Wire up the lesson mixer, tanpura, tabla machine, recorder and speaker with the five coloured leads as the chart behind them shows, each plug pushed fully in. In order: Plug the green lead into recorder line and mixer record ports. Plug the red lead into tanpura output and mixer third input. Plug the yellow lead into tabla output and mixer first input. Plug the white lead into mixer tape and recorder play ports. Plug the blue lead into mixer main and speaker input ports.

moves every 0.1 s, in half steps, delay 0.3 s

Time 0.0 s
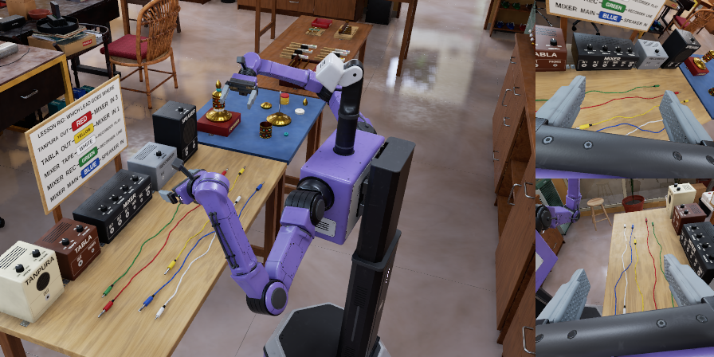C534 R476708680474536411404496526094e571713731 L442712553446543572570475567094e509761494

hold
R500496500 L500496500
R500486500e500486500 L500486500e500486500
R500470500e500470500 L500470500e500472500
R500454500e500456500 L500454500e500456500
R502442501e498448499 L503442499e496444498
R502440501e498446499 L502440501e496442498
R500442500e498446499 L500440500e496442498
R500446500e500446500 L500446500e498446499
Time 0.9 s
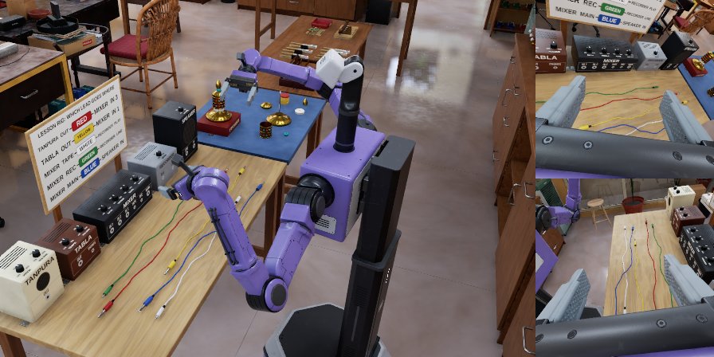C534 R476704680474536411404496526094e571709731 L442708553446543572570475567094e509757494

R500450500e500450500 L500450500e500450500
R500452500e500450500 L500452500e502452501
R501448498e500448500 L500448500e500450500
R500448500e500448500 L500448500e500450500
R500448500e500450500 L500448500e500450500
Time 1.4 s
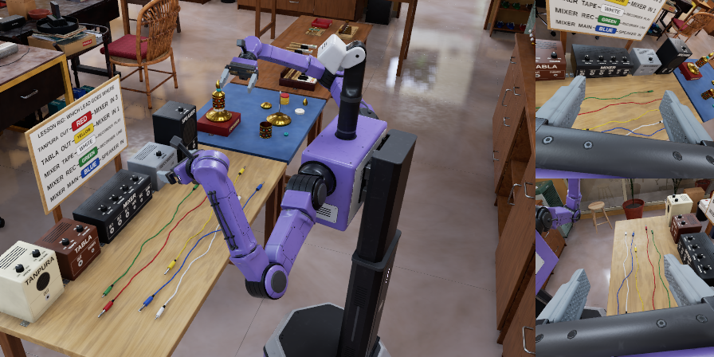C534 R476692680474537411404496526094e570698731 L442695553446543572570475567094e508745494

R500452500e500450500 L500452500e502450501
R500450500e502450501 L500450500e502450501
R500454500e502448501 L500454500e504452502
R500460500e504452502 L500460500e505458503
R500476500 L500474500e506472501
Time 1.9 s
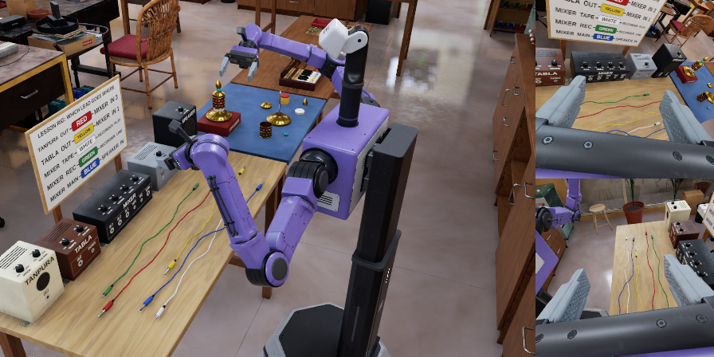C534 R476680680474537411404496526094e570687731 L442684553446543572570475567094e508733494

hold
hold
R500498500
hold
hold
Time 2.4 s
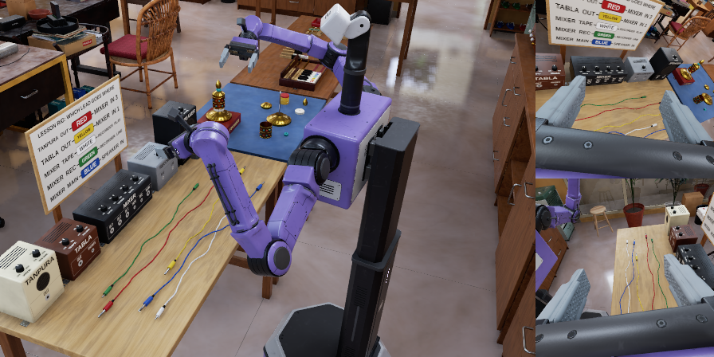C534 R476673680474537411404496526094e571678731 L442676553446543572570475567094e509726494

hold
B499500502
B497500510
B495500521
L504500497 B492500533
L503500495 B489500543
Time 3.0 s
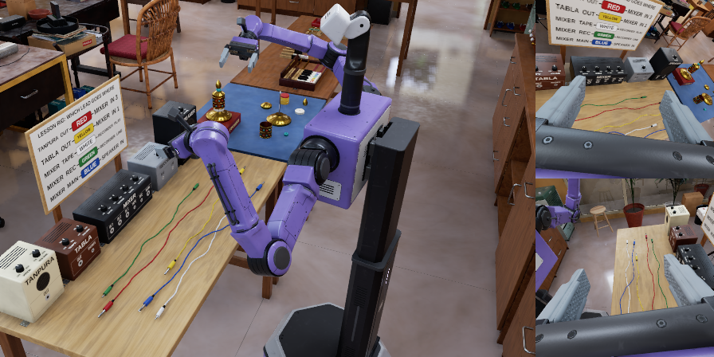C534 R476673680474536410404496526094e571678731 L442676553446543572570475567094e509726494

R500498496 L503500495 B486499553
B484499561
L504498497 B482499568
R501498498 B481499573
B480498579
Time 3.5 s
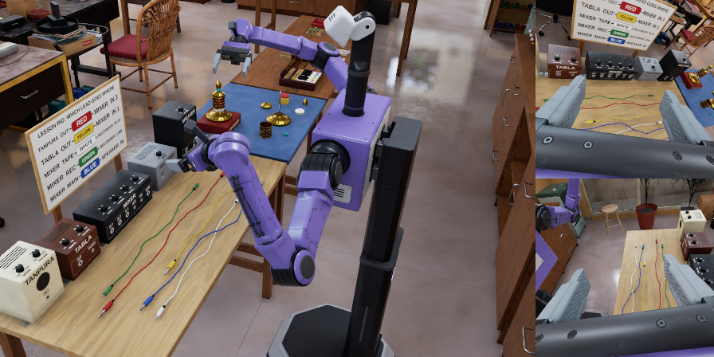C534 R471673665486536408401496514094e559678727 L453677534437543565561475575094e527726484

L503500499 B479498582
B478498583
R503500499 B478498581
B479498580
L501498503 B480498577
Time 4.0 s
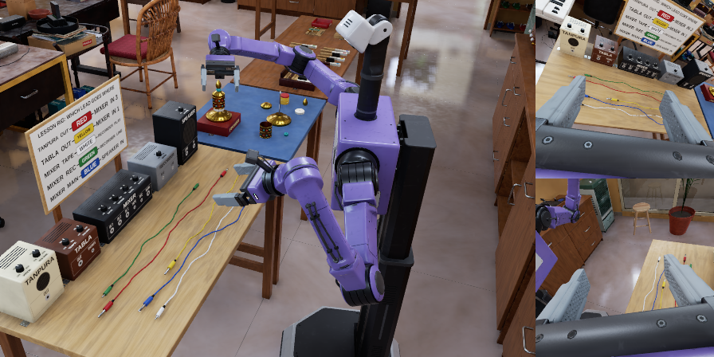C534 R468673629511536408401496487094e535678714 L486676499422543546538475589094e570726471

B481498573
B482499567
B485499559
B487499550
R498500504 L496498503 B489499542
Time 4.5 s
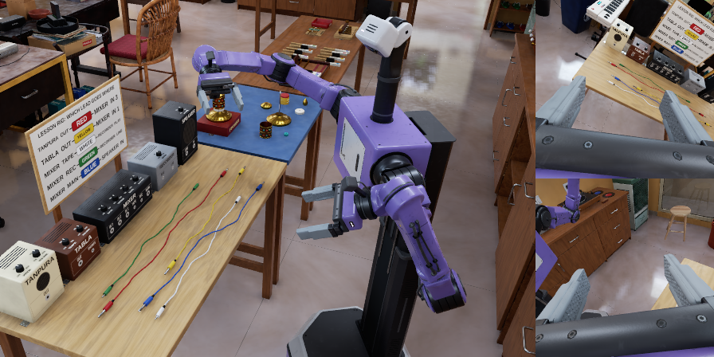C534 R475673593537537415409496459094e515678693 L529677473412543522511475596094e618726471

B492499531
R498500504 L496500503 B495499520
R496500503 B498499509
R495500504 L495500502 B505500503
B516500502
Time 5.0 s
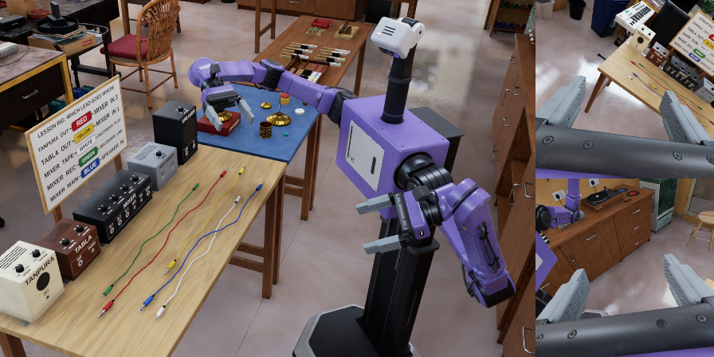C534 R484673573551537422417496444094e506678678 L558676464410543506495475597094e646726477

B529500505
B540500508
B550500511
B558500511
L496502498 B564501512
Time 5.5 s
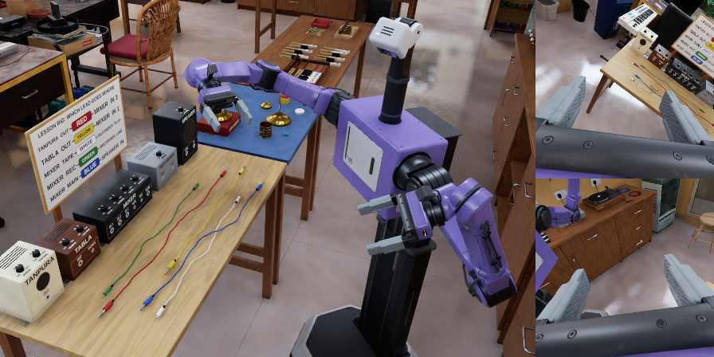C534 R481672570552537423418495443094e500678675 L556676462410542505493475597094e643726475

B567501512
B568501511
B566501509
B562501509
B554501507
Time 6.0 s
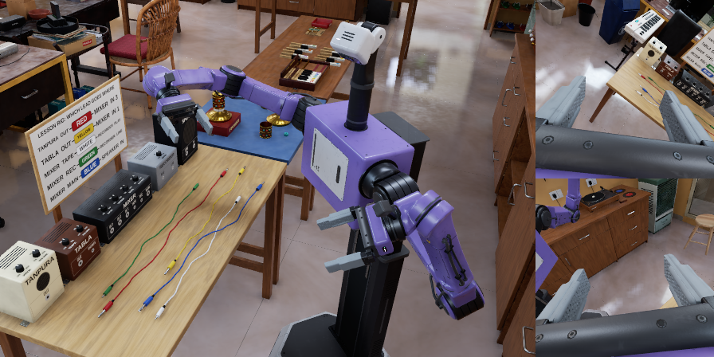C534 R453673553555537425420496440094e470678659 L532676448410543502490475596094e619726465

B545500505
B535500504
B523500503
B510500502
B502500495
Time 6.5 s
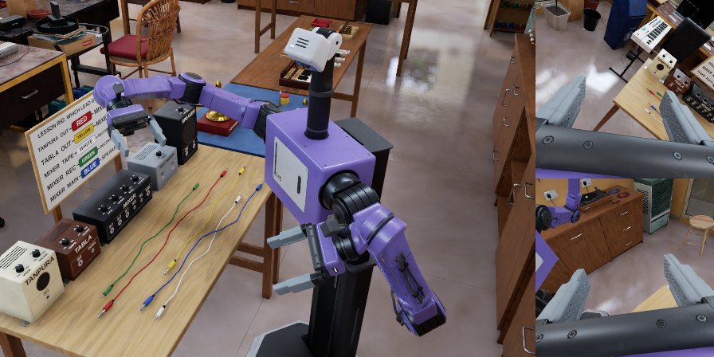C534 R426673536557536426422496438094e441678643 L507677433410543499487475596094e595726453

B500500484
B501500471
L495500502 B503500459
R490504502 B504500449
R494502503 L492500503 B504500440
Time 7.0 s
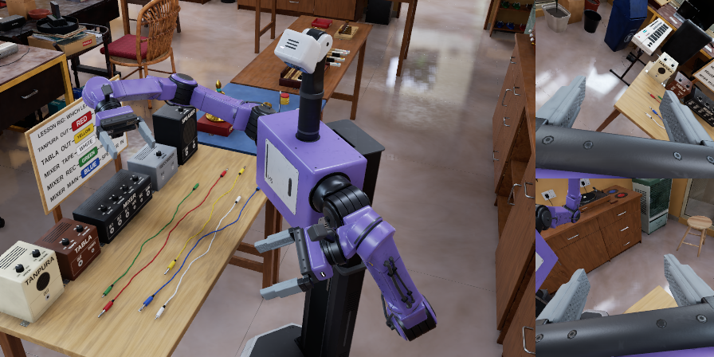C534 R421673534556537426422496438094e436678641 L502676431410543500488475596094e589726450

R500500504 B504500433
B505500427
L501498503 B505500422
B505500419
B505500417
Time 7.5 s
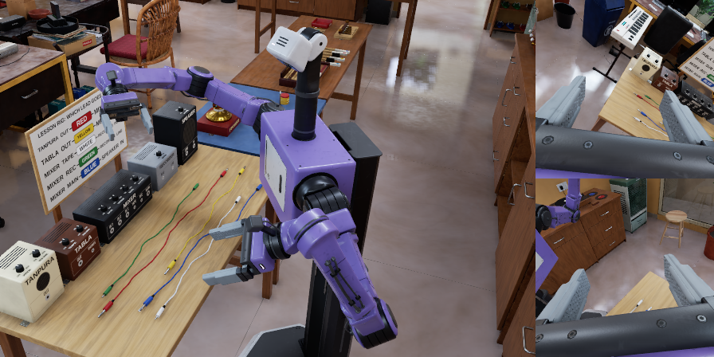C534 R414673558542537417411496454094e449678660 L474677441411543517506475597094e564726443

B505500418
B505500421
B505500426
B505500431
B504500439
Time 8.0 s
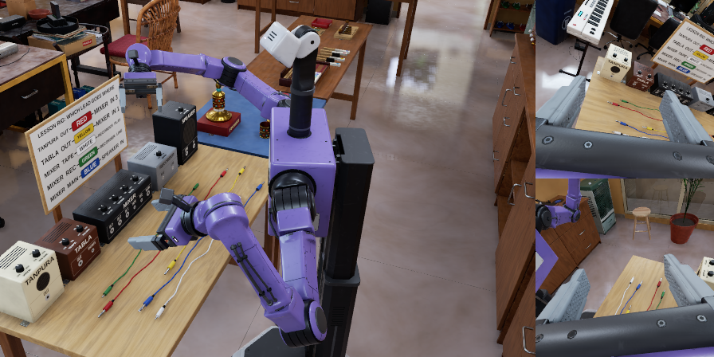C534 R414673595516536408402496482094e477678683 L437676466420543542534475591094e524725442

L501500498 B503500448
B502500458
B502500469
L502500496 B502500481
R497500496
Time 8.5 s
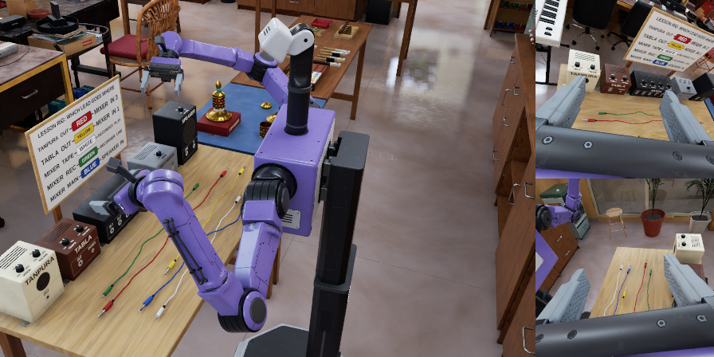C534 R421673625494536407400496505094e503678695 L414676494432543559554475580094e492725450

L500502496
R498500495
hold
hold
hold
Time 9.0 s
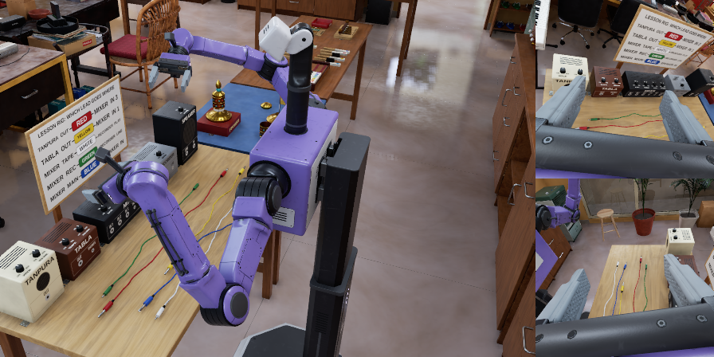C534 R424673632488536408401496512094e510678697 L409676502436543564559475577094e484726453

hold
hold
hold
hold
hold
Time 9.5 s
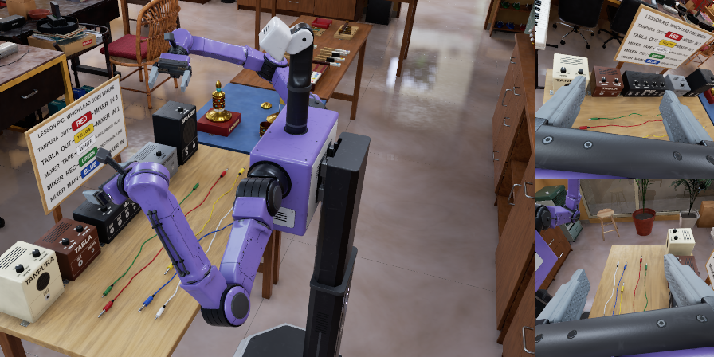C534 R425673632488536408401496511094e510678697 L409676502436543563559475577094e484726453

hold
L501496498
L502492492503498504500
L505486487503496506500
L507482483506494510500e494520511
L509476478507492513500e490524515
L509472473508490515500e488528519
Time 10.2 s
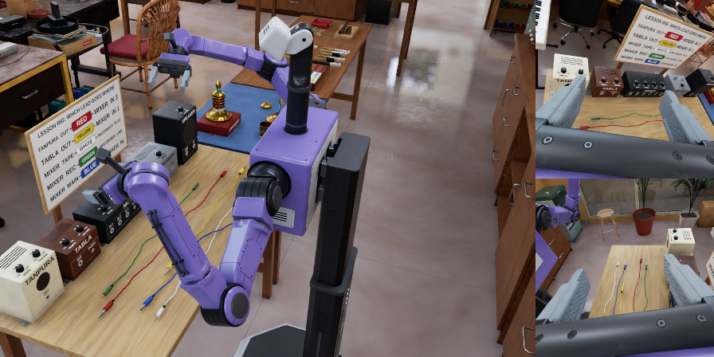C534 R424673632488536408401496511094e510678697 L410676501435542563559475577094e484726453

L512468468509490518500e486530522
L516464461512488520500e482532527
L519462456516486522500e477536531
L523460451518484523500e472538537
L525460448520484526500e466540543
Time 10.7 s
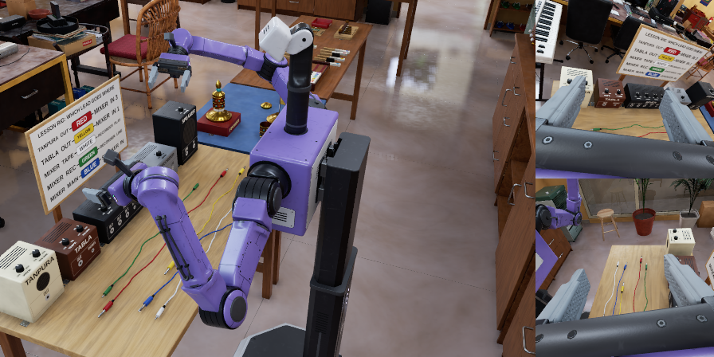C534 R424673632488537408401496511094e510678697 L411671496428532561557477579094e483731456

L529460445522484527500e461538549
L531464441525482529500e454538557
L532466438528482528500e446534564
L535470437532482530500e438528571
L535474437534482529500e432520579
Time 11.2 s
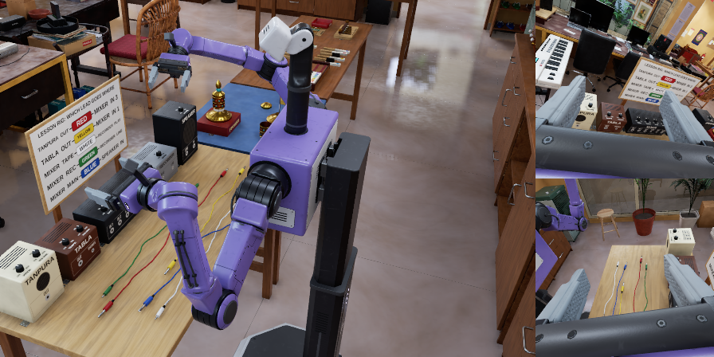C534 R425673632488537408401496511094e510678697 L417662485417510555552476582094e476739465

L536480440539484529500e425512587
L535486442542486528500e421500596
L533492445544488528500e416486601
L529496449546490529500e415472607
L523500456549494528500e415456611
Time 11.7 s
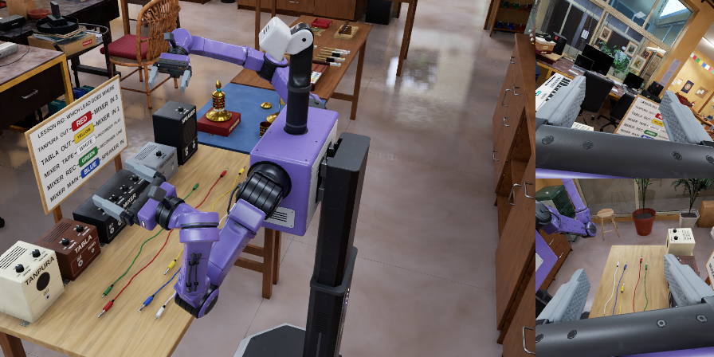C534 R425673632488537408401496511094e510678697 L424656472412479542547467582094e463745480

L518502465551498527500e418438618
L513504475552504525500e422420619
L507502486552508525500e433404621
L503500495552514525500e443388619
L498494504552520525500e455372616
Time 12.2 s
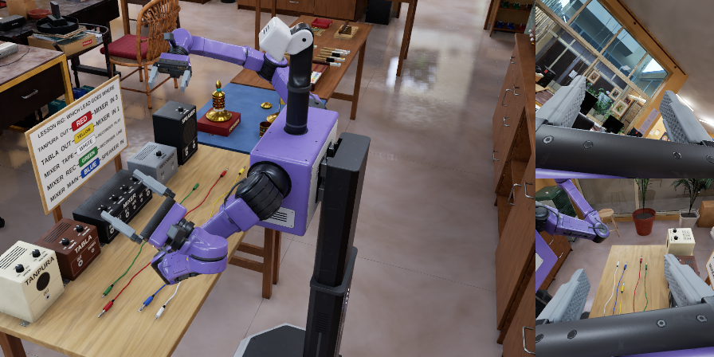C534 R424673632488537408401496511094e510678697 L431655461418448523551450570094e444738504

L501492507557528525500e470362609
L507494504568540526500e486354596
L515504492585560528500e498350573
L521524477601582535500
L523544465612600540500
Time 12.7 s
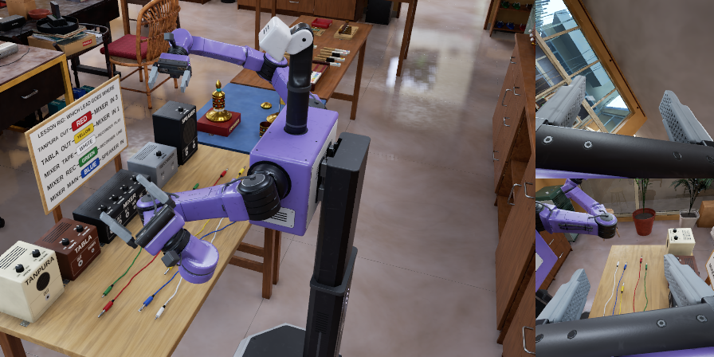C534 R424673632488537408401496511094e510678697 L431655460432427506568439540094e432713529

L520562461614610546500e516380499
L515570467608614552500e517398489
L510574476603612558500e520410483
L503574486597612564500e522414480
L498574495595608570500e526418475
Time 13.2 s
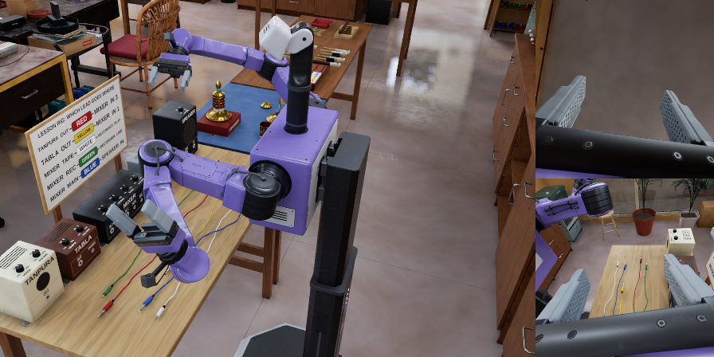C534 R425673632488536408401496511094e510678697 L436661455450415482579464451094e433682539

L491578504592606575500e528422472
L486584510590598578500e529428466
L477598513591590581500e526436455
L470618518595574581500e522446444
L466640525598556571500e515460431
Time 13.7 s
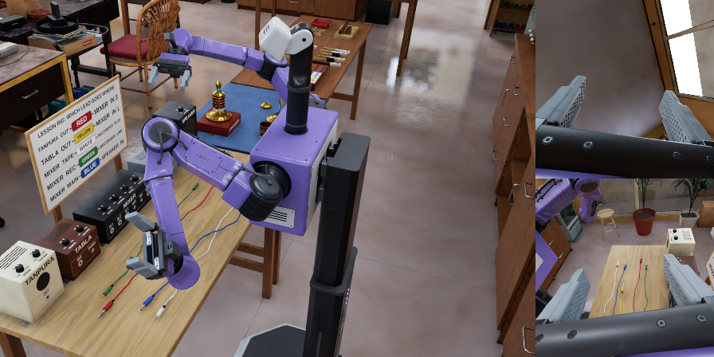C534 R425673632488536408401496511094e510678697 L436678452465419453509547412094e438663535

L467660533599534556500e508474421
L471670543599518540500e502492413
L475674557598504528500e498502409
L478668572595498520500e498510409
L482654587595492518500e502514411
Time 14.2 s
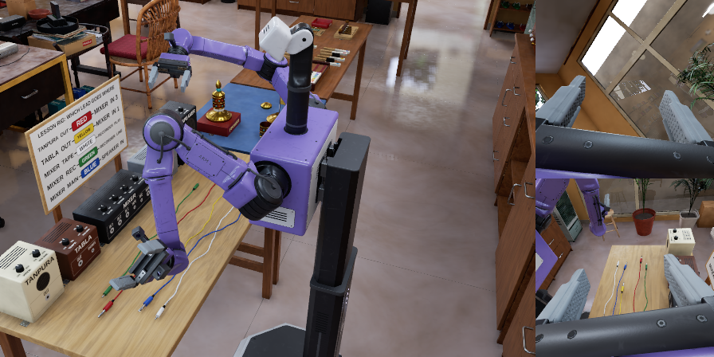C534 R425673632488536408401496511094e510678697 L430705457473448419437573474094e443652522

L483634602591490516500e505518412
L480612611588486517500e509518419
L479590618584486517500e509520421
L479570618579484517500e512520430
L478550615575484516500e514522435
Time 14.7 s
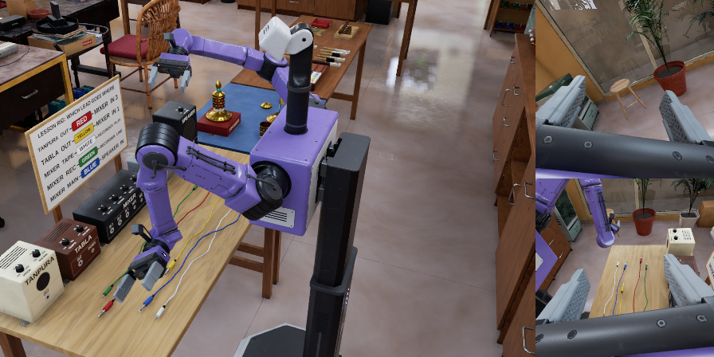C534 R424673632488537408401496511094e510678697 L425740473479509403423559522094e443654504

L477532610569484515500e514522439
L476518602562484514500e515520445
L476506594557486512500e513520453
L479500584551488511500e514516460
L481494571543488509500e511518461
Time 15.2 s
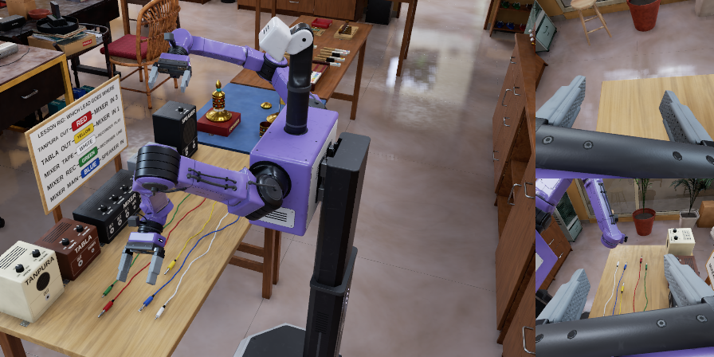C534 R424673632488536408401496511094e510678697 L420754499484560421412528539094e445658489

L483492559535490507500e509516471
L485490546529492506500e508514475
L490490533522494505500
L493492521514496503500
L498496512
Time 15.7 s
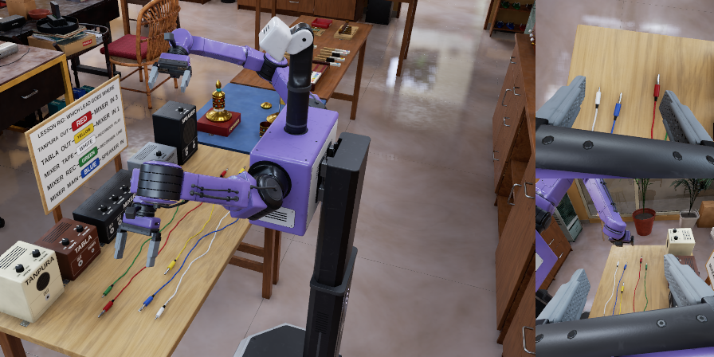C534 R425673632488536408401496511094e510678697 L415753517485583446407506536094e448662481

hold
hold
hold
hold
R500504500502502496500 L498500499
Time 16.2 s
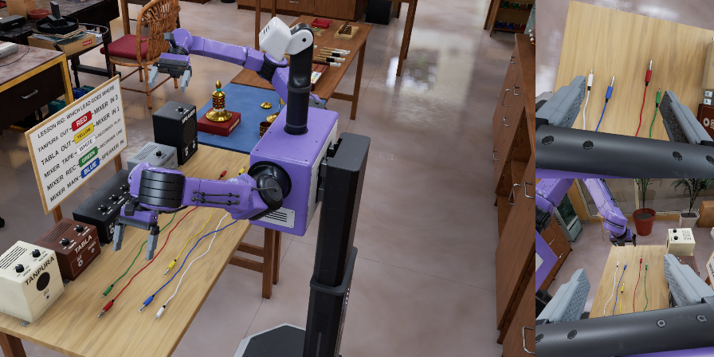C534 R425673632488537408401496511094e510678697 L413752522484588455406500533094e448663478

R498510499502502492500 L497502501
R495522497504506484500 L494502503502500501500
R491534495506510476495 L491504504502502501495
R488548496509514469500 L486506506
R488556496510516463500 L486508506499502502500
R490560497512518459500 L483508507499502502497
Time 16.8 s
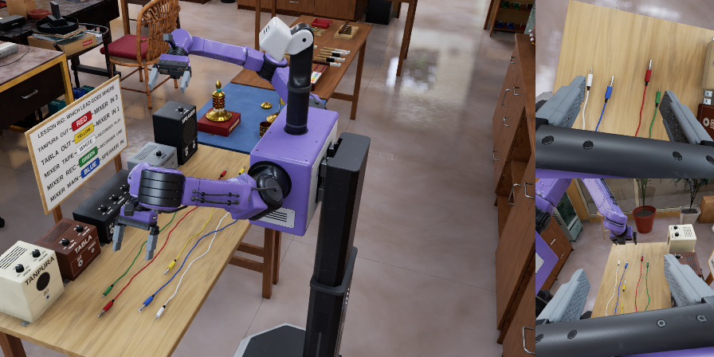C534 R424675632488538408401500513094e510678697 L413752522484588455406500533094e448663479

R490562497512518459495 L483508507499502502494
R492562498512520459500 L482510509
R492562498514520460500 L485510508
R494562499514522460500 L483510507
R495564502514524460495 L485510508502502501495
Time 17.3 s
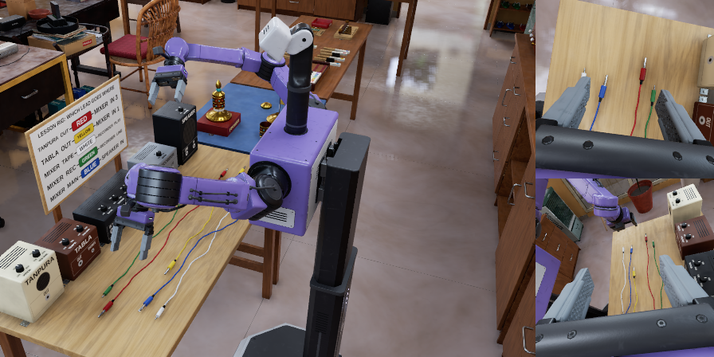C534 R422686631489548413407525525084e508677696 L409754524483588455406499535083e446664481

R496562503514524460500 L485510508
R496562503516524461500 L485510508501502503497
R498562504515524463500 L485510508
R497562505517526464495 L483510507499502502497
R499562506517528464500 L485512508
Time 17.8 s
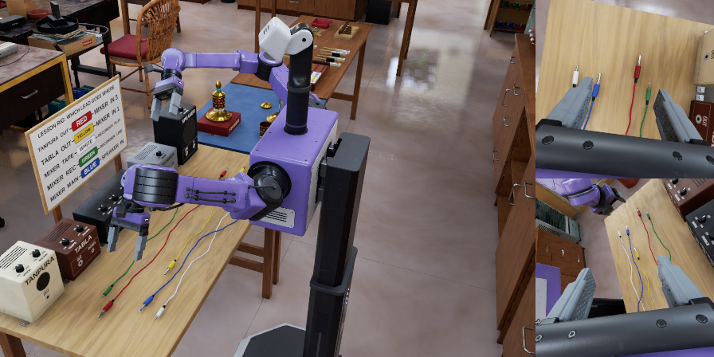C534 R420700631492560420424548544079e506676694 L406756525482588455407499536078e444665483

R499560506516528465500 L485512508500502500497
R500560509516528465500 L485512508
R502560510518528466495 L485512508
R503558511519530467500 L486512509
R505558512518530469497 L487512507502500501495
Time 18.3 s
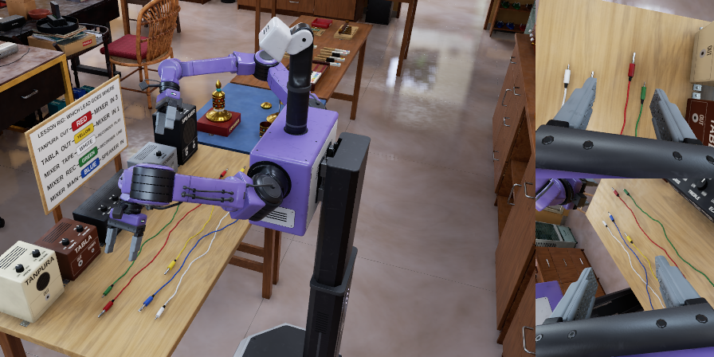C534 R420714632495571429450559563074e504675692 L402758527481587455407498536069e442666486

R504558513518532469500 L487512507
R506558514518532469497 L486512506502502501497
R506558514520532470500 L486514506
R508556515521532473500 L487514507500502500497
R508556515521532473500 L487514507
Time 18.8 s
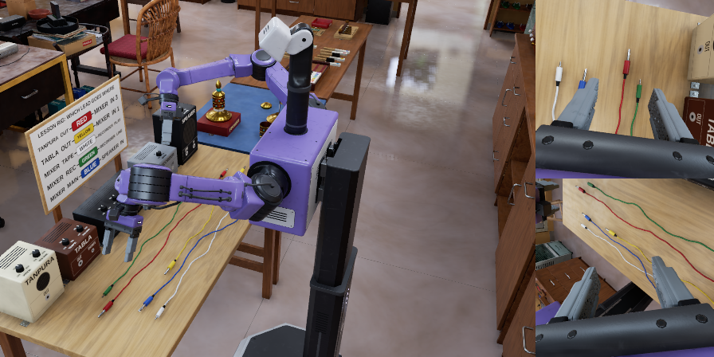C534 R420727634499580440481559579066e501674690 L399761529480588456407498537064e440668488

R510554516522534475495 L487514507499500502497
R510554519522534475500e486488484 L488516505
R510554519521536477497 L488514505502500501497
R509552521523536478500 L488514505
R511552522525536479497 L488514505502500501497
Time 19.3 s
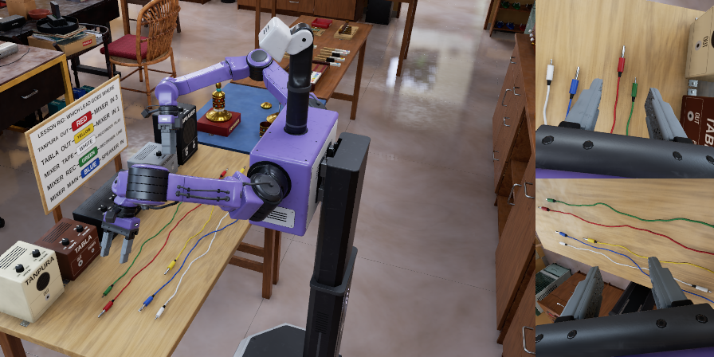C534 R422739638504588453513547587058e498673688 L396764530480587456407498538055e438670491

R512550524525536479500 L488516505
R512550524524536481497 L488518505500500500497
R511548526524538483500 L489518503
R511548526526538484497 L489516503500500500497
R513546527525538486500 L491516504
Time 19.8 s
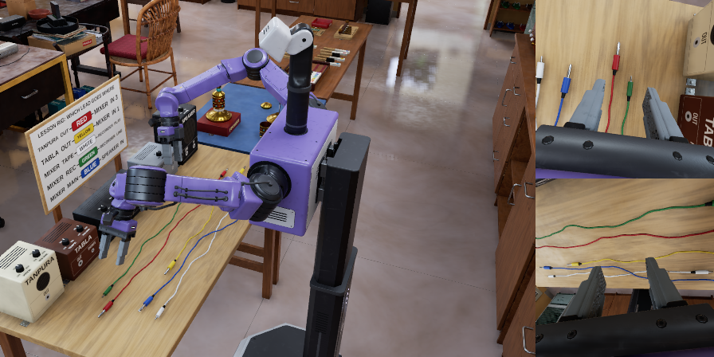C534 R424751642508594467544526586052e495671684 L394768531479588456407497537049e436672493

R513544527527536487500 L491516504500500500497
R515542528526538489500 L492518503
R514542530527538492494 L492518503
R514542530527538492500 L490518502500498500500
R514540530528538494500 L492518503
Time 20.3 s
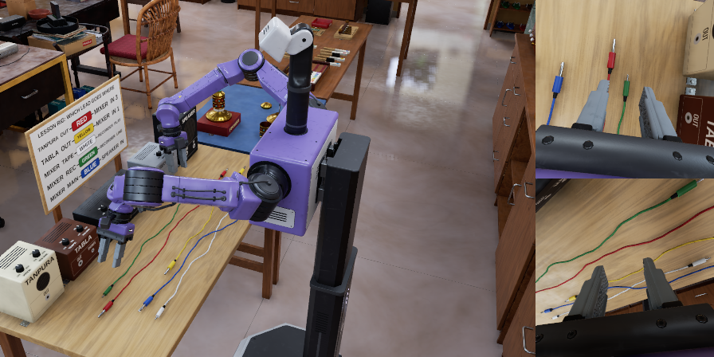C534 R427761648512598482569505573046e492671681 L391771532480588456407497537040e435675495

R515538532528538494500 L493518501
R515538532529538497500 L493518501501500498500
R515536532528538499500 L493518501
R515534532530538500500 L493520501501498498500
R514532534530538502500 L494520499
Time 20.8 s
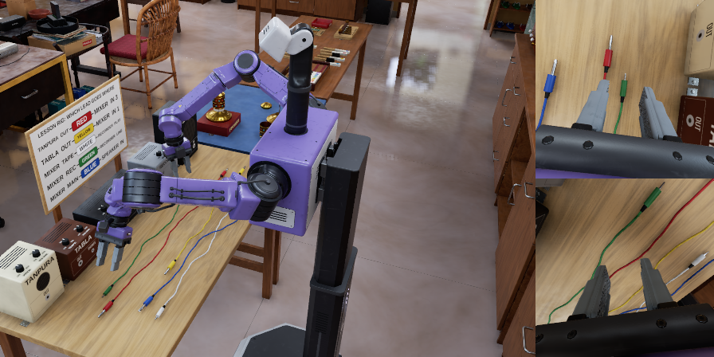C534 R430770655515599498586488549040e489671677 L389775532480588456407497537040e433678497

R514532534529538504500 L494520499
R513530536530538507500 L494518499
R513528536530538507500 L494518499500498500500
R513526536529536509500e481500472 L496518498
R512526538528536510500 L496520498
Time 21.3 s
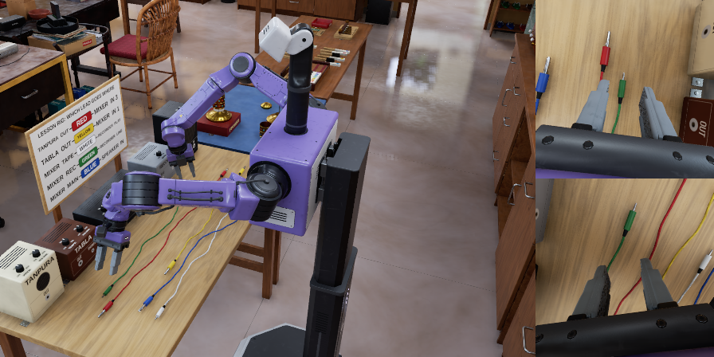C534 R433778662517597515596481519040e485671673 L388780532482588456407498536040e432681499

R512524538529534513500 L496520498500498500500
R510522537528534515500 L496520498499498497500
R509518534527530514500 L497516496
R508516529522526514500 L497514496
R505512521517518511500 L499510497
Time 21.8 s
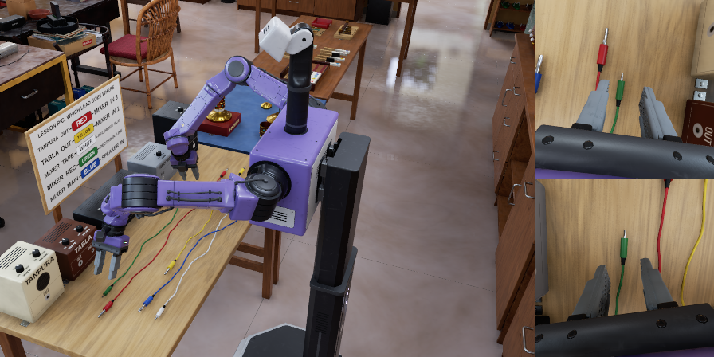C534 R435784670517593531598487487040e482671668 L387784532482588456406499535040e431684500

R505506512511512508500 L501508498500498500500
R503502506 L500502500
hold
hold
L500500500
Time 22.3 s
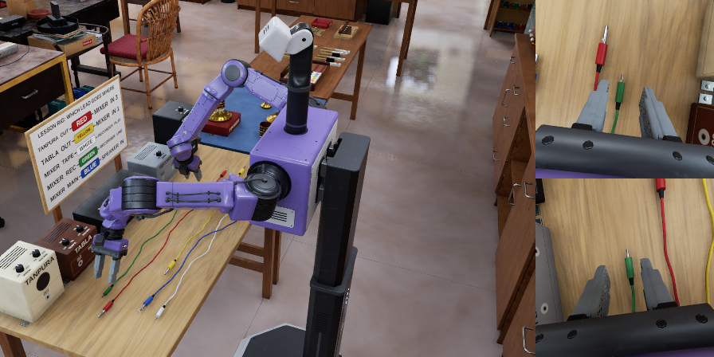C534 R437787676515589543595500469040e479672664 L386787531484588455406500534040e431686501

hold
R500502500500500500493 L500502500500500500493
R503510499 L501510498
R503522499501500498493 L503522499500500500493
R505534498499502497500 L504536500
R505544498 L504544500
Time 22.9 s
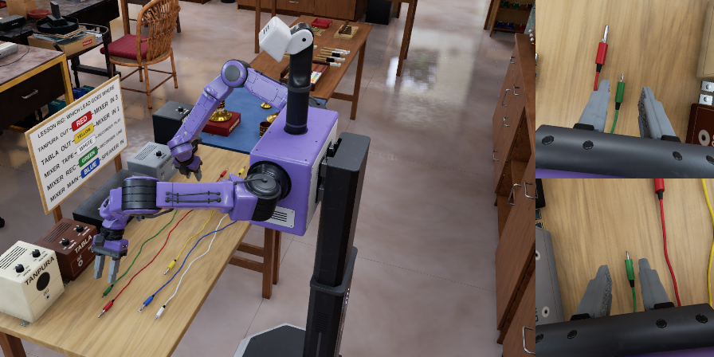C534 R437787676514589544595500468033e479672664 L386787531484588455406500533033e431686502

R504544497 L503544499
R503538499 L503538499
R500526500 L503528499
R502516501 L500516500
L500508500
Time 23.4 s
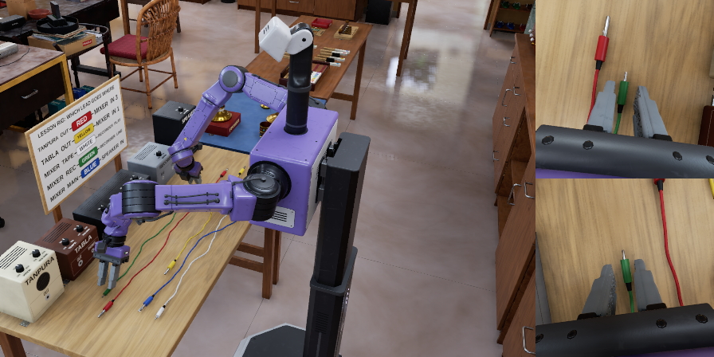C534 R438795676516589543594499467026e477678664 L387794531484588455406500533026e430690503

hold
hold
R501500498500500500474 L500500500500500500474
hold
hold
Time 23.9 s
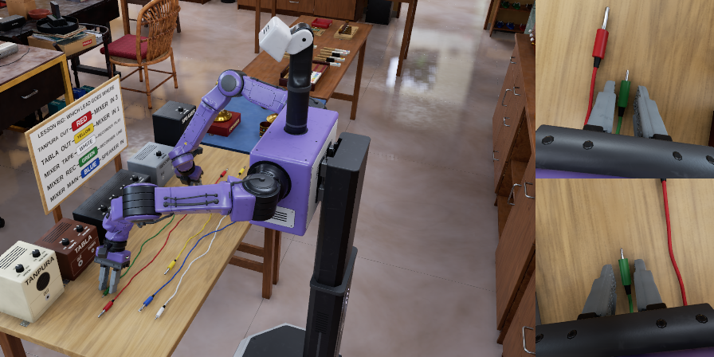C534 R438798676516589543594499467026e477681664 L387798531484588455406500533026e430693504

R500500500
R500498500 L503498499
R500486500 L503486499
R502468501500498500500 L504468500499504502500
R504432502500490500500 L508434511499510502500
R503402504500480500500 L514404525499520502500
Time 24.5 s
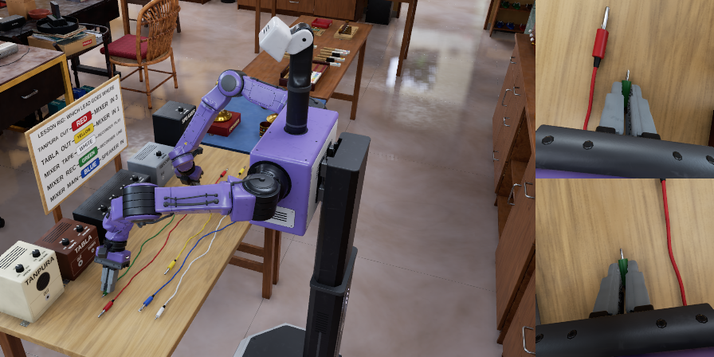C534 R438798676516589543594499467010e477681664 L387798531484588455406500533010e430693504

R501388507500470500500e541402503 L517388549501530503500
R496392512500462500500 L518392570502538505500
R492406516500458500500 L517406592502542505500
R485420519500456500500 L519420607502544505500
R484436521501456498500 L519436616502544505500
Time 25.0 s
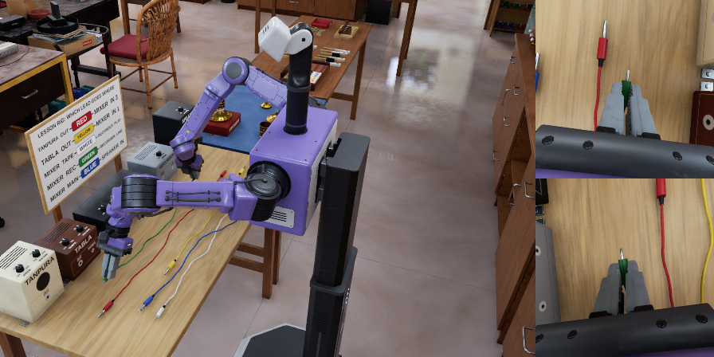C534 R438783676511589544597500477010e482668665 L389784535478588457410498543010e431683501

R484452521501456498500 L519450618504544505500
R485470519500456500500 L519468618504544505500
R485484519500456500500 L519482618504544505500e499490558
R486492518499456502500 L520494617504544505500e499498563
R485498519500456500500 L521500619507544504500e500502561
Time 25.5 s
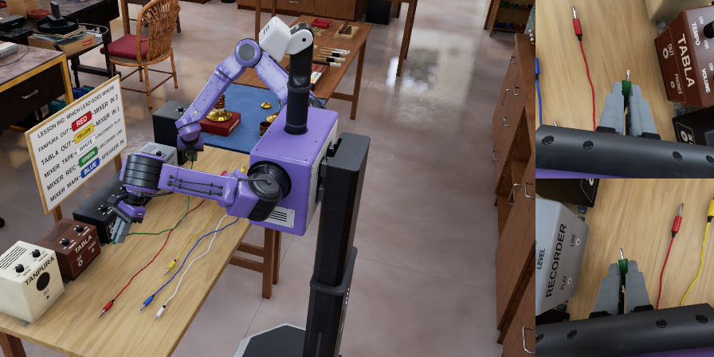C534 R435766680496589546600499509010e491654668 L393767558462587468428494569010e433672508

R485502519500456500500 L521504619508544502500e500508556
R486508518500456500500 L523508620508544502500e500514556
R487518516499456502500 L524518618508544502500e499526558
R487530516499456502500 L524530618508546502500
R486544518499456502500 L524544618508546502500
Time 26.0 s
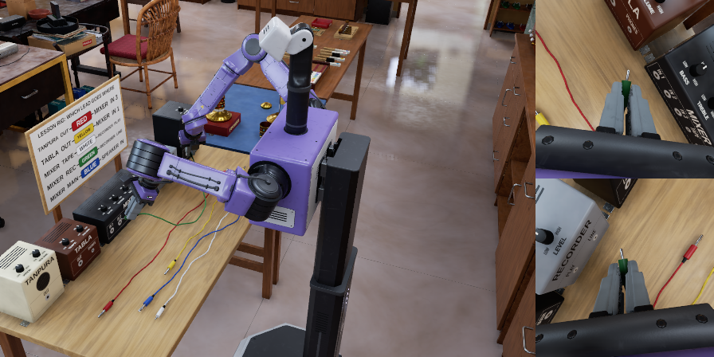C534 R432765684482589542591499542010e497652672 L397765584452587486455490589010e433671521

R486556518500456500500e490532520 L523556620506546501500
R487566516500456500500 L524568618507544499500
R488572514500456500500 L526574615507544499500
R486574513500456500500 L519576602510544498500
R485570512499456502500 L511570587510544498500
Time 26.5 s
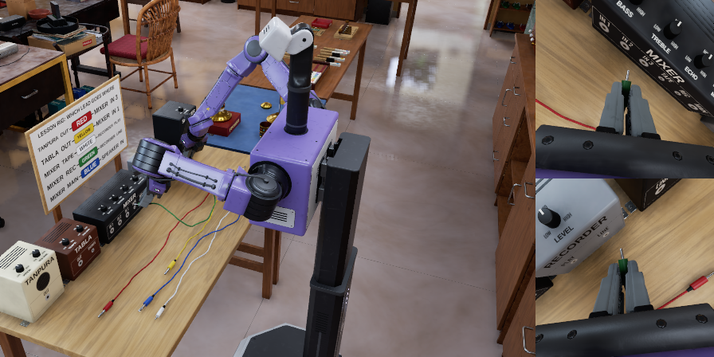C534 R429772688469589533572500569010e498657677 L402772610450586507487485598010e433679535

R479554509499458502500 L498556564508542497500
R474536507499462502500 L489540544507540499500
R477518506500472500500 L485522524505530498500
R482508504500482500500 L486510509504518500500
R490502502 L490502502503508499500
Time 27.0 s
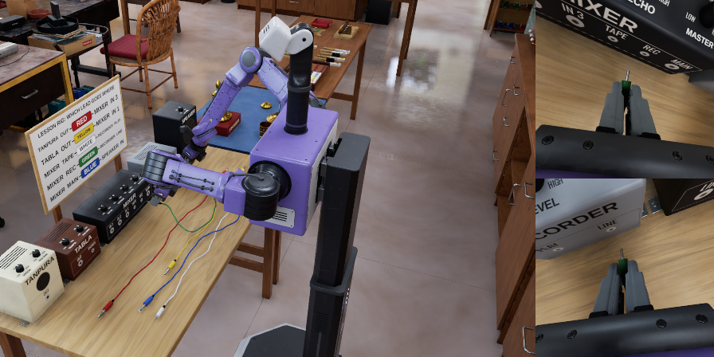C534 R426787691459589521546500589010e494668682 L405787631456586527519480596010e434695546

hold
hold
hold
R500498500
L498500499
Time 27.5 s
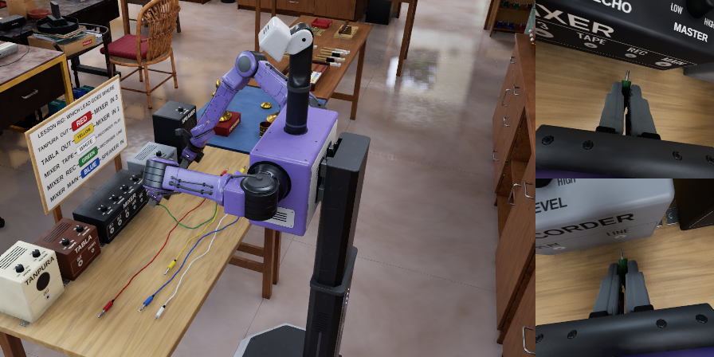C534 R422790692457589515533500594010e491670680 L403790635461585535532477592010e434699544

R496498503 L492500503
R490498506502498501500 L484498505498500499500
R484500510 L475498509
R479500509 L468498510
R483500507e470496462 L466500509501498503500
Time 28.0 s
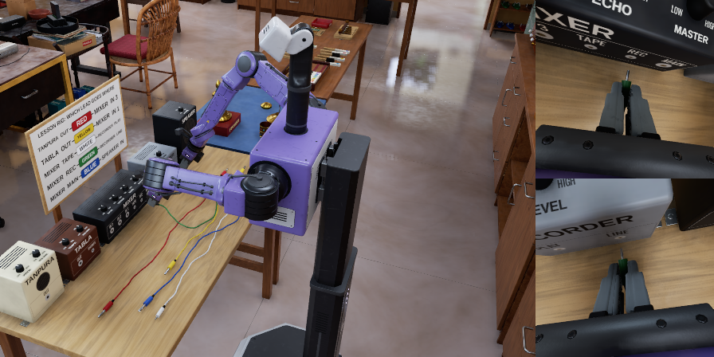C534 R422789692457589515533500594010e491670680 L402790635461585535532477592010e434699544

R489498503e476496467 L464498508503498504500
R495498502e487498482 L465498507503498506500
R495498502 L465498507
R484500505501500503500 L470498505
R472500510503500504500
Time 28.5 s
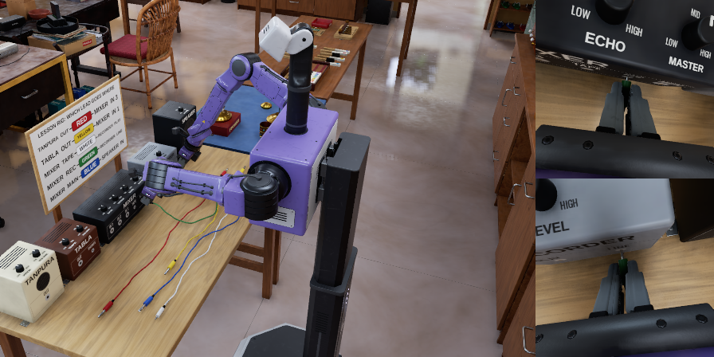C534 R419789693456589515532500595010e487670674 L396790637461585535532477592010e435701547

R464500513502500505500 L483500502501498503500
R461500514502500505500 L492500503500500500500
R467498512 L495500502
R472498510
R487502504500500500500e478500464
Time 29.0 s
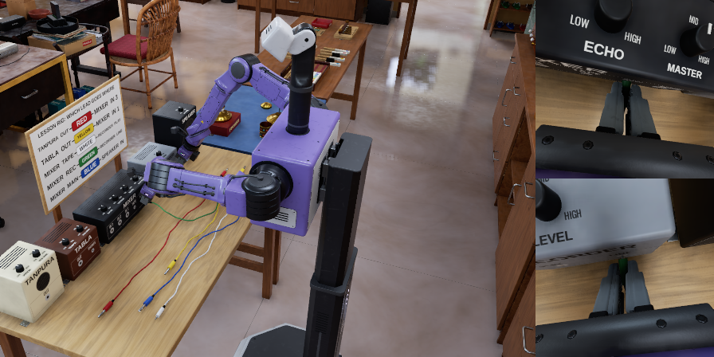C534 R417789694455588515532500595010e485671672 L395789637461586534532477592010e436702547

R494500503499500497500e468498440 L496500503
R499500502e471496442 L497500501500500500500
R500500500e487496468 L500500500
R501500498e498498495
R501500498500500500500e500500500
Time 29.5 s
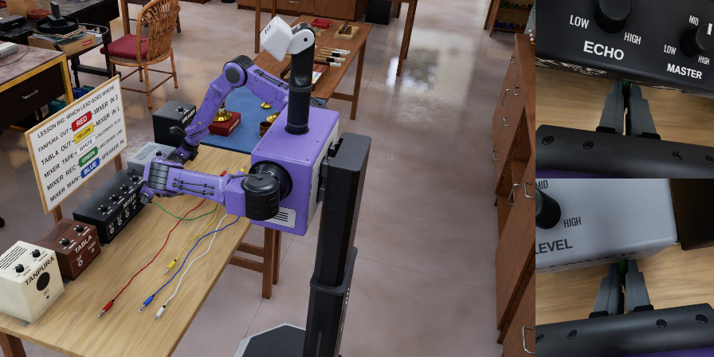C534 R416789694456589515532500595010e480671665 L395789637462586534532478592010e436702547

Re501500503
hold
hold
R500500500498500499520 L500500500500500500520
hold
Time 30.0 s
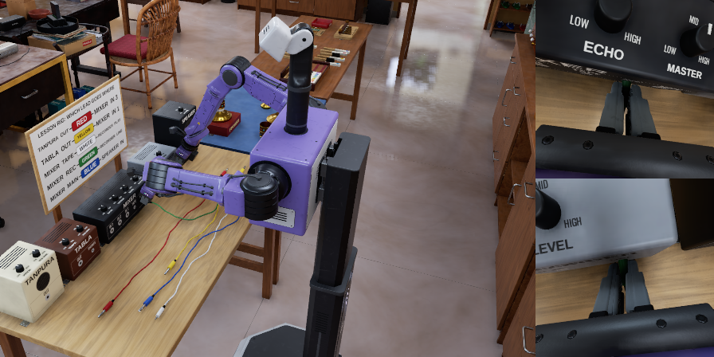C534 R416789694456589515533500595010e479670662 L395789637462586534532478592010e435702547

hold
L501500498
R503498499
R510494498 L509494496
R522486493500502500500e514478512 L517486489500498500500
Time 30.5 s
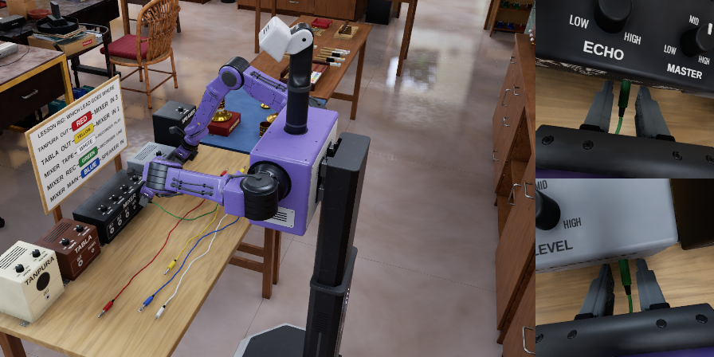C534 R416789694457589515533500594030e478670660 L395789637462586534532478592030e435702547

R540476489500510500500e504464471 L530474473499490502500
R555466486500518500500 L539466455497482501500
R562466489502530501500 L535466428496472503500
R559472495502538501503 L522472406495464502503
R552484504500544500500 L503484386494458503500
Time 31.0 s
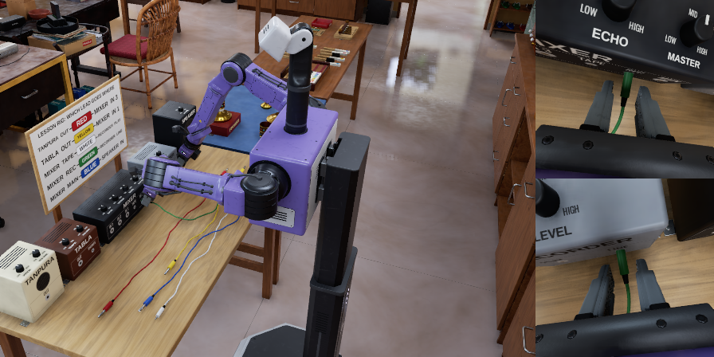C534 R420787693457589516536501593030e480667661 L399787635460586533529478593030e434699545

R544494511501546498503 L489492379494456503504e488458449
R540500514501546498500 L481500373492456503500e490462445
R541500512501544498504 L480500370493456501503
R542500511500544500500 L480502365491454500500
R540498510500546500500 L480500365493454501500
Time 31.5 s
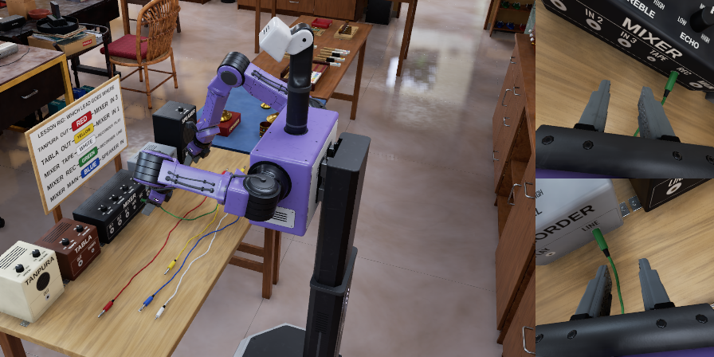C534 R432782694463589528561500579036e478661645 L402782613451585518503481598037e431688535

R540500510500546500500 L482500366491454500500
R542500511500546500500 L482500366491456500500
R542500511500544500500 L481500368492456498500
R542500511500544500500 L483500367492454498500
R542500511500544500500 L483500367492454498500
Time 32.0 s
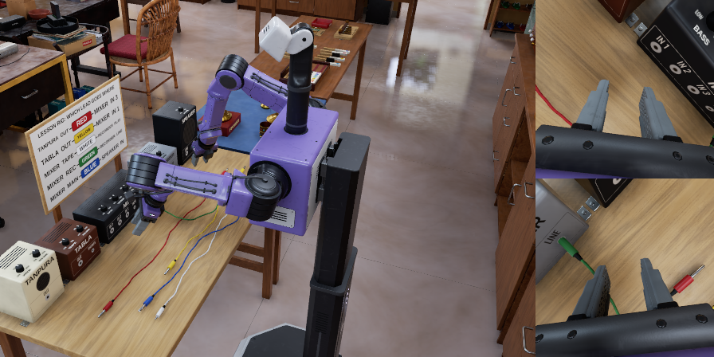C534 R441782696475589539584500554040e477661639 L398782584449586497471486595040e430682523

R543500509501546498500e502498505 L485500368492456498500e508486441
R543500509501546498500e503496511 L484500370493456496500
R541500508500546500500e506494519 L486500371493456496500
R541504508500544500500e506496523 L486502371493456496500
R541506508500544500500e504498527 L488506372493456496500
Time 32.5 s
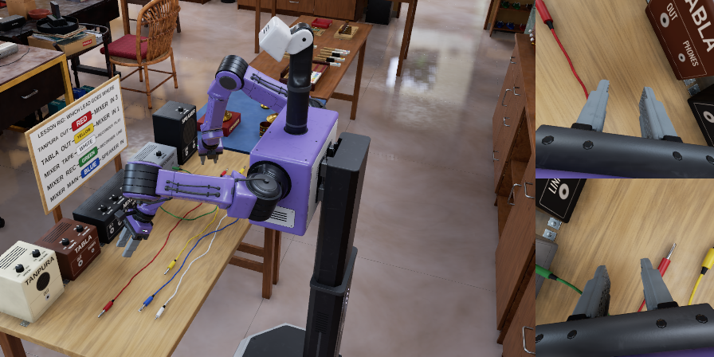C534 R450782698490589545597500523040e477661637 L394782556454586476442491581040e431680509

R541510508500544500500e502502530 L488510376494456495500
R537514508500544500500e502506535 L490514384496456495500
R531518505500542500500 L493518406496458495500
R525520504500540500500 L497518428496460495500
R517516502500530500500 L498514456497470496500
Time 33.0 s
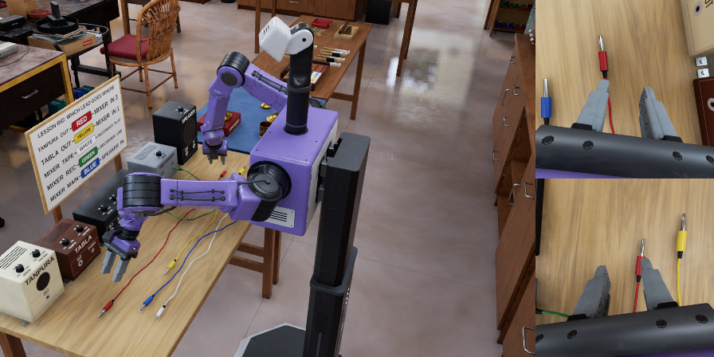C534 R459783700505589546599500489040e478660642 L391783528468586460418497557040e434679495

R508510502500520500500 L500510478499482497500
hold
L501502498498496499500
hold
R500500500
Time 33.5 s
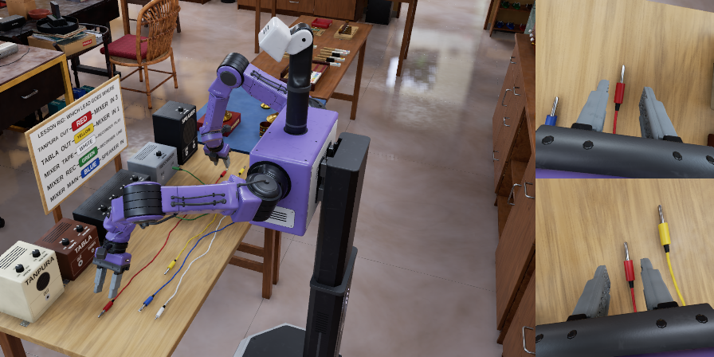C534 R463787701516589543594500466040e478663647 L391787516481586452407500537040e435682490

hold
R500502500500500500494 L500500500500500500494
R501510498 L500508500
R503520499500502500494 L502520501502500501490
R503536499 L504536500
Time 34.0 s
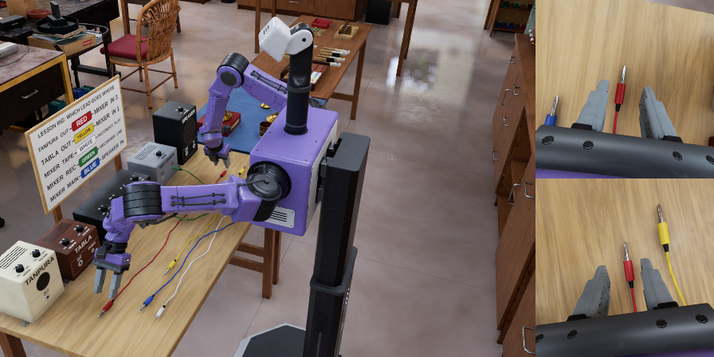C534 R463787701516589543594500465039e478663647 L391787516482585451407500536040e435683491

R503546499498502499500 L504546500
R504548497 L503546499
R501540498 L503540499500502500500
R501530498 L501528498
R500518500 L500518500
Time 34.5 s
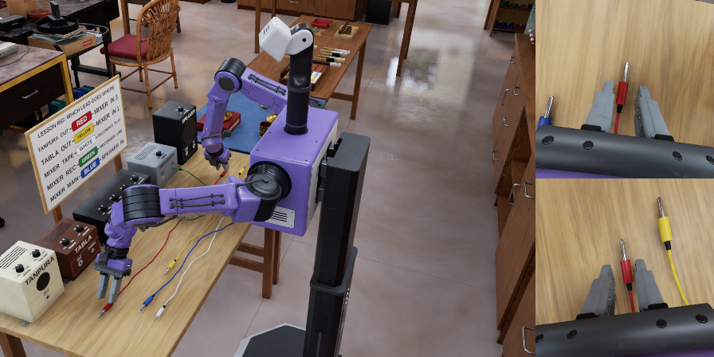C534 R463793701517589543593500464028e476667648 L391793516481586452407500536029e434686492

L500510500
hold
hold
hold
R501500498500500500472 L500498500500500500471
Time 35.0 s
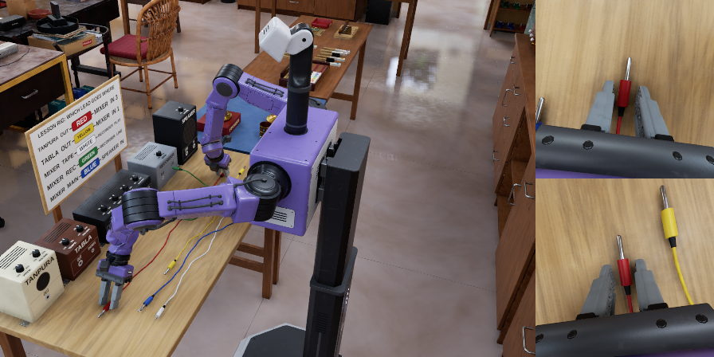C534 R463798700517589542593500464028e474673649 L391798515481586452407500537029e433689494

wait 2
R500500500
R500494500 L500494500
R500482500 L500482500
R496456495500496500500 L500456500500504500500
R489422487502488501500 L496422498500512500500
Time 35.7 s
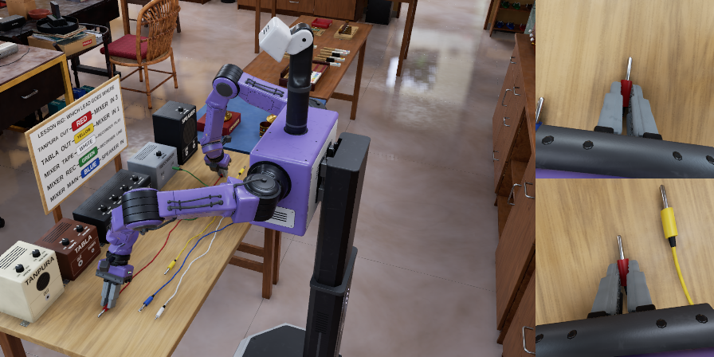C534 R463798700517589542593500464013e474673648 L391798516481586452407500537013e433690494

R477398470501476503500 L493398496500522500500
R465390450503466504500e545402456 L486390493500532500500
R452396432503460504500e549410449 L480396492500538500500
R441408419503458504500e550422452 L475408492500540500500
R433422409500458504500e546434459 L471422491500542500500
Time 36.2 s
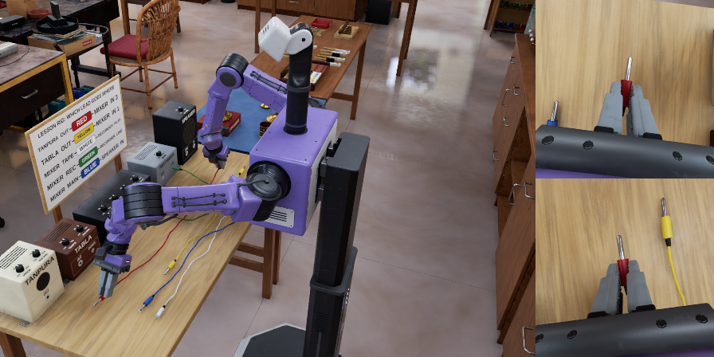C534 R461785697512589544596501472013e477663645 L390784515477586454410500544013e435682489

R427436401500456504500e543448470 L471436491498542499500
R426452396499454506500e532462485 L469452491500544500500
R425470393499454506500e522478493 L471470491500544500500
R423484392497454505500e509490500 L469484491500544500500
R424494390497452505500e498502504 L469494491499544502500
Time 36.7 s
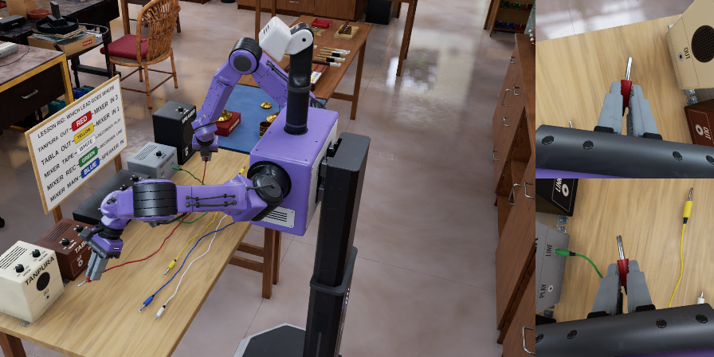C534 R447766678494588546600504504013e488646635 L385766513464586463428500570013e444672478

R422500390497452505500e492508503 L469500491499546502500
R425506389496452507500e485516503 L471504491500546500500
R425514389496452507500e478526504 L472512492500546500500
R425526389495452506500e468538510 L472524492502544501500
R427540390495454504500e458552512 L472540492502544501500
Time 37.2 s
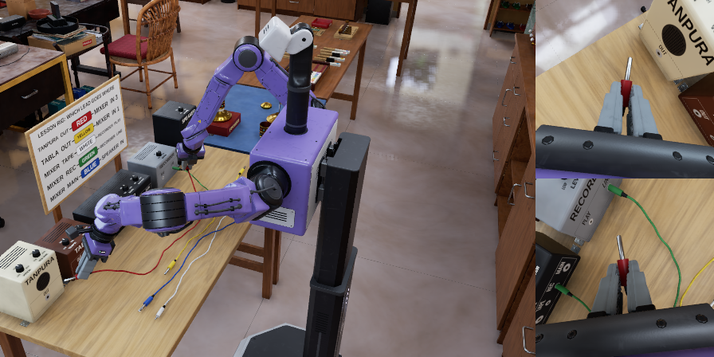C534 R431764654475588540592508539013e490644635 L378763511454586477456500590013e450672470

R428554391495454504500e450566510 L472556492500544500500
R431566394495456504500e447580511 L472566492500542500500
R433576395495456504500e446592513 L474574493500542500500
R437578404494456503500e451598513 L478576495502542501500
R443578419493454505500 L476574499502542501500
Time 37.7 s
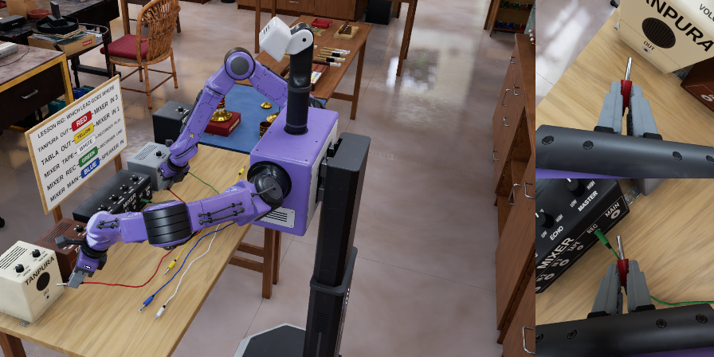C534 R415771630460588526572512568013e482652636 L372771509449586494488500599013e453677466

R450568440494456503500 L477564501502542501500
R457552462494458503500 L476548508500540500500
R465532482495464502500 L477528510499534502500
R477516497496474503500 L481512510499524502500e480498526
R487506504497486501500 L487502507
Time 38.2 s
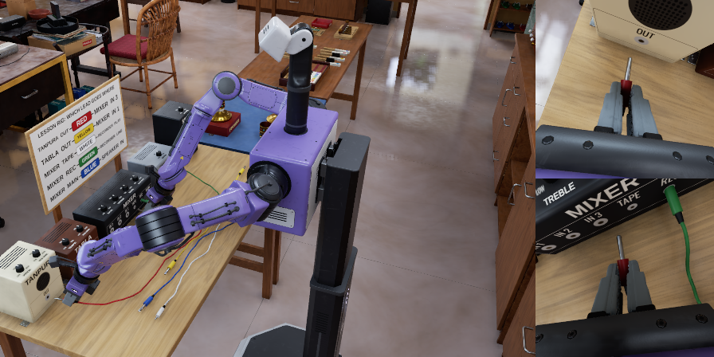C534 R402787612453588508546517587013e472672638 L366787509450586511520499598013e448683469

hold
hold
L500500500
R500500500
hold
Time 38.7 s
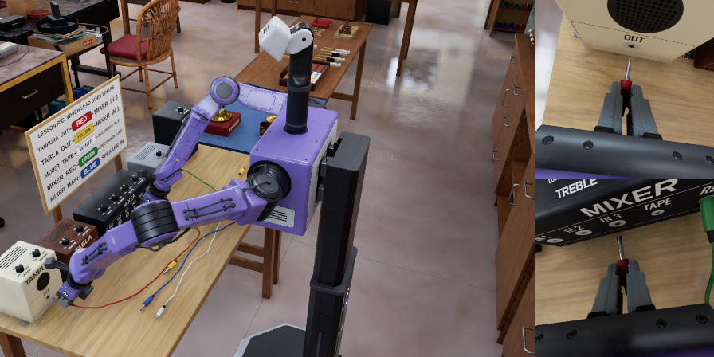C534 R398790610451587499533519593013e471678640 L363789510451586517533500594013e444684473

R496500503 L496500503
R490500506500498500500 L489500503
R482502509 L478500507500502500500
R476502512 L469502511
R477502510 L464500513
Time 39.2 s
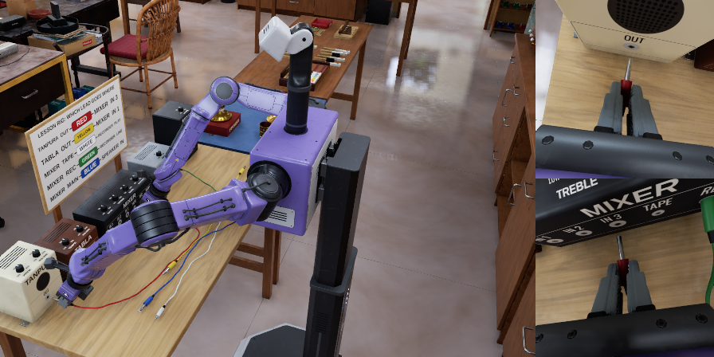C534 R398790611451587499533519593013e471678640 L363789510451586517533500594013e444684474

R483500507 L463498515501500503500
L465496516503500504500
R497500501 L465496516503500506500
R495500502 L462496516
L462496516
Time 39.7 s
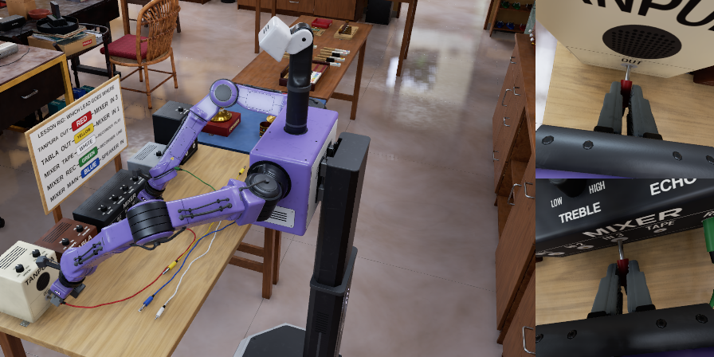C534 R393790612452587499532519593013e470681642 L357790512452586517533500594013e441686477

R487500502 L459494517503502508500
R477500509501498503500 L464496517
R468500515500500504500 L478498511502502505500
R464500517502500505500 L489498508501502503500
R459500517 L494498503500502500500
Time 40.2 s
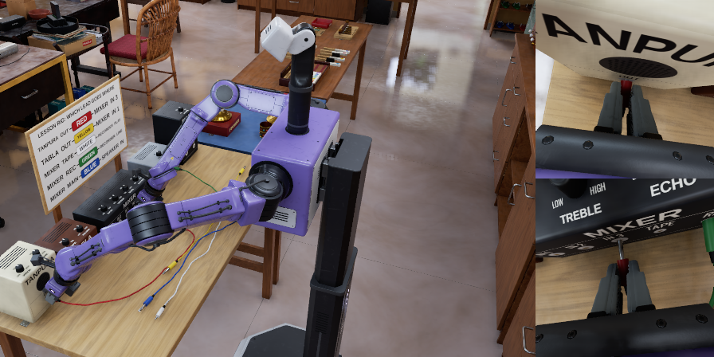C534 R393790613452587499532519593013e470682642 L352790514451585518533500594013e439689480

R459500519 L495498504
R461498518502502505500 L495498504500500500500
R469498516502502505500
R480498512
R487500507499500502500 L495500504
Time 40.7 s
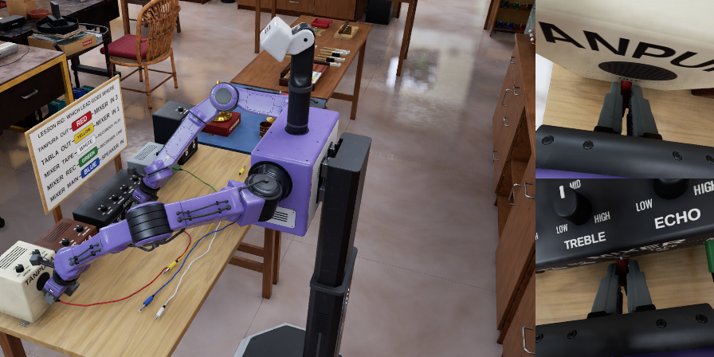C534 R388790614451587499531519593013e470685644 L352790514451586517533500594013e439689480

R495500502500500500500 L496500503
R498500499 L499500502
R502502501500500500500 L501500503500502500500
L502500501
hold
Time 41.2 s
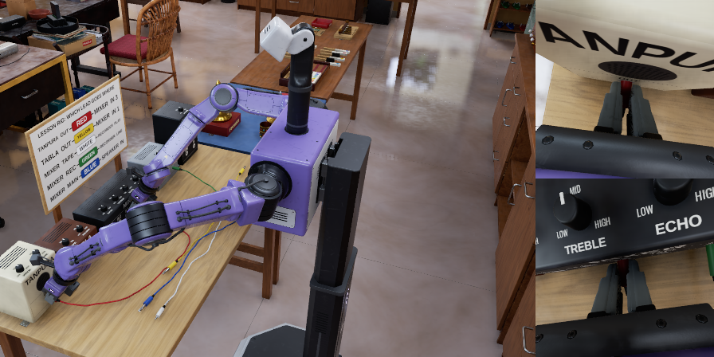C534 R388790614451587499532519593013e470686644 L352790514451586517533500594013e439689480

hold
hold
hold
L504500502
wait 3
R500502500501500498517 L504500502501500498517
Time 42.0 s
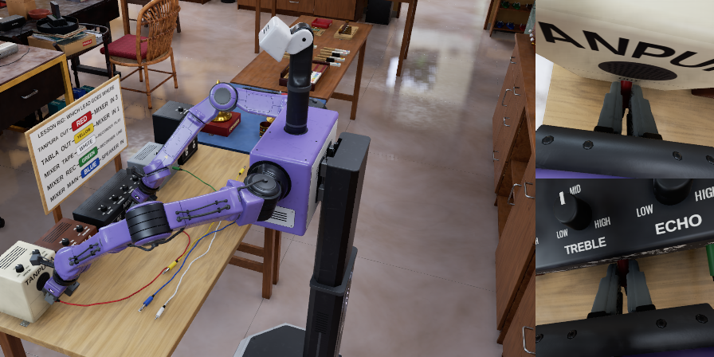C534 R388790614451587499532519593013e470685644 L352790514451586517534500594013e439689480

hold
R501500498
hold
R505494498 L505496498
R511490497 L512490495
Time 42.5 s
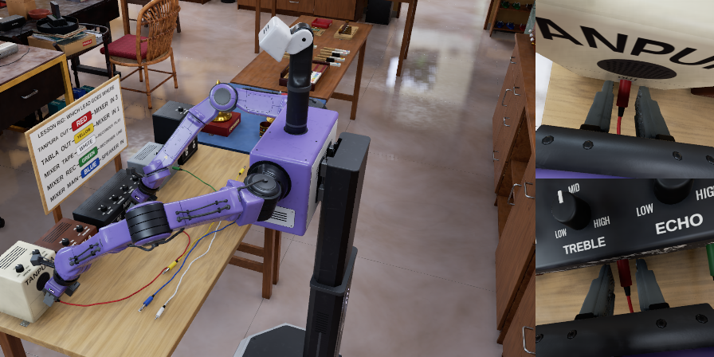C534 R388790614452588499532519593030e470686644 L353790514452586518533500594030e439689480

R529480497500504500500e506458489 L528480494500496500500
R555468504500512500500 L553468494498488499500
R577460520502524501500 L572464499498480499500
R590464544504534500500 L584468512499470497500
R595478570505542498504 L583478527499464497504
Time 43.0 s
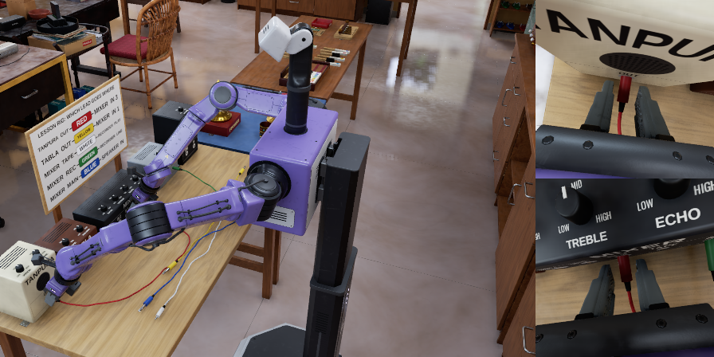C534 R389789614452588499533519593030e470683644 L354788513452586517533499594030e440687478

R592490591505544498500 L579488543499460497500
R590498603505546498503e523454521 L575496550499460497503
R592500609506546497500e523462525 L575498555499462497500
R594500610506546497504e522468527 L574498557499462497504
R594500610506546497500e522474536 L577500556499462497500
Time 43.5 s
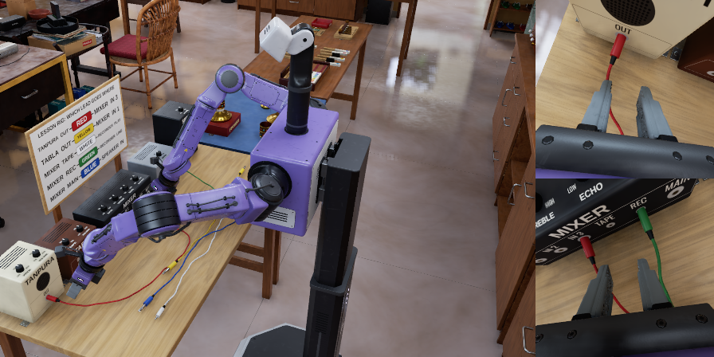C534 R408782624453587513553517583034e475666642 L371782517450587506512500599034e445678474

R595500608506544497500e523478539 L577500556501460498500
R595502608505544496500e523480542 L577502556501460498500
R595502608505546494500e523484542 L577502556501462498500
R595502608505546496500e524486544 L577500556500462496500
R596500606505546494500e526488545 L578500554500462496500
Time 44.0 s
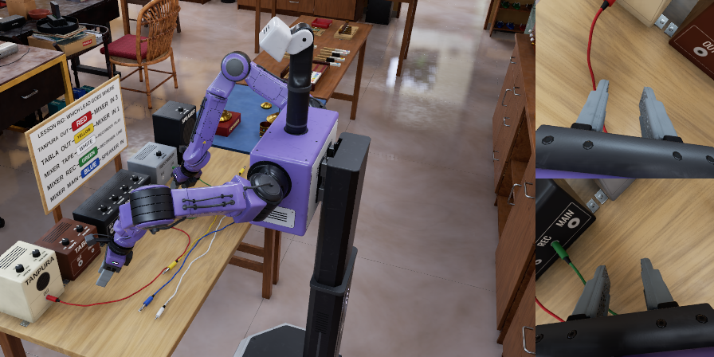C534 R427782647462587531578513561041e480659649 L387782529452587492483500599041e442676480

R596500606503546495500e528488546 L578500554500462496500
R595500604504546493500 L580500555501462498500
R595500604503544495500 L577500556501462498500
R596502602504544493500 L579502557501462498500
R596504602503544495500e533500549 L579504557502462496500
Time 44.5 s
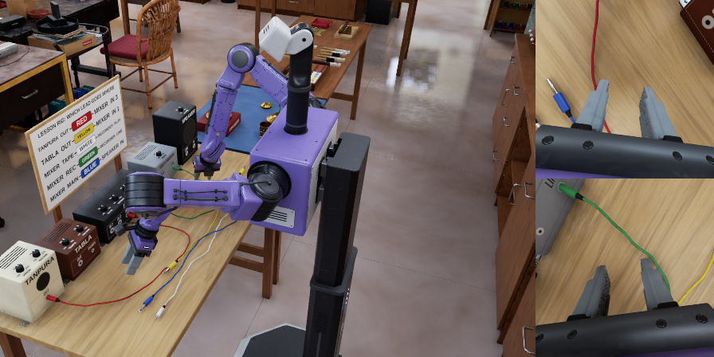C534 R448782671477587544594508532041e486655659 L404782541458588479455500589041e435676492

R595508599501546494500e531504545 L577508556502462496500
R591514595501546494500 L572514551502460496500
R579516582501544494500 L565518545501462498500
R564518563501540494500 L551520536503464499500
R545516544500534496500 L536516526503470499500
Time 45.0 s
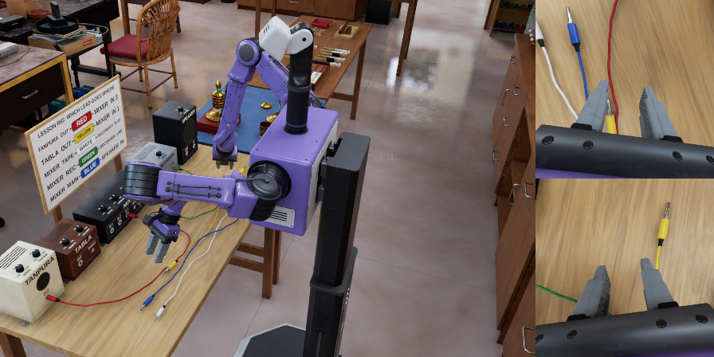C534 R468783693497587549600504499041e493654670 L421783554467589469431500573041e431679507

R526512523500524496500 L519512515503478499500
R511506508499514497500 L509508505501488498500
R504502502501506498500
hold
hold
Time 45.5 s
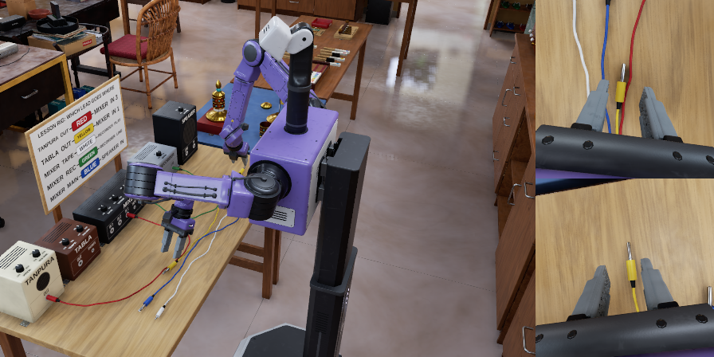C534 R481787706514587547596500471041e497658678 L431786561476590463415500553041e429686517

hold
hold
hold
L498500499
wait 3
R501510498500500500494 L500510500500500500491
R501522498500500500488 L503522499500500500482
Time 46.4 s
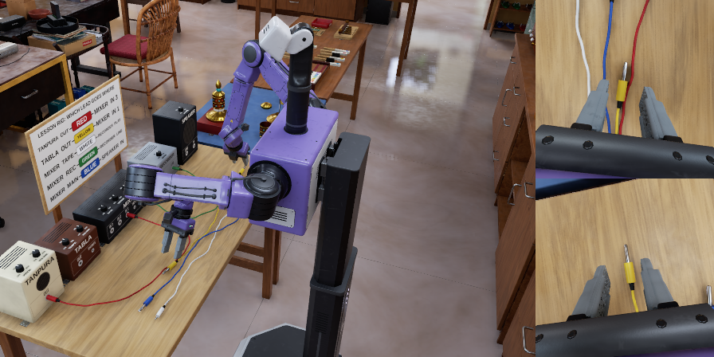C534 R482787707516587547595500468041e497659679 L432787561478590462414500551041e429687517

R502538496e479530501 L504538497
R502546496e477538501 L505546496500498500500e499526515
R502546496e478538502 L505546496
R504538497e484534505 L504538497
R503526499e489524503 L503526499
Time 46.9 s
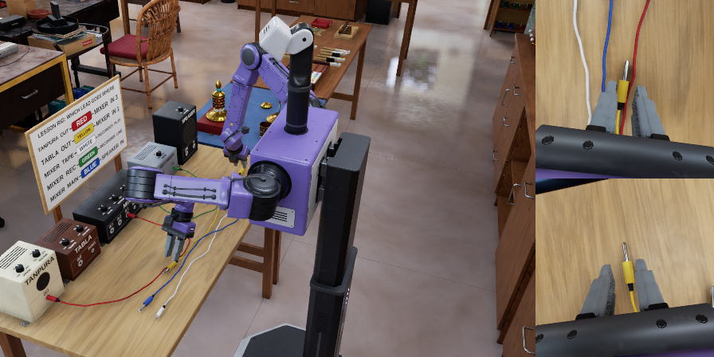C534 R482791706516587547595500468029e495661679 L432791561478590462414500551023e429689518

R501516498e494514503 L502516501
Re497506501 L500508500
hold
hold
R499500502500502500471 L500506500500500500478
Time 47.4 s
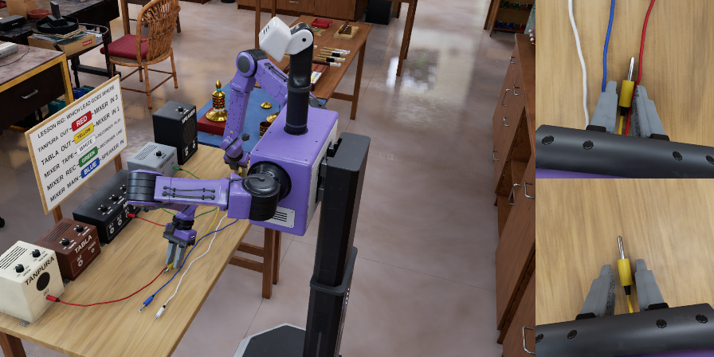C534 R482798706516587547595500468029e492668679 L433798561478590462414500550022e429693520

hold
hold
hold
hold
hold
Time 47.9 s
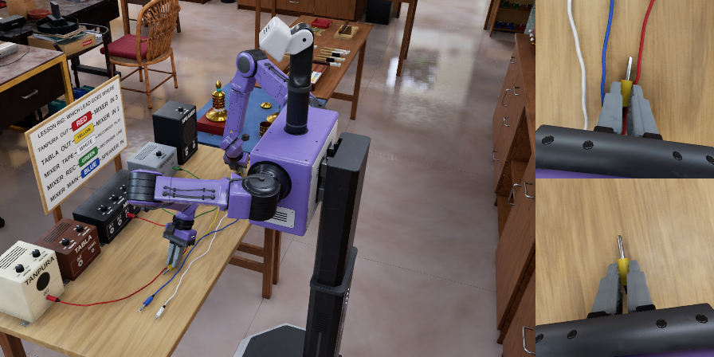C534 R482798706516587547595500468013e492668680 L432798561477590462414499550013e429693520

R500488500 L501492498499502497500
R497470496500498500500 L501474498
R489442487499490502500 L495446497499508497500
R480424474501482503500 L487422495500514500500
R462426451503474504500e509432457 L477424492500524500500
R446442431503468504500e490450445 L468442488500528500500
R429468411502464505500e472472440 L457468487500532500500
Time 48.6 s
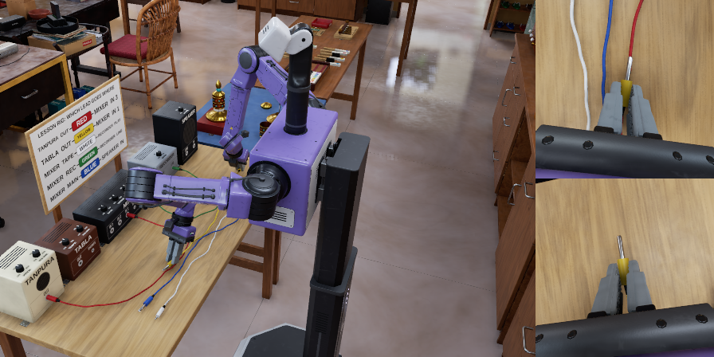C534 R481792705514587547596500471013e494664679 L432792561477590463415500553013e429691519

R418486398502462505500 L449486485500532500500
R413498389502462505500 L447498484500534500500
R412500387501462507500 L449500485500532500500
R413500385499462506500e463508440 L449500485499534502500
R415500386498462508500e465508437 L449498485499532502500
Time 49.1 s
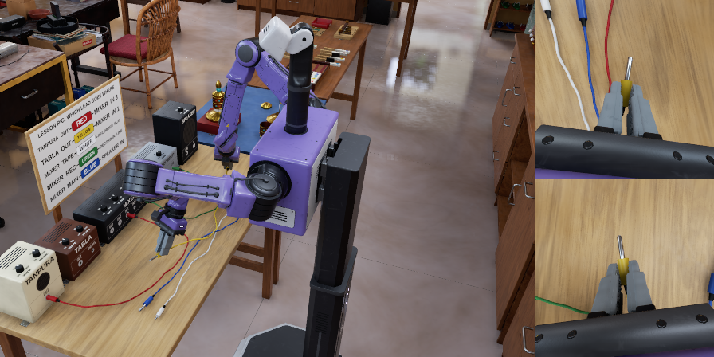C534 R468782688499586551600504495013e492654668 L424783558470590469429500570013e430680512

R415500386499462506500e468510436 L447500484500534500500
R412500387498462508500e471512442 L447498484500532500500
R413500385497462505500e475514444 L450500483500532500500
R413498385496462507500e476516447 L449498485502532501500
R413498385496464507500e478518448 L451500486502534501500
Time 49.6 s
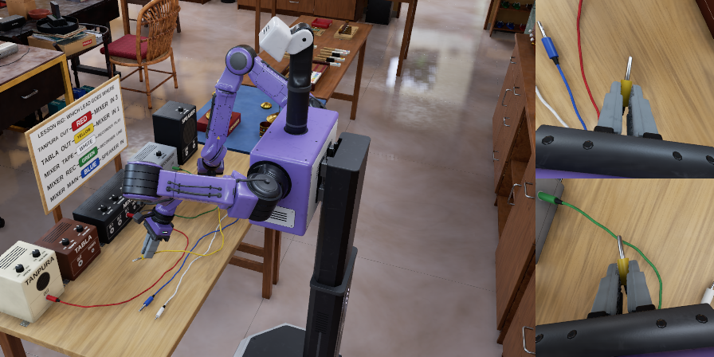C534 R449782663481586548597509523013e483656654 L412783555463590477448501586013e432678505

R413498385496464507500e478520450 L451500486500534500500
R414500383496462507500e479528467 L451500486500534500500
R414500383495462506500e480536478 L449498485500532500500
R416500384495462506500 L449500485500532500500
R415498386495462506500e480544483 L451500486500532500500
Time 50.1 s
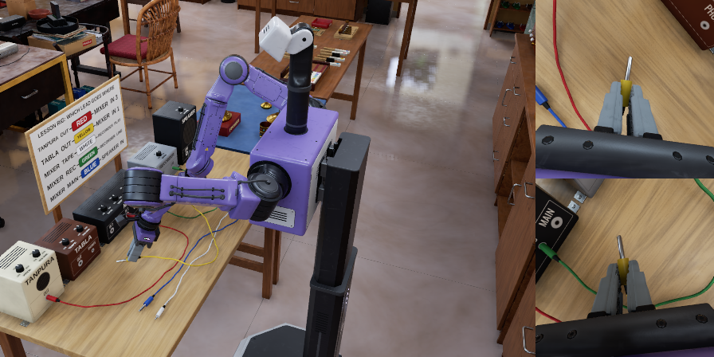C534 R430782638465585539586514549013e478660642 L402783551458590487471500596013e434677498

R416498384495462506500e479548484 L451500486502532501500
R414500383495462506500e478558491 L451500486502532501500
R416504384494462503500e477570492 L451506486502534501500
R418512389494460503500e477584497 L453512487500534500500
R426522405494462503500e481584493 L456524489500534500500
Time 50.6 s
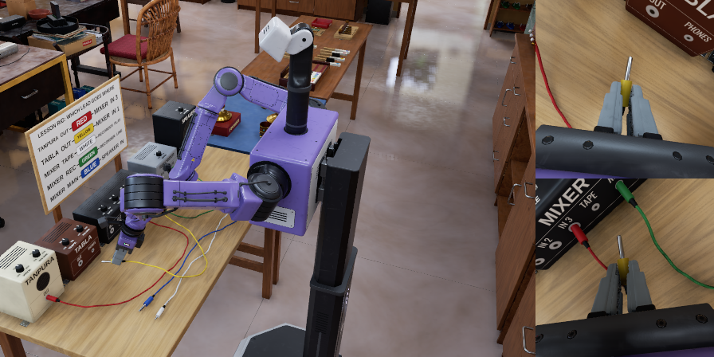C534 R412782612452585524568519571013e474668637 L391783548457590498496500600013e436677491

R434530423493462505500e486582497 L458530494499532502500
R445530449493464505500e490574506 L463530501499530502500
R453526473494466503500e495562518 L468524506500528500500
R468516492495474502500 L476514508500522500500
R478508502497484501500 L483506507502514501500
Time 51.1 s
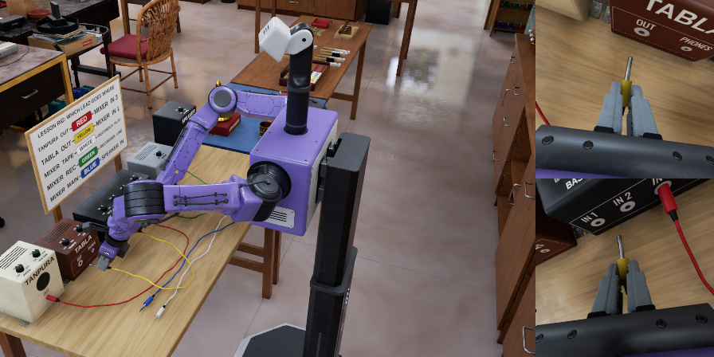C534 R396786590447584506545523586013e469685635 L381787545457590509521500598013e436680488

R491502504497492501500
hold
hold
hold
hold
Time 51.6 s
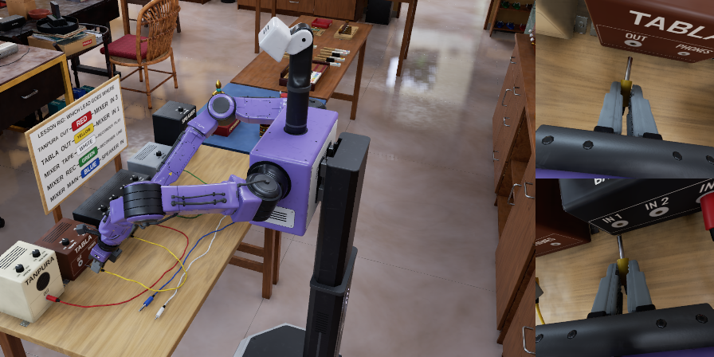C534 R390789587446584495532526591013e469694638 L376790547458590515533500594013e435682490

R493502505502500501500 L491498504498500499500
R486504510 L482496509
R477504513 L471496512
R475502514 L466498514
R481500510 L463498515501500503500
R488500505 L463498515502500505500
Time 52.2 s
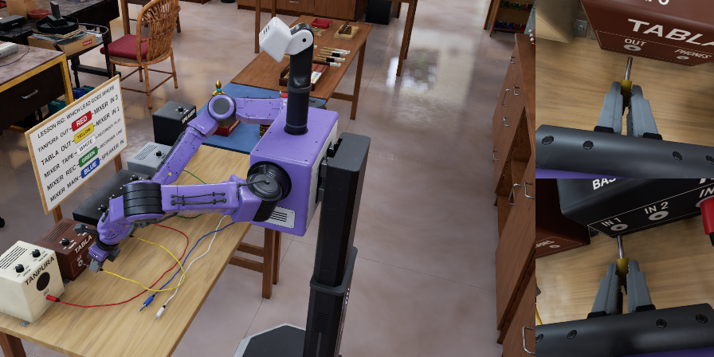C534 R389790588445584495531526591013e469694638 L374789547459590514533500594013e435682491

L466496514
L460494515503500508500
R495500502 L460496515
R492500503 L458496516
R481502506502500501500 L459496515504502509500
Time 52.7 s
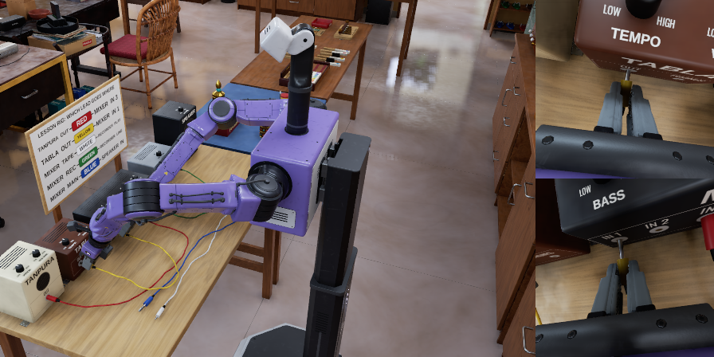C534 R386790590445584495531526591013e469697638 L368789549458590514533500594013e433684495

R470502514501500503500 L468498513503502506500
R464502517501500503500 L486498506501502503500
R460500520502502505500 L494498503500500500500
R460502520 L495500502500500500500
R459500522
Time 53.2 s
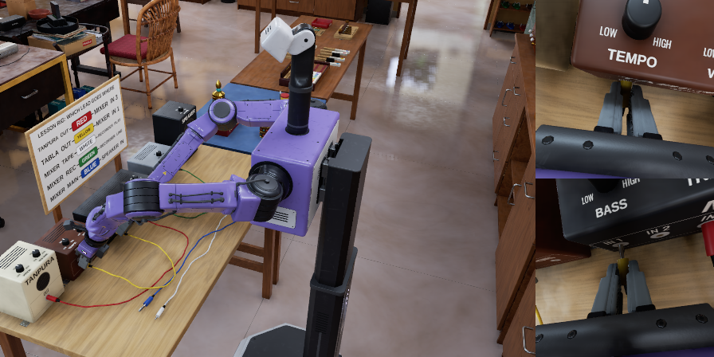C534 R384789590445583496531525592013e469698637 L365789550458589514533500594013e432685497

R465500520
R476500517
R486500510501502503500 L495500504500500500500
R493500505500500500500 L496500503
R496500503 L499500502
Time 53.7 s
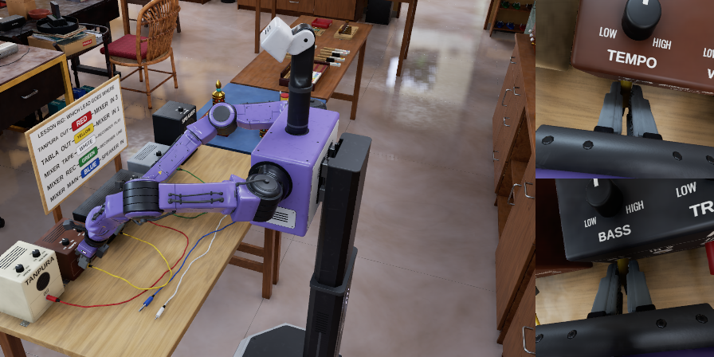C534 R380789592445583496531526591013e469701636 L365789550458590514533501594013e432685498

R500502500 L502500501
R502502501
L502500501
hold
hold
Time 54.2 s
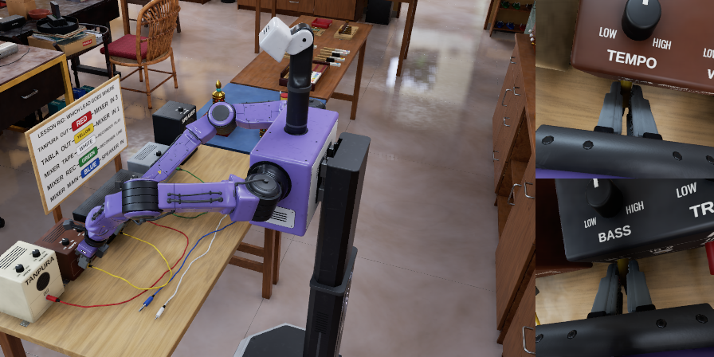C534 R380789592445584495532526591013e469701636 L365789550458590514533501594013e432685497

hold
R502502501500498500517 L502500501501500498517
hold
R500500500
hold
R500498500 L501498498
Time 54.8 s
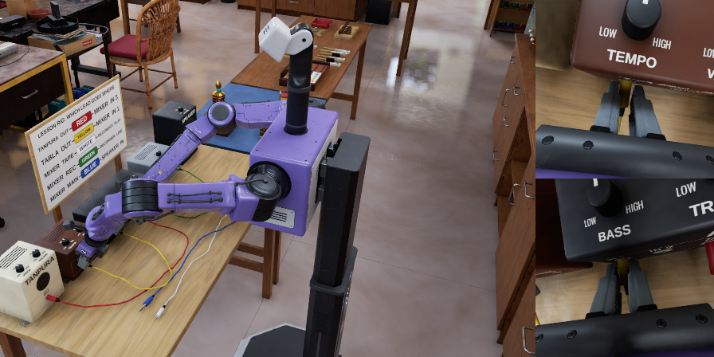C534 R380790592445583495531526591029e469700636 L365789551458590514533500594030e432685497

R508492497501502498500 L508494497
R521484495 L520488492500498500500
R547472497501510498500 L542476484500490500500
R570464505503520499500 L560468472499480502500
R588464521505532498500e505414512 L569466466499470502500
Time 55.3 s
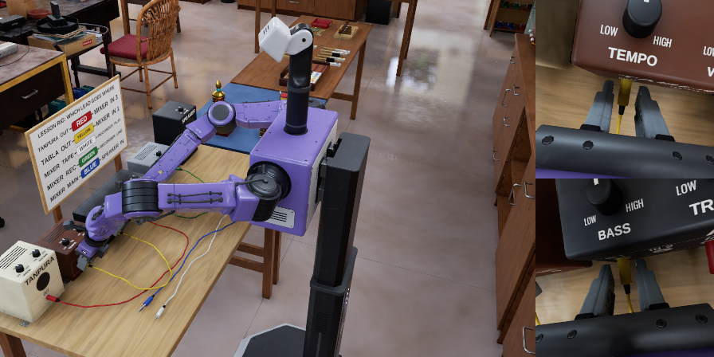C534 R381789592445584495531525592030e469700637 L366789550459590514533500594030e432684496

R597470539506538497504e509416509 L571476463499462502504
R600484559507544495500 L566486460500458500500
R600494572507546495503 L562496460500456500504
R599500579507546495500 L559498461498456499500
R600500581505546494503 L559500461498456499503
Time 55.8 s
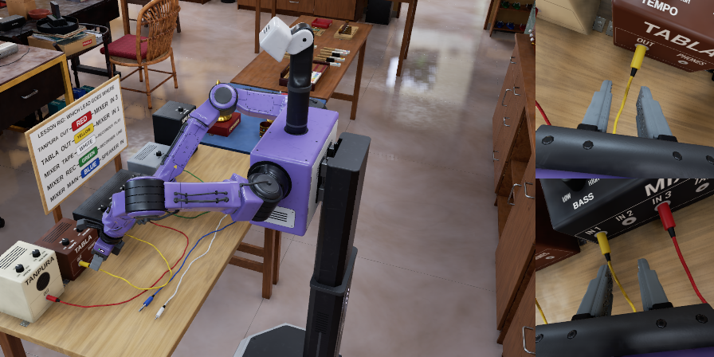C534 R397782595447584508548523585034e469685640 L379783544456589506515500599034e436678489

R601500580505546494500 L559500461498456499500e507490490
R603500579506546492500 L559500461500456500500
R602502578506546492500 L559500461499456502500
R602502578505546491500 L562500460500454500500
R602502576502546492500e518478534 L561498462498454499500
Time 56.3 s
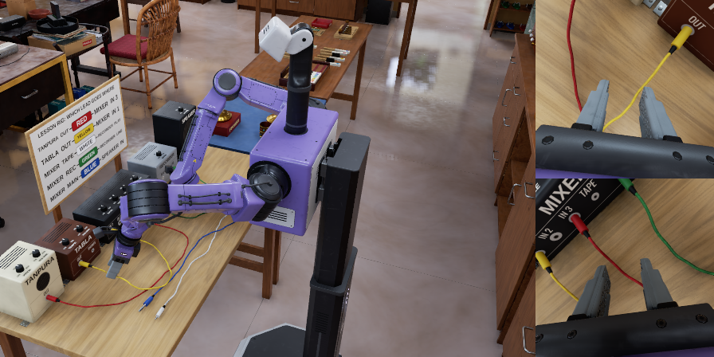C534 R418782612456585528574517565040e472674645 L392782535456590491482500598040e439676484

R604500577502544492500 L561498462498456499500
R604500577502544492500 L561500462498456499500
R604500577503546490500 L561500462497456501500
R603500574500546491500 L561500462499456502500
R603502574500546491500 L562500463499456502500
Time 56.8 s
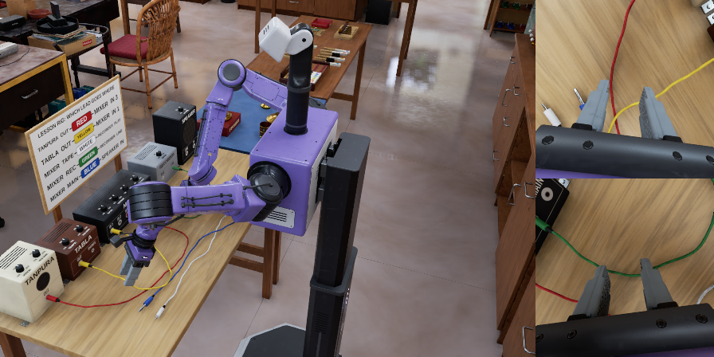C534 R440782629472586542592512537040e476669652 L405782527461589477450500587040e441675481

R604504572500546491500e531492557 L562502463500456500500
R604508572500546491500e533496558 L562506463498456499500
R600512568497546492500e535502559 L560512463498456499500
R592516561497544492500 L556516466498456499500
R575518550497542494500 L546518472498458499500
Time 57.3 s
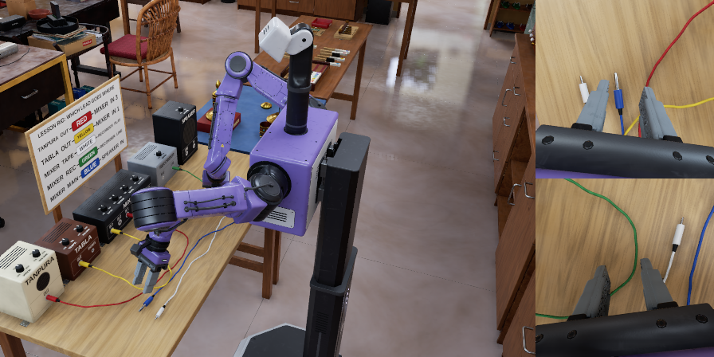C534 R462782645493587548600506504040e482667665 L419782519470589466424500565040e444677477

R558518537497538494500 L535518480498462499500
R535514520497528496500 L523514487500472500500
R518510509499518497500 L513510493500482500500
hold
R502502501
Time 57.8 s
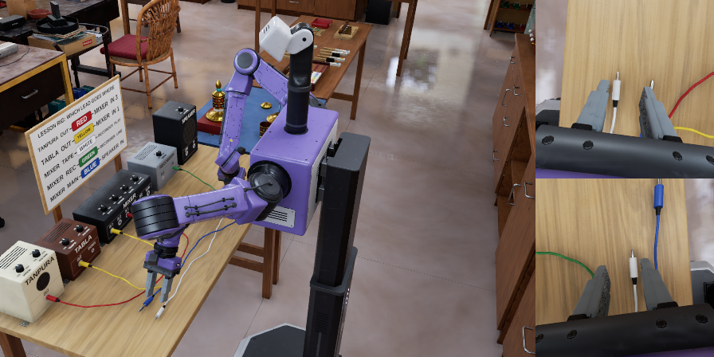C534 R480786657512589545596501473040e489668677 L429786513483589457408501539040e444680474

hold
hold
R501510498500500500493 L500510500500500500493
R502522496498502499486 L503522499500500500486
R501538494 L503538499
R501546494 L503546499502498501500
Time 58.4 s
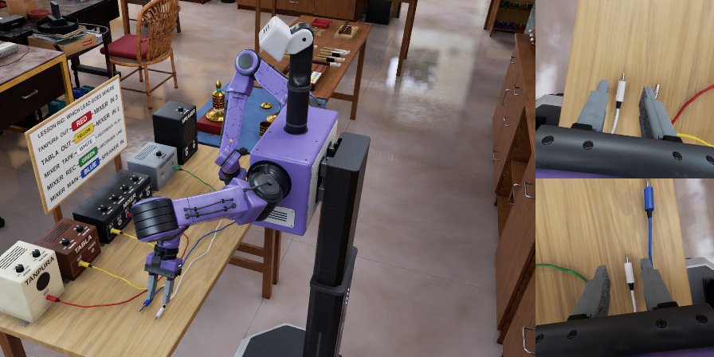C534 R481787657515589544595500468040e490670679 L430787512485589456406501533040e444681474

R500546496 L503548499
R502540496 L501540498
R501528498 L502528501
R501516498 L500516500
L500508500
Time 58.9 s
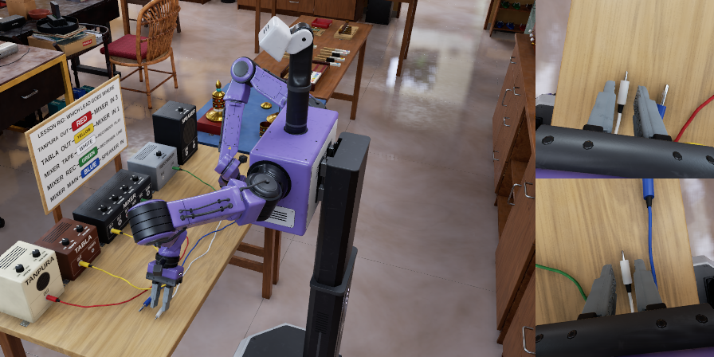C534 R481795656516589543594500467026e487676678 L431795512485589456405500532026e441686477

R500502500
hold
hold
R500500500500500500474 L500500500500500500474
hold
hold
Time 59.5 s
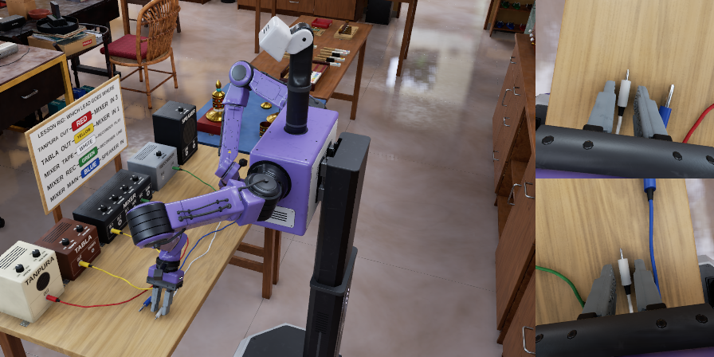C534 R481798656515589543594500467026e485680678 L431798512485589457405500532026e440688478

hold
R500498500 L500498500
R500488500 L502486501
R499470502500498500500 L501470503500502500500
R492438503500490500500e521442499 L497438514499510502500
R484408505500482500500 L492410528499518502500e515442492
R470396509500472500500 L484396553501530503500
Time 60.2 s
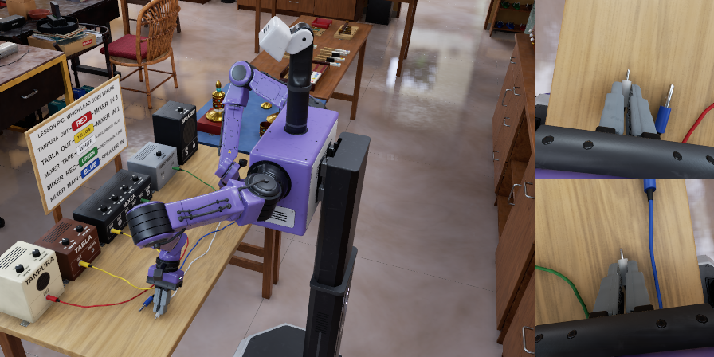C534 R481798656516589543594500467010e486679678 L431798512485589457405500532010e440688478

R457398514500464500500 L479398575501536503500
R445414519501458498500 L472412598500542504500
R434426522501456498500 L468426614502544505500
R430444522500456500500 L465442624503544504500
R427456523500456500500 L465456628504544505500
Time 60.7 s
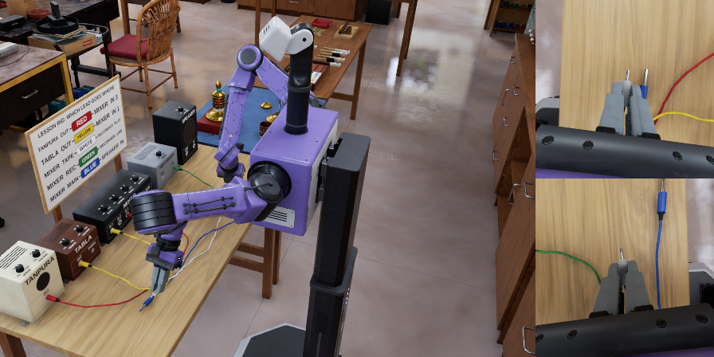C534 R477780657509589545598500481010e493663678 L428780519477589460411498546010e443677477

R426470520502456501500 L466470631504546505500
R425482522502454501500 L466482634505546503500
R425492519499454502500 L466492635505548503500
R424498521499452502500e502500501 L465500637505548503500
R426504520499454502500 L465504637507548504500
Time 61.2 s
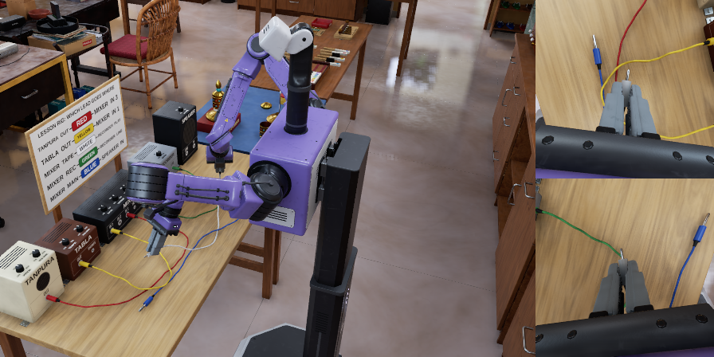C534 R462768662494589545599499514010e500654677 L421768545463588471432495573010e437669494

R426508520500454500500 L465508637508548502500
R427518518500454500500 L466518635508546502500
R427528518499454502500 L468530635508546502500e490534576
R430542518499454502500 L469544633506546501500
R430550518499456502500 L470552631506546501500
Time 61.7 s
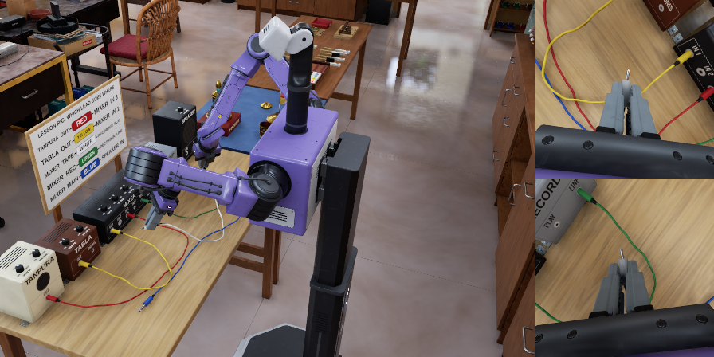C534 R445767666479589540588499548010e500654678 L413767575454588489461491592010e433671512

R434560518500456500500 L471562625507544499500
R436564514499456502500 L472566619509544500500
R442568512499456502500 L471568604509544500500
R447564511499458502500 L473564587507544499500
R454550510499460502500e479540498 L471552564507542499500
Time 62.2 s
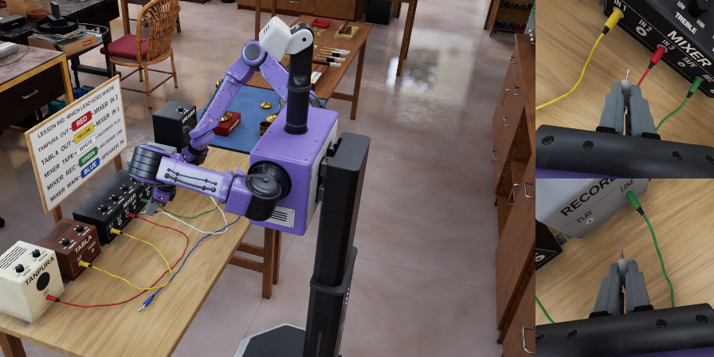C534 R430776670467589531567499574010e495663679 L407776604453588508494488599010e431681529

R460534508499464502500e484528496 L473536542507538499500
R470518505499472502500 L475520523504528500500
R483508502500482500500 L482510509503518499500
R493502501
hold
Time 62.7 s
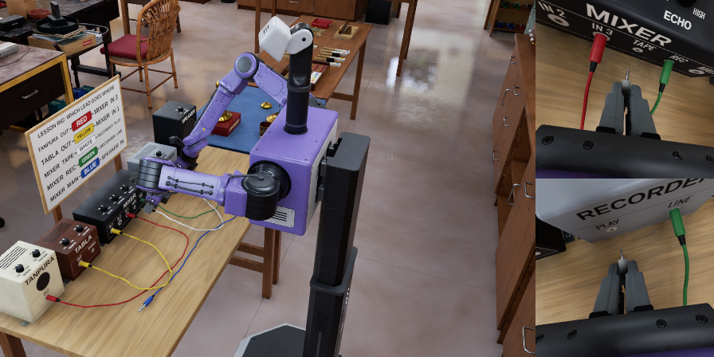C534 R418789673458589518540500591010e490673680 L401788622460588526525483595010e431695537

L498500499
hold
hold
R495498502 L491498500
R488498505 L483498502501500503500
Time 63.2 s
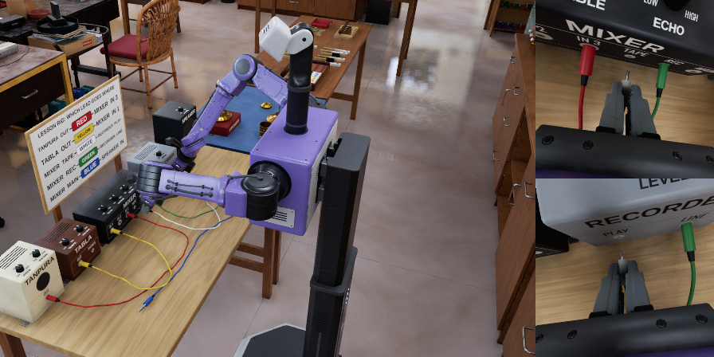C534 R416790673457589515533500594010e489674680 L399790623463588530532482593010e431697537

R481498506 L474498507
R478498507 L470500509
R482498504 L466498509501498503500
R489498503 L466498509503498504500
R495500502 L462496507502498505500
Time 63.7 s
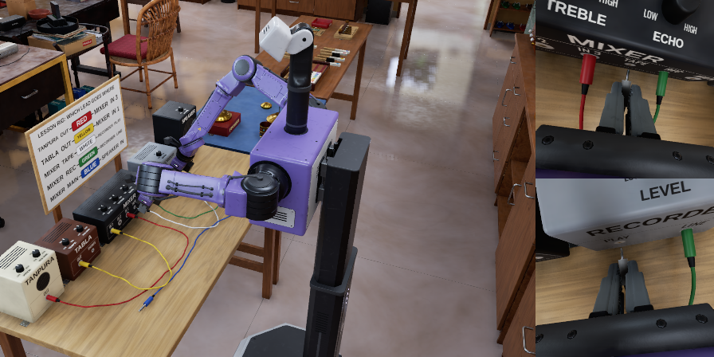C534 R414789674457589515533500594010e488675679 L396789624462587530533482593010e431697537

R494500503 L462496507501498507500
R483502507501500503500 L462496507
R471502512503500504500 L470498505
R464500513503500506500 L481498501501498503500
R464500513 L490500502502500501500
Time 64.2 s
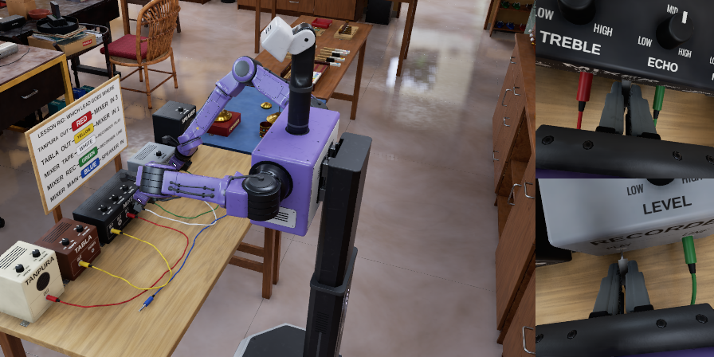C534 R412789674457589515533500594010e487675678 L392789626461587531533482593010e432700539

R468500513502500505500
R475498509 L493500501500500500500
R486498506501500503500
R494500503500500500500 L495500502
R497500501499500497500 L497500501
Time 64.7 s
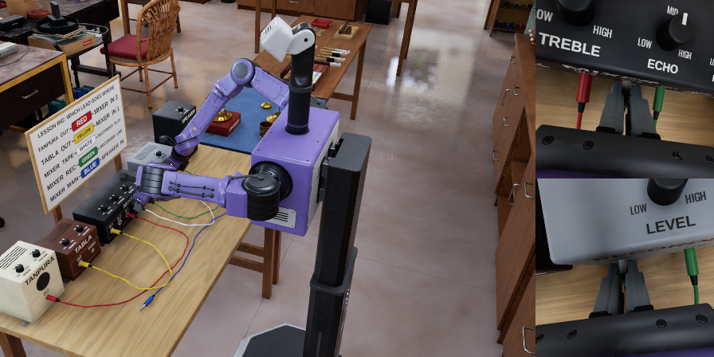C534 R409789676456588515533500594010e486677677 L392789626462587531533482593010e432700539

R500500500 L498500499
R501500498 L498500499
hold
hold
hold
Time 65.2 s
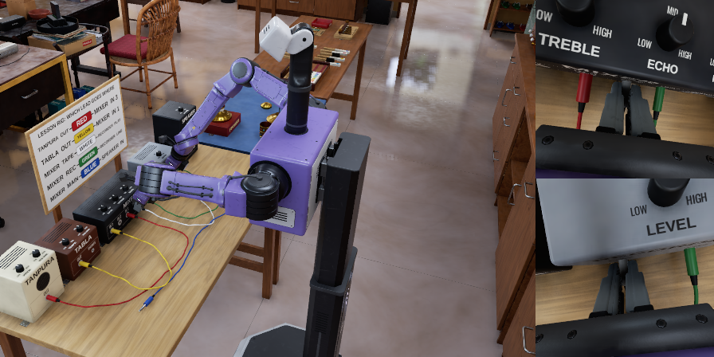C534 R409789676457589515533500594010e486676677 L392789626462587530533482593010e432699539

hold
R501500498500500500520 L498500499500500500520
hold
hold
hold
R502500501 L503498499
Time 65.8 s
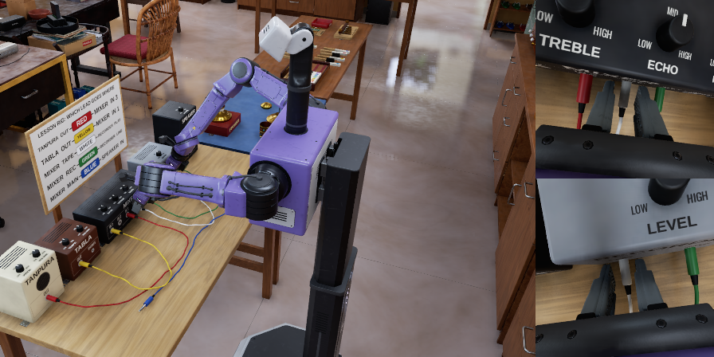C534 R409789675457589515533500594030e486676677 L391789626462587530533482593030e432699539

R510494498 L509494496
R521486495500502500500 L519486490500496500500
R544474489500510500500 L536476474500490500500
R566466485501520503500 L550466456499482502500
R583466487501532503500 L550466434496472503500
R590472493503542504503e534460513 L543474417496464503503
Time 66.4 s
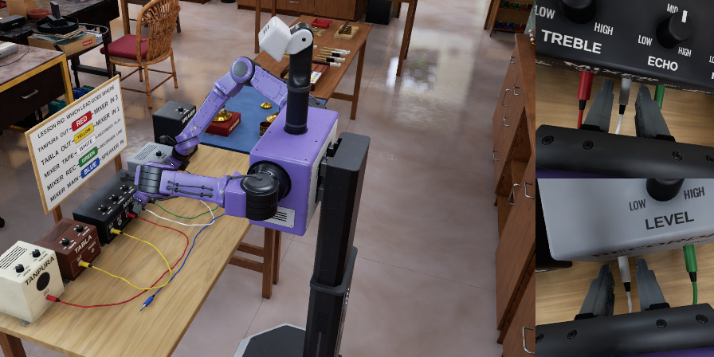C534 R411788675457589515533500594030e487675678 L393789625462587530532482593030e432698538

R590484500501546503500 L531486401495460502500e495456461
R589494506504548502504 L523494395495458502504
R588500508502548501500 L517500389495458502500
R588500510504548502503 L517502389495458502503
R590500509504548502500 L516502387493458501500
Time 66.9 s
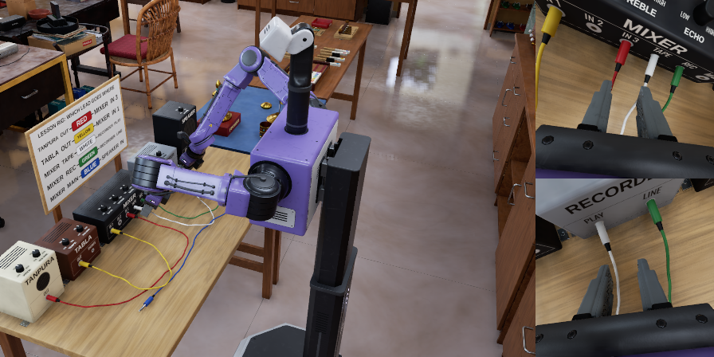C534 R427782673460588526554500584033e494667681 L402782611455587520513484598033e430688530

R590500509504548502500 L518500388493458501500
R591500507504548502500 L519500386493458501500
R589500506504548502500e509496505 L519500386494458499500
R589500506504548500500e507496504 L519502386494458499500
R589500506504548500500e508498506 L519502386494456499500
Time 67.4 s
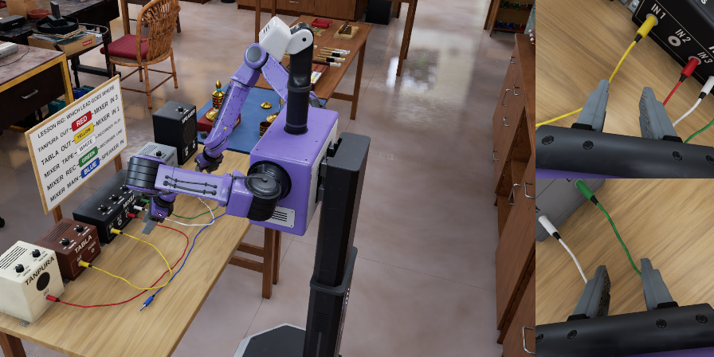C534 R447782675470587540580500559040e499665684 L406782587451587503483487598040e430683520

R590500504504546500500e511500510 L521502387494458499500
R592500505504546500500e512502511 L522500389492458498500
R592500505503546499500e514504512 L522500388493458496500
R592500505503548499500 L522502388493458496500
R590502504503548499500 L522504388495458497500
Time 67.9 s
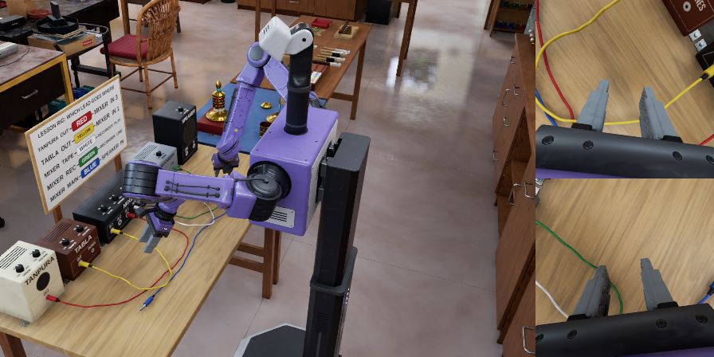C534 R466782677485585551596500527040e501665686 L411782563453587484453491588040e431680508

R591506502505548498500 L522508389495458497500
R589512503505548498500 L523512395495458497500e519500442
R582516502505548498500 L521516403496458495500
R567518501504546497500 L518518422496460495500
R552518500503540499500 L513516441496464495500
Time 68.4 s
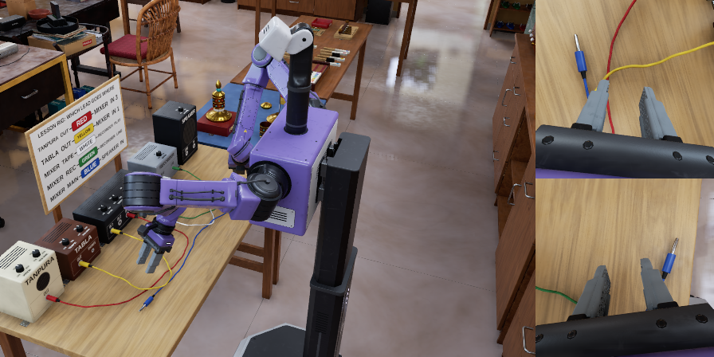C534 R486782678504584554600500492040e505666690 L416783539462587468428495570040e434679494

R531514501503530499500 L510514464496472495500
R516510499501518498500 L506510480496482498500
R504504500501510498500
L501502498
hold
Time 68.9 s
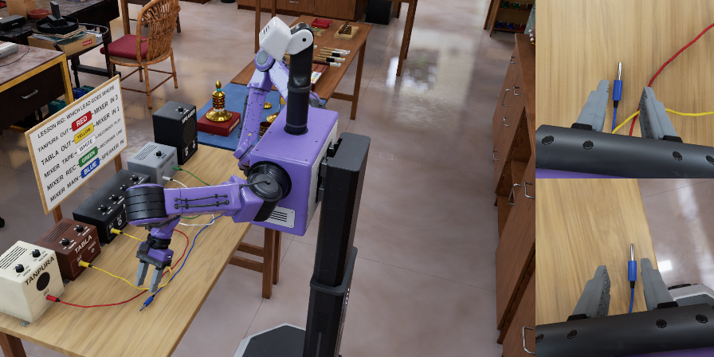C534 R500786678522582553592500461040e508672694 L419786523476587456412499547040e437681486

hold
R502510501499502502494 L502510501501500498494
R504522502499506502488 L502522501501500498488
R506538501500512500500 L503536499
R506546501498514499500 L504544500
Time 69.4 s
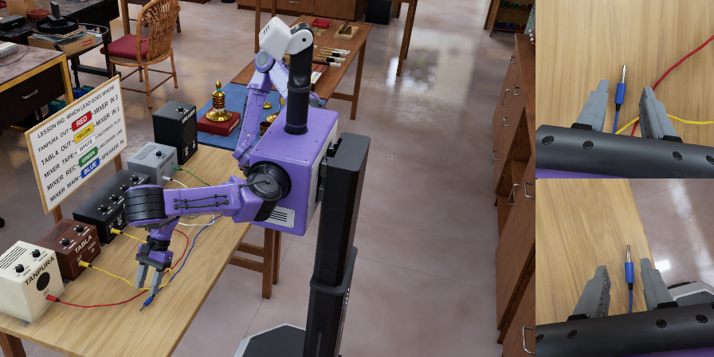C534 R501786678525582552590500456040e508673694 L420787522478586455410500543040e437682486

R504548500498512499500 L503544499
R502540501499508502500 L503538499
R503528499e501530507 L500526500
R501516498e507524508 L502516501
R500508500e508516506
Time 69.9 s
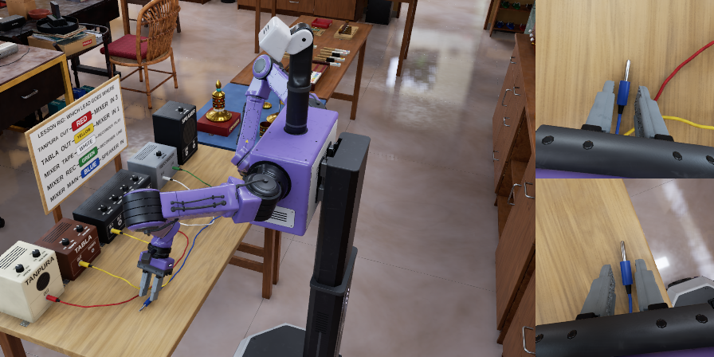C534 R502795678529582549586499449028e506680695 L420795522479587455410500543028e435686488

Re506504505
hold
hold
hold
R500500500500500500472 L500500500500500500472
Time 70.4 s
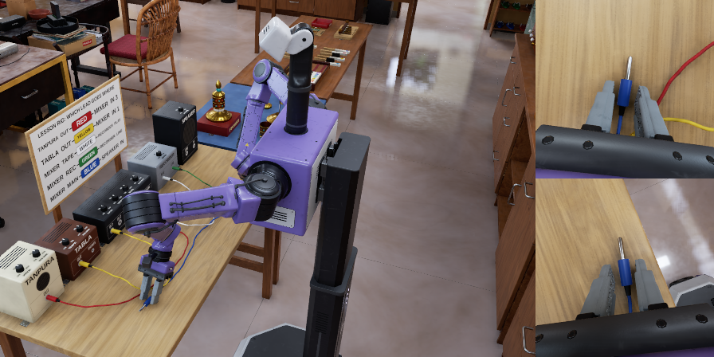C534 R502798679529582549586500449028e506685696 L420798522478587455410500543028e434689490

hold
hold
hold
R500498500 L500498500
R500486500 L500488500
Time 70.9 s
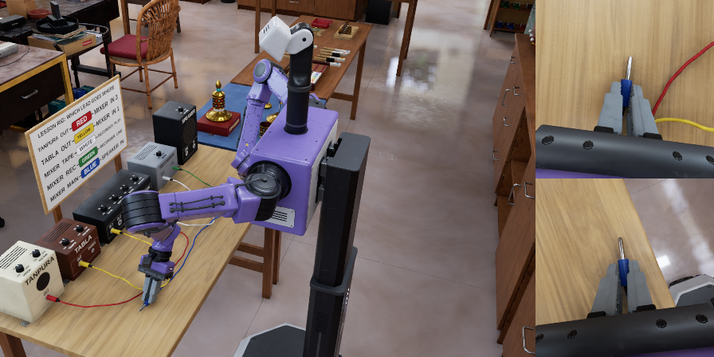C534 R502798679529582549586500449013e506685696 L420798522478587455410500543013e434689490

R499470502500498500500 L499470502500502500500
R494444508500490500500 L498444512501508503500
R487424516500480500500 L498424530501516503500
R474426529500468500500 L495426556502526505500
R464442542501460498500 L494444580502532505500
R452468554501456498500 L492468602502536505500
R444486561503454499500 L491486617502538505500
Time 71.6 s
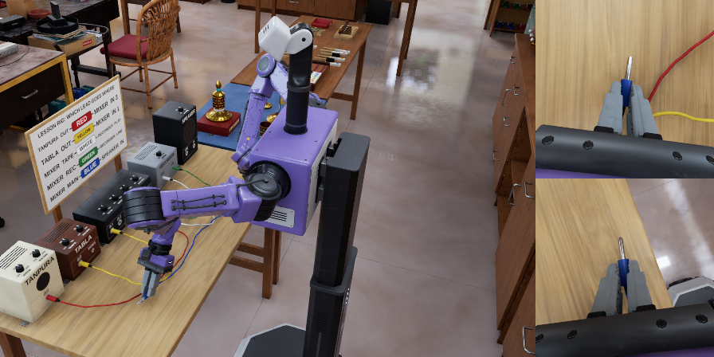C534 R501790680526583550588500453013e511678697 L420790524476587457412499547013e435683488

R439496565502454501500e511474492 L491496626504538505500
R442500564502452501500e512478495 L492500629506538505500
R442500564499454502500e515482497 L494500628506538505500
R443498563500454500500e518486500 L494500628506538505500
R441498562500454500500e519492503 L494500628507538504500
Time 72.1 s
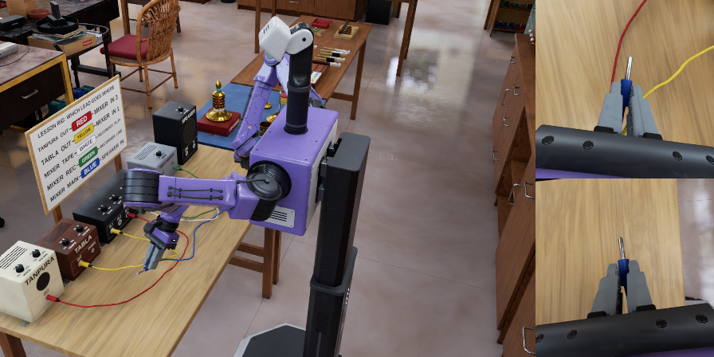C534 R491782691510582556599500483013e516668696 L418783545462586466427495568013e432679502

R441500562502454501500e521494504 L493500630507538504500
R442500560501454503500e521496504 L493498630507538504500
R442500560499454502500 L494500628507538504500
R442498560500454500500 L494498628508538502500
R442498560500454500500 L496498629508540502500e511512562
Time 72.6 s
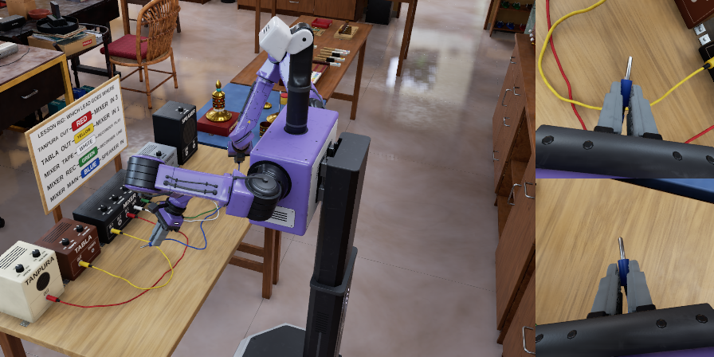C534 R478782704490582556598500518013e520665696 L416783573452585481449490586013e430682520

R443498558502454501500 L496498629508540502500
R443500558499454502500 L496498629508540502500
R443500558499454502500 L496500629509538500500
R443500558500454500500 L496500629509538500500
R445504555502454501500 L495506626509538500500
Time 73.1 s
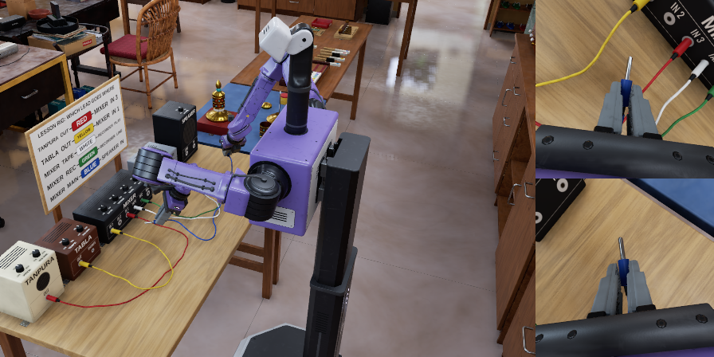C534 R465782717471582549586500551013e523665697 L415782602447585500476485596013e432685535

R445512553502454501500 L494512623509538500500
R448524547499454502500 L493524609508538497500
R452530540499454502500 L492530593508538497500
R457530530499456502500 L485530567508538497500
R463524519500460500500 L480524546508534497500
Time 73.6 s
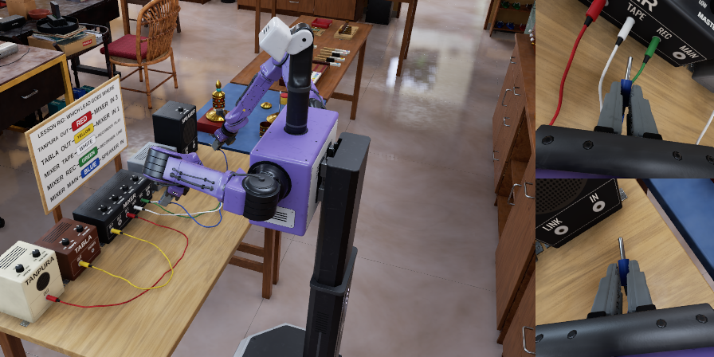C534 R452783730456582536563500577013e522669699 L415783629450584520504480598013e435693548

R472514510500470500500 L478514525507526499500
R480506503500480500500 L481508510504516500500
hold
hold
hold
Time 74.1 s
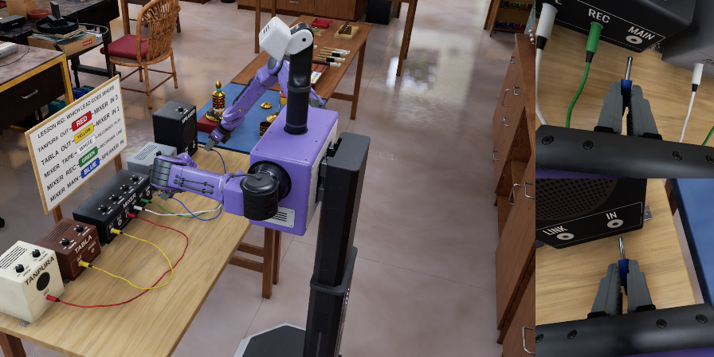C534 R443789736447582520536501593013e518678700 L412789645459584536529475592013e437702551

R495498504502500501500 L490500502
R486498509 L480502503
R478498511 L469502507
R475500509 L464502508
R481498506 L462498512
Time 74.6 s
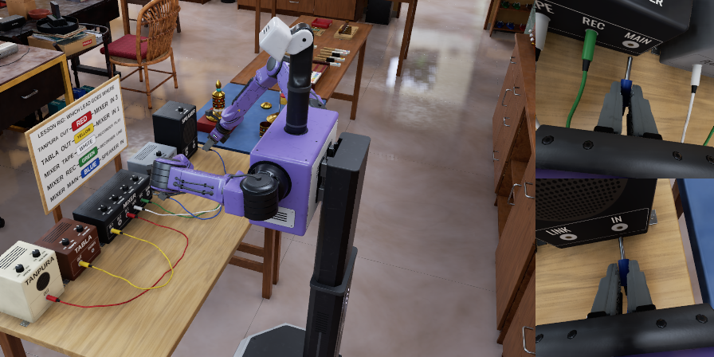C534 R442789737446582518532501595013e518679700 L410789645460584538532474591013e437703551

R489500503 L463498510501498503500
R495498502 L464498508
L460498508502498505500
R495498502 L460498508502498505500
R492500503 L455498508
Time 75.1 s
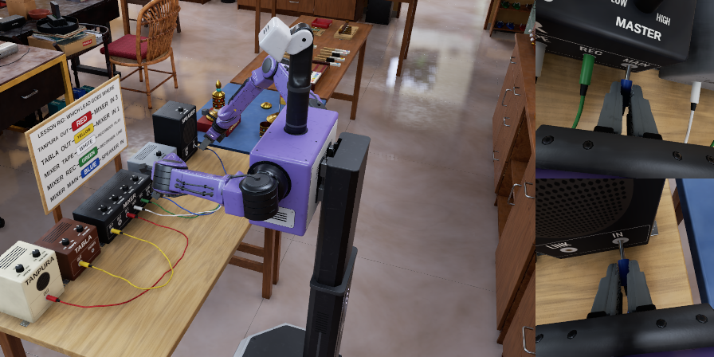C534 R438789738446582518532500595013e514680699 L404790647461584538532474591013e439706552

R481500506502500501500 L463500506
R472500510501500503500 L474500502
R465500511503500504500 L483500502501498503500
R460500513 L492500503499500502500
R460500513503500504500 L495500502500500500500
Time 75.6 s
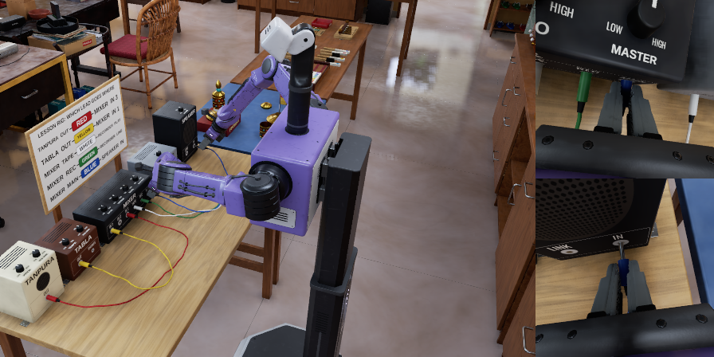C534 R437789739446582519532500595013e512681699 L400789648460584538532474591013e440708554

R460498513
R467498507
R475498505
R483498502501500503500 L495500502
R492500503500500500500
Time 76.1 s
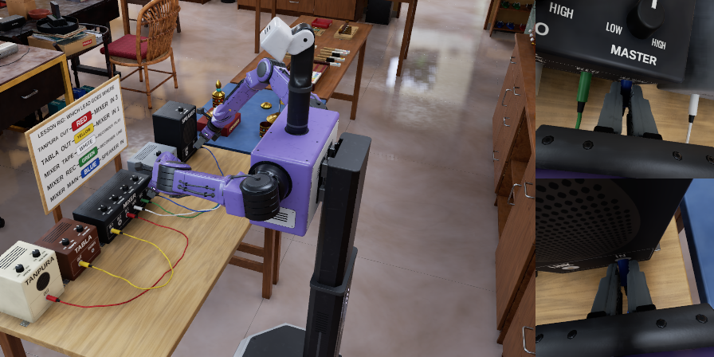C534 R432789741445581519532500595013e508683697 L400789648460584538532474591013e440708554

R497500501 L497500501
R501500498500498500500 L500500500
R503500499 L500500500500500500500
hold
hold
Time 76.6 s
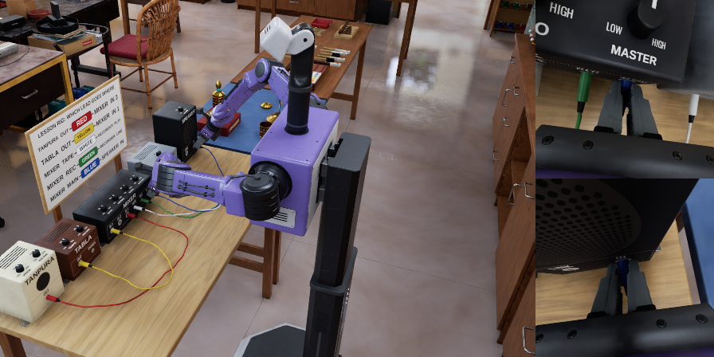C534 R432789740446582519532500595013e507682696 L400789648460584538532474591013e440707554

hold
R501500498500500500500 L500500500
R501502498500500500517 L500500500500500500517
hold
R501500498 L501500498
hold
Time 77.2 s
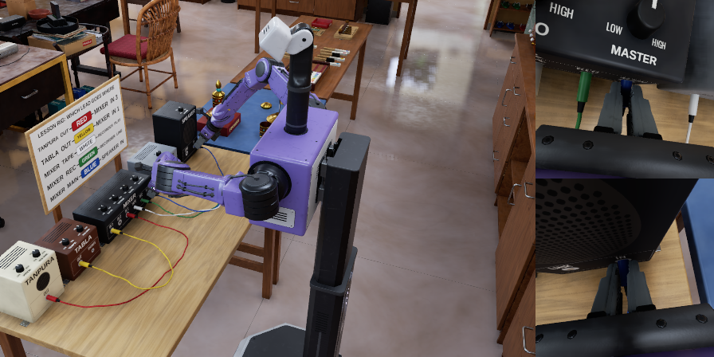C534 R432789741446582519532500595013e508682697 L400789648461584538532474591013e440707554

L501500498
R503496499 L503496499
R505490498 L506492497
R512480495 L510480489
R518470491 L515470481499500502500
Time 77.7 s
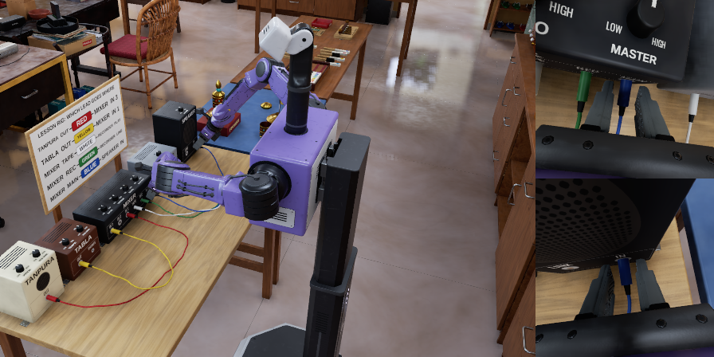C534 R432789740446582519532500595030e508682697 L400789648461584538532474591030e440707554

R526456489 L518456466496500503500
R533446488498500499503 L519448451495500504504
R541436485 L519436433495500506500
R544430485500500500504 L519430415492500507504e474412437
R548426482 L518426401491500509500
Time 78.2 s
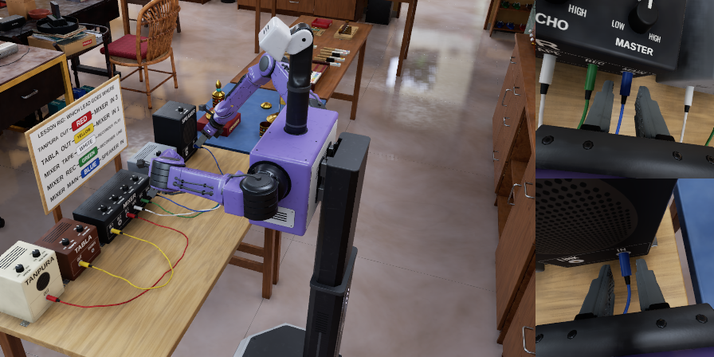C534 R436783739446582519532500595030e511677697 L403784645460584537532475591030e437702551

R548424482500500500503 L515424393488498510503
R548424482 L514426388488498510500
R547426484 L512426387486498509500
R544430485500502500500 L507430387486500509500
R540436485 L504436389485500508500
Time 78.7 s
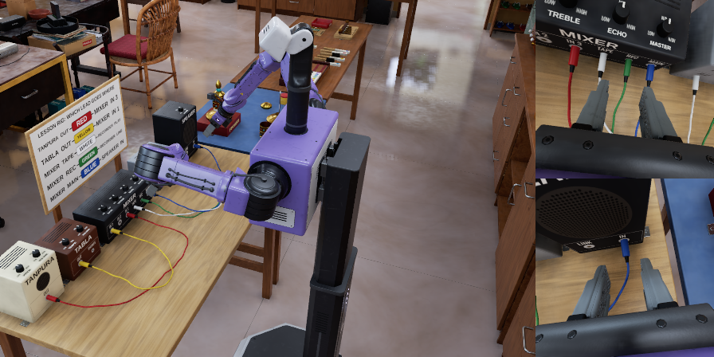C534 R445768736445582519532500595040e521662695 L407768626454583532533483593040e432684536

R533446488 L501446399485498508500
R528458490 L498458409487498507500
R519470494e518476482 L494470425488498505500
R511482497e514486490 L491482439491498504500
R505490498 L490490459492500503500
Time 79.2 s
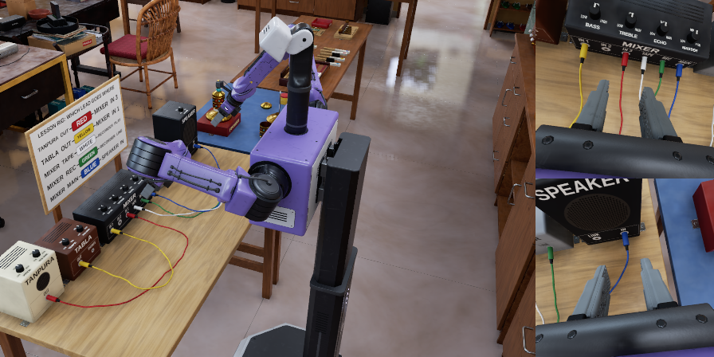C534 R454754733445582519533500594040e530649688 L408754602449582524534494594040e434668518

L492496473
L495500488497500501500
L498500495
hold
hold
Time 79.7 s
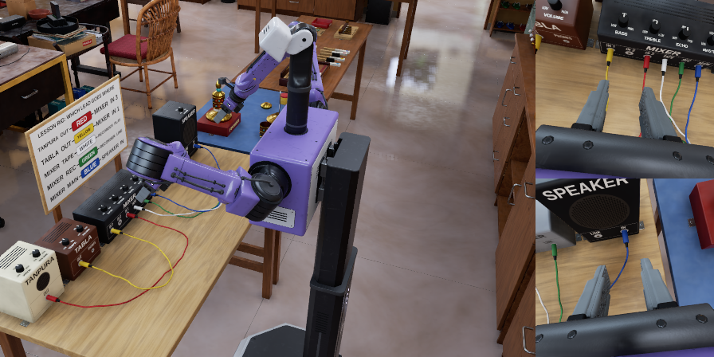C534 R456751732446582519533500594040e533645686 L407751591446582520534500594040e436664508

hold
hold
hold
hold
hold
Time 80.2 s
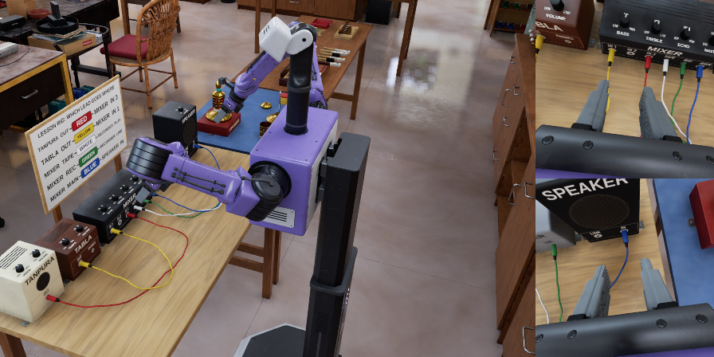C534 R456751732446582519533500594040e533645686 L407751591446582519533500594040e436663508

hold
hold
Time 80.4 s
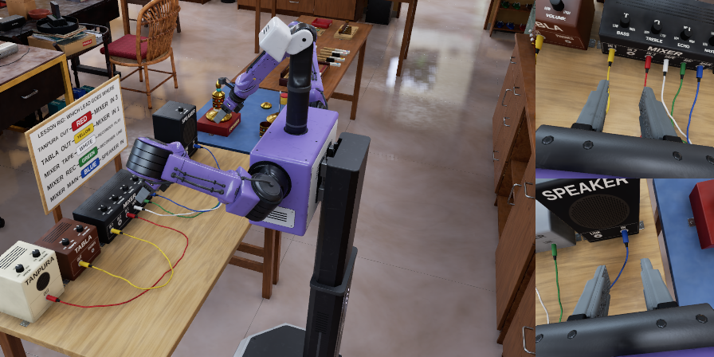C534 R456751732446582519533500594040e533645686 L406751591446582519533500594040e436663508

hold
hold
hold
L500500500
done
